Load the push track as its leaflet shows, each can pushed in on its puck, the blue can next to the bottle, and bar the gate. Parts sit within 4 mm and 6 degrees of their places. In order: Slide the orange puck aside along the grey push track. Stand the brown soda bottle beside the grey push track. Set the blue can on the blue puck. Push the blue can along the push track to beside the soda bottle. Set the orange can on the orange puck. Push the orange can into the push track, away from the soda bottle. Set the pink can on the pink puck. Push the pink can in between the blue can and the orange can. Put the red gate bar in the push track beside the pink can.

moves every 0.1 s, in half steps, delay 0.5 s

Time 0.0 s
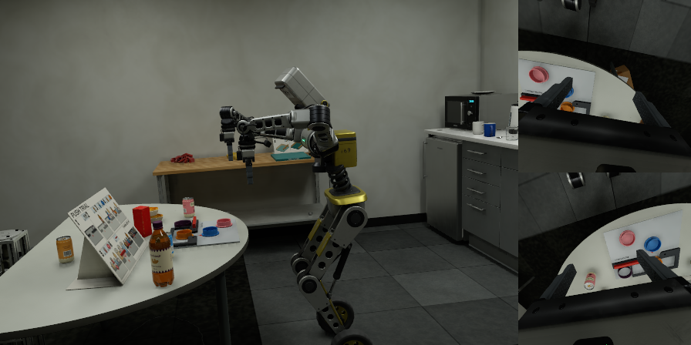C509 R458572805500600500506500400110e486542867 L482583710500600500506500400110e551523688

hold
B502500505
B508500517
B516500532
R498502496 L500502498 B524501547
B529502559
B533502566
L502500498 B534502568
R500500500 B533502567
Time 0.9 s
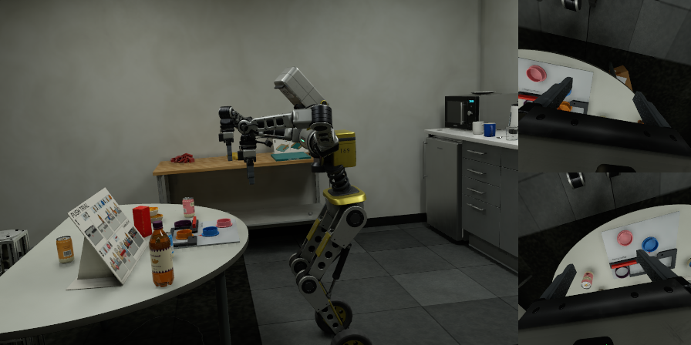C509 R456572799500600500511500401110e480542862 L484583706500600500511500401110e553523687

B530502562
L500500500 B525501552
B519501538
B511501523
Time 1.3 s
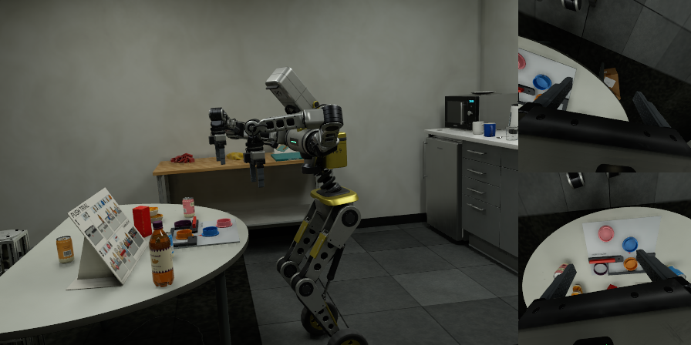C509 R446572773500600500530500405110e458542840 L492583688500600500530500405110e564524683

R500498502 L498498502 B506500508
R500498504 B512500496
B526499488
B541499484
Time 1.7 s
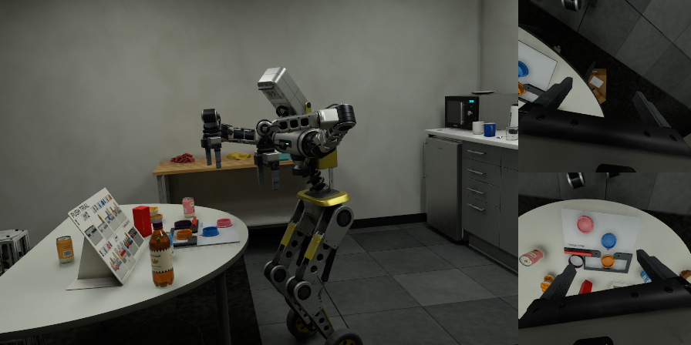C509 R442572751500600500545500411110e443541819 L502583674500600500545500411110e573524681

B550499482
B551500481
B544500483
B530500489
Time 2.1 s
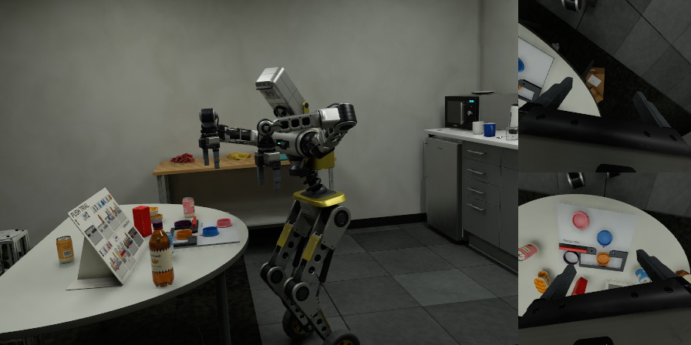C509 R437572749499600500545500411110e437541817 L496582672500600500545500411110e567523679

B513499495
L504498502
hold
R500500500
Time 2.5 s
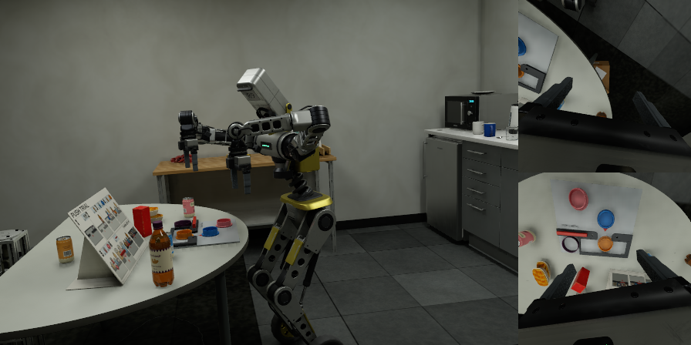C509 R414572746500600500540500408110e419541814 L469583665500600500540500408110e541523668

hold
hold
hold
R506512502500516498460e499492508
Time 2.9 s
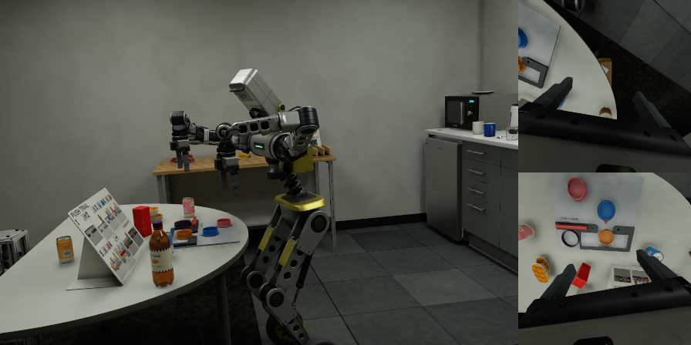C509 R412572746500600500539500408110e417541814 L466583665500600500539500408110e537523667

R514528501502536498460e499484518
R522548502502558496460e497490518
R530564504500578494460
R534572503499590492467
R534574503497594492500
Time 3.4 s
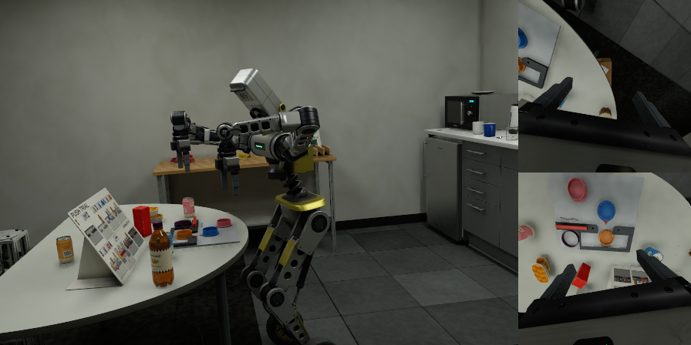C509 R412573746500600500537500407109e417541814 L465583665500600500539500408110e537523667

R534576503495596492500
R534576503495596492500
R534576501495596492500e492548521
R534576501494596494500e493548519
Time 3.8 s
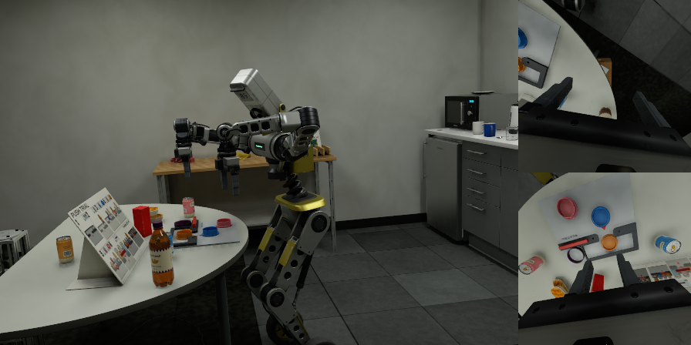C509 R417584746504600500489500401023e415543818 L465583665500600500539500408110e537523667

R532576501492596497500e495536516
R530576502492592499500e499534512
R524582502494576498500
R516586501496556498500
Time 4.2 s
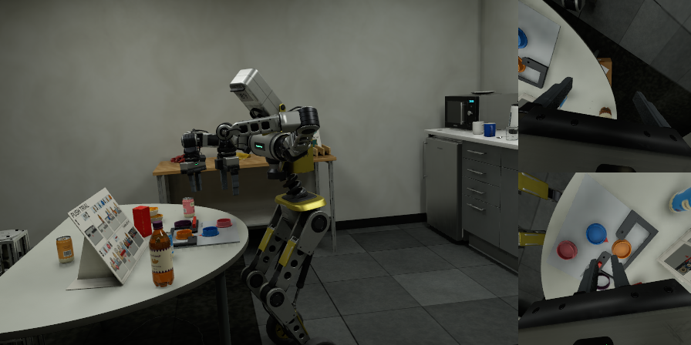C509 R425601747506600493426500432024e413552823 L465583665500600500539500408110e537523667

R510578501498532500500
R504562500498512500500
R500534500
R500510500500500500500
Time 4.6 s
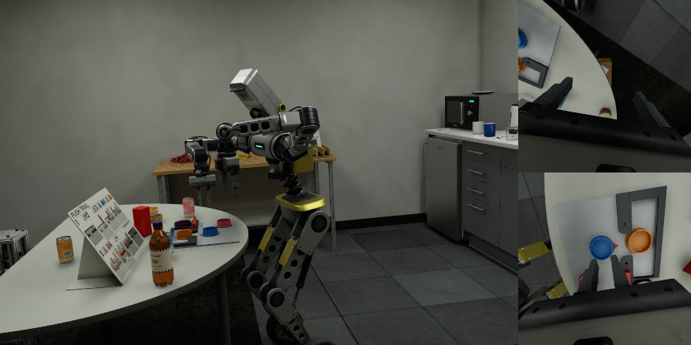C509 R432618747500599484400500495024e413560825 L465583665500600500539500408110e537523667

hold
hold
hold
R500520500
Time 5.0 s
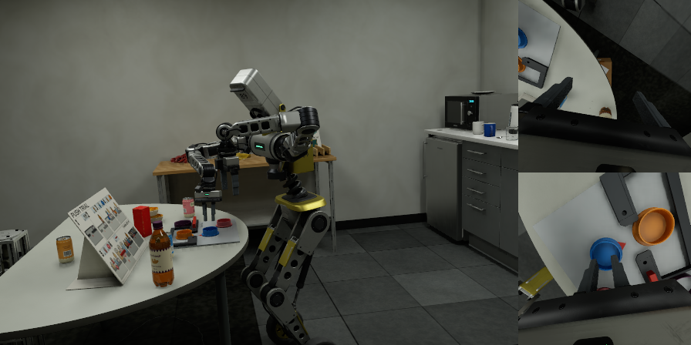C509 R433634747498598483401500516024e413568825 L465583665500600500539500408110e537523667

R498540502
R497544510
R494534521
R487518545
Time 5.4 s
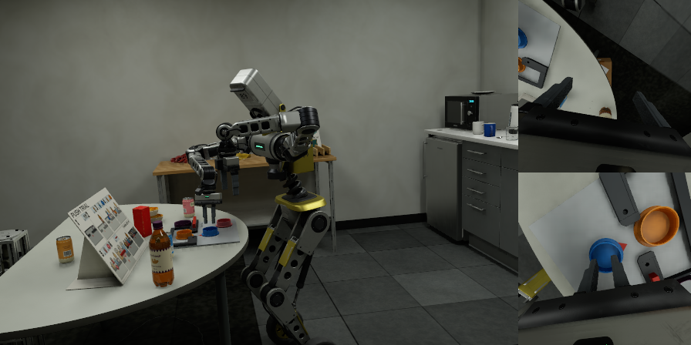C509 R433634747497598483401500515024e413568825 L465583665500600500539500408110e537523667

R479506566
R476500574
R478498572e500486572
R484494553e500482554
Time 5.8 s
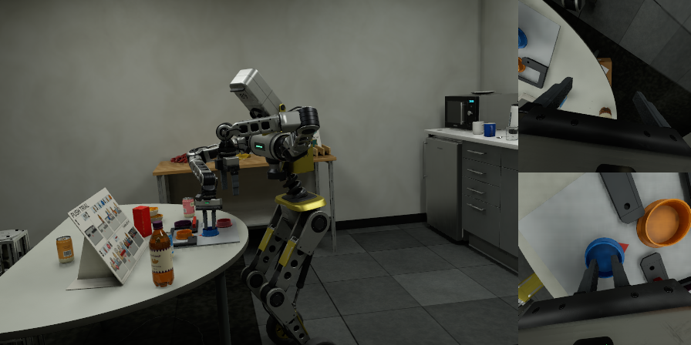C509 R433642749498598483401500515023e414572826 L465583665500600500539500408110e537523667

R490488531
R497472510
R500462498
R502472496
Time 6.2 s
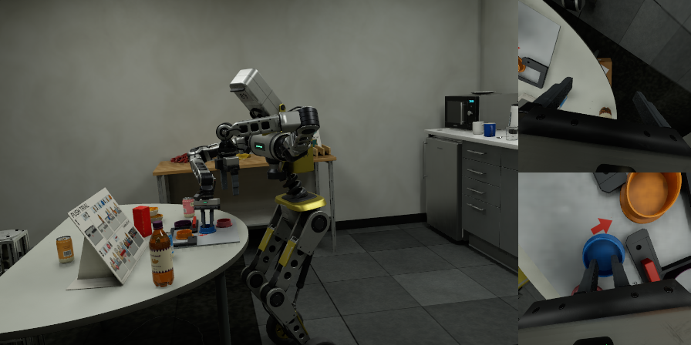C509 R428643765497598483401500515024e413570842 L465583665500600500539500408110e537523667

R502492498
hold
hold
R495480492498504500500
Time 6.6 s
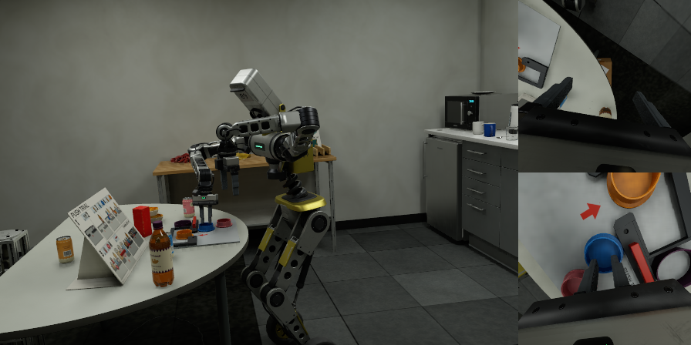C509 R427637768497598483401500515024e413567846 L465583665500600500539500408110e537523667

R486462481496510500500
R465460459492524503500
R445466434488540505500
R431468417486548505500
R427470413485550507500
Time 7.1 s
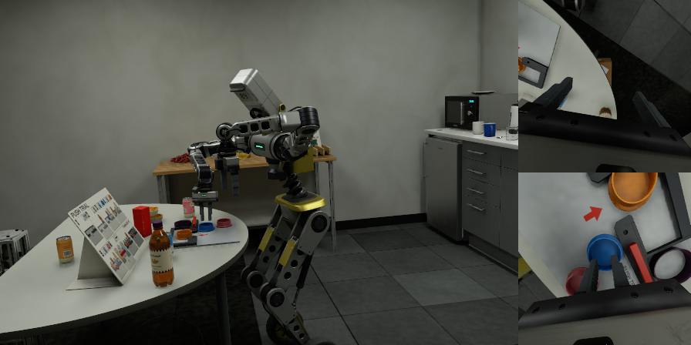C509 R427636768497598483401500516024e413566846 L465583665500600500539500408110e537523667

R438494429487542507500
R458522451490530507500e505512456
R476542474494518504500e504516476
R489550489
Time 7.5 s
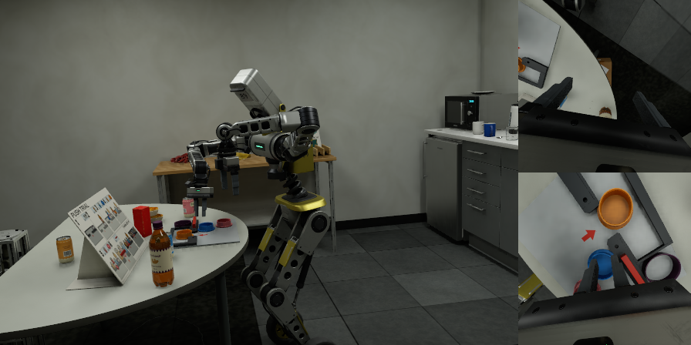C509 R418627757491597477407500537024e412564838 L465583665500600500539500408110e537523667

R496536496
hold
hold
hold
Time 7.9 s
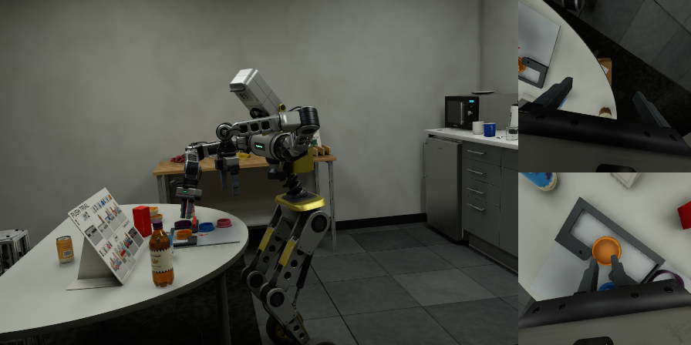C509 R406628743479594474421500562024e413566828 L465583665500600500539500408110e537523667

hold
R500520502
R500540502
R494544504500502500500
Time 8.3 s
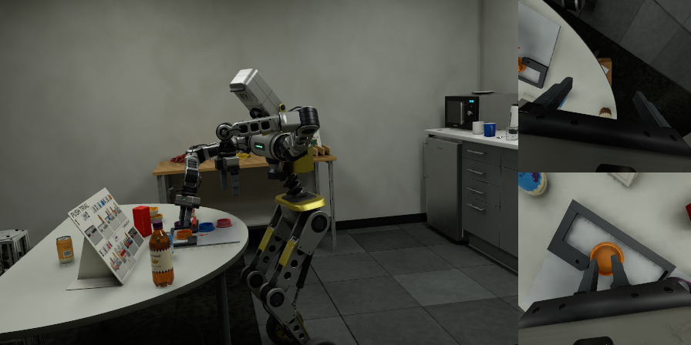C509 R405634742479594473422500563024e413568828 L465583665500600500539500408110e537523667

R491534509
R495520512
R507508511
R531500506
R550498502
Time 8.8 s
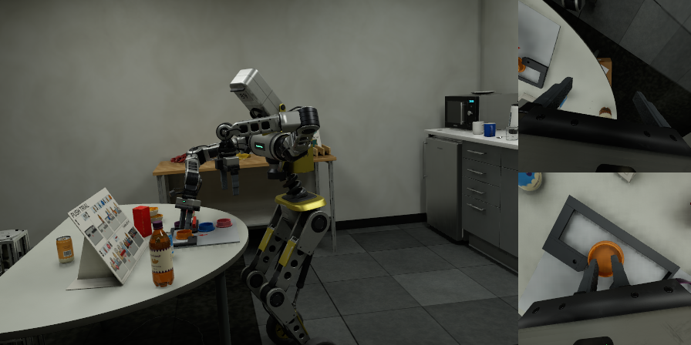C509 R405639743479594474422500563024e414572827 L465583665500600500539500408110e537523667

R566500503
R575500506
R579500508
R579500508
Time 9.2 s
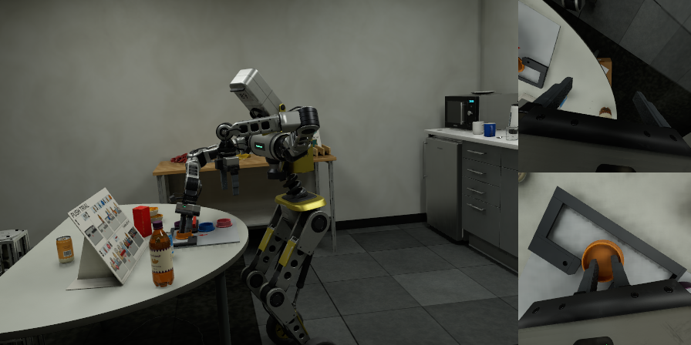C509 R406643745478594474423500563024e414573829 L465583665500600500539500408110e537523667

R564502497
R545502482e506504469
R523500456e510502451
R505500431e515500437
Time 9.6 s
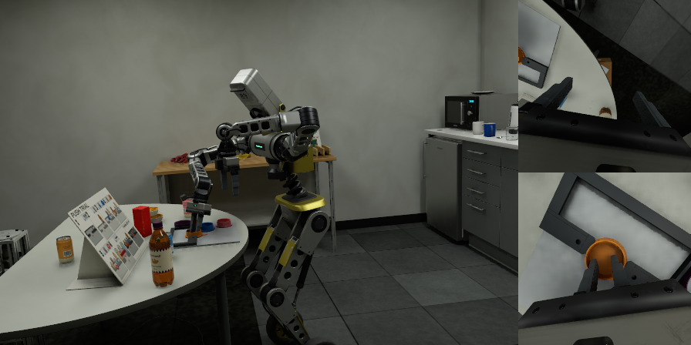C509 R421643746478594473423500563023e414575828 L465583665500600500539500408110e537523667

R498500422
R496498424
R498492446
R498486468
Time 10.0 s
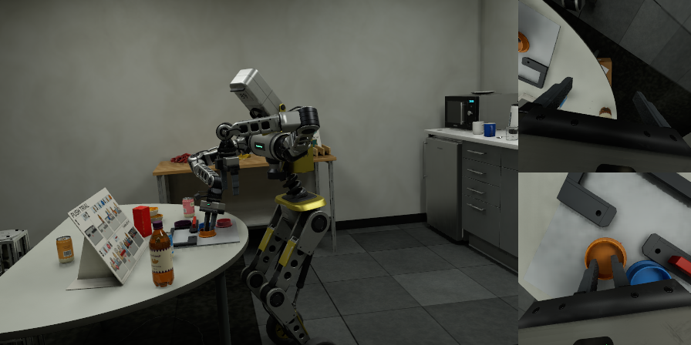C509 R433643744478594474423500563024e416577821 L465583665500600500539500408110e537523667

R497472490
R498462504
R498472506
hold
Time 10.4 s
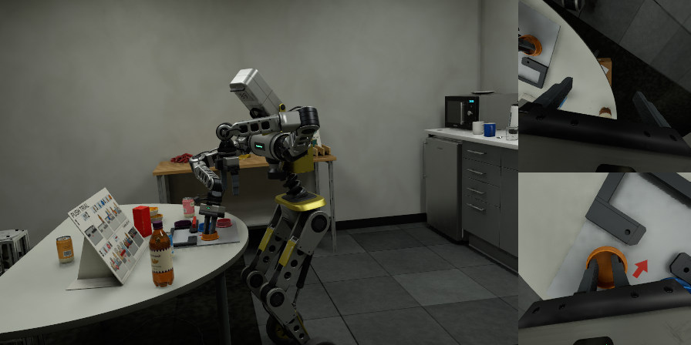C509 R433643727479594474423500563024e420577808 L465583665500600500539500408110e537523667

hold
hold
hold
L498500496498500502500
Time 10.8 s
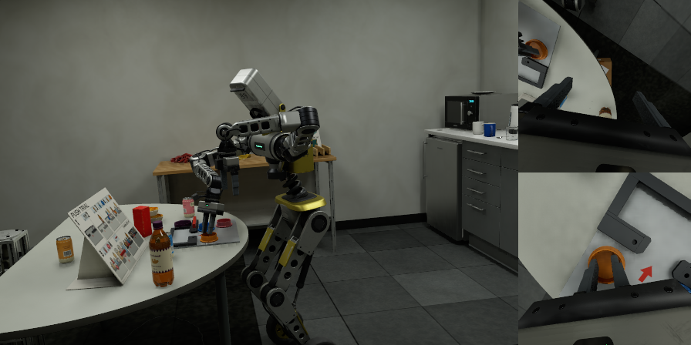C509 R432636726478594474423500563024e420574807 L465583665500600500539500408110e537523667

L495500488496498504500
L492500479493496509500
L488498471489494511500
L483496463487492515500
L480494453485492519500e514504501
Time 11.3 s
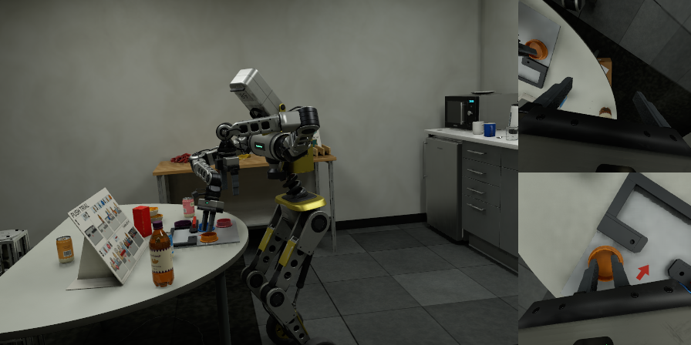C509 R432636726478594474423500563024e420574807 L465583665499600499539500408110e537523667

L480492445482490522500e518504501
L477486440478490524500e518506501
L475482436476492528500e522510500
L474478430474492532500e524512500
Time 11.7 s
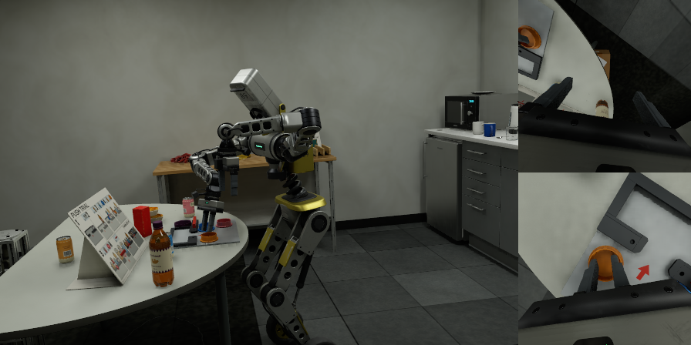C509 R432636726478594474423500563024e420574807 L462582659491599492543497410110e539524667

L474470426473492534500
L472462424471494534500
L472456426469496537500e522520498
L474450430467498539500e524518500
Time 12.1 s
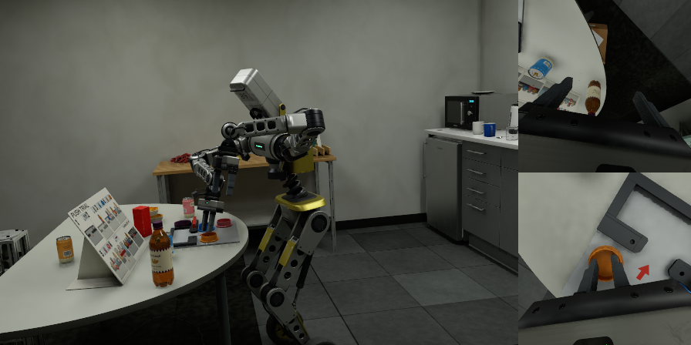C509 R432636726478594474423500563024e420574807 L457580646474594476550492414110e543526667

L477444434465502539500e526526498
L477440442465506539500e526530498
L478438452465510537500e520532496
L479438462465514535500e520536496
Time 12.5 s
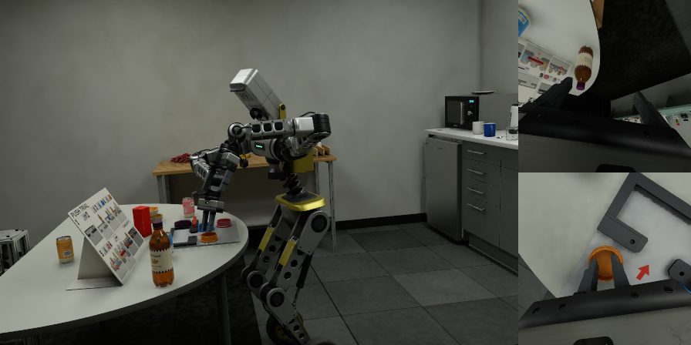C509 R432636726478594474423500563024e420574807 L451572629453576456557488419110e548530666

L480440473463516535500e516542495
L479446486462520531500e514544495
L478452500464524527500e508548493
L477462512464526521500e506552494
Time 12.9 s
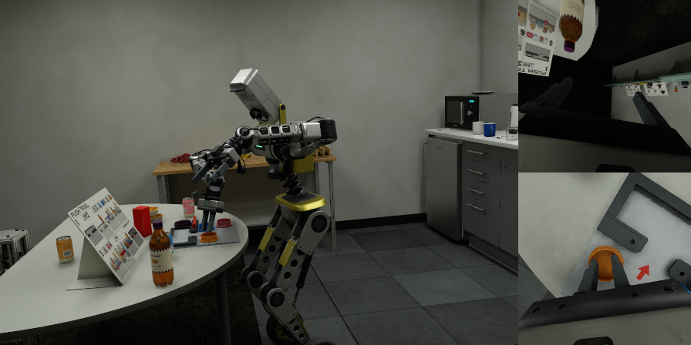C509 R432636726478594474423500563024e420574807 L446559616433546442558484420110e553536666

L474474522463528517500e497550492
L466486533463530513500
L461500545463534509500
L456510558462536503500
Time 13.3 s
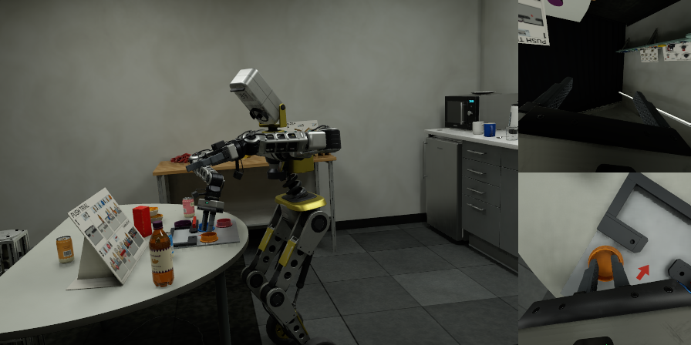C509 R432636726478594474423500563024e420574807 L442547613417513446550474417110e556545665

L453524568464536497500
L448532576463538493500e461540491
L446544582461540487500e455542491
L447560586460540481500e455534493
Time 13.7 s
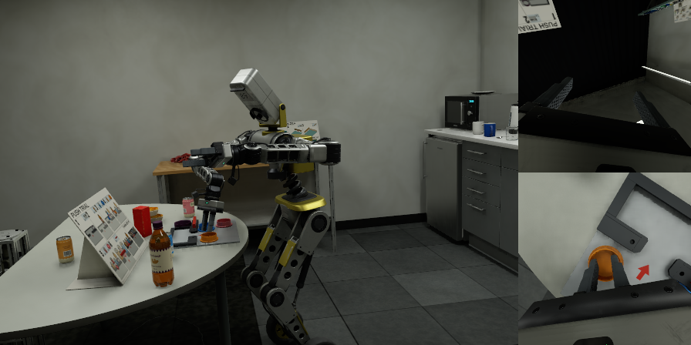C509 R432636726478594474423500563024e420574807 L435544620406492467533455417110e554555663

L449564588460538479500e451524494
L453572588460536475500e447518494
L456578580457534469500e446514496
L463580569457532467500
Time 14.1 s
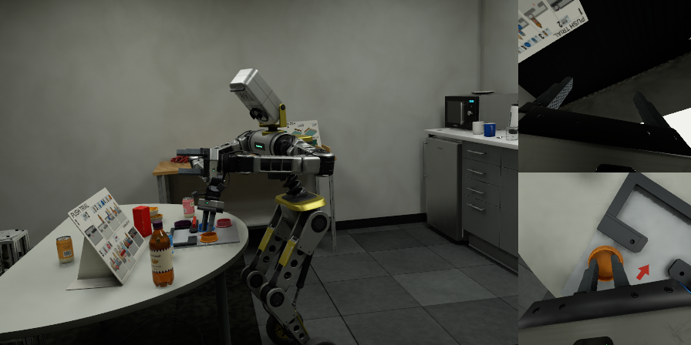C509 R432636726478594474423500563024e420574807 L424551637400492498507432427110e546564661

L468580559455530465500
L475578544453524464500
L480574530453520464500
L485568511453514462500
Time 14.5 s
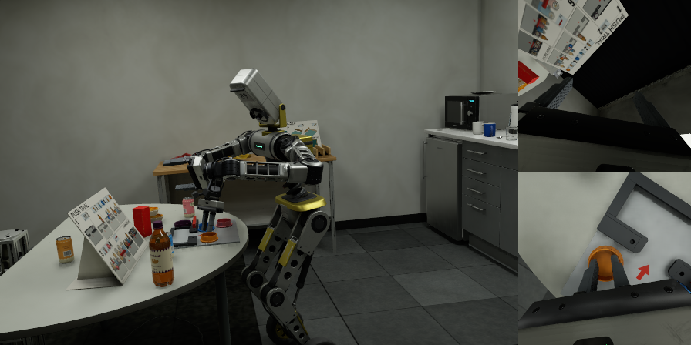C509 R432636726478594474423500563024e420574807 L413566656404514525475415454110e535569660

L490560497451510462500
L495548482449506464500
L498538470449502466500
L499526460451498468500
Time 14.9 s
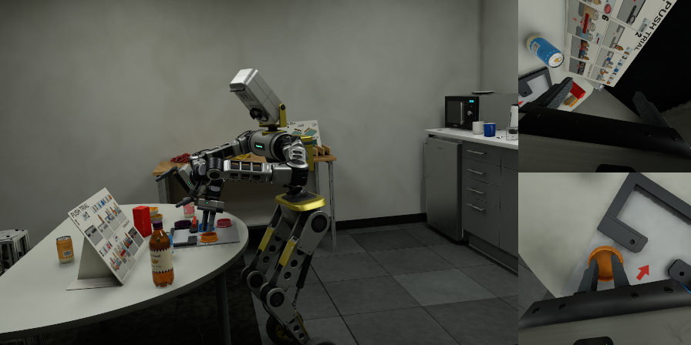C509 R432636726478594474423500563024e420574807 L407584666419549532446416492110e522568660

L502516454451494470500
L506504449452490474500
Re500500500 L508494445454490476500e469468510
L510486445456488477500e471468508
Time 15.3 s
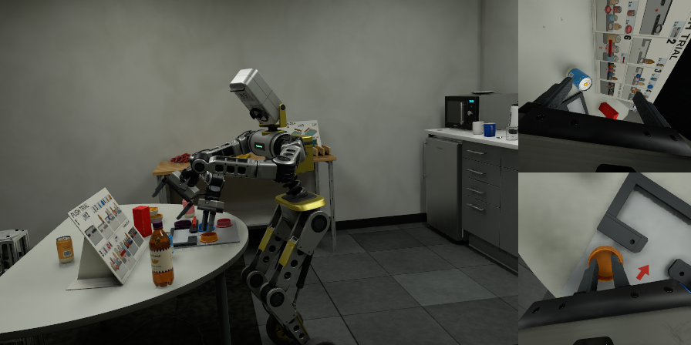C509 R432636726478594474423500563024e420574807 L406595663438578511426437524110e511564662

L510478447458488481500e475474510
L510474451463488485500e479478510
L511468455465488487500e483478509
R500500500 L511468463469488488500e485482509
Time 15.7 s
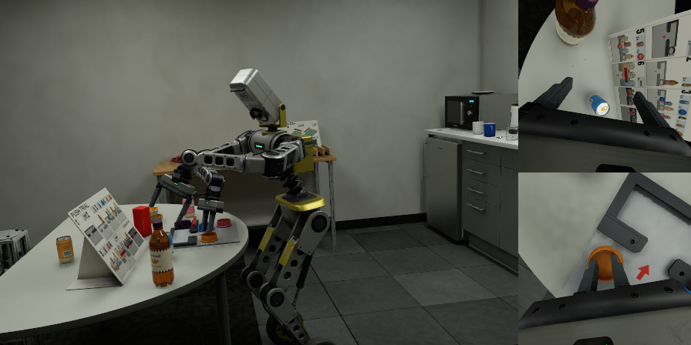C509 R432636726478594474423500563024e420574807 L407596652456587478414466537110e502558664

L510470469473490492500e489482507
L508472475477492494500
L506476479484494495500
L503486488490496497500
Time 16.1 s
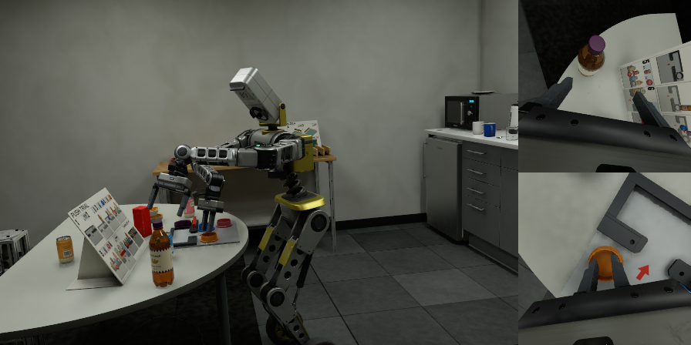C509 R432636726478594474423500563024e420574807 L409590641470581450407488536110e497553666

L502492494494498496500
hold
hold
hold
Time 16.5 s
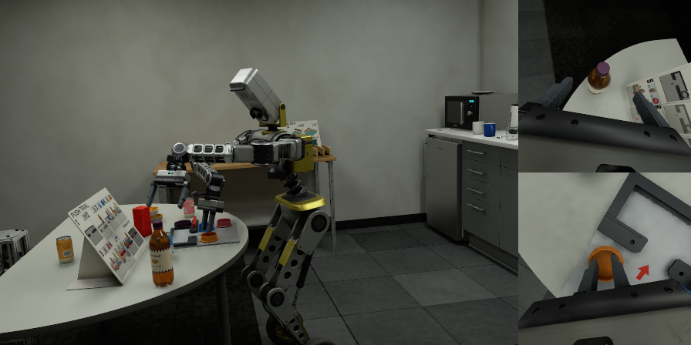C509 R432636726478594474423500563024e420574807 L411584635477572435405498531110e495550668

R494480506 L497506492500500502460
R483462517498500500540 L497514486500500500460
R461454539498500502540 L497516484500498500469
R441456565498502502540 L495516486
R426456580498502502511 L495516486
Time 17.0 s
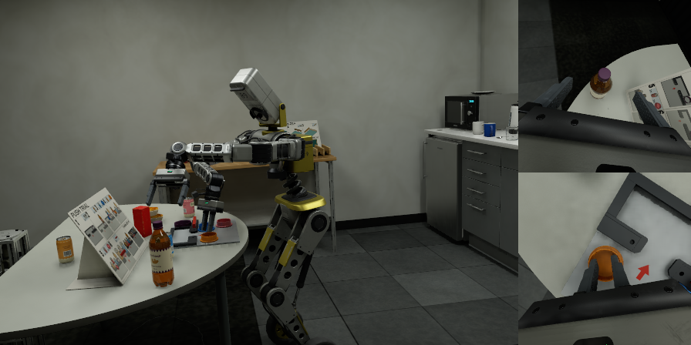C509 R432636726478594474423500563024e420574807 L411583634479571433405500530110e494549668

R420454584 L495516486
R420454584498502500500 L495514486
R420454584498502502500 L497514486
R421456586498502502500 L495516486
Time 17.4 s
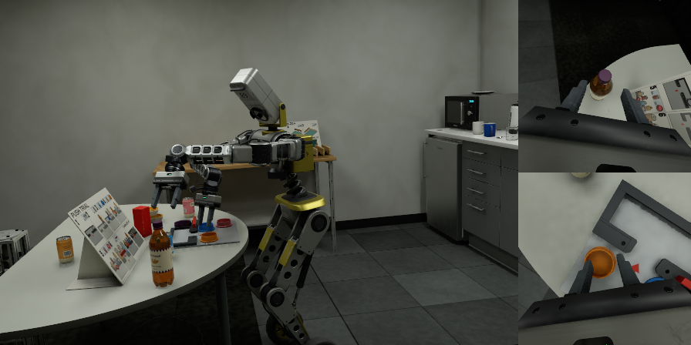C509 R426628732477594473423500563067e415568818 L410586631479571432404500529063e494551668

R420454584498502502500 L495516486
R420456584498502502500e515470585 L497508490
R420454584498502502500 Le500500500
R421452586498504502500e524484570
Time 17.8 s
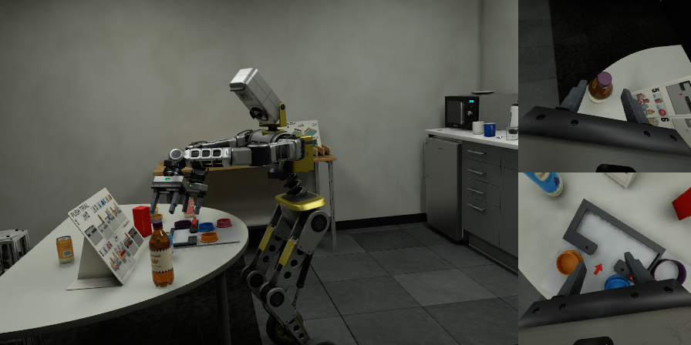C509 R409618751476593471424500565069e412563841 L409589628479571432404500529063e493552669

R421454586e525494560
R421460586500502500500e524494552
R422456580498502502500e521488542 L500500500
R441464565
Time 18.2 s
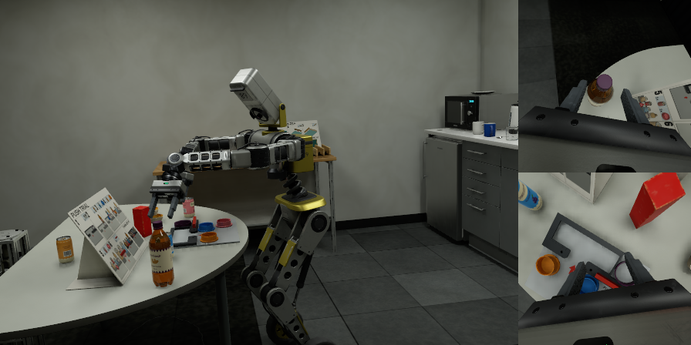C509 R392608770474592470424500565069e416556860 L408592626479571432404500529063e492554669

R457476545
R478488522
R492496507500502502500
hold
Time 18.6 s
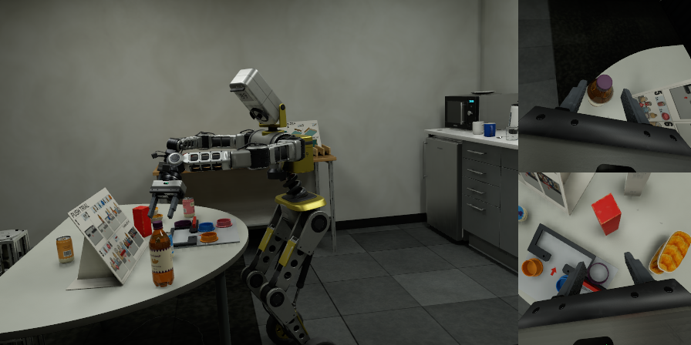C509 R374598789473591469426500567069e421555872 L408592626479571432404500529063e492553669

R500500500500500500500
hold
hold
hold
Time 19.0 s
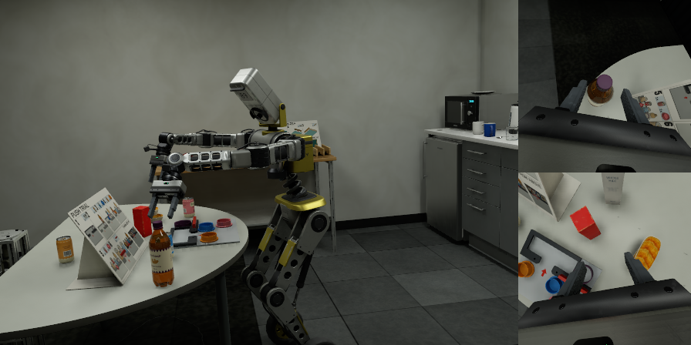C509 R367593797472591469426500567069e422554874 L408592626479571432404500529063e492553669

hold
L495514486
L492528473500502500500
L490534469
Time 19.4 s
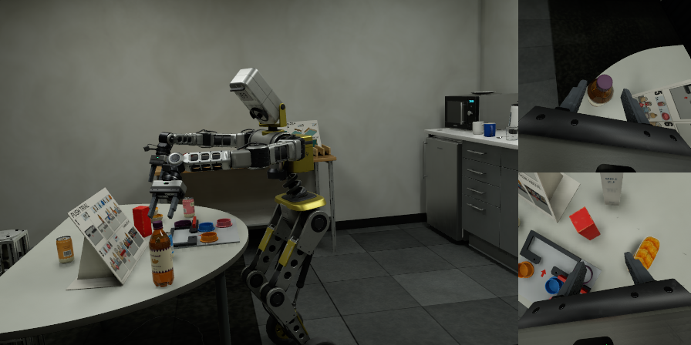C509 R366593797471591469426500567069e422554874 L409592626479571432404500529063e492553669

L490530471
L495518482
hold
hold
L500500500500500500460
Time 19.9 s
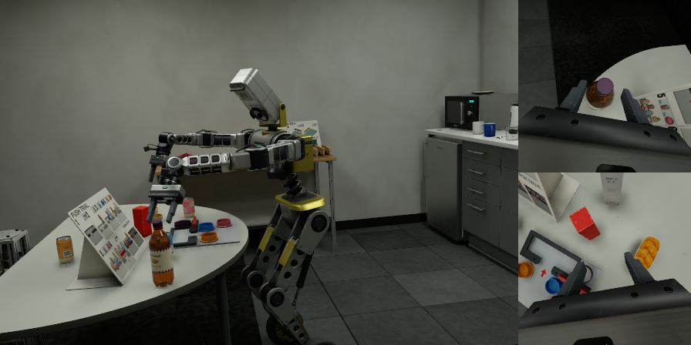C509 R367593797471591469426500567069e422554874 L407597621479571433405500530063e490555670

L500500500500500500460
L500500502500500500460
L500500500500500500466
L500500500
hold
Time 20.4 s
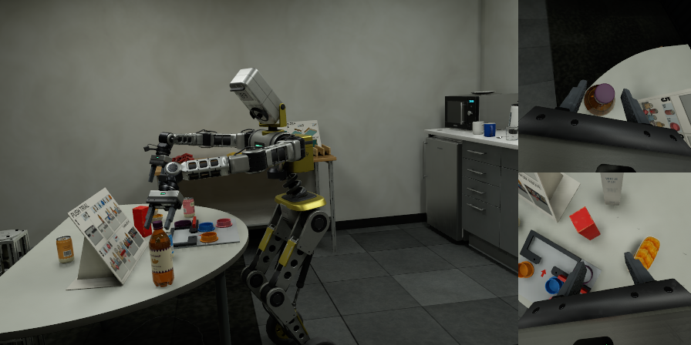C509 R367593797471591469426500567069e422554874 L406599619479571433405500530063e489557671

hold
hold
hold
L500480502
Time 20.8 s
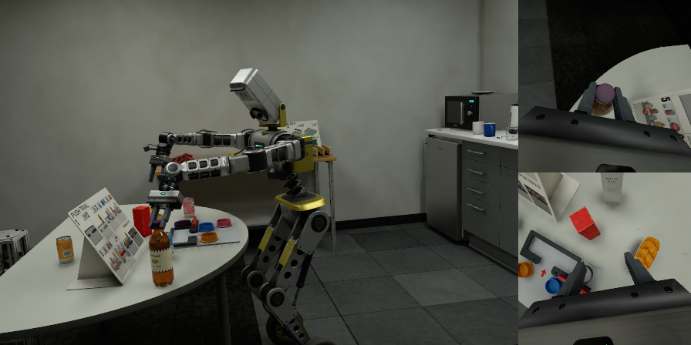C509 R367593797472591469426500567069e422554874 L406599619479571433405500530030e489557671

L500460504
L503438516498504500500
L507434536498510500500
R502500500 L513446561500518500500
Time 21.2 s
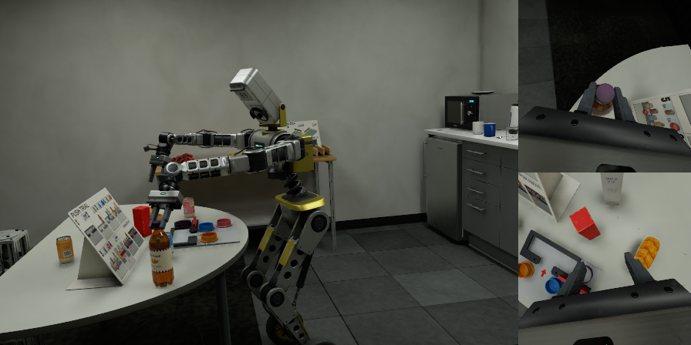C509 R367593797472591469426500567069e422554874 L406599619479571433405500530030e489557671

L519462585500526500500
L524468604500532500500e558482475
L527468614500534502500e555482480
L527470618500534500500
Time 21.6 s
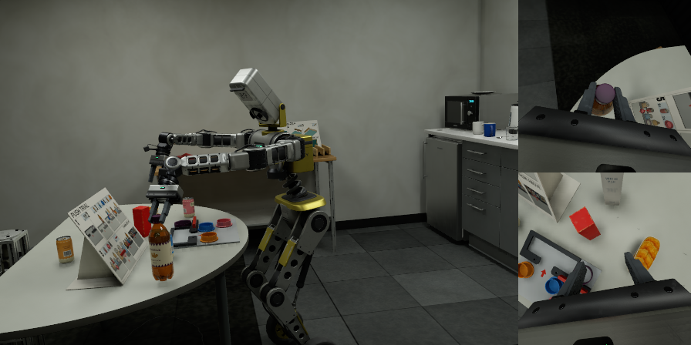C509 R366593797472591469426500567069e422554874 L407591622478571433405500532030e492552669

L527468618500534500500
L527470620502536500500
L525470620500536500500
L521472621500536500500
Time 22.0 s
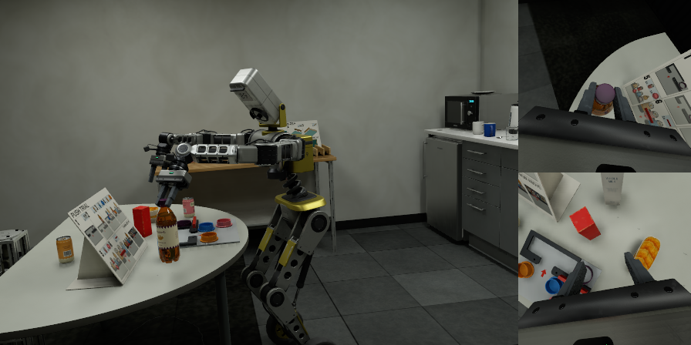C509 R367594797472591469426500567069e422555874 L411583641464570439414500551030e504549664

L518476623500536500500e494480504
L510478626500538500500
L502484628500538500500
L494490631502538500500
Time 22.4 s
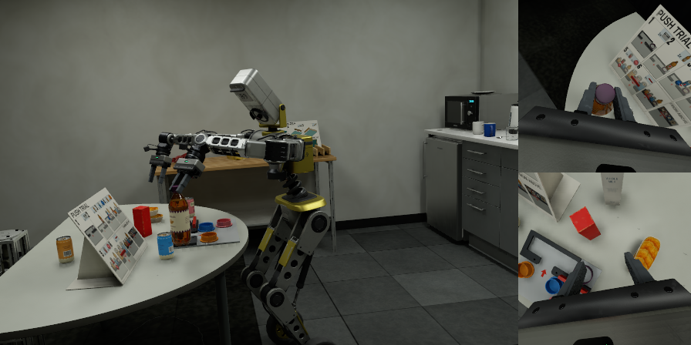C509 R367594797472591469426500567069e422554874 L417577667449571451430500572030e510547662

L488496629502538500500
L480502628500538502500e440488529
L472506625500538502500e435490535
L466510623500538500500e429500542
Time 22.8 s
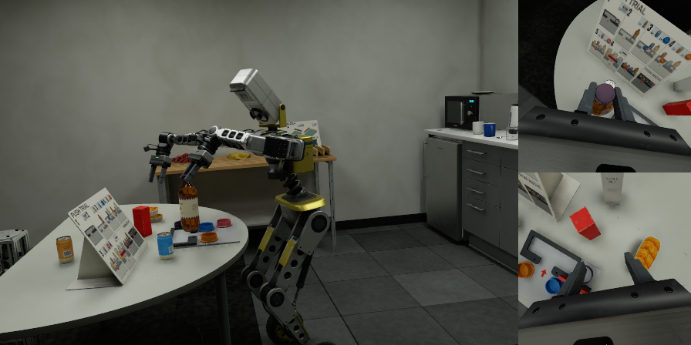C509 R367593797472591469426500567069e422554874 L421572693438571466453501588030e506544664

L461514619500538500500e430504548
L457518618500536502500e432508551
L455518616502536502500e436508555
L457518616502536500500e439512561
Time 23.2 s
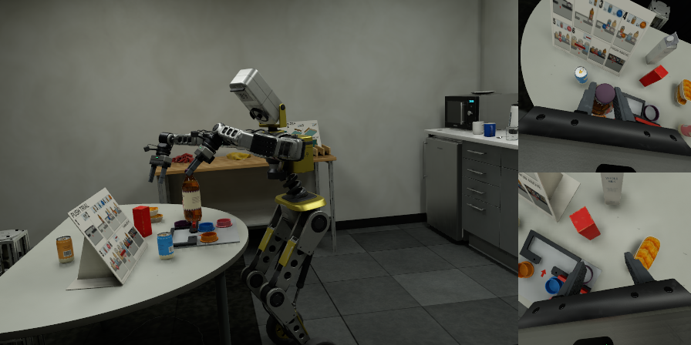C509 R367594797472591469426500567069e422554874 L418573722431571485479500598030e492542670

L457518616500536500500e443514563
L459518614500534502500e447516566
L460518607502532502500e453516568
L467518589502528502500e464518557
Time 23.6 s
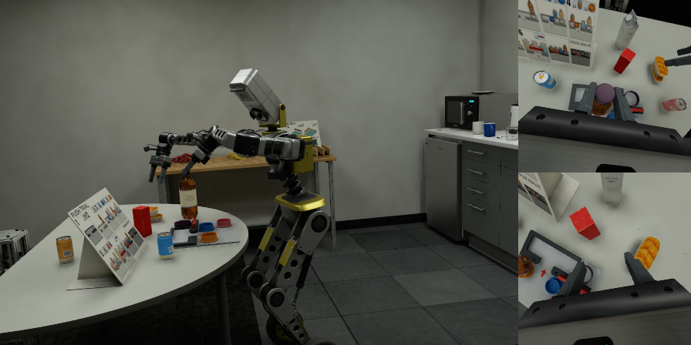C509 R367593797472591469426500567069e422554874 L409577748430571505507501600030e477543682

L475520564500522502500e475520542
L487528537500512502500e486516525
L493532517500506500500
L498520504500502500500
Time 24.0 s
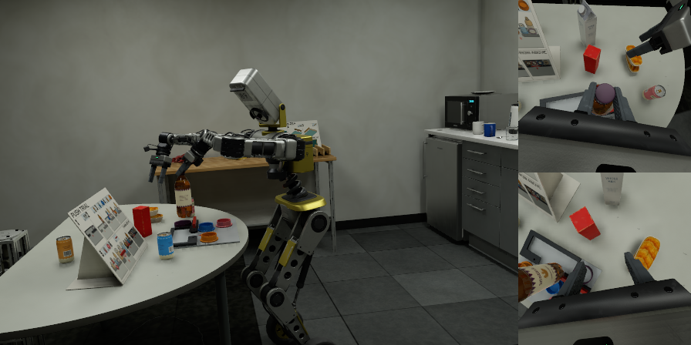C509 R367594797471591469426500567069e422554874 L400581773434571523533500594030e465546697

hold
hold
hold
hold
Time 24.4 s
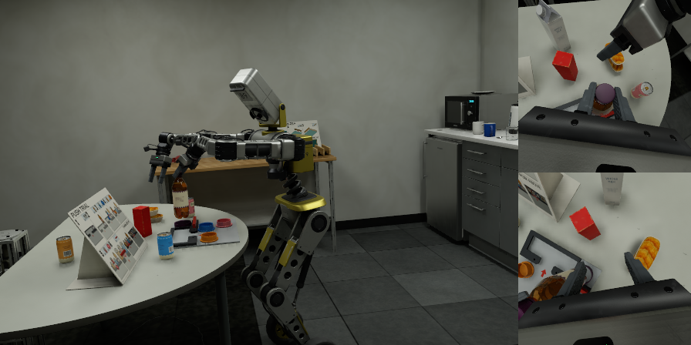C509 R367594797472591469426500567069e422554874 L395588786437571532546500589030e461550704

L498506498
L498516498502498500500
L500522498
L502524500
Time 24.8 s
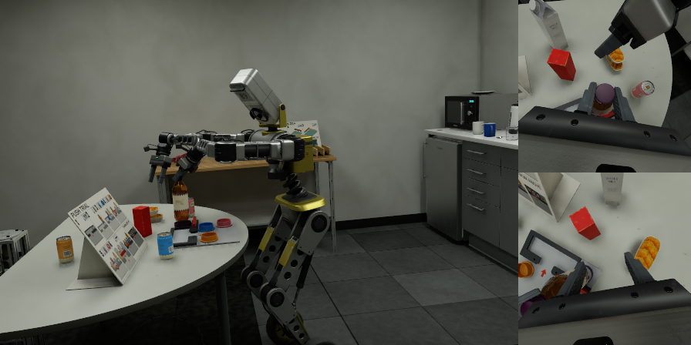C509 R367594797472591469426500567069e422554874 L395589786437571532546500589030e461551704

L502522500
L502518500
L500508500
L500504500500500500528
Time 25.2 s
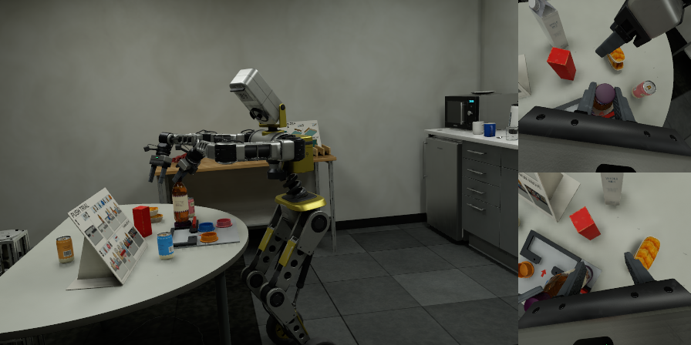C509 R367594797472591469426500567069e422554874 L394592786437571532545499589030e461553704

hold
hold
hold
hold
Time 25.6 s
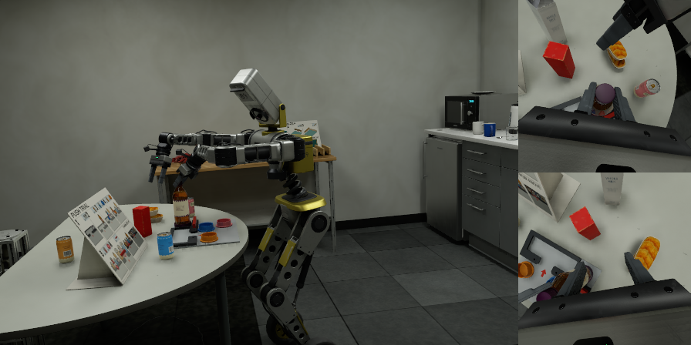C509 R367594797472591469426500567069e422554874 L394597786437571532545499589030e461556704

hold
hold
hold
L515484493
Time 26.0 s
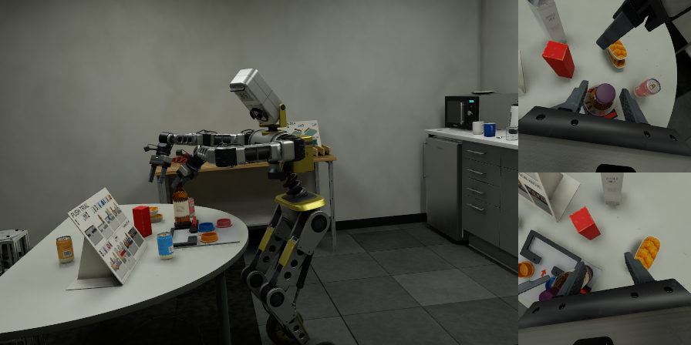C509 R367593797471591469426500567069e422554874 L394597786437571533545499589058e461556704

L531466482500500500530
L536462467498496500500
L532472449498492498500
L520494422497482492500
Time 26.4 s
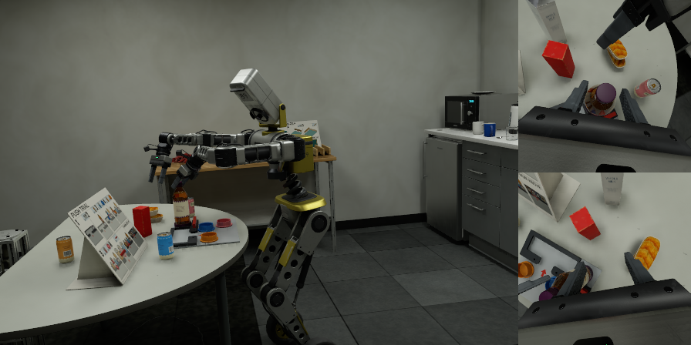C509 R367594797472591469426500567069e422554874 L394597786437571532545499589058e461556704

L508516397497474490500e536492447
L503528383497470488500
L504532377497468486500
L504532373497466486500
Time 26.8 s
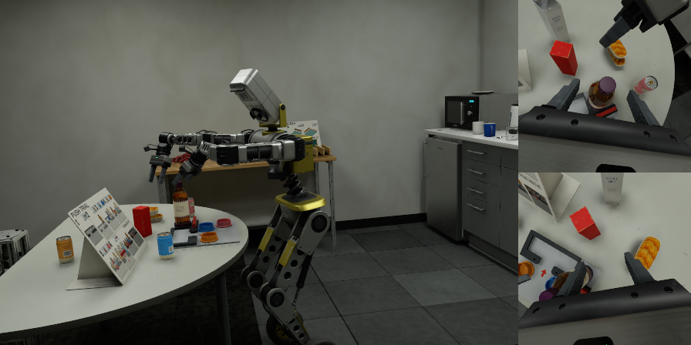C509 R367593797472591469426500567069e422554874 L401591781437571531544500590088e465552696

L504532373497466486500
L504530373497466486500e543504461
L504530373499466486500e540500467
L504530373501466486500e538504471
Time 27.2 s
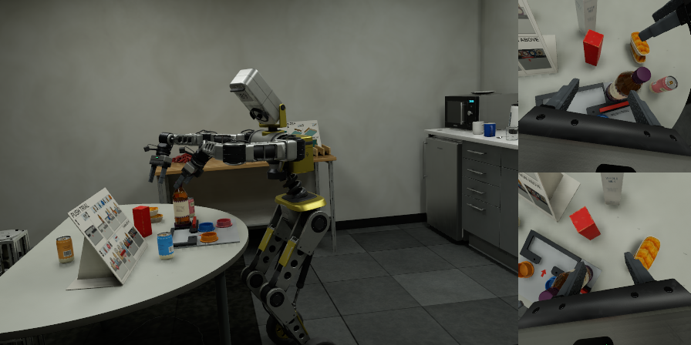C509 R367594797472591469426500567069e422554874 L403594758437576517525499597088e474552684

L506532375501466486500e538508473
L506532375501468486500e534510477
L505532379503468488500e529510482
L498544396503472490500
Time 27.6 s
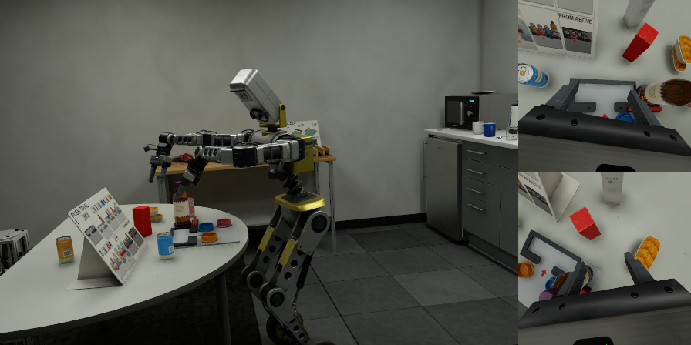C509 R367593797471591469426500567069e422554874 L403601730444583500499500600088e483553675

L487554417501480492500
L482556447500488496500
L482548473500494498500
L489528491
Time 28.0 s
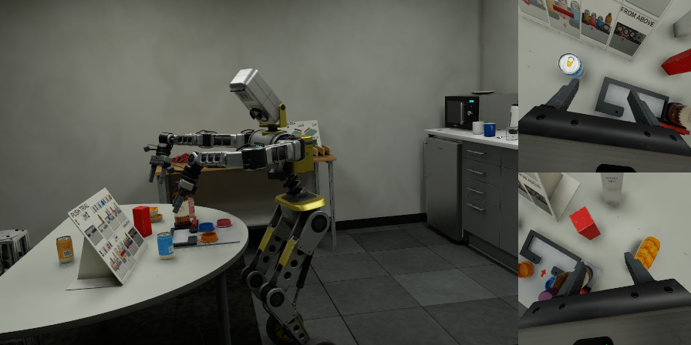C509 R367593797471591469426500567069e422554874 L404608702454588488474500597088e491555669

hold
hold
hold
hold
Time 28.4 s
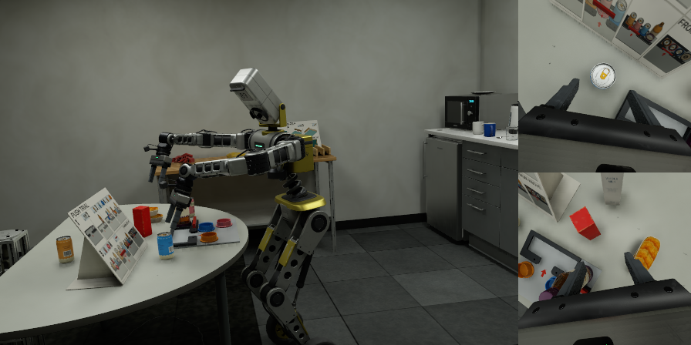C509 R367594797471591469426500567069e422554874 L402619686461591484461500592088e490560670

L494514496
L488530495
L481544493
L477550492
L479546492
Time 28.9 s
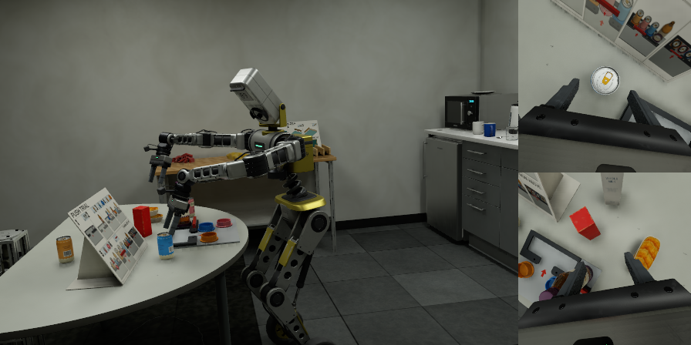C509 R367594797472591469426500567069e422554874 L401622686461591484461500592088e489561671

L485534493
L492518497
hold
hold
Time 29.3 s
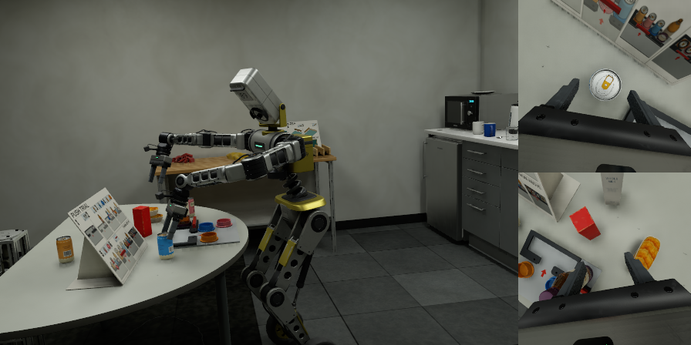C509 R367593797471591469426500567069e422554874 L398629684461591484461500592088e486565673

L500500502500500500460
L500500500500500500460
L500500500500500500460
hold
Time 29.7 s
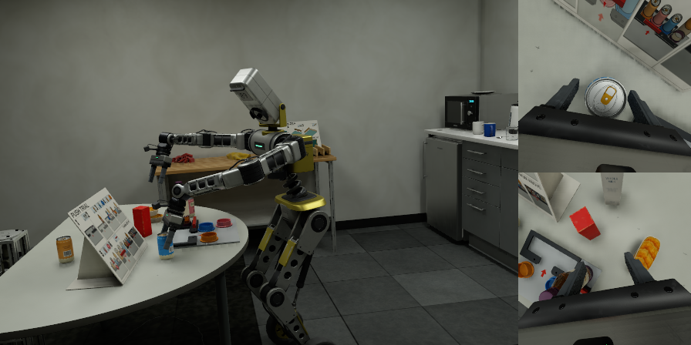C509 R367593797471591469426500567069e422554874 L395635683461591484461500592088e484568675

hold
hold
L503470510
L508444523
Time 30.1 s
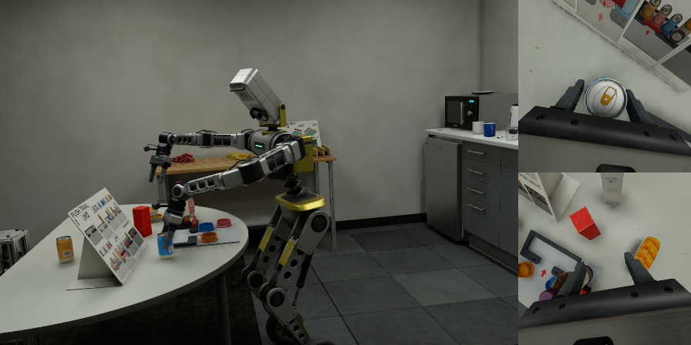C509 R367593797471591469426500567069e422554874 L395635683461591484461500592054e484568675

L518436555
L533452588e500470496
L539470611e490478505
L544484621e481488514
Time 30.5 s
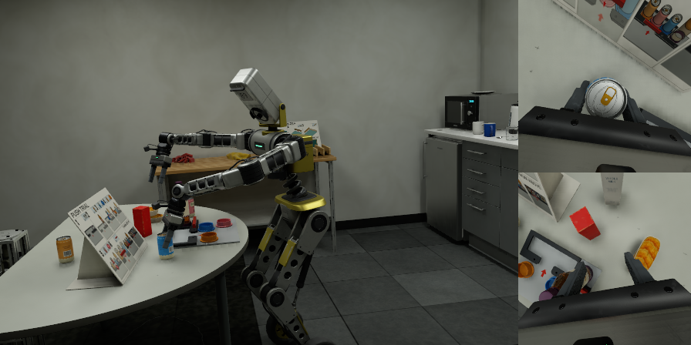C509 R367594797472591469426500567069e422554874 L395635683461591484461500592054e485567675

L544488625
L544490627
L544490627
L544492621
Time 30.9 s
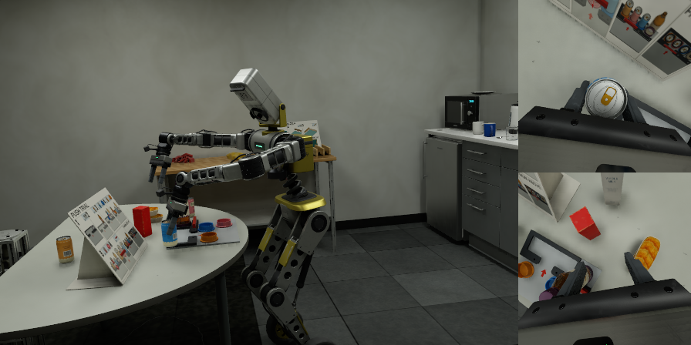C509 R367594797472591469426500567069e422554874 L400623698461590483461500592054e484561674

L536494601
L528496576
L515496541
L505498514
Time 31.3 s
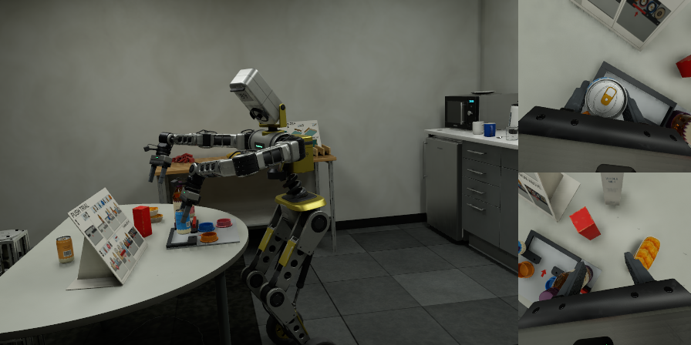C509 R367593797472591469426500567069e422554874 L410621725461591483461500592054e476561681

hold
hold
hold
L506498520
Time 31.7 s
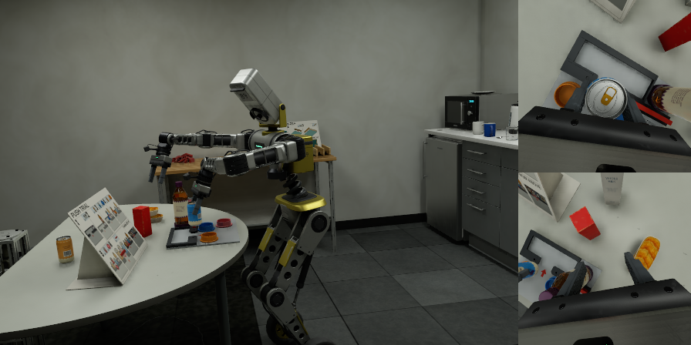C509 R367594797472591469426500567069e422554874 L417620745461591483461500592054e469562690

L515496541
L523498564e471500544
L526502576e468502553
L523508568e472506552
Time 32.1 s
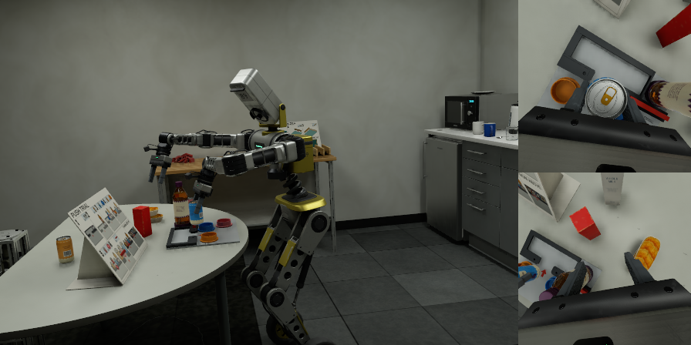C509 R367594797472591469426500567069e422554874 L418620746461591483461500592054e469562690

L518516549
L510530525
L505544510
L500544500
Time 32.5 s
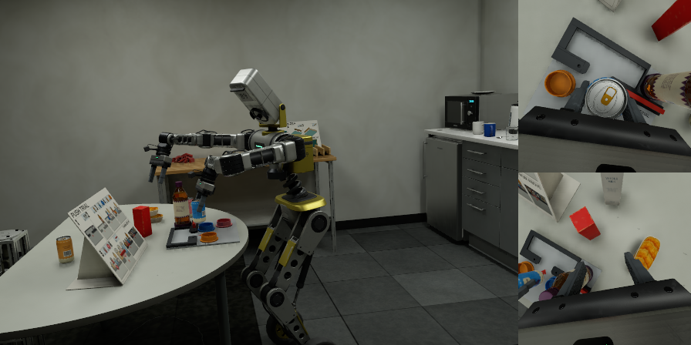C509 R367593797472591469426500567069e422554874 L421620756461591484461500592054e464562698

L502536496
L504520478
L507508457500502500500
L509500439
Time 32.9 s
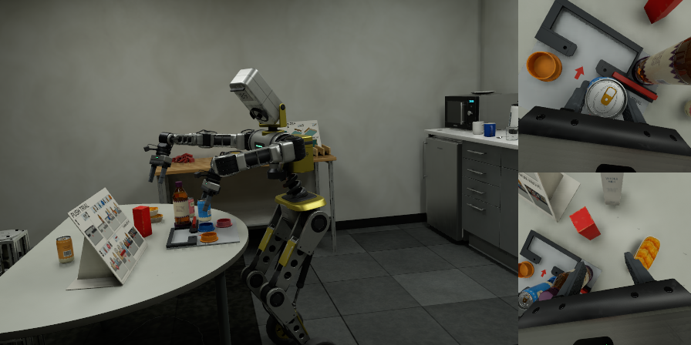C509 R367593797471591469426500567069e422554874 L425625765461591483461500592054e461566704

L510498427
L509498435500502500500
L508500449e529488458
L504498472e514488479
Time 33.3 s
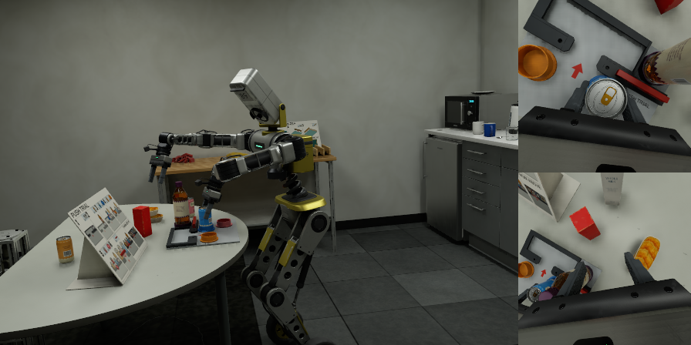C509 R367594797472591469426500567069e422554874 L425631762461591484461500592054e464568700

L501500492500500500518
L500500500
hold
hold
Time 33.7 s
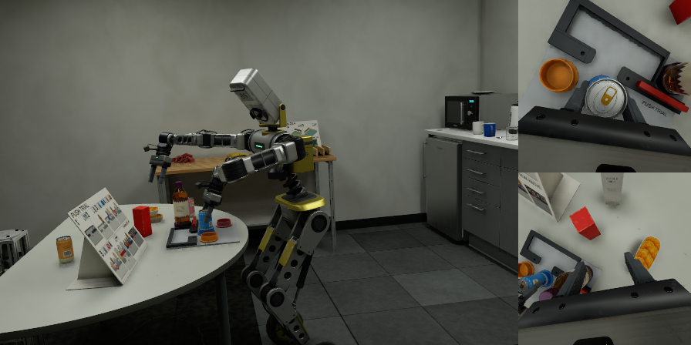C509 R367593797472591469426500567069e422554874 L427632748461591485463500593054e471567688

hold
hold
L502500502
L513504507
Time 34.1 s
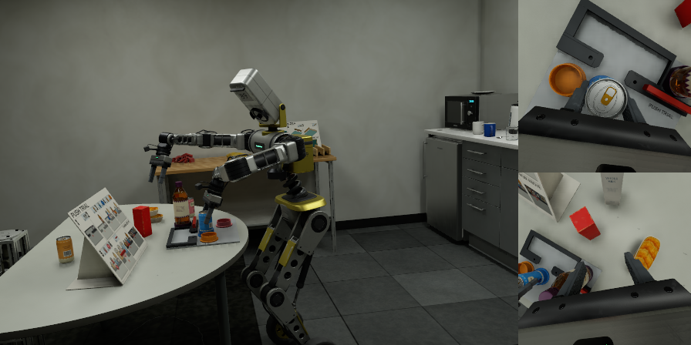C509 R367594797472591469426500567069e422554874 L427632745460591485463499593054e472566687

L525508512500500498500
L541512517502500494500
L550516520502500494500
L546514518502498496500
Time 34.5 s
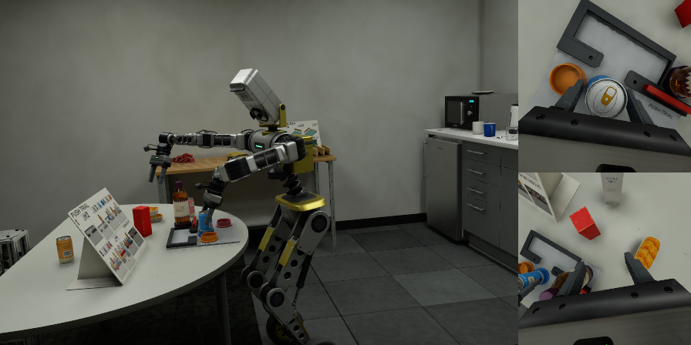C509 R367593797471591469426500567069e422554874 L427631745460591485463499593072e472566687

L535512513502500496460
L524508494502500498460
L514506479500500498460
L507504481500500500463
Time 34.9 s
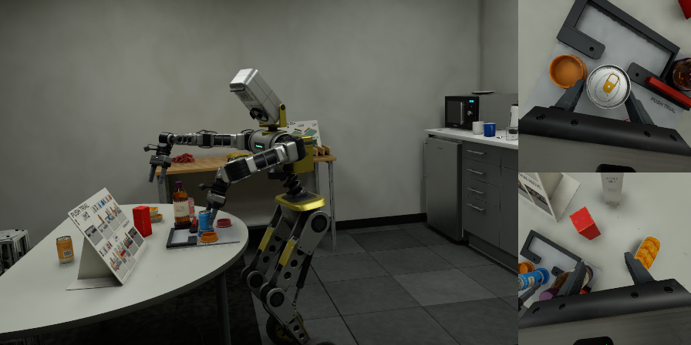C509 R367593797472591469426500567069e422554874 L434633748463592485463500593072e471569688

L502502494500500500500
hold
hold
hold
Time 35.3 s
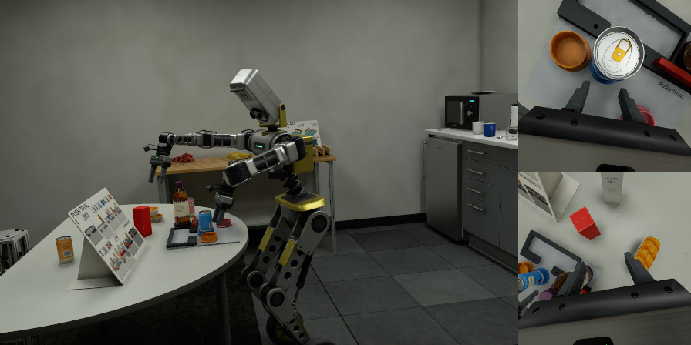C509 R367594797472591469426500567069e422554874 L441636749465593486462500593032e473570686

hold
L484500495
L465500493e496488500
L447500492e490484507
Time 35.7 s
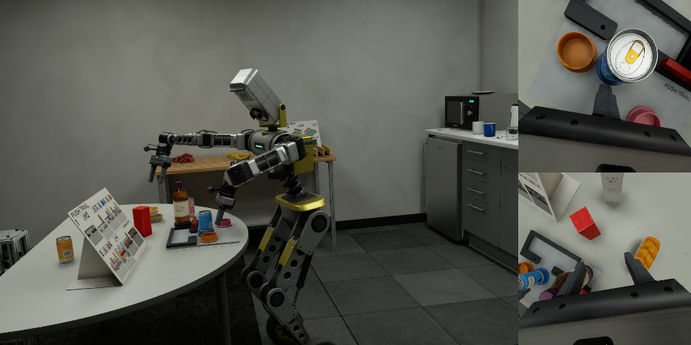C509 R367593797472591469426500567069e422554874 L441636747465593486463500593000e474570686

L433500493
L427498494
L429498494
L433500491
L441500495
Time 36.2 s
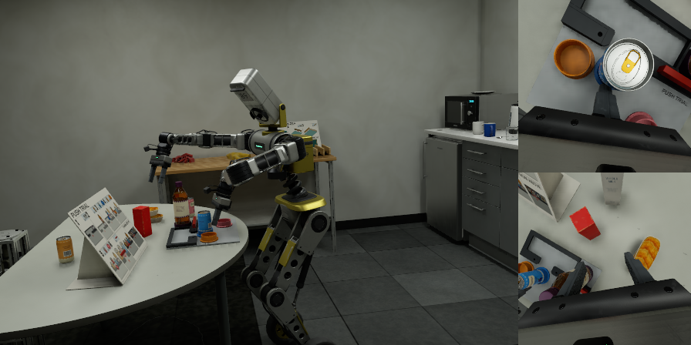C509 R367593797471591469426500567069e422554874 L435636746465593486463500593000e473568686

L450500496
L459500493500502500500
L483500483500512500500
L502500474500522502500
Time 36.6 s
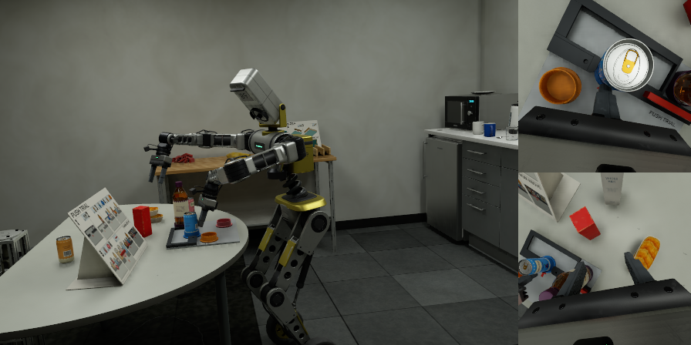C509 R367593797471591469426500567069e422554874 L419636745465593486463500593000e470568690

L505500458500534502500
L496500448500542500500
L482500453500544500500
L471500468500542500500
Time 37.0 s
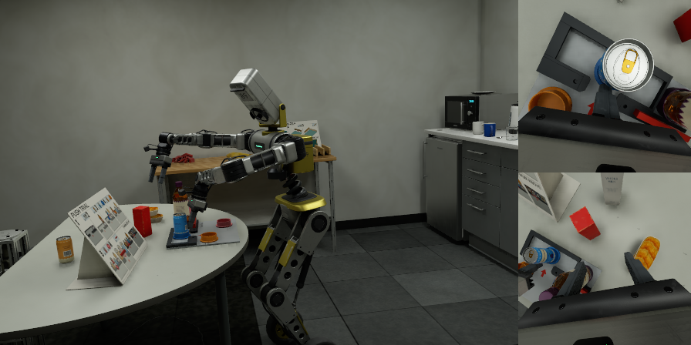C509 R367594797472591469426500567069e422554874 L411636743465593487466500594000e469568691

L467500485500538500500e502486496
L468498499500534500500e494492504
L477498520500522500500e485500515
L487500537
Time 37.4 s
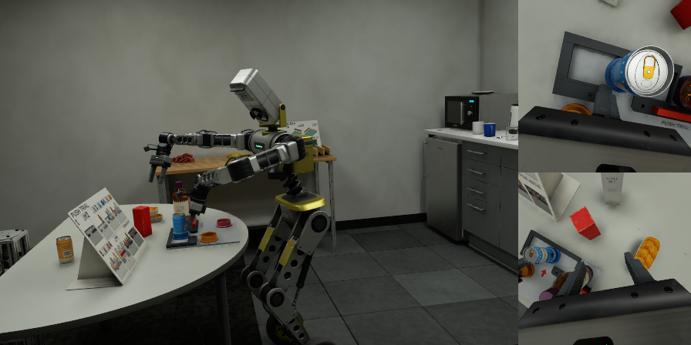C509 R367593797471591469426500567069e422554874 L410636733462593498494500600000e476566682

L492500549
L494500555
L498500556
L499500558
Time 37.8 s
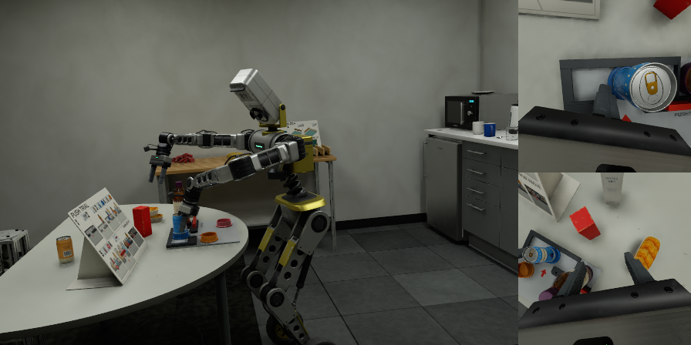C509 R367593797471591469426500567069e422554874 L404636733463593507518500598000e475564683

L498500554
L500500546
L502500526
L501500510
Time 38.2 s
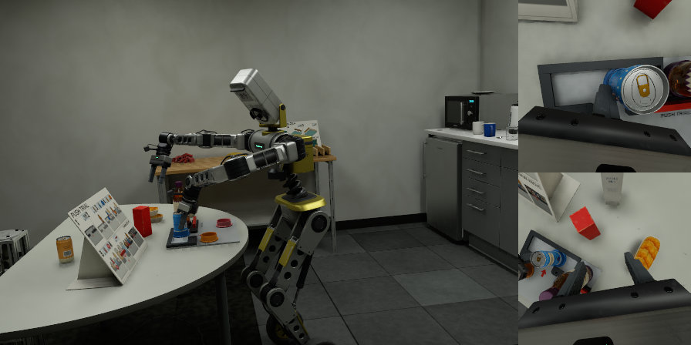C509 R367593797471591469426500567069e422554874 L402636744463593507519500598000e470565690

hold
hold
L511486491
L525466484
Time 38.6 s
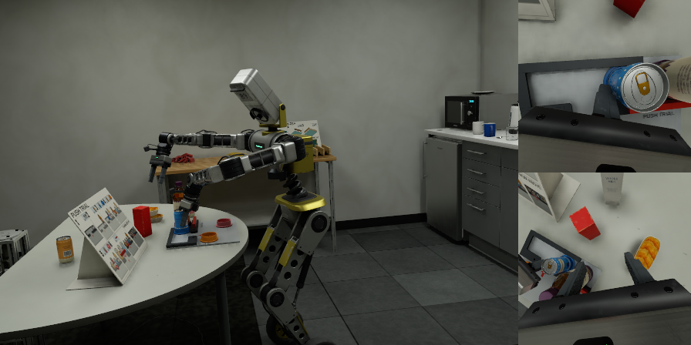C509 R367593797471591469426500567069e422554874 L402636754463593507518500598000e466566695

L533438481
L533414485e521446464
L527398490e518436475
L522396494
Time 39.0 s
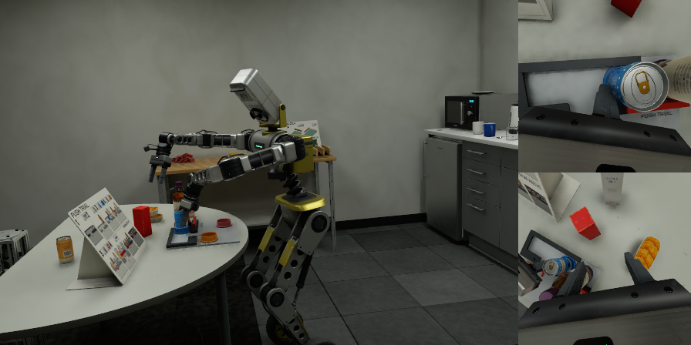C509 R367594797472591469426500567069e422554874 L403635753463593507519500598000e467566694

L514416497
L506444500
L500470500
hold
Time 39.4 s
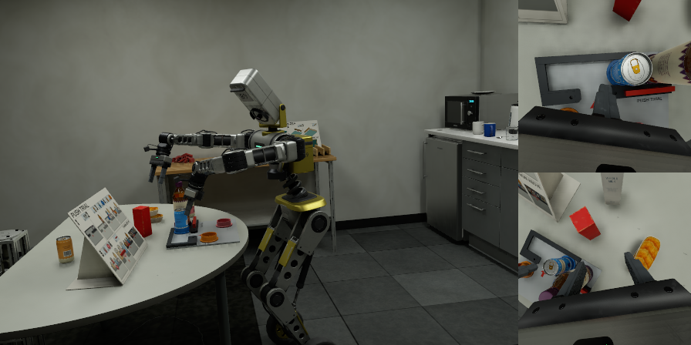C509 R367593797472591469426500567069e422554874 L410618750463592507519500598000e471555687

hold
hold
B499500499
B498500495
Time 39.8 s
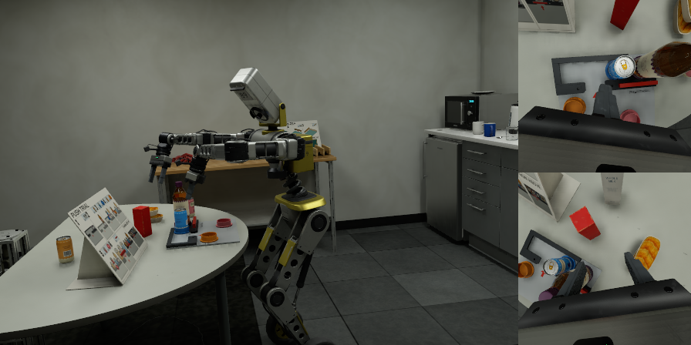C509 R367594797472591469426500567069e422554874 L412604750463593507519500598000e472548686

B497500488
B496500481
B495500476
R500500502 L500500502500502500500 B494500470
B492500464
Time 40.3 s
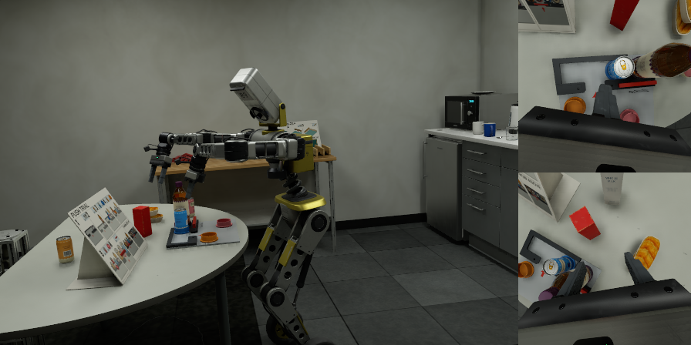C509 R367593798471591469426500568069e423554874 L412604750463593507519500598000e472548687

R500500502 B491501458
B490501453
B488500448
R500500502 B487500444
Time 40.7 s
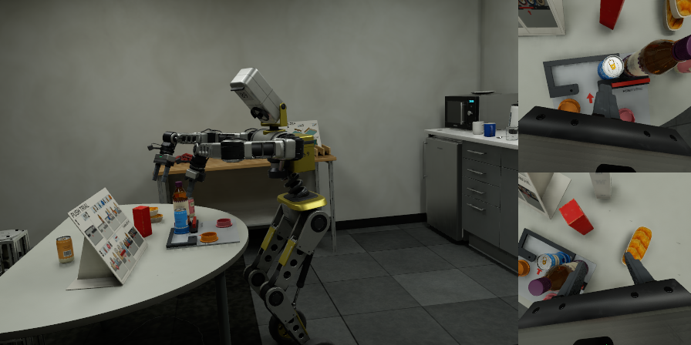C509 R370593810469591471432500573069e431554882 L411604759464593510527500596000e467548691

B487501439
L500500500 B486501435
B485501431
B484501428
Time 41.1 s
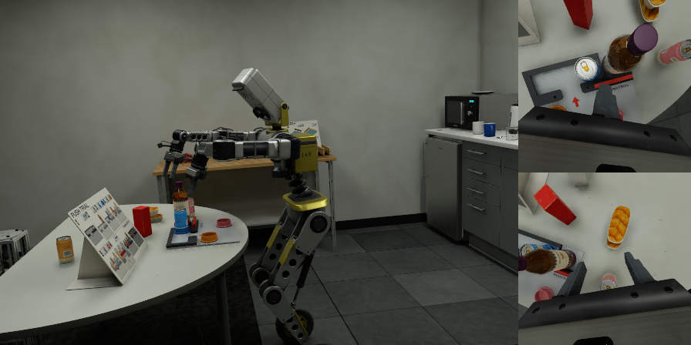C509 R379594832465591476443500582069e450554895 L412604776466593515540500592000e457548701

B483501424
L500500500 B483501422
R502500502 B483501420
B482502418
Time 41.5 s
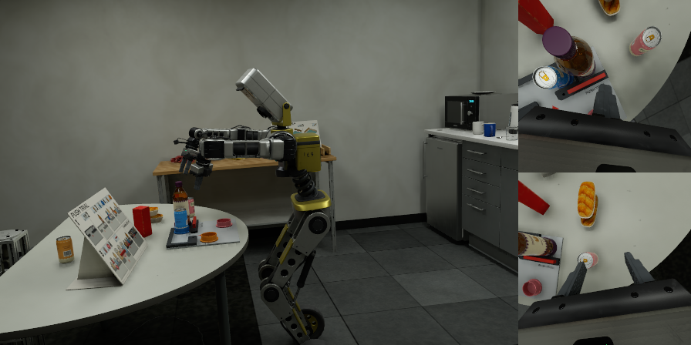C509 R396593861461591483460500592069e478554909 L418604800470593522557500582000e447548717

B481502417
B481501416
B482501416
B482502416
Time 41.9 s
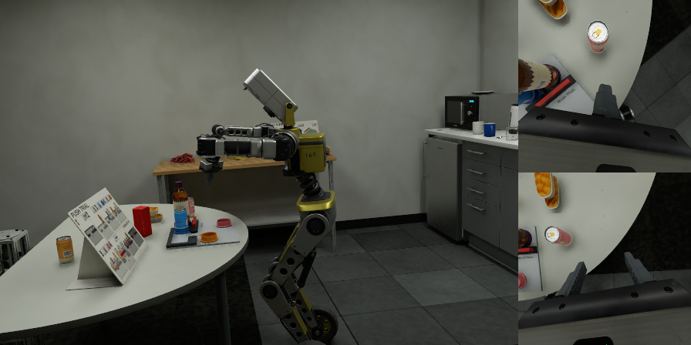C509 R424593891458591493483500598069e514554917 L430604826476593528575500566000e439548738

B482502416
B482501417
B482501419
B483501421
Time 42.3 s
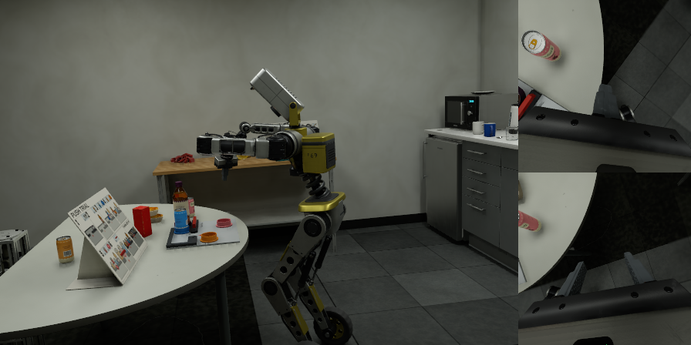C509 R461594914458591503508500600069e555554917 L450604849484593534590500545000e437548763

B483501423
B484501426
B484501429
R498500500 B485501433
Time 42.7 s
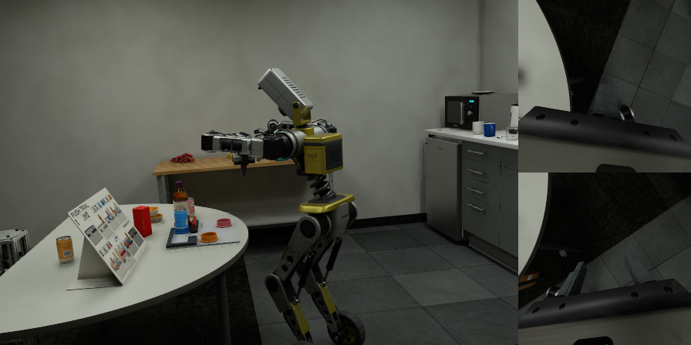C509 R502594927460591514533500594069e594554906 L475604867493593537598500520000e440548786

B486501437
R498500500 B488501441
B489501446
B489501451
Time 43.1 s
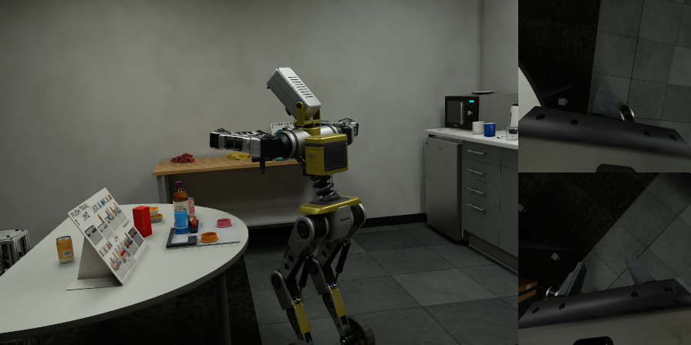C509 R540594929464591523554500584069e625554888 L501604877501593537600500498000e448548807

B490500456
B491500461
R498500500 L498500500 B493500467
B494500473
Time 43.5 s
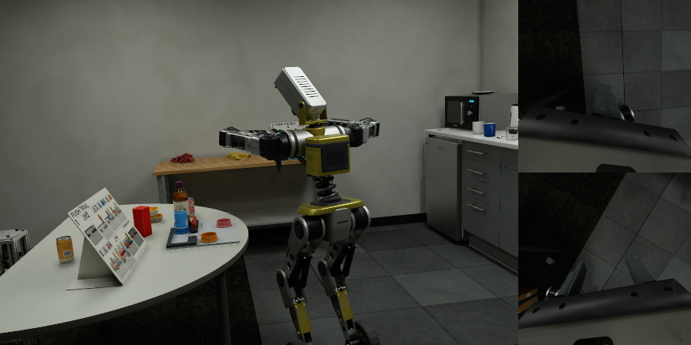C509 R571594925469591529568500573069e646554869 L523604881508593537598500479000e458548821

B496500479
B497500485
R498500502 L498500500 B498500492
B499500497
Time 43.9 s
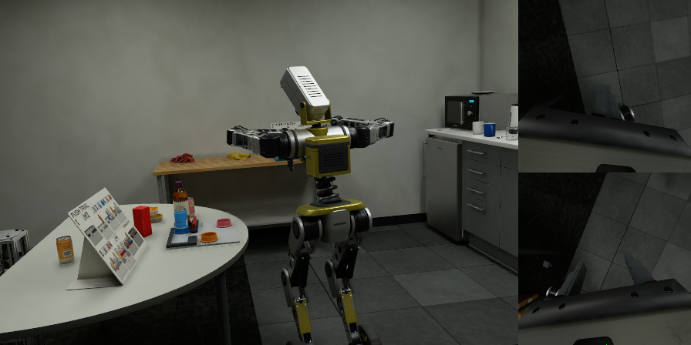C509 R590593919473591532577500564069e659554854 L537604881512593535595500468000e466548829

R498500500 B498500498
B494500497
B490500494
B487500491
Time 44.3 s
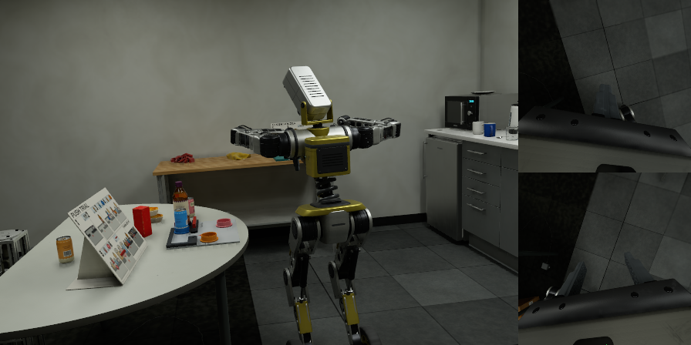C509 R598593916474591534580500560069e663554848 L543604880514593535593500463000e469548832

B484500489
B480500487
B476501485
B473501483
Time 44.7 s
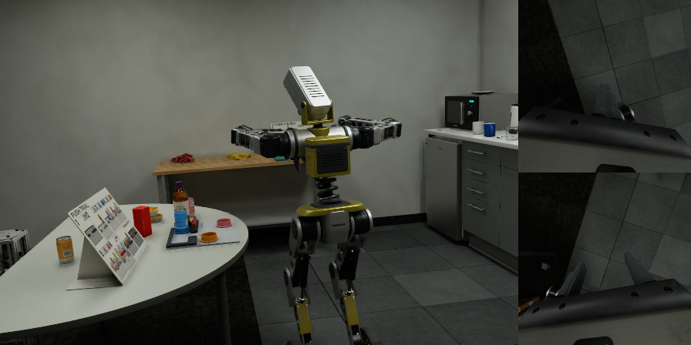C509 R599593914475591534580500560069e664554845 L544604878514593535593500462000e470548831

B470500481
B467500479
R502500498 L502500500 B463501477
B460501474
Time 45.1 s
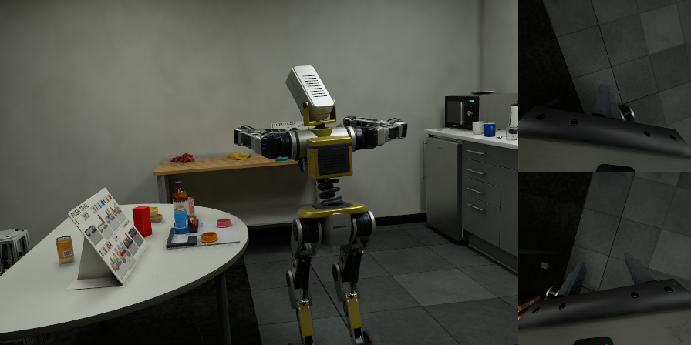C509 R607593904476591535583500557069e669554832 L550604871516593534591500459000e474548826

B458501472
R502500500 B455501471
B452502469
B449502467
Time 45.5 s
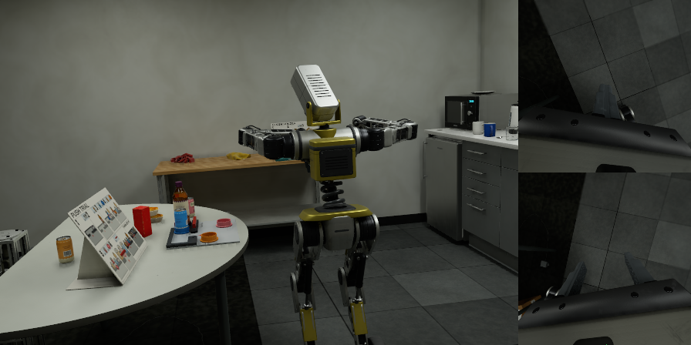C509 R618594886478591536586500551069e675554811 L560604857518593533588500453000e481548818

B446502466
B444501464
B442502462
B439502461
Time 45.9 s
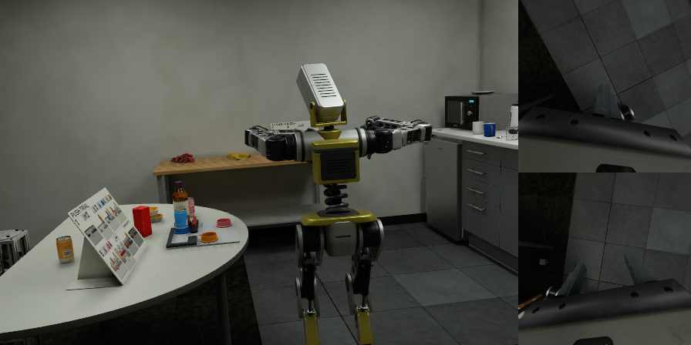C509 R632594861482591538590500543069e682554781 L571604837521593531584500445000e489548805

B437502460
L500498498 B435502459
B434503457
B432503456
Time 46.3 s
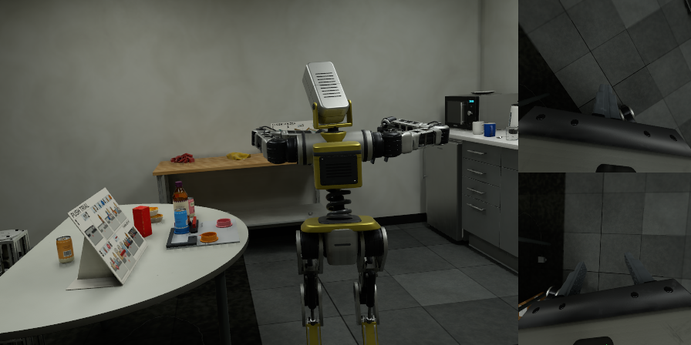C509 R646594829486591540594500533069e687554743 L583604812524593529577500436000e498548789

L500500500 B431503455
B429503455
B428503454
B427503453
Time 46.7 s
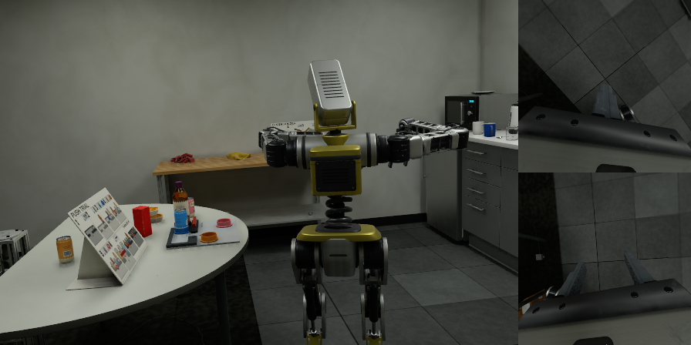C509 R658594789491591541598500521069e687554700 L593604780527593525568500427000e506548769

B426503452
R500500500 B426503452
B425503452
R500500500 B425504452
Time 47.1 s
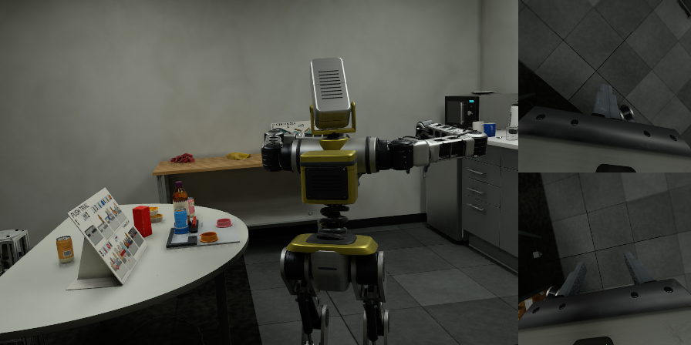C509 R664593745497591542600500507069e681554652 L599604745531593521558500418000e511548746

B424504452
B424503451
B425503451
B425503452
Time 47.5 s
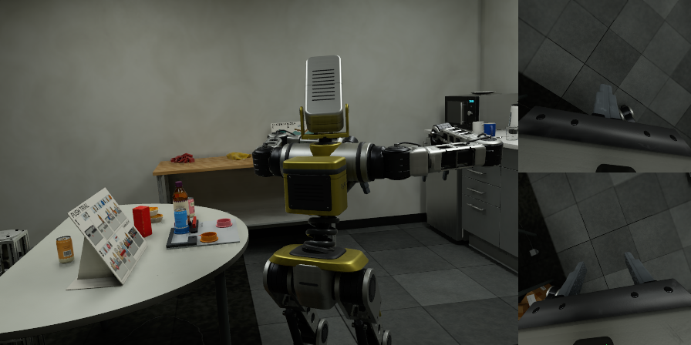C509 R665593698503591542600500492069e668554603 L600604708534593517545500411000e513548721

B425503452
B426503452
B427504453
B428503454
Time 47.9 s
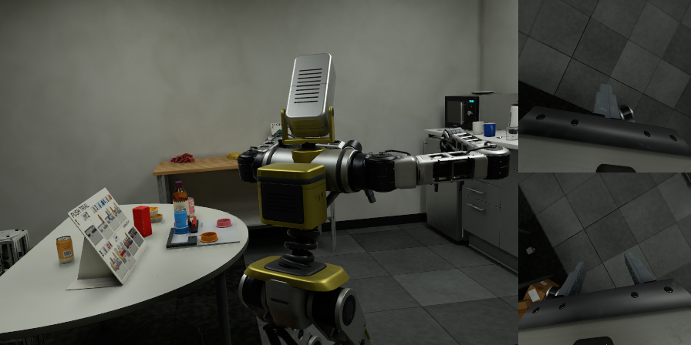C509 R658593650510591541597500477069e647554556 L595604670536593511531500405000e511548696

B429503455
B431503455
B432503456
B434502457
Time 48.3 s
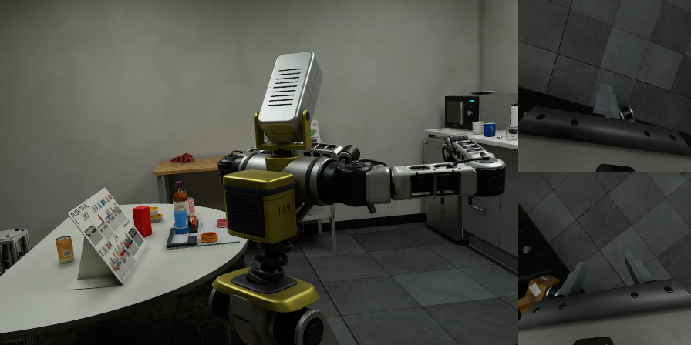C509 R644594605515591540593500463069e619554514 L585604633537593506517500401000e506548672

B435502459
B437502460
B439503461
B442502462
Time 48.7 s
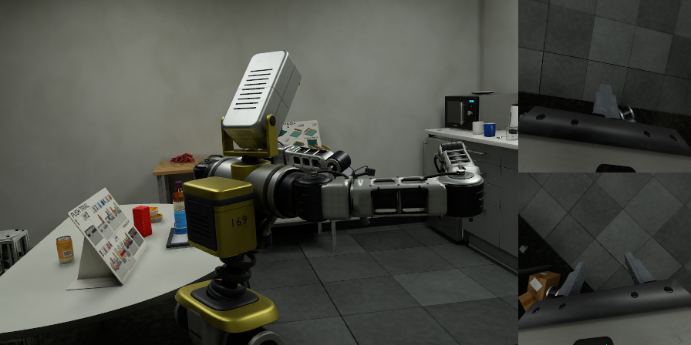C509 R626593565521591537587500451069e589554478 L571604601537593501503500400000e498548650

B444502464
B446502465
B449502467
B452501469
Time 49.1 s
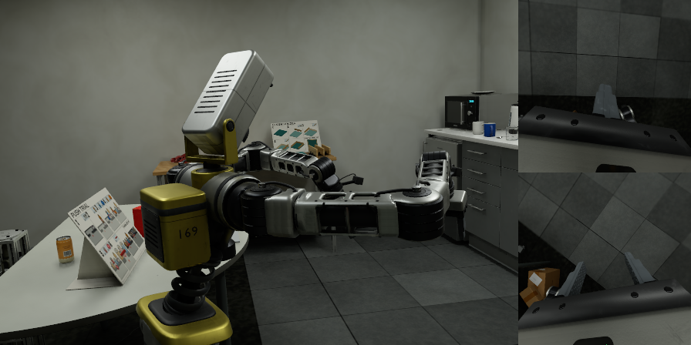C509 R604593531525591534580500440069e556554449 L554604574537593496491500400000e488548631

B454501471
B457501472
R500500502 B460501474
B464501476
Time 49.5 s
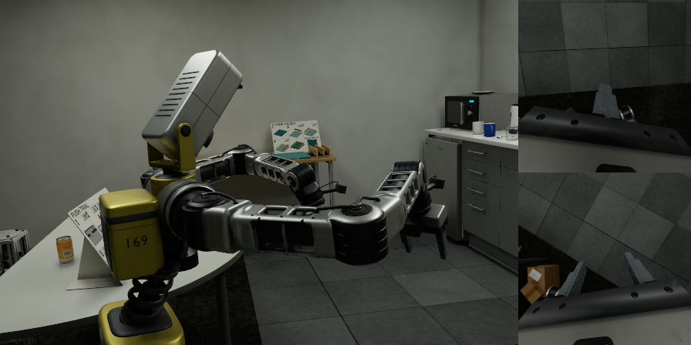C509 R582593504529591531573500432069e526554428 L538604552537593492480500402000e478548617

B467500479
L500500502 B470500481
B473500483
R500500502 B476501485
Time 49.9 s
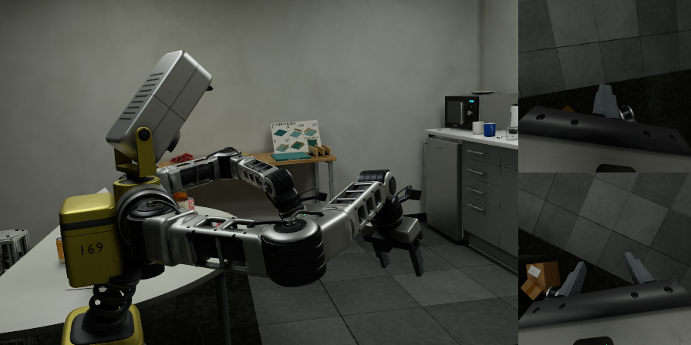C509 R563593485531591529567500426069e501554414 L522604536536593489472500404000e468548605

B479501487
B483500489
B487500491
B491500494
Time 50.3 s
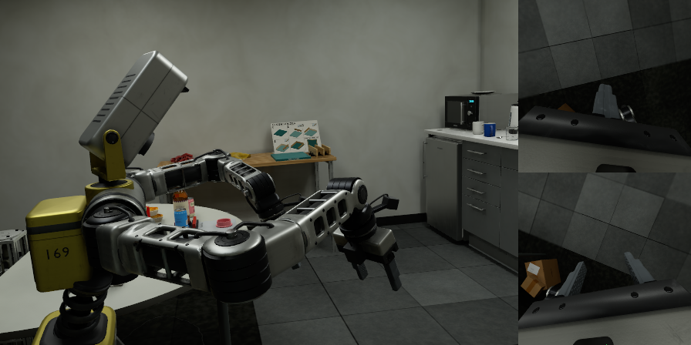C509 R548593472533591527563500422069e482554405 L511604526535593487466500406000e461548598

B494500496
hold
B500500504
B500500513
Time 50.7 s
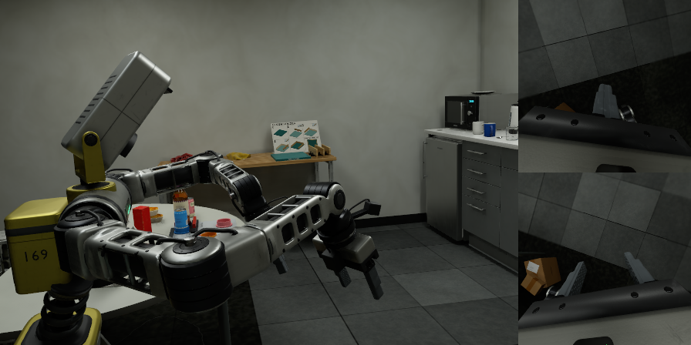C509 R540593465534591525560500420069e471554401 L504604520535593486463500407000e457548594

B500500523
L498500502 B500500533
R500500502 B500500542
L500500502500498500500 B500500550
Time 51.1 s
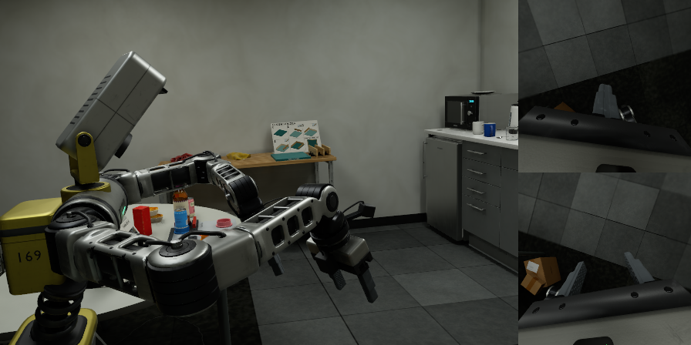C509 R538593465534591525560500420069e469554400 L503604520535593486462500407000e456548594

R500500502 B500500558
R500500502 B500500564
L500500502 B499500570
B499500574
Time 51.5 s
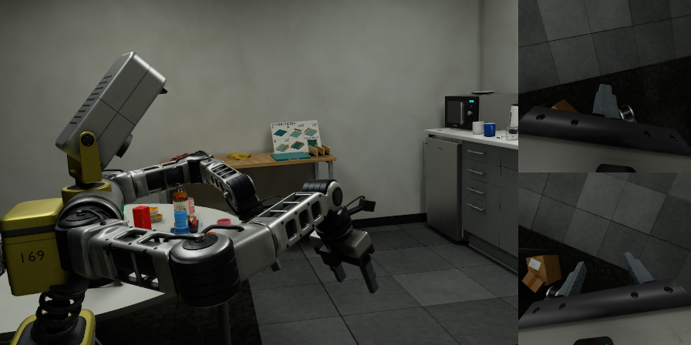C509 R541594479531591528567500426069e479554408 L501604531536593489471500404000e446548600

B500500577
B501500579
R500500502 B500500579
B500500578
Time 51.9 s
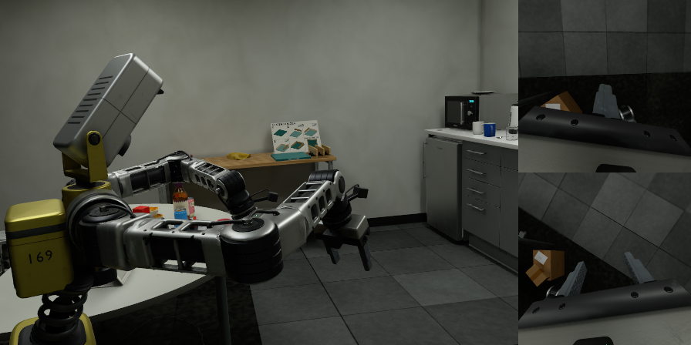C509 R542594509525591534580500440069e495554427 L493604552537593496491500400000e426548609

B500500577
B500500574
B500500569
R500500498 B500500563
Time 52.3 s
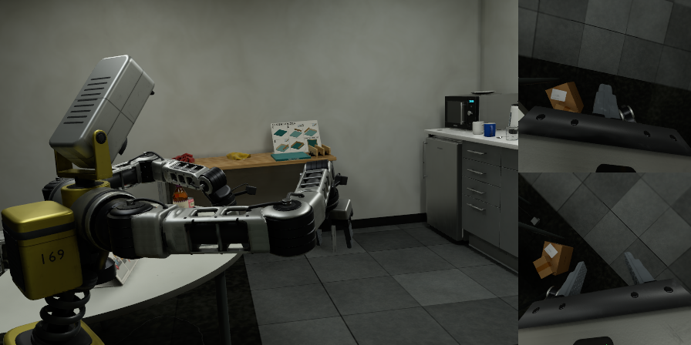C509 R536594545516591539592500461069e510554455 L478604575537593505515500401000e399548615

R502500498 B500500556
B500500549
B500500541
B500500532
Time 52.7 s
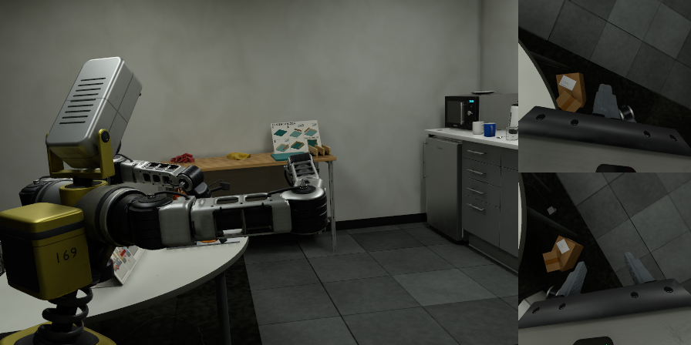C509 R522593577507591542599500483069e517554483 L459604593535593514537500407000e374548614

R502500498 L502500498 B500500522
B500500512
R502500498
hold
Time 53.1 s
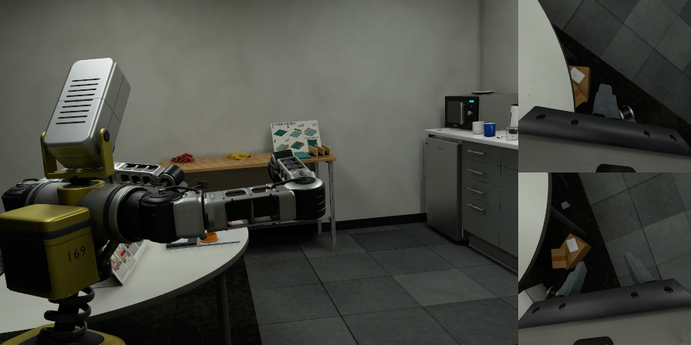C509 R509593597501591542600500498069e518554503 L444604602533593519551500414000e356548610

hold
hold
L480490506496498506540
L457476515491494513540
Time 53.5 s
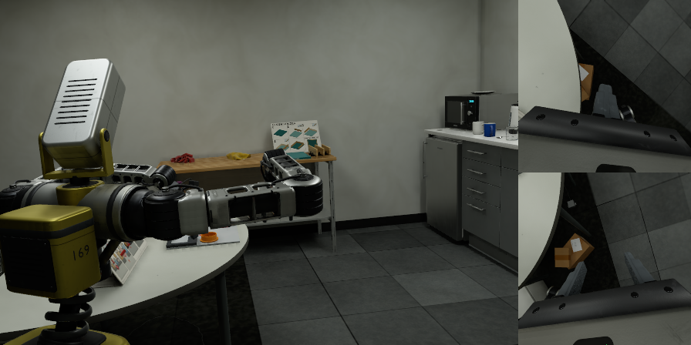C509 R505593602499591542600500503069e518554508 L440604604532593520555500416000e352548608

L428460526487488519540
L406452531482486523540
L394448534482486523534
L391446537485486519500
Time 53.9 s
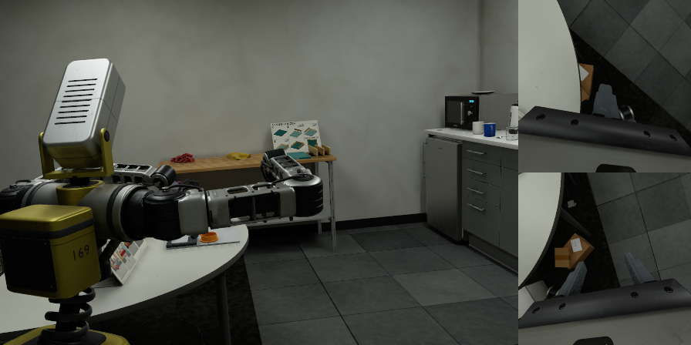C509 R505594601499591542600500502069e518554508 L438603605530594519555500416014e351548609

L389448539489486515500
L389452539493486509500
L389456539496486504500
L389456541498488502500e417490470
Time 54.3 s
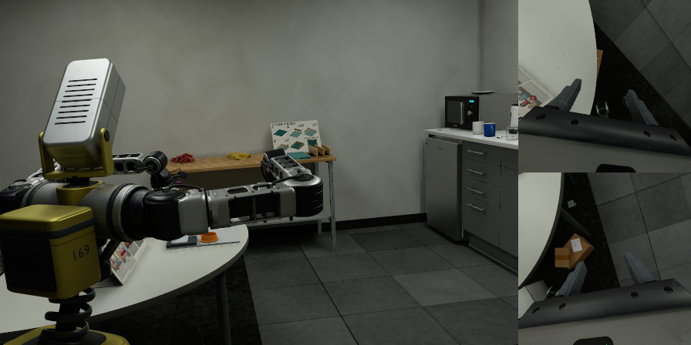C509 R505593601499591542600500503069e518554508 L419593611513599510563500422088e340543608

L389460541500488500500e417494464
L387464541504486498500
L387466543508486495500
L387468543510486495500
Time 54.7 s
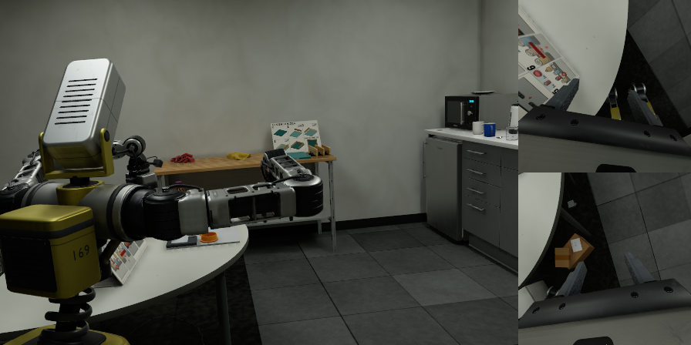C509 R505594601499591542600500503069e518554508 L395583620506600506571500429088e322540604

L387474545511486493500
L387478545513486493500
L385482547515484491500
L387488549517484491500
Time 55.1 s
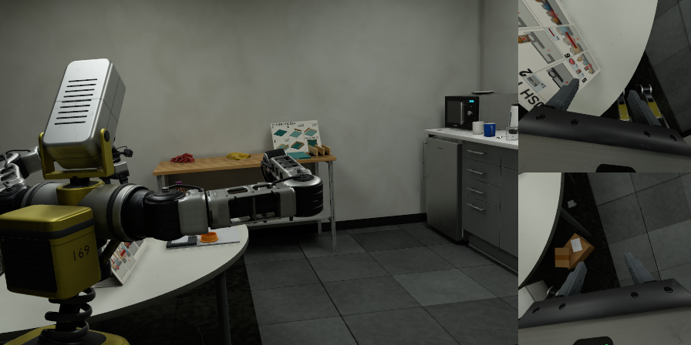C509 R505593601499591542600500503069e518554508 L371574629508599509577499437088e303541596

L388496551519482490500
L388504553521480488500
L390518557523476488500
L394534558525474490500
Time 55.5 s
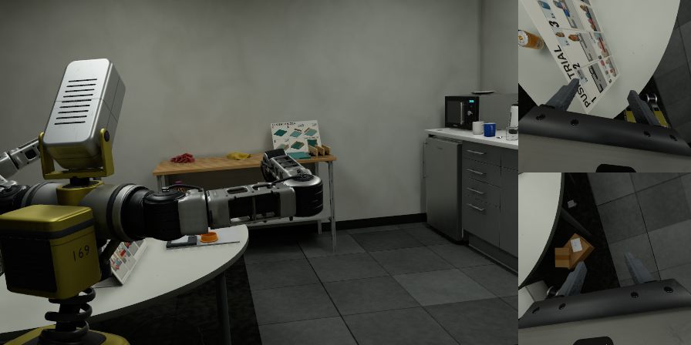C509 R505593601499591542600500503069e518554508 L346569639513597519584500445088e289546585

L407554561525470492500
L419570563526468494500
L439588561526466496500
L458602557524466496500
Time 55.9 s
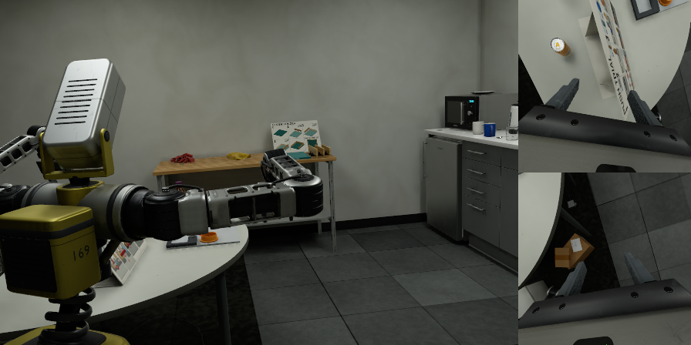C509 R505593601499591542600500503069e518554508 L321570651517592536591499459088e280551574

L476610554520468496500
L486612553518470499500
L492608553516474499500
Re498500500 L494598553514478499500e530506552
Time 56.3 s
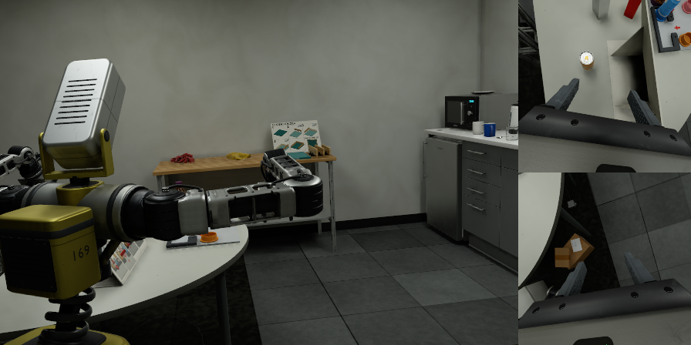C509 R505593601499591542600500502069e518554508 L303585664510582556598500482088e276555566

L498578546508484499500
L501554536504492500500
L504530520
hold
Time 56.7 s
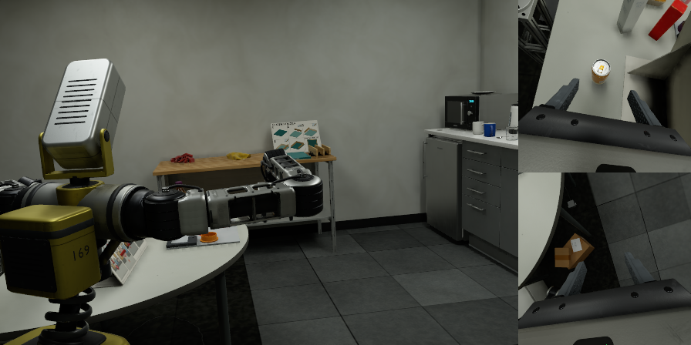C509 R505593601499591542600500502069e518554508 L298608676497574568600500504088e279556571

hold
hold
hold
hold
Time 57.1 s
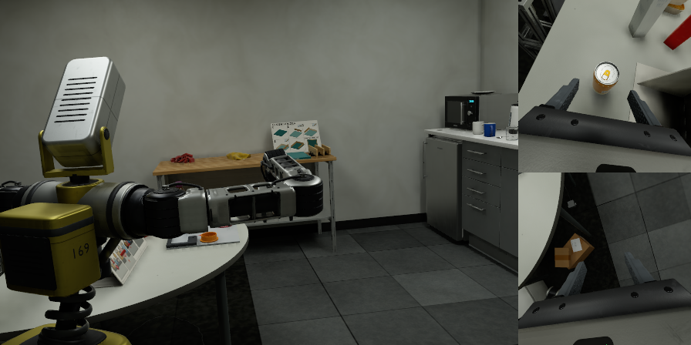C509 R505594601499591542600500503069e518554508 L297621684492571570599500512088e284558579

hold
hold
L502500502
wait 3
Re500510502 L497516514e509516511
L496532530
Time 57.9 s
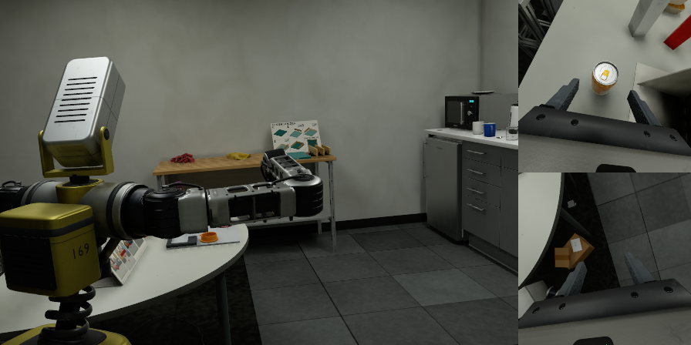C509 R505593601499591542600500502069e518554508 L297621684492571570599500511088e284558580

L495544542
L494546547
L493544543
L495536537502500502500
L498520520
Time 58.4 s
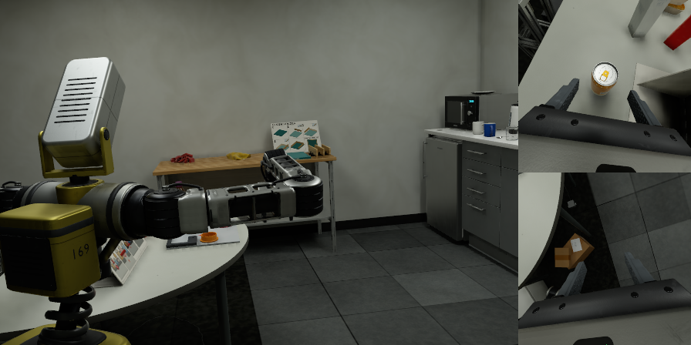C509 R505594601499591542600500502069e518555508 L297623686492571570599500511088e287561583

L498506506
hold
L500500500500498500460
L500500500500500500460
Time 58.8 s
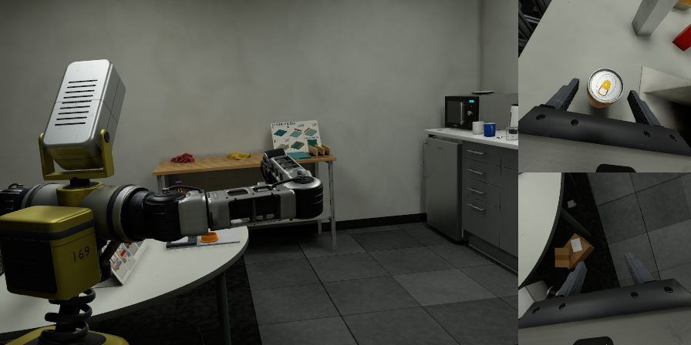C509 R505593601499591542600500502069e518555508 L296632696492571570599500511088e297567592

L500500500500500500462
hold
L500500500
hold
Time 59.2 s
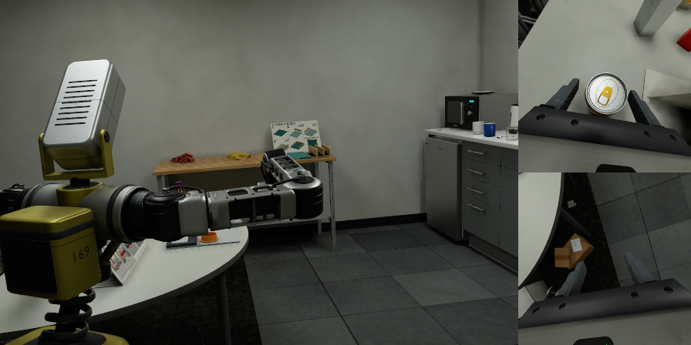C509 R505593601499591542600500502069e518555508 L295634698492570571599500512088e298567592

L500500500500500500504
hold
hold
hold
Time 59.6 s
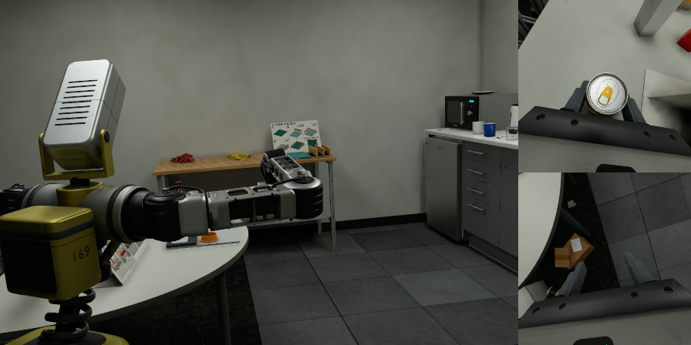C509 R505593601499591542600500502069e518555508 L296634698492570571599500512054e298567592

hold
R510502499500512500519 L500478500
R520502496500528500500 L502452496
R530504494500544500500 L503420486500502500500
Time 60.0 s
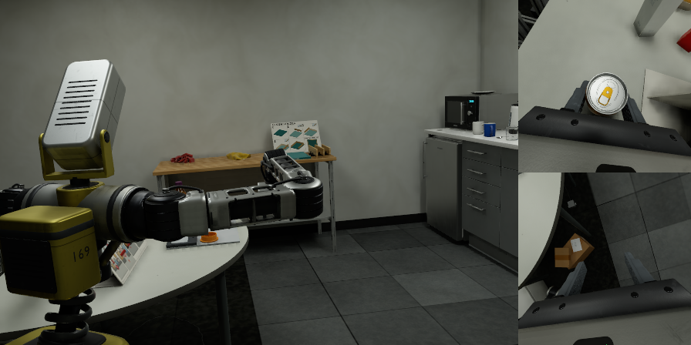C509 R505593601499591542600500502069e518555508 L296634698492570571599500512054e298567592

R539504491500558500500 L506398471
R543506491500564500500 L509388455500502500500
R545506490500566500500 L512384445500504500500
R545506488500568500500 L514384443
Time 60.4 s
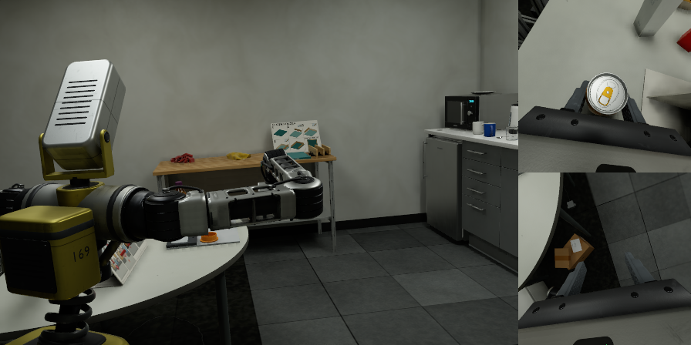C509 R507594601502591542600500496089e518555508 L296631698491570571599500512054e296565591

R543506489500568500500 L518384442
R541506489500566500500 L523386440500502500500
R543506487500566500500e490494527 L529388440
R541506485500566498500e490492527 L539390439500502498500
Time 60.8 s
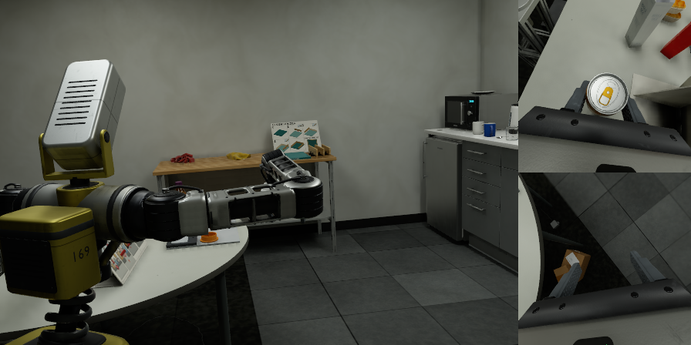C509 R515595599519591538589500454088e518555509 L297610690492571570599501510054e284557580

R539504487500562498500 L549396436500502498500
R529504490500548500500 L559406433500502500500
R519504492500534500500 L571414432
R510502495500518500500 L585430431500502500500
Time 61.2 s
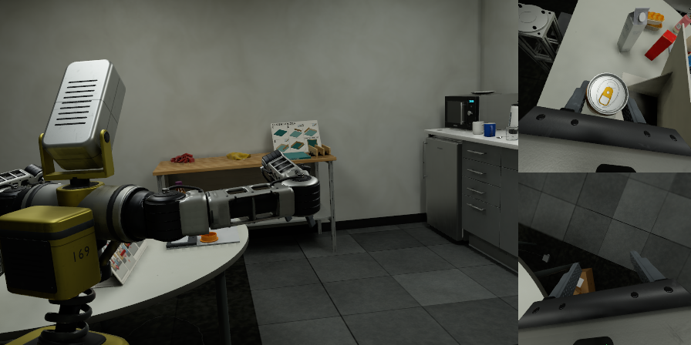C509 R525596597535591523555500416088e517554514 L301585677493571571600501509054e278555571

L597446430
L605462432e527474538
L611478433498502500500e532468544
L615492437498504500500e538464547
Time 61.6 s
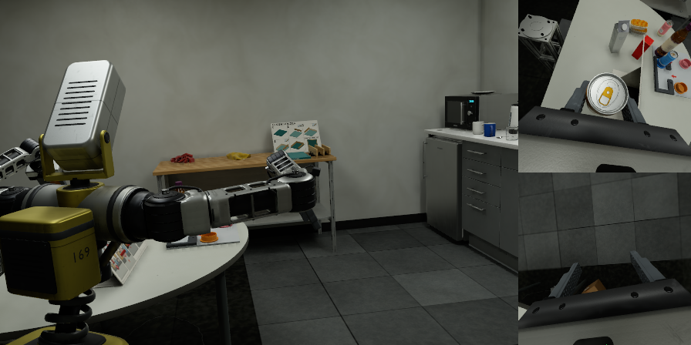C509 R532597594542591507516500401088e515554519 L312563662494570571600500508054e278554570

L620504438498506500500e548466554
L620514440
L618524443500506500500
L618530445500508500500
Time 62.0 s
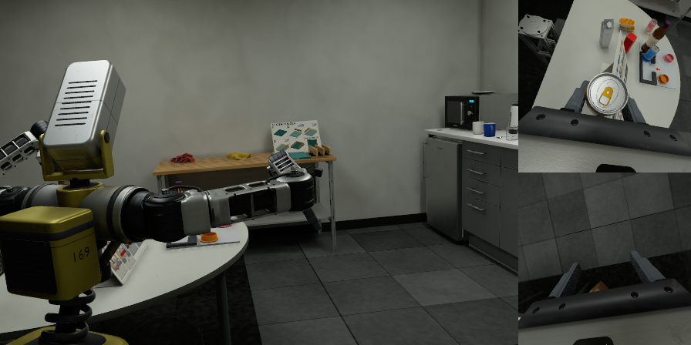C509 R533597594542591505511500401088e514554519 L333553647495570571600500507054e283549577

L616534447500508498500e586464553
L616540449498508498500e591444539
L615542451498510500500e597436529
L613546451500512500500e606448524
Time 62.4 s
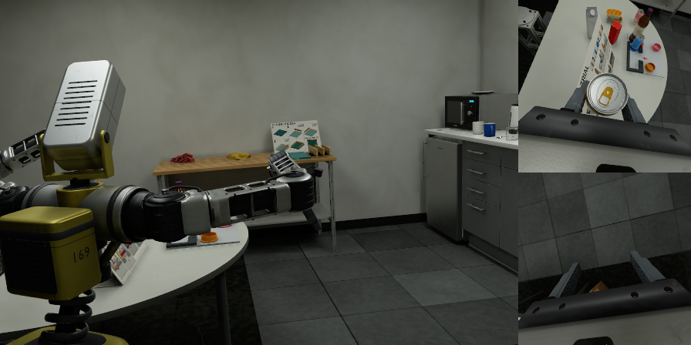C509 R533597594542591505512500401088e514554519 L358554634497570571600500504054e296542590

L611550453500512500500e612472525
L611554453500514500500e616492523
L611556455500516500500
L607554456500518498500
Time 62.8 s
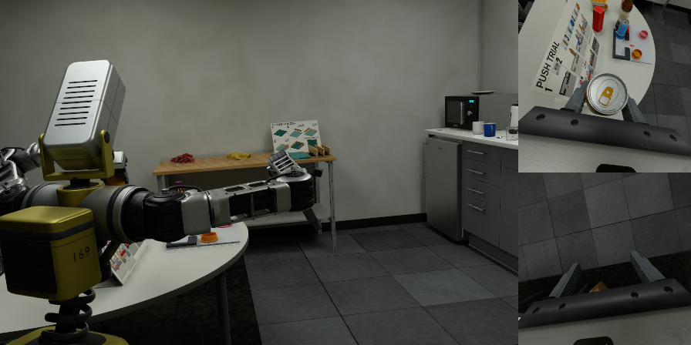C509 R533597594542591505512500401088e514554519 L384562622501571571600500499054e316531599

L599550458498518498500
R500500500 L578538468500514500500
L553526480500508500500
L525514490
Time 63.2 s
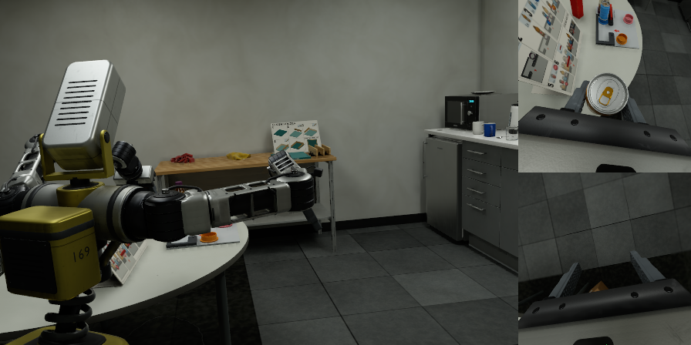C509 R533597594542591505512500401088e514554519 L408574612507570571599501489054e342528604

hold
L500498500
hold
hold
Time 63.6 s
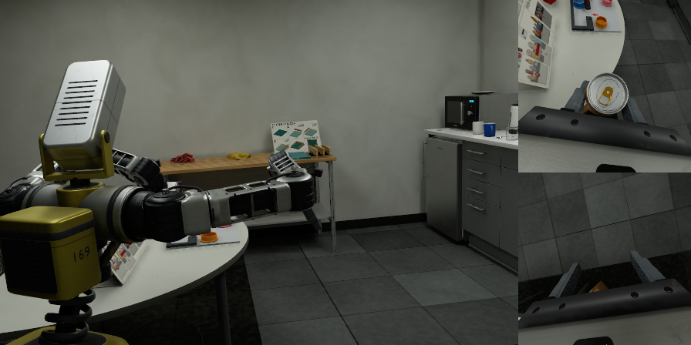C509 R533597594542591505512500401088e514554519 L427584604515570569598501478054e360532603

hold
hold
L498498500
hold
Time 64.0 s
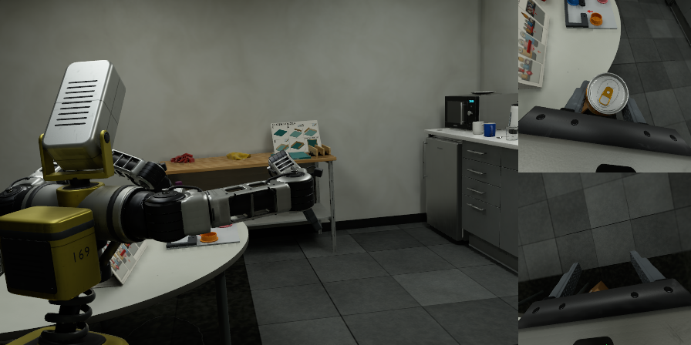C509 R533597594542591505512500401088e514554519 L429585603516571569597500477054e361533603

hold
hold
L500498500 B500500498
B500500492
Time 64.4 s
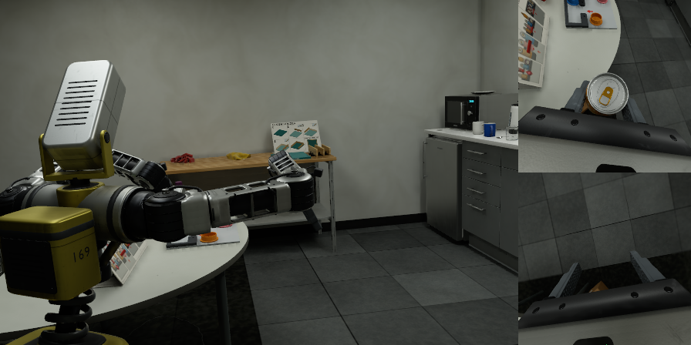C509 R533597594542591505512500401088e514554519 L429585603516571569597500478054e361533603

B500500483
B500500474
R502500498 L502498498500502500500 B500500466
B500500458
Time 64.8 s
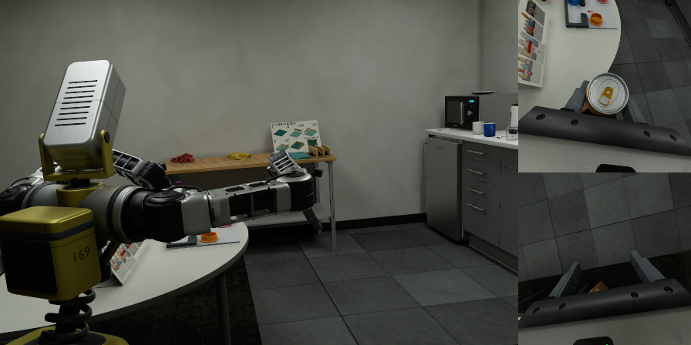C509 R533597594542591505512500401088e515554519 L429585603516571569597500477054e361533604

R502500498 B500500450
B500500443
B500500438
R500500498 B500500433
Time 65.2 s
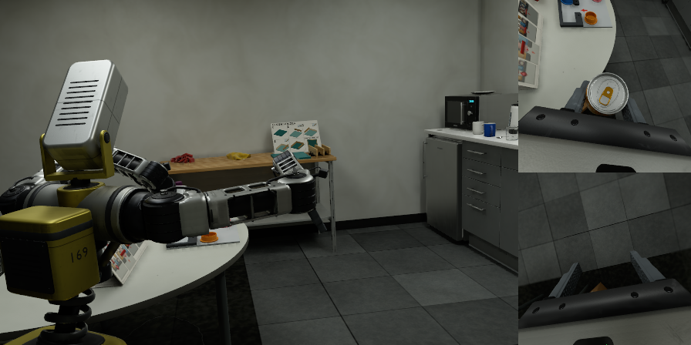C509 R538597585542591503506500400088e516554510 L435585601520571568596500472054e368533605

B500500428
R500500498500502500500 L502500498 B500500424
B500500421
B500500420
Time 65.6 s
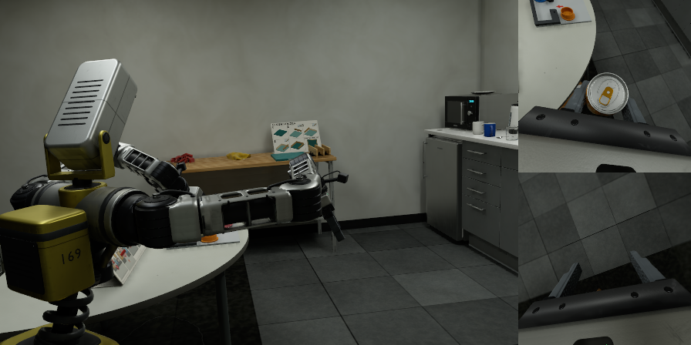C509 R550597560542591496490500401088e515554488 L451585592531571563590500456054e386533608

B500500419
B500500420
B500500421
B500500423
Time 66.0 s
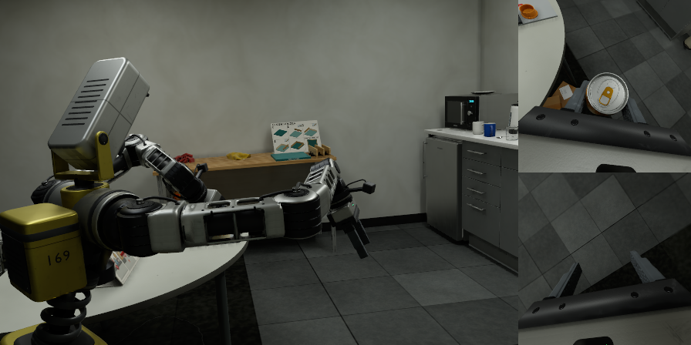C509 R559597523540591486467500406088e509554460 L470585576544571555578500437054e411533605

B500500426
B500500430
B500500436
B500500442
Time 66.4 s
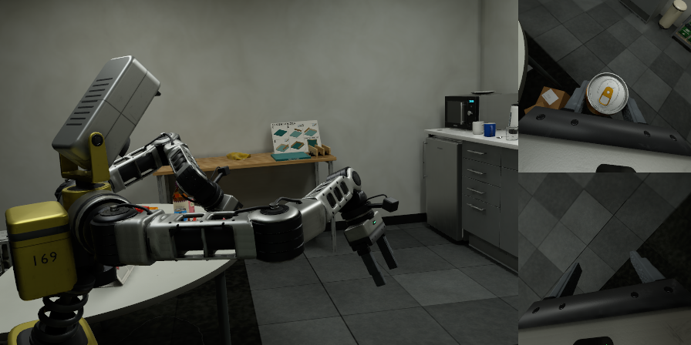C509 R559597480535591477445500417088e495554432 L486585554556571543560500420054e436533597

R500500502 L498498502 B500500448
B500500455
B500500463
B500500471
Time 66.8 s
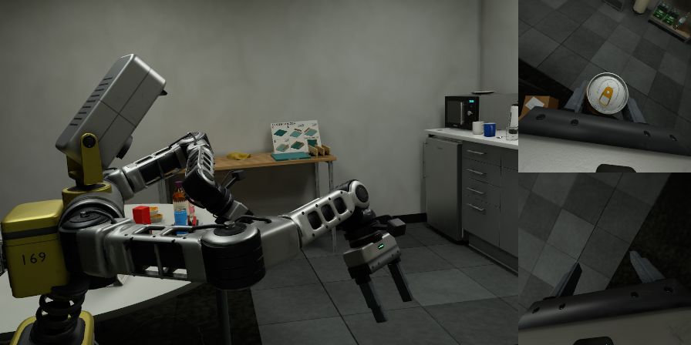C509 R550597443529591470428500431088e478554411 L495585532564571529541500409054e455533585

R500500502 B500500479
B500500488
R502500502 L500498502
B503500503
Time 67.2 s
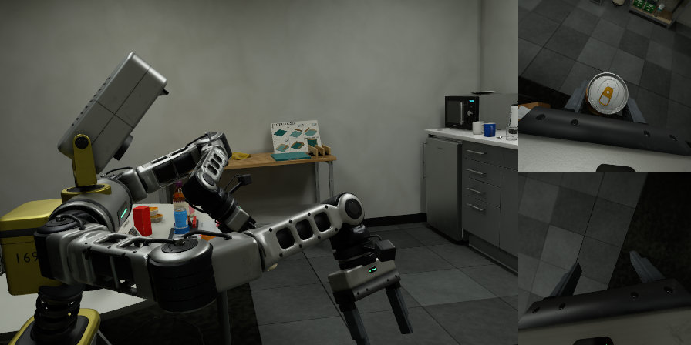C509 R540598420525591466418500443088e464554399 L498585516568571519526500404054e466533575

B507500507
B511500509
R500500500 B515500512
R500500500500498500500 B519500516
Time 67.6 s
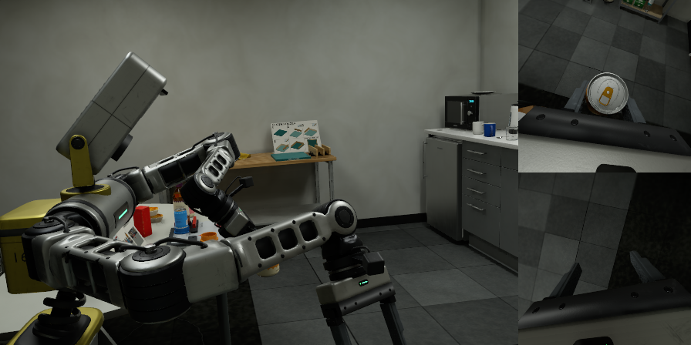C509 R535598412523591464415500447088e460554397 L499585510569571515521500402054e469533572

B523501520
B526501523
R500500502 L500500502 B530501526
R500500502 B534501529
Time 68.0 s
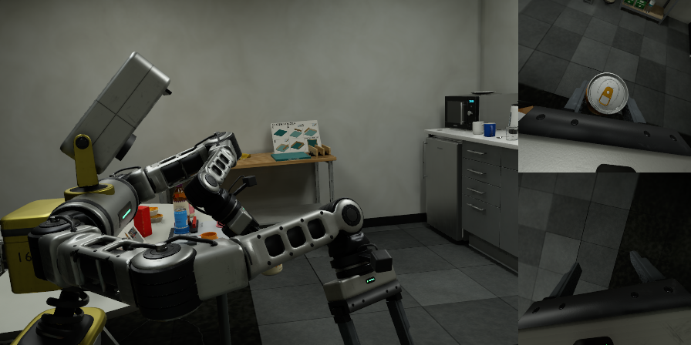C509 R541598415523591465416500445088e467554399 L502585512569571516523500403054e472533575

L500500502500498500500 B537501532
B540501535
B544501538
B547502540
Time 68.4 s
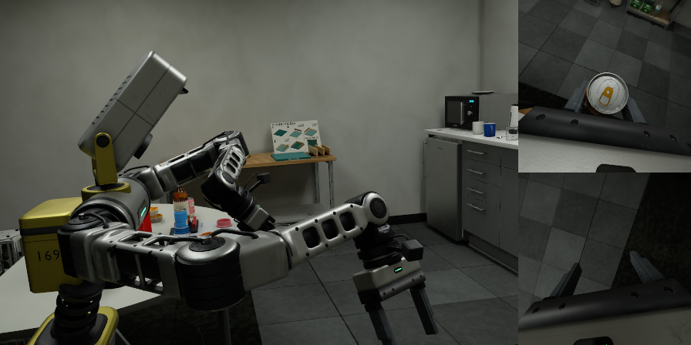C509 R556597426526591467421500439088e486554405 L512585521568571521529500404054e478533581

R502500502 B550502543
B553502546
B556502548
B558503550
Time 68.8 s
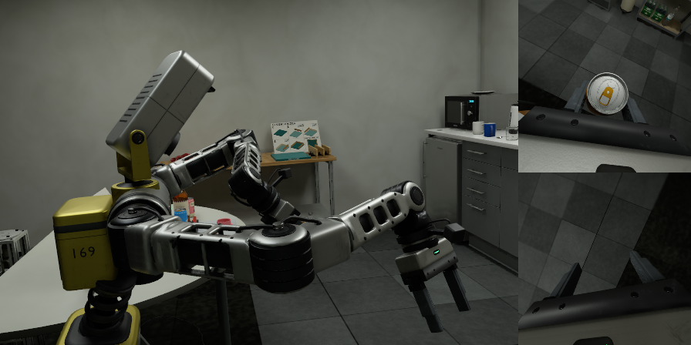C509 R580597445529591469427500432088e513554418 L526585535565571528540500408054e486533591

B561503553
B563503555
B565503556
B567504558
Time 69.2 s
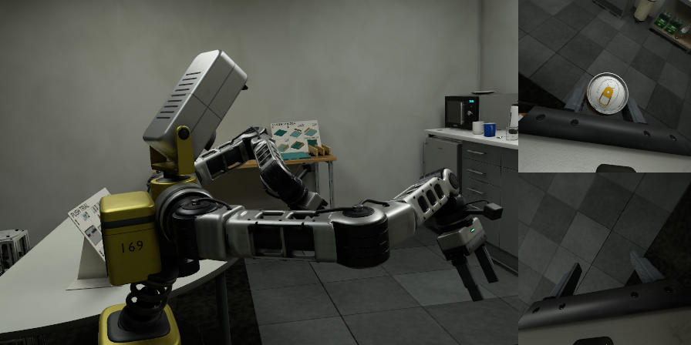C509 R608597474533591474437500422088e546554438 L542585555560571537552500414054e496533607

B569504559
B570504561
B571504562
B572504563
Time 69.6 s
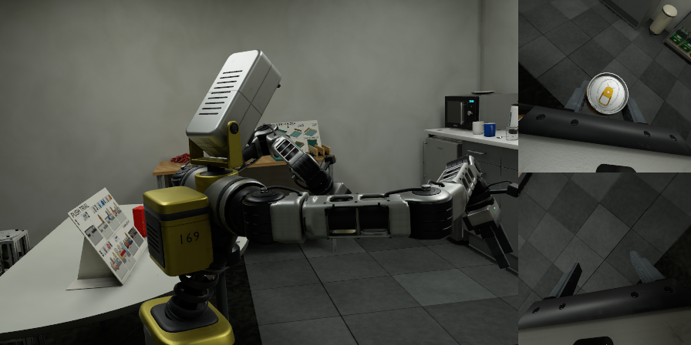C509 R637597513537591479451500413088e582554469 L559585583554571546565500424054e504533626

R498500502 B573504563
B574504564
B575505565
B575505565
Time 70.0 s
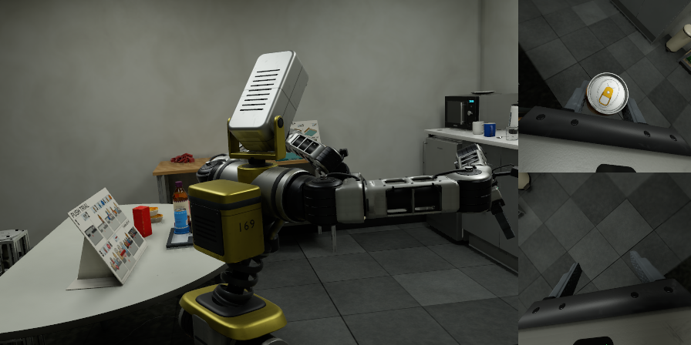C509 R661598563540591486467500406088e615554509 L571585616544571555578500437054e510533649

B575504565
B575504565
B575504564
B574505564
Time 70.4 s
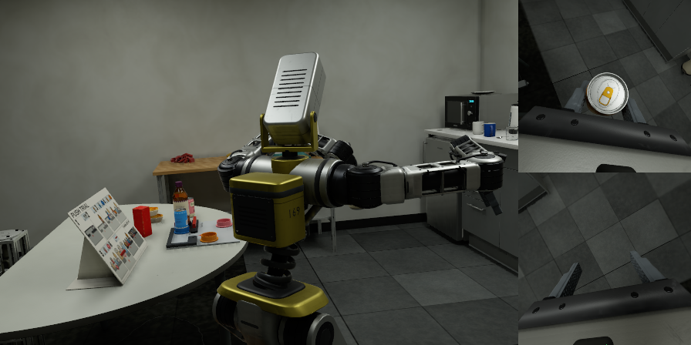C509 R676598619542591494486500401088e642554558 L577585654533571563589500454054e511533675

B573505564
B572504563
B571503561
B570504560
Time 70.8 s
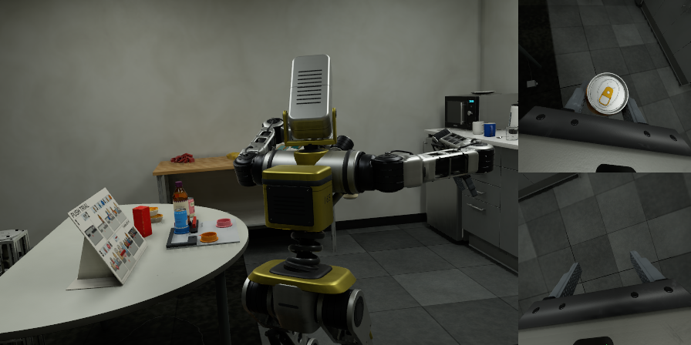C509 R679598678542591503506500400088e658554611 L576585693520571568596500472054e507533700

B568504559
B566504557
B564503556
B562503554
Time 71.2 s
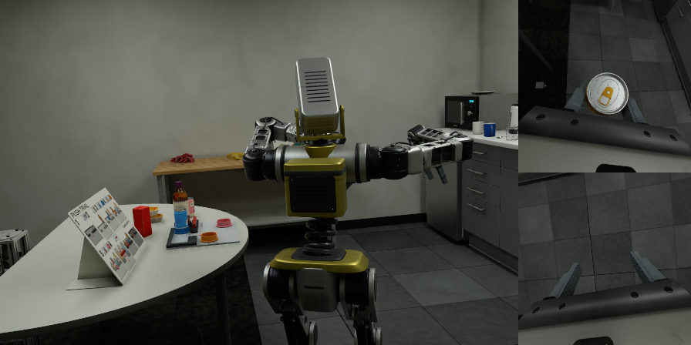C509 R671598735541591511526500403088e664554665 L567585730506571570600500491054e498533723

B560503552
B558502549
B555502547
B552502545
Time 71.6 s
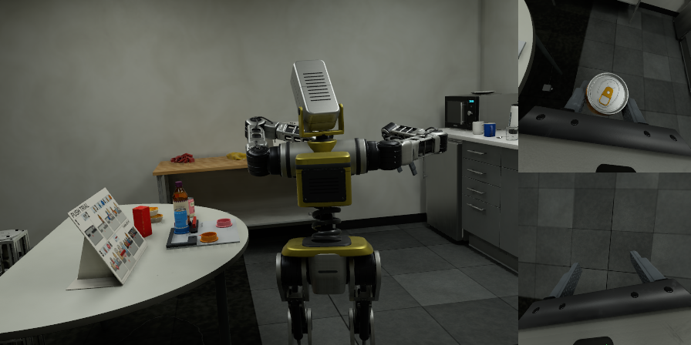C509 R655598786538591518542500409088e660554715 L553585762493571570600500509054e486533742

R502498498 B549502543
B546502540
B543501537
B539501534
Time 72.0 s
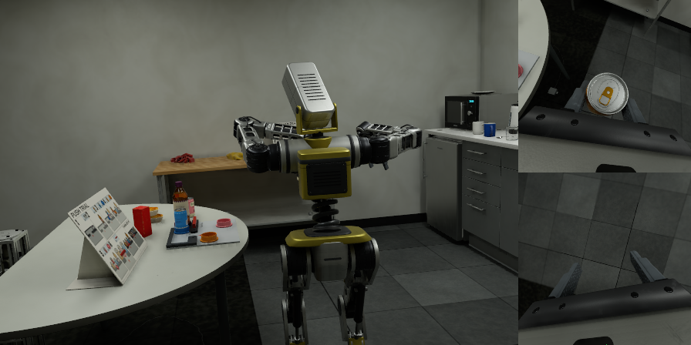C509 R633598827535591524556500417088e649554757 L536585787482571568597500525054e474533758

B536501531
B532501528
B529501525
B525501522
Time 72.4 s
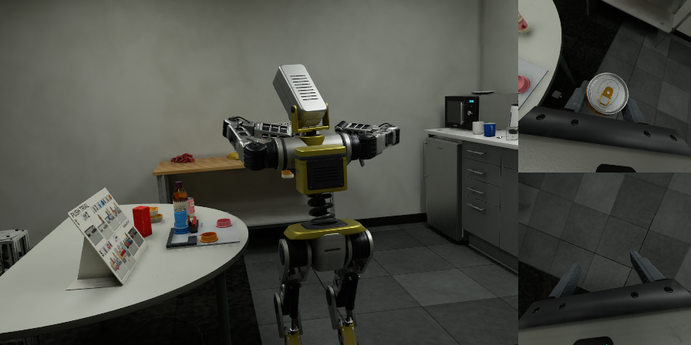C509 R610598857531591528566500425088e636554789 L519585806474571566593500537054e462533768

B521500518
R502500498 L502498500 B517500515
B514500512
R502500500 B510500508
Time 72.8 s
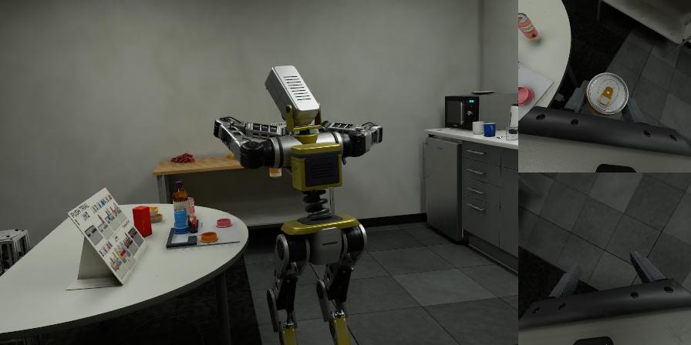C509 R592598878529591531573500432088e624554811 L506585818468571563589500545054e452533774

B505500505
hold
B500500506
B500500514
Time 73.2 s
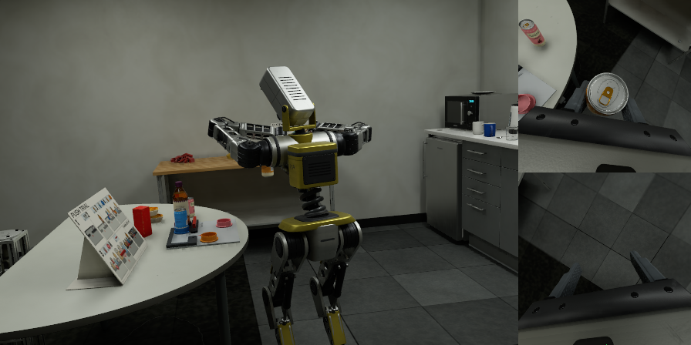C509 R580598888527591532576500436088e617554822 L498585824464571561587500550054e447533778

L500500500 B500500523
B500500531
R498498500 L500498498 B501500539
B501500547
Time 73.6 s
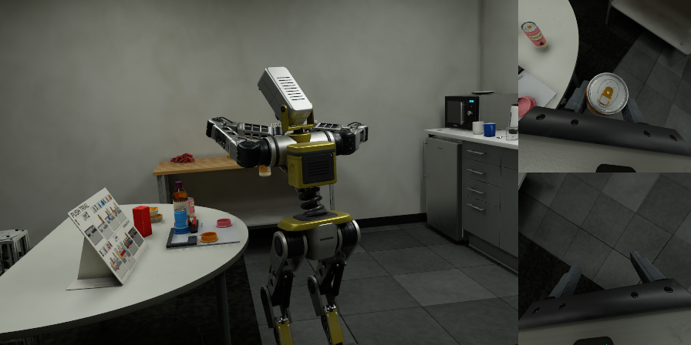C509 R577597891527591533577500437088e615554824 L496585825464571561586500551054e446533778

R496500500 L498500500 B500500554
B500500561
L500498498 B500500566
B500500571
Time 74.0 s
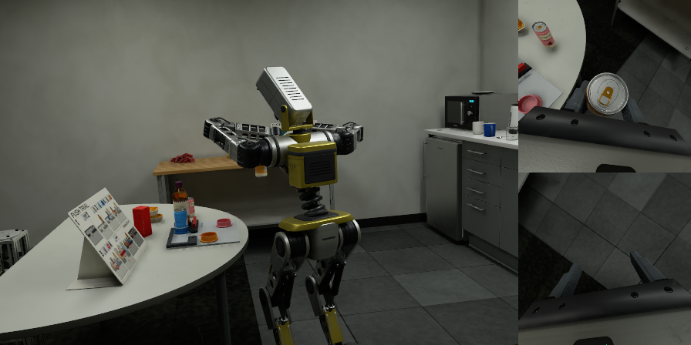C509 R564598893524591535582500443088e606554831 L488585822459571558582500558054e442533769

B500500574
L500498498 B500500577
B500500580
B500500581
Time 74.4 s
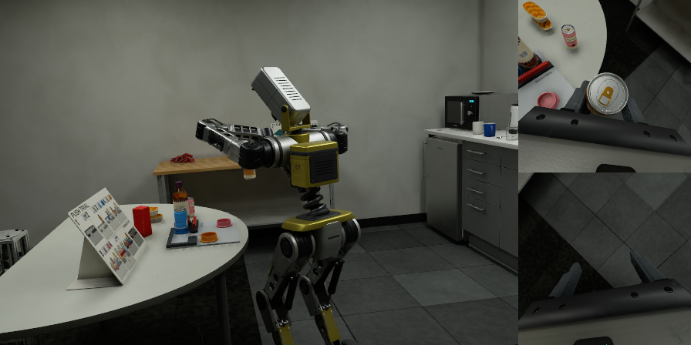C509 R534597895517591538591500458088e585554842 L472585812450571550570500571054e435533751

B500500581
R500500498 B500500580
B500500579
B500500576
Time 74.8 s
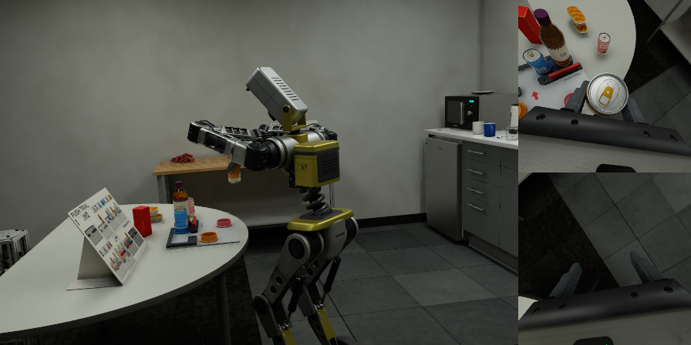C509 R495598890508591541598500480088e556554849 L454585794440571537552500585054e432533726

B500500572
B500500568
B500500562
R500498502 B500500556
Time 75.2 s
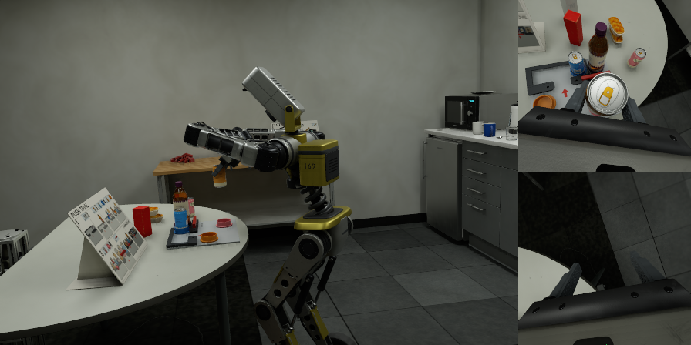C509 R456598874498591542600500504088e525554850 L439585771432571521530500596054e435533699

B500500550
R502500502 B500500543
L500500502 B500500534
B500500526
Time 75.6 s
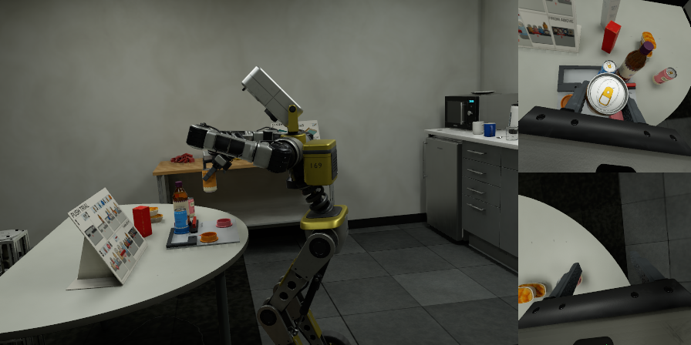C509 R425598852489591541597500526088e499554844 L432585748430571506508500600054e442533678

B500500517
R502500502 L500498502 B500500509
hold
hold
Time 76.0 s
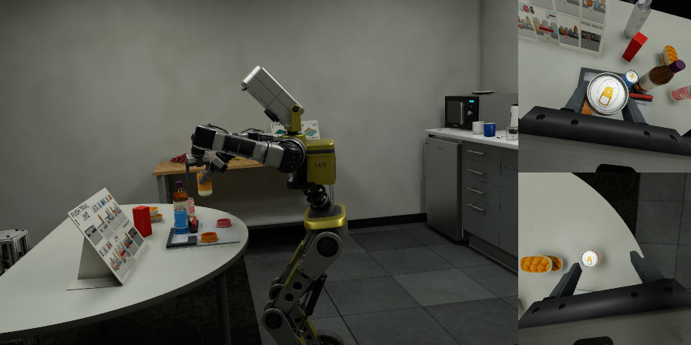C509 R408597835483591539592500540088e484554838 L429585733429571496494500600054e449533666

hold
hold
L502520500
L502544498
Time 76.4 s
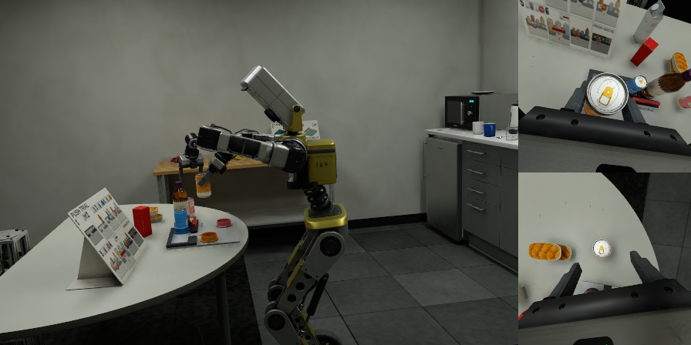C509 R404597829481591538590500544088e480554837 L429585728430571492489500599054e451533663

L504568498
L504584496
L506592496
L506592496
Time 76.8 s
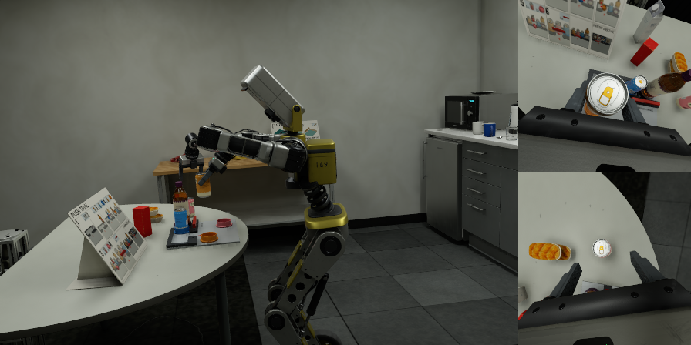C509 R404597829481591538590500544088e480554837 L429585728430571492489500599054e451534664

L504590496e493548515
L504588496e495546514
L504574498e497544512
L504558500e497534510
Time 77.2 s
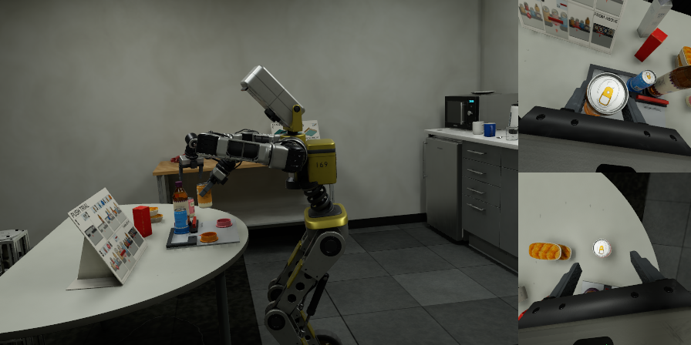C509 R404598829481591538590500544088e480554837 L429601728430571492489500599054e449544666

L502544502
L498532506500504500500
L494516527500512500500
L490504549500518500500
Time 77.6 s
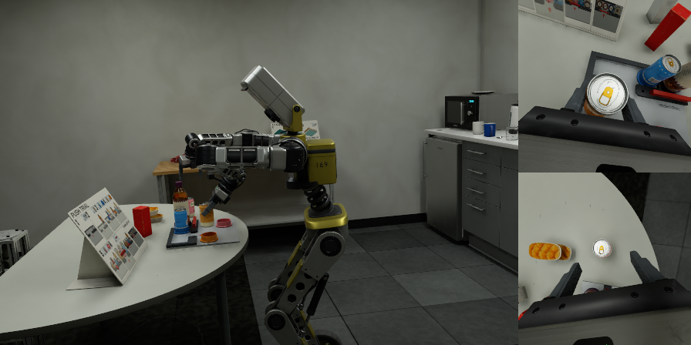C509 R404597829481591538590500544088e480554837 L430621727430571492489500599054e447554669

L485500569500526500500
L484500577500530500500
L485500567500526500500e502494530
L490500549502520500500e502492520
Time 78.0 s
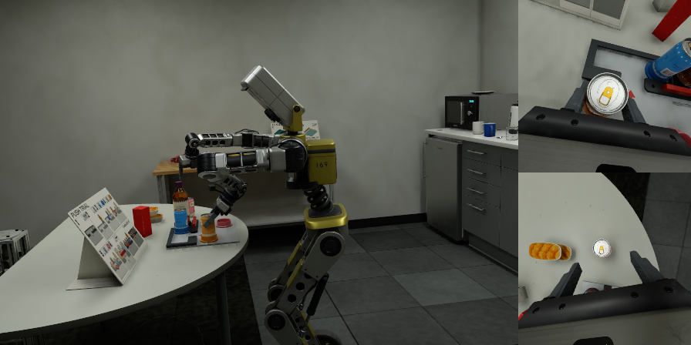C509 R404597829481591538590500544088e480554837 L430630728429571494492500600054e447559671

L494500527
L499500508500502500518
hold
L500500498500500500500
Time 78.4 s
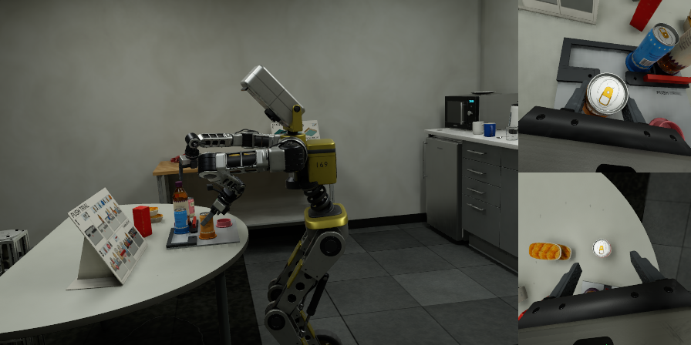C509 R404597829481591538590500544088e480554837 L427630743429571507511500599054e448558678

hold
L502502500
L512506499500500494500
L526510494497500488500
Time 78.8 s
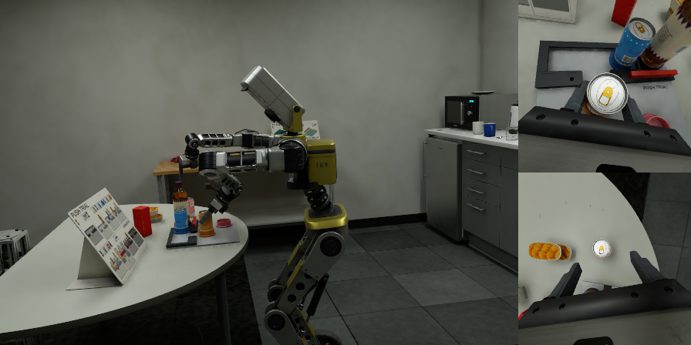C509 R404597829481591538590500544088e480554837 L426630748430571512517500599072e448558680

L541516491497500482500
L551522490496500478500
L545520490496500480500
L534514495497500486466
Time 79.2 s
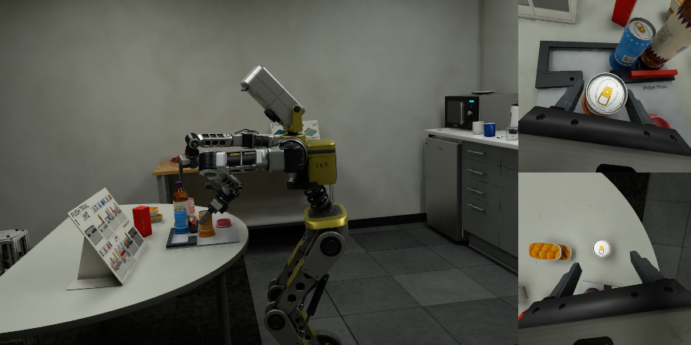C509 R404597829481591538590500544088e480554837 L426631748431571512517500599072e448558679

L520510500
L510508503500500498500
hold
hold
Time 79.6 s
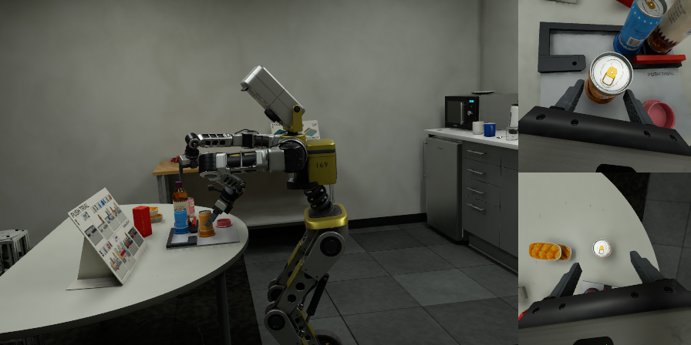C509 R404597829481591538590500544088e480554837 L435634746441580510517500599072e448560678

hold
hold
hold
L482500499
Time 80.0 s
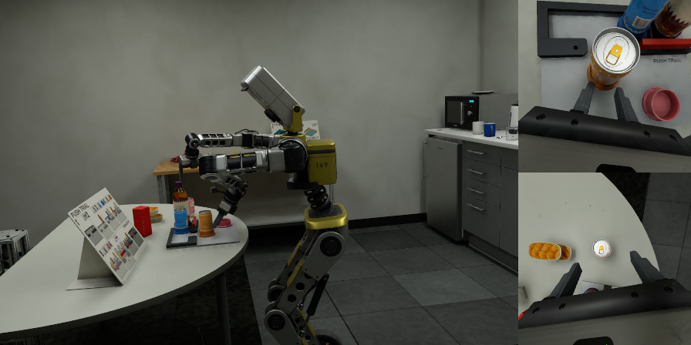C509 R404597829481591538590500544088e480554837 L439636746445583509517500599038e448561678

L464500497500496500500e500494496
L446500496500486500500e500496500
L434500499500478500500e500500506
L430500499500474500500e501504512
L430500497500474500500
L436498497500482500500
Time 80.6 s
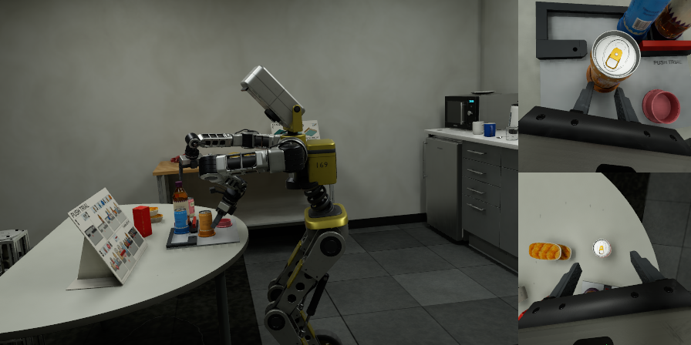C509 R404597829481591538590500544088e480554837 L435637745445583509516500599038e448561678

L444500496500492500500
L452500496
L458500495500498500538
L474500496
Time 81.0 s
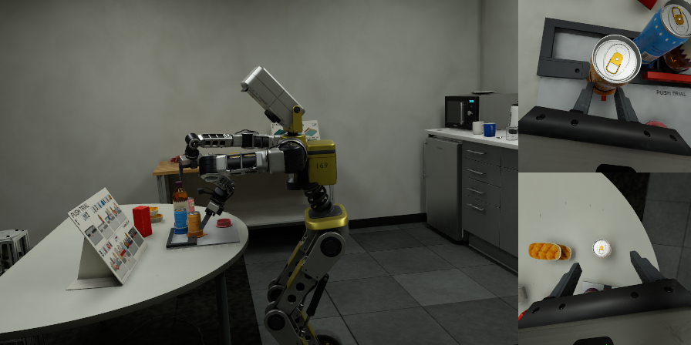C509 R404598829481591538590500544088e480555837 L420637745444583498497500600038e448562680

hold
hold
L498500500
L484500497
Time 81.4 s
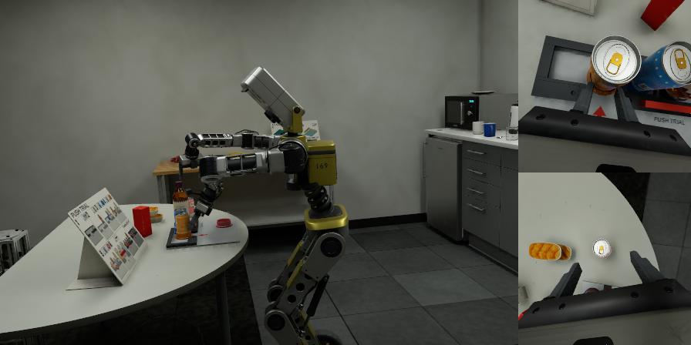C509 R404597829481591538590500544088e480555837 L409637744444583496493500600039e448563681

L469500494
L465500489
L469500484
L484500475
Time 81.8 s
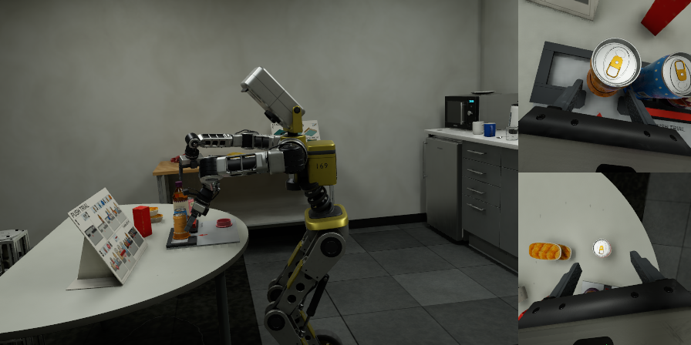C509 R404597829481591538590500544088e480555837 L408637744444583496493500600076e448563681

L497500464
L503500456e499484456
L504500452e499484456
L506500447500500500500e500488450
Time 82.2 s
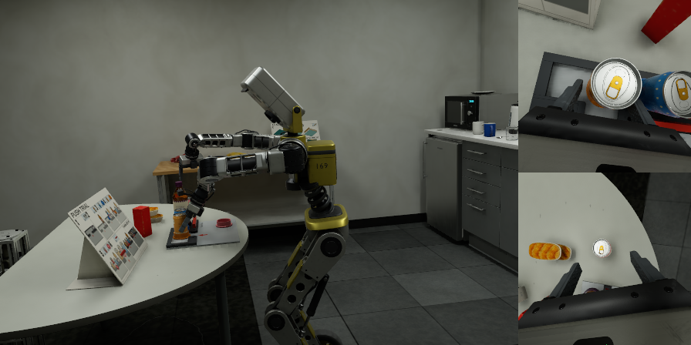C509 R404597829481591538590500544088e480555837 L401637742444583496493500600076e448563679

L506502445e502490446
L504500450
L505500459
L502500476
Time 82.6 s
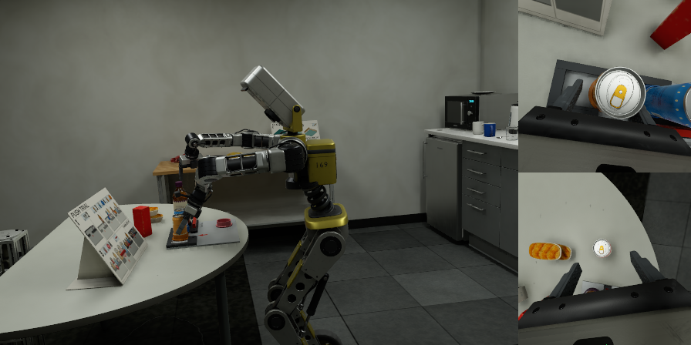C509 R404597829481591538590500544088e480554837 L401636733444583496493500600076e447561671

hold
hold
hold
hold
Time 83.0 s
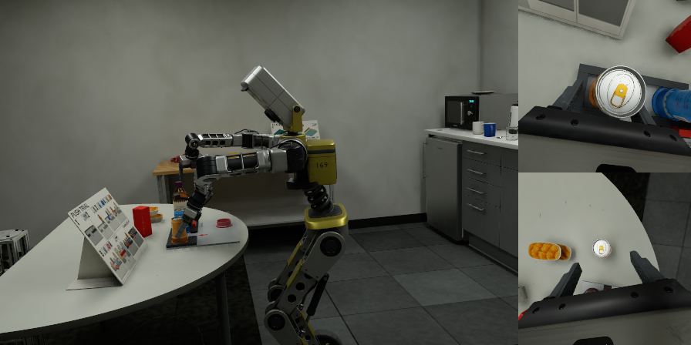C509 R404597829481591538590500544088e480554837 L402637722444583496493500600076e448559661

R496524498 L509484507
R490552497 L521464514
R484580501 L537440513
R481592508 L548424504e503452488
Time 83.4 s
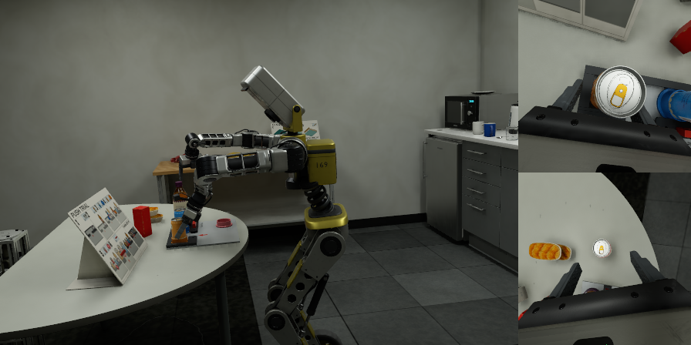C509 R404597829481591538590500544088e480554837 L402637721444583496493500600076e448559660

R483582511 L548422494500504500500e506448479
R487560515 L539434485500508498500e511454465
R493532511 L523456460500518494500e521464434
R498508504500500500500 L509472435499528492500
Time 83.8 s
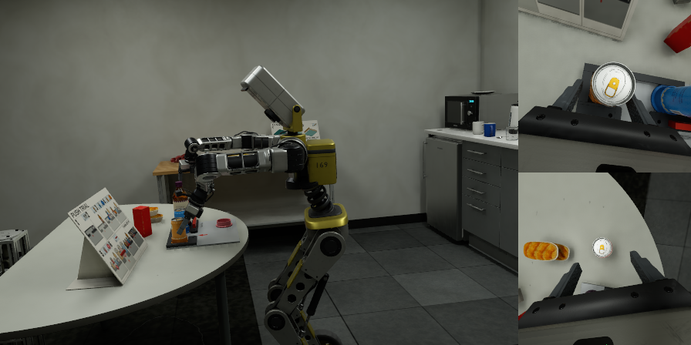C509 R402608829482591538590500544088e479558835 L407629723444583496493500600076e448555660

L501482410499538490500
L500488394497544486500
L497490390497546486500
L496490398497544488500e575498408
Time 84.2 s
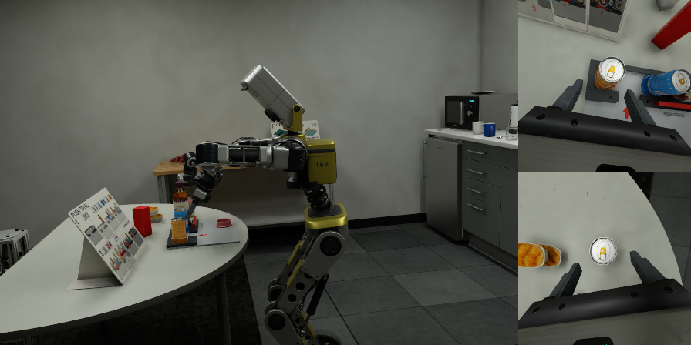C509 R399622832482591538590500544088e477564833 L415615719445584500501500600076e451545651

L498492422497534492500
L498494448498522496500
L500498474496512496500
L499500492498504498500
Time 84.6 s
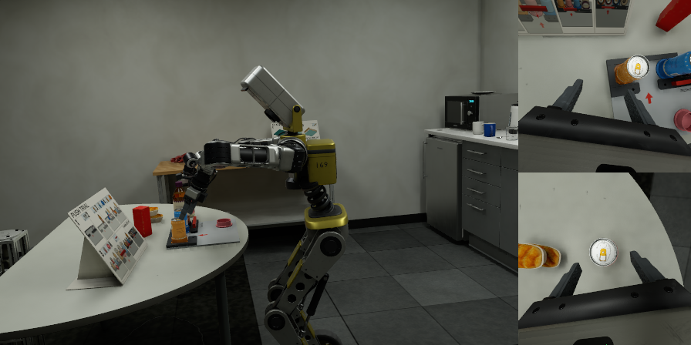C509 R399621832482591538590500544088e477564833 L415612697456588515532500595076e464544624

hold
hold
hold
hold
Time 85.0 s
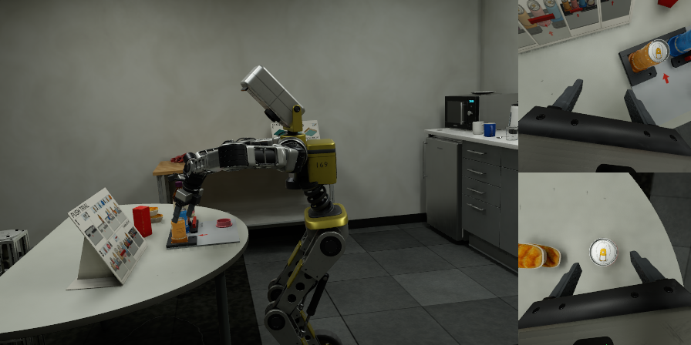C509 R399621832482591538590500544088e477564833 L415610685463590521549500587076e474544615

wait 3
R496516506
R493532513
R491546519
R490550521
R489546519
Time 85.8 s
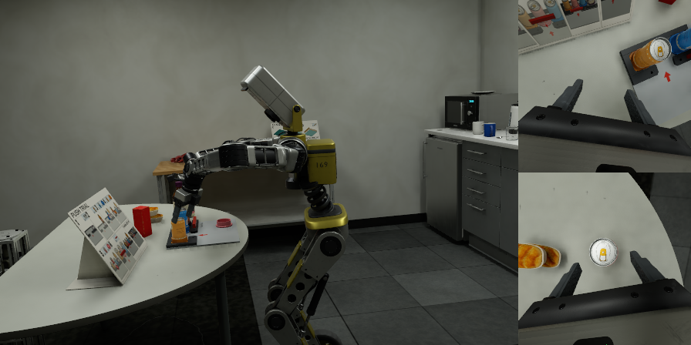C509 R399621832482591538590500544088e477564833 L415611685463591521549500587076e474544615

R493536515
R497520508
hold
hold
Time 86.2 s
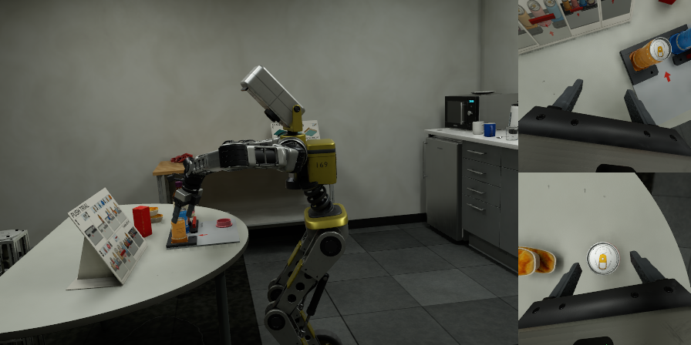C509 R397630836482591538590500544088e476567832 L415611685463591521549500587076e474544615

R498498500500500500460
R498500500500500500460
R500500498500500500460
R502500500500500500490
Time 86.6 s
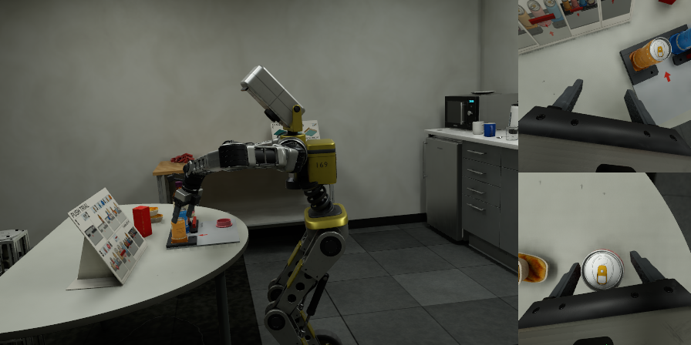C509 R396635838482591538590500544088e476570830 L415611685463591521549500587076e474544615

hold
hold
R500474498
R506448494
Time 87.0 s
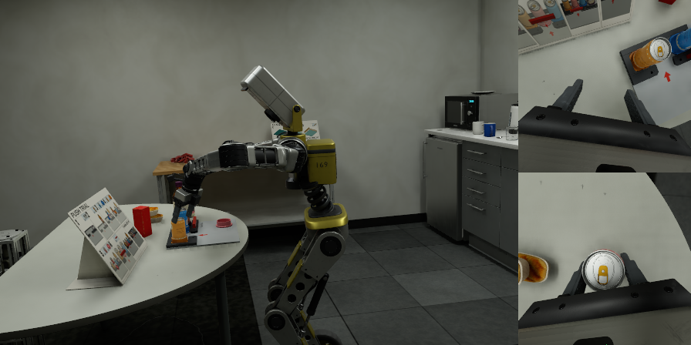C509 R396635838482591538590500544055e475570830 L415611685463591521549500587076e474544615

R518434478 L502500500
R535436459
R555448434
R574462414
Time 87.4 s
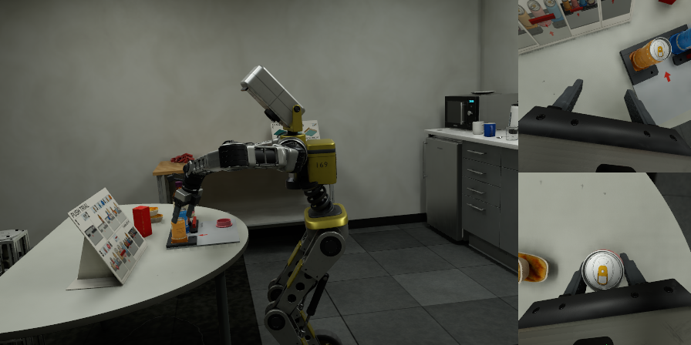C509 R396634838482591538590500544054e476569831 L415611685463591521549500587076e474544615

R583474407e520486519
R585480405
R587488401
R586494399
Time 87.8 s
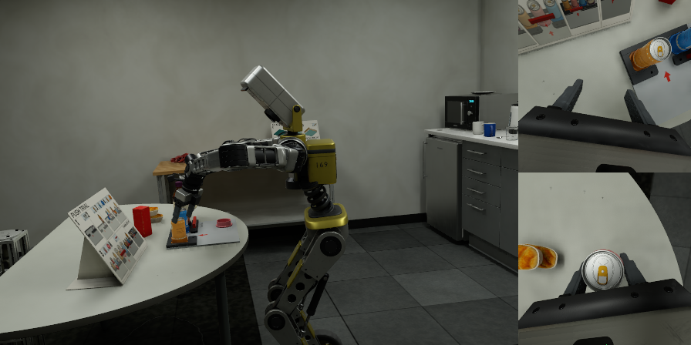C509 R404620829481591538590500544054e480564836 L415611685463591521549500587076e474544615

R585502401
R583508403e470500472
R577512412e463488465
R564518425e463480465
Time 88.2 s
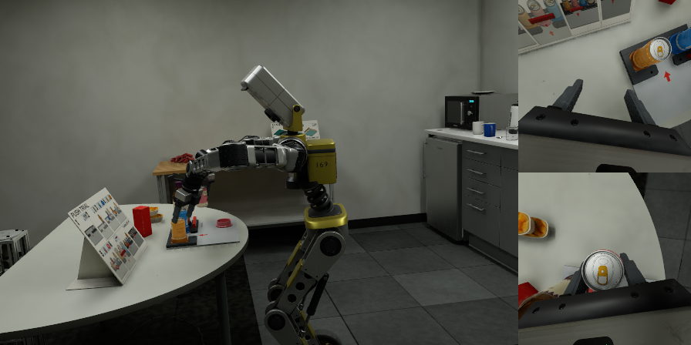C509 R422616808481591538590500544054e483562838 L415611685463591521549500587076e474544615

R542532451e471494468
R522538474
R509528491
hold
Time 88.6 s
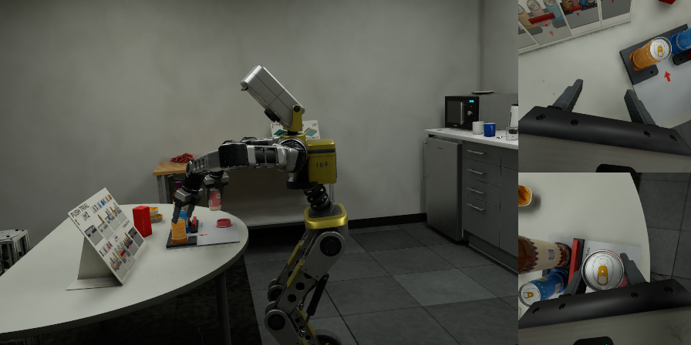C509 R439617787481591538590500544054e477562833 L415611685463591521549500587076e474544615

hold
hold
R500516498
R500532498
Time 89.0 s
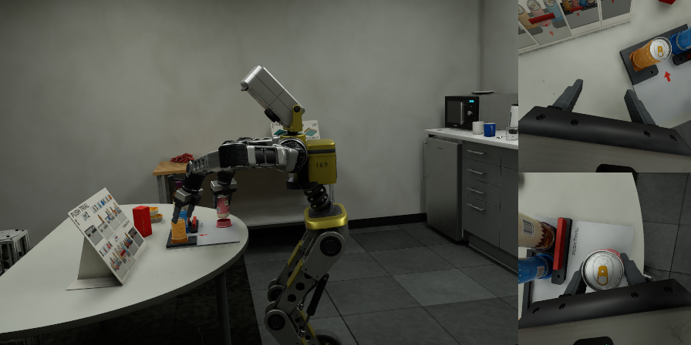C509 R445624781482591538590500544054e473563829 L415611685463591521549500587076e474544615

R500534498502500502500
R498526494502496502500
R488514479500482500500
R479504460500468500500
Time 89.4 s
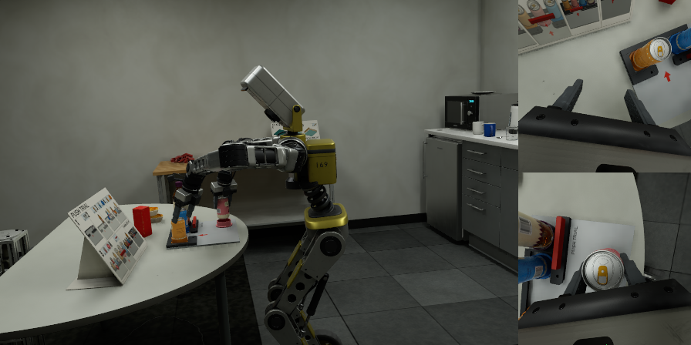C509 R445625780482591538590500544054e473564829 L415611685463591521549500587076e474544615

R467498442500454500500
R462498431500444500500
R460498425500440500500
R460498425498438500500e479486468
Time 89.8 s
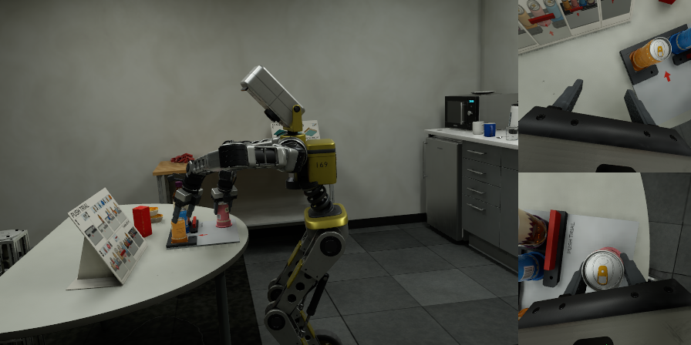C509 R444631778479590537587500549054e472567826 L415611685463591521549500587076e474544615

R462498425498440500500e482484471
R466498428500444500500
R472498444500454502500
R481498461498468502500
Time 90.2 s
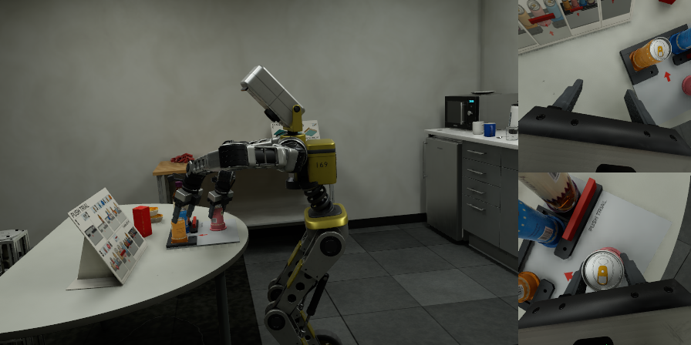C509 R436631764467590527562499579054e466566819 L415611685463591521549500587076e474544615

R492498481498484500500
R498498494500496500517
hold
hold
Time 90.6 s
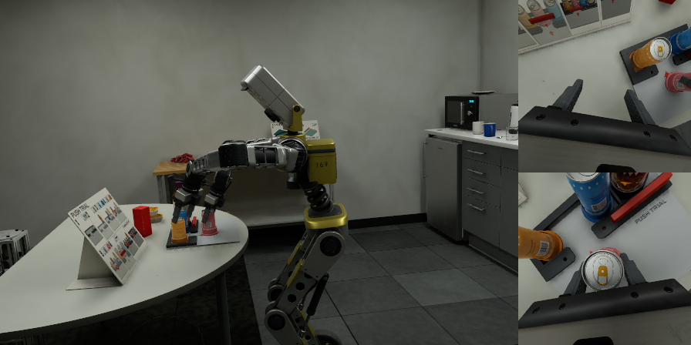C509 R428631749459590511525500597054e463564812 L415611685463591521549500587076e474544615

hold
R504504500
R524510496500500496500
R544514495500500494500
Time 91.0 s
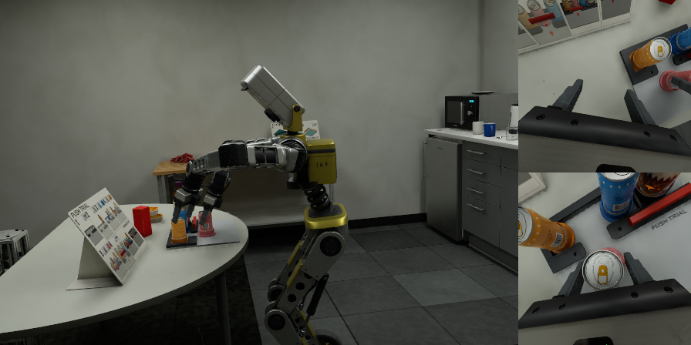C509 R427631747458590508518500598071e462564811 L415611685463591521549500587076e474544615

R554516494500500494500
R550518494500500494466
R532514498
R514508501500500498500
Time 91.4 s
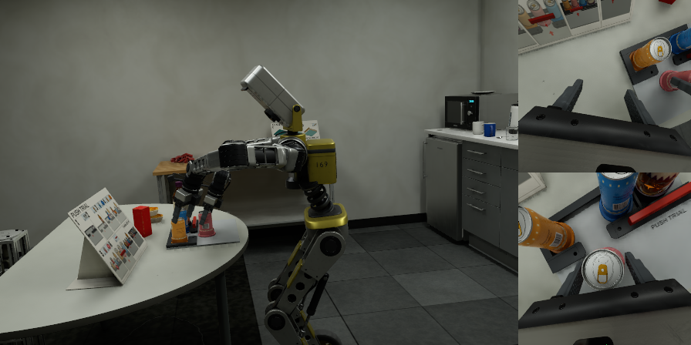C509 R429632746459591508518500598071e462564811 L415611685463591521549500587076e474544615

R504504504
R500502502
Re498492500
hold
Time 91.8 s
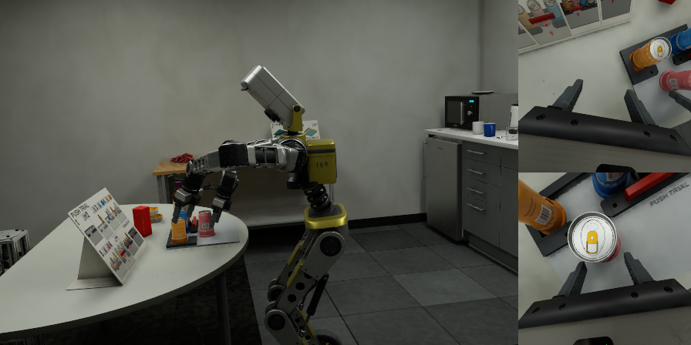C509 R439635745462592507518500598038e463567811 L415611685463591521549500587076e474544615

hold
hold
R484500497
R465500495
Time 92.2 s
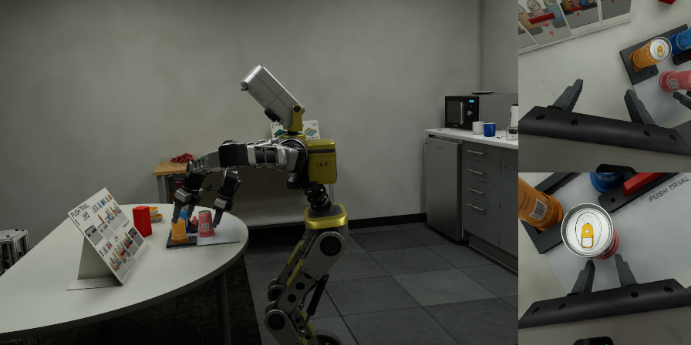C509 R440636746463592507518500598037e463567812 L415611685463591521549500587076e474544615

R447500492
R435500493
R429500494
R429500494
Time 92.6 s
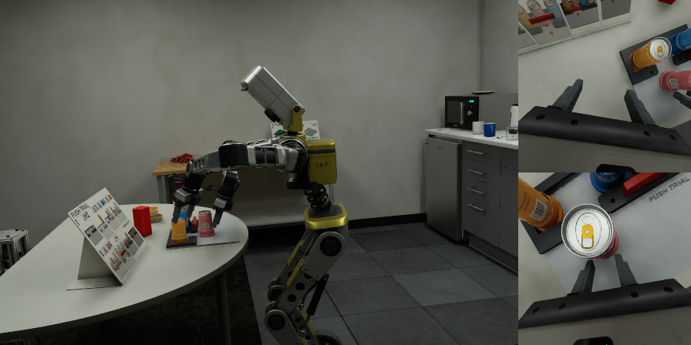C509 R438636746463592507518500598037e463566811 L415611685463591521549500587076e474544615

R435498493
R441498493
R449500494
R458500495e495496482
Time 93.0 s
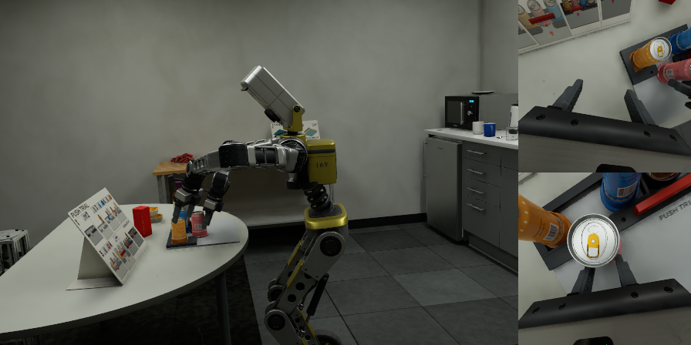C509 R425636744463593507518500598038e461566808 L415611685463591521549500587076e474544615

R476500498e497494492
hold
R500500500
hold
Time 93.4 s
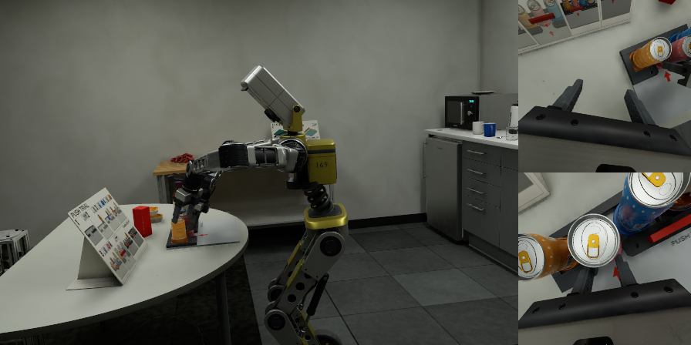C509 R412636743463593507518500598038e459567803 L415611685463591521549500587076e474544615

hold
R520486502
R540468503
R546442502
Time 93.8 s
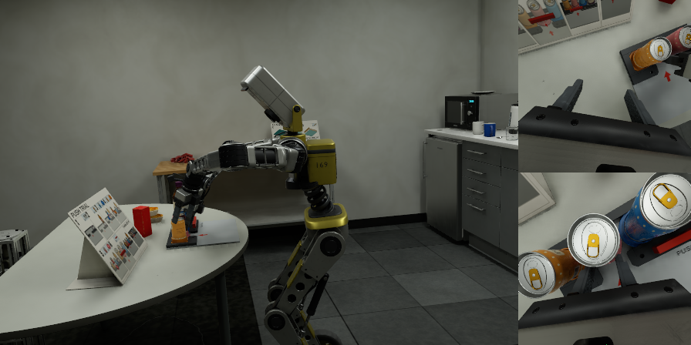C509 R409636742463593507518500598037e459566801 L415611685463591521549500587076e474544615

R542422503500502498484
R537416507500510496500
R533422517498520494500
R529442538497538488500e510464523
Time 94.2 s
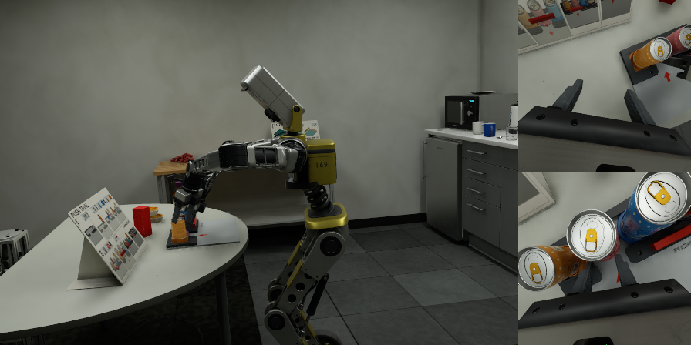C509 R413633743462592507518500598037e459564804 L415611685463591521549500587076e474544615

R522466556495556482500
R511482567490572479500
R499492570484584479500
R481506566480590481500
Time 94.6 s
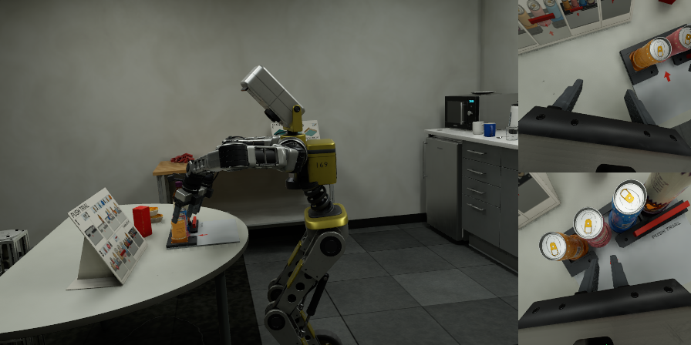C509 R421616745465593509525501597021e461556809 L415611685463591521549500587076e474544615

R466518555481588483500
R457530541481576487500
R456540530483560493500
R465560519488540497500
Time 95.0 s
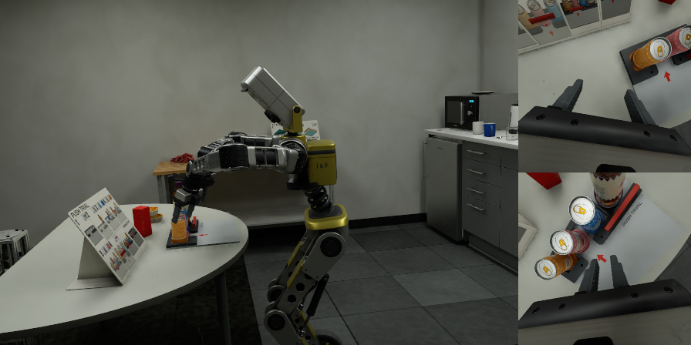C509 R424610758485598514570501572021e464554816 L415611685463590521549500587076e474545615

R477574510494524500500
R488572503498512502500
R496560500
R500534500
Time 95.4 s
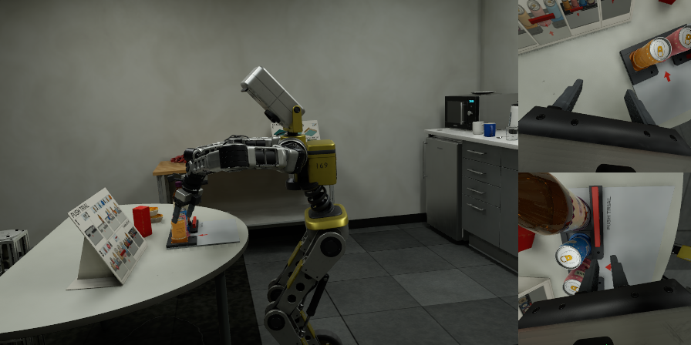C509 R416616768500600504598499521021e466560818 L415611685463591521549500587076e474545615

R500510500
hold
hold
hold
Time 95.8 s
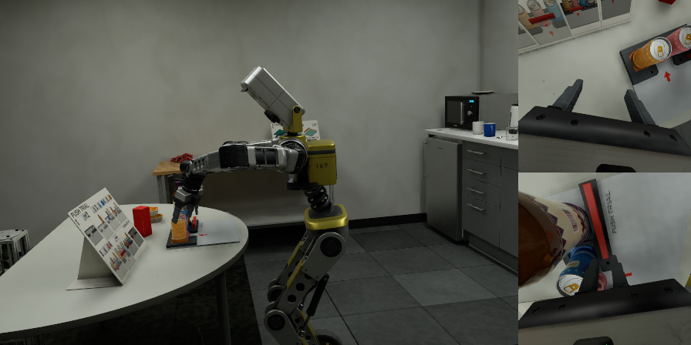C509 R413631769500600501600500510021e466567817 L415611685463591521549500587076e474545615

R500514500
R500530500498500498500
R502538500
R500534500
R500520502
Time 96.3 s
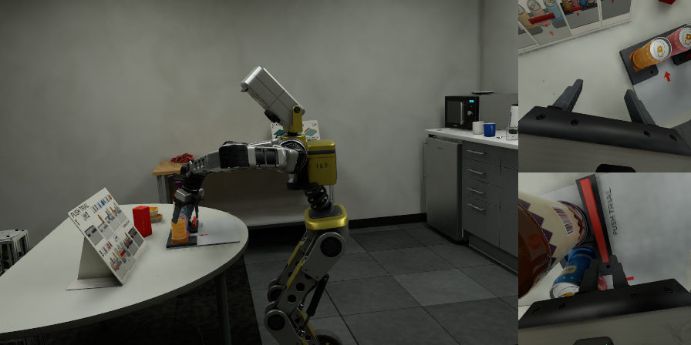C509 R413633769500600501600500510021e466568817 L415611685463591521549500587076e474545615

hold
R500500500
hold
R500500500500498500478
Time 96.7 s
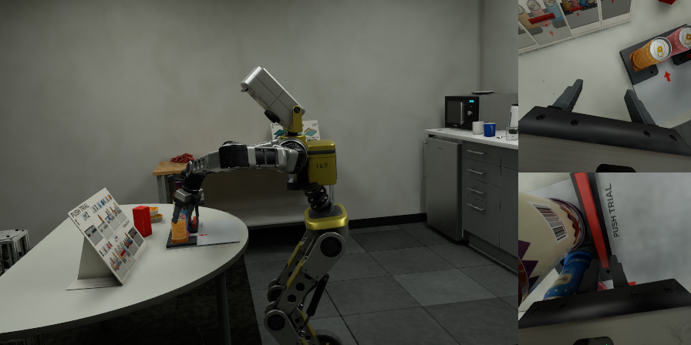C509 R413640769501600500599499510021e466571816 L415611685463591521549500587076e474545615

hold
hold
hold
hold
hold
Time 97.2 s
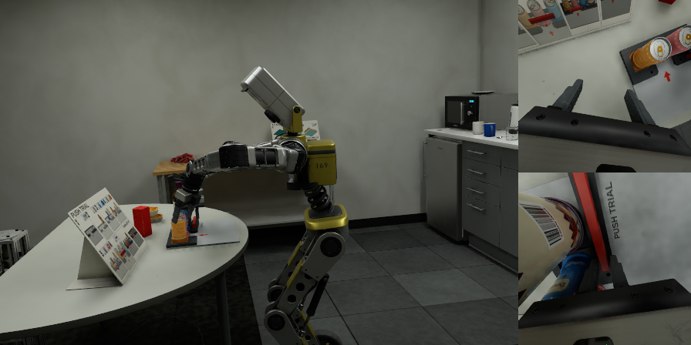C509 R413641769501600500599499510021e466572816 L415611685463591521549500587076e474545615

R500486500
R500470498
R501468484
R503478466
R507490437500500500500
R509496415
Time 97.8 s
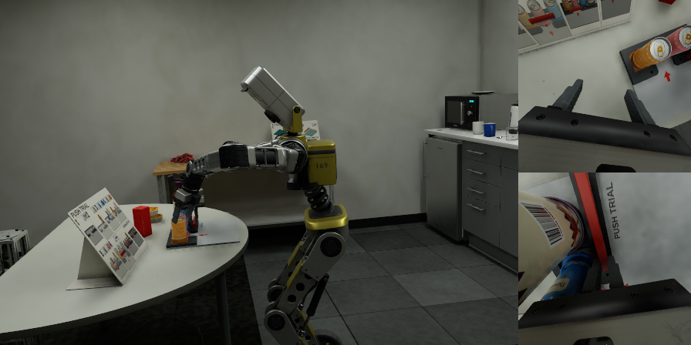C509 R413640769501600500599499511013e466571816 L415611685463591521549500587076e474545615

R512498403
R512500401e476498430
R511500405
R509502415
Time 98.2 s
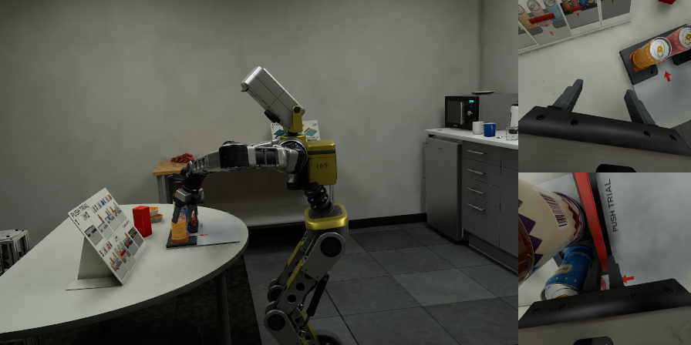C509 R413635764501600500599499511013e464570813 L415611685463591521549500587076e474545615

R508510443
R504516470
R501512488
R500504498
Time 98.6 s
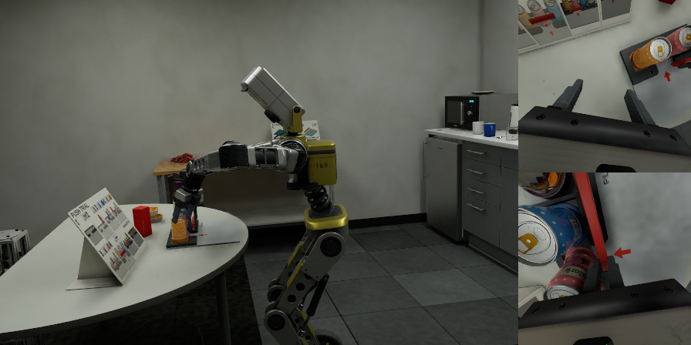C509 R416635743501600500599499511013e459570798 L415610685463591521549500587076e474544615

hold
hold
hold
R498506498
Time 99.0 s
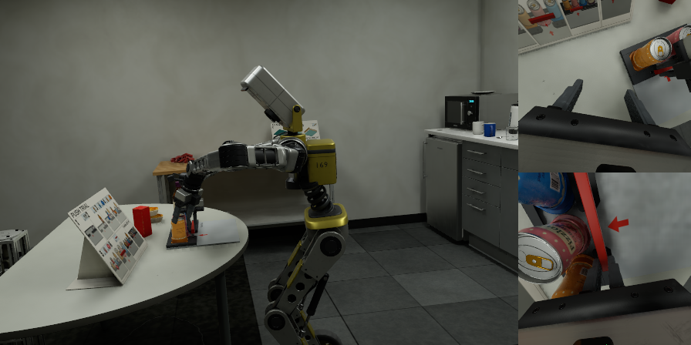C509 R417637732501600500599499511013e458571791 L415611685463591521549500587076e474544615

R498512498
R500516500
R500516500
hold
hold
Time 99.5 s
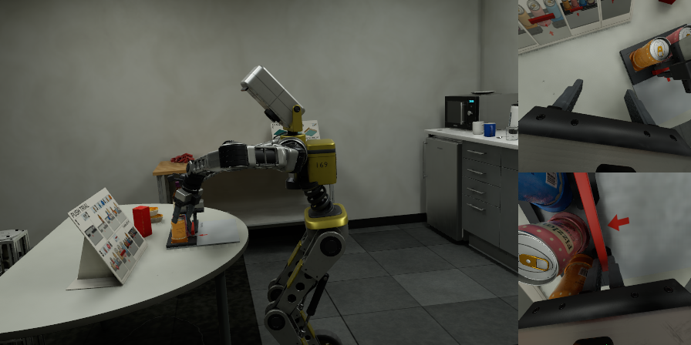C509 R417637732500600500599500511013e458572791 L415611685463591521549500587076e474544615

hold
R500500500500500500514
R500500500500500500510
hold
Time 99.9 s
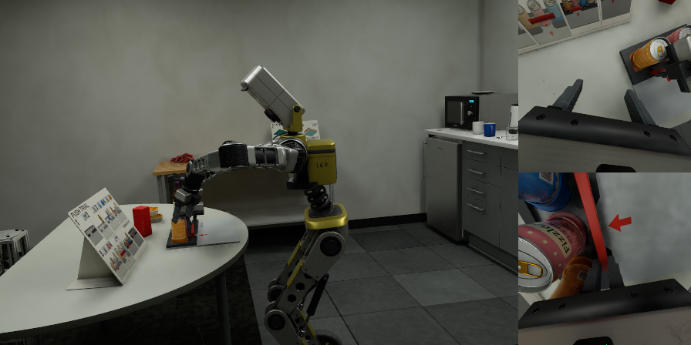C509 R417641732501600500599500511013e458573790 L415611685463591521549500587076e474544615

hold
R500488500
R500462500
R510440501
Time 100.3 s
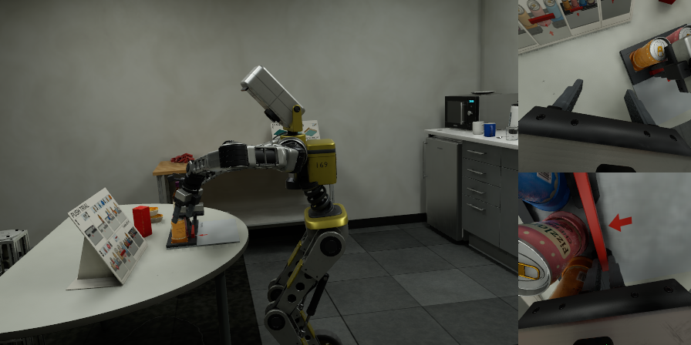C509 R417641732500600500599500511023e458573790 L415611685463591521549500587076e474544615

R528428504
R544424519
R557420538
R555420562
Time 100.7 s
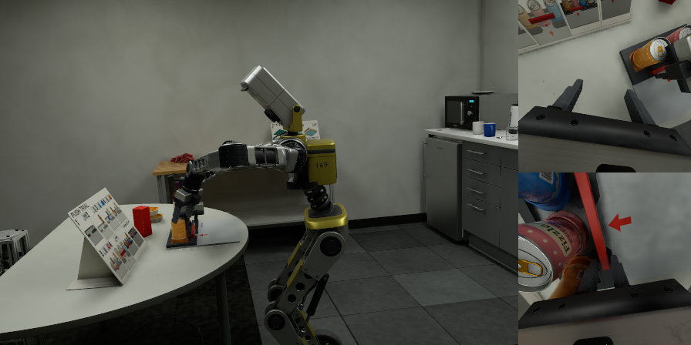C509 R417637732500600500599500511023e458571790 L415611685463591521549500587076e474544615

R539420583
R526422596
R522422599
R522424599500500498540
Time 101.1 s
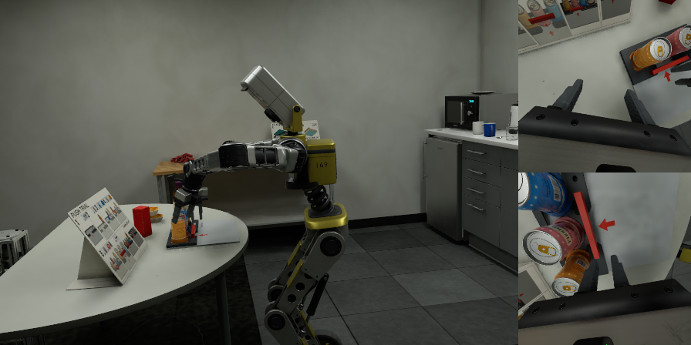C509 R426620736500600500599500511023e458563801 L415611685463591521549500587076e474544615

R522424599502500498540
R519432589502500498527
R513448569
R507468544
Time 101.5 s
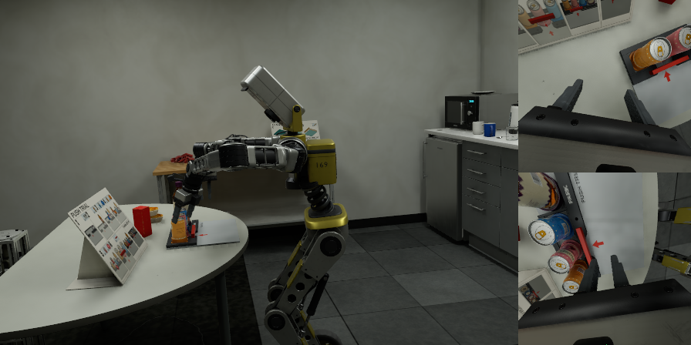C509 R433603755500600499599500511023e466555819 L415611685463591521549500587076e474544615

R503486518
R500498504500500500500
hold
hold
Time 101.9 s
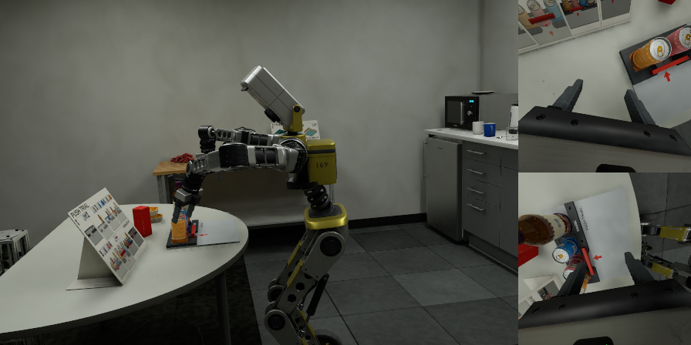C509 R437589774500600499599500511070e476550832 L415611685463591521549500587076e474544615

hold
hold
hold
hold
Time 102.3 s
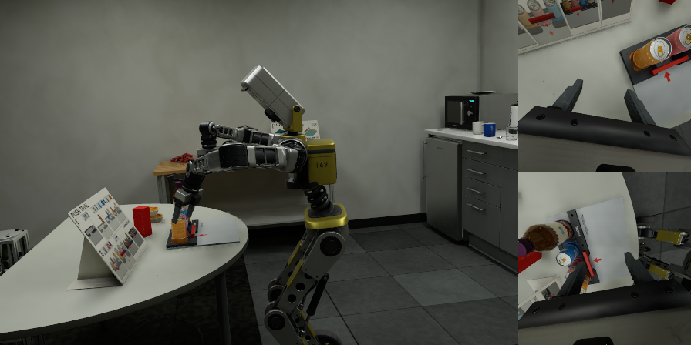C509 R437587776500600500599500511070e478550834 L415611685463591521549500587076e474544615

hold
hold
hold
hold
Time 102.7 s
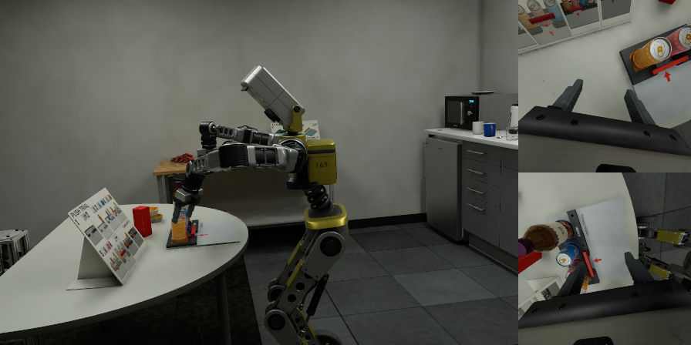C509 R437587776500600500599500511070e478550834 L415611685463591521549500587076e474544615

hold
hold
hold
hold
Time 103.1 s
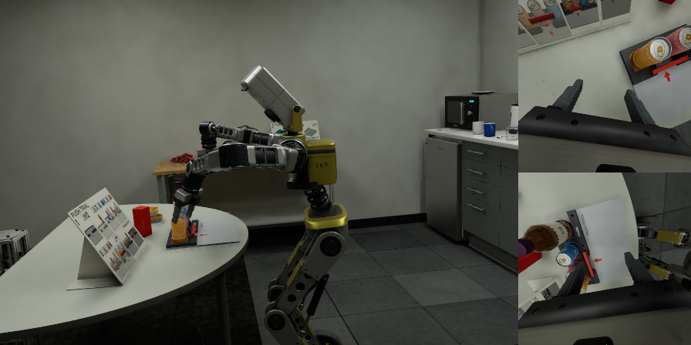C509 R437587776500600500599500511070e478550834 L415611685463591521549500587076e474544615

done
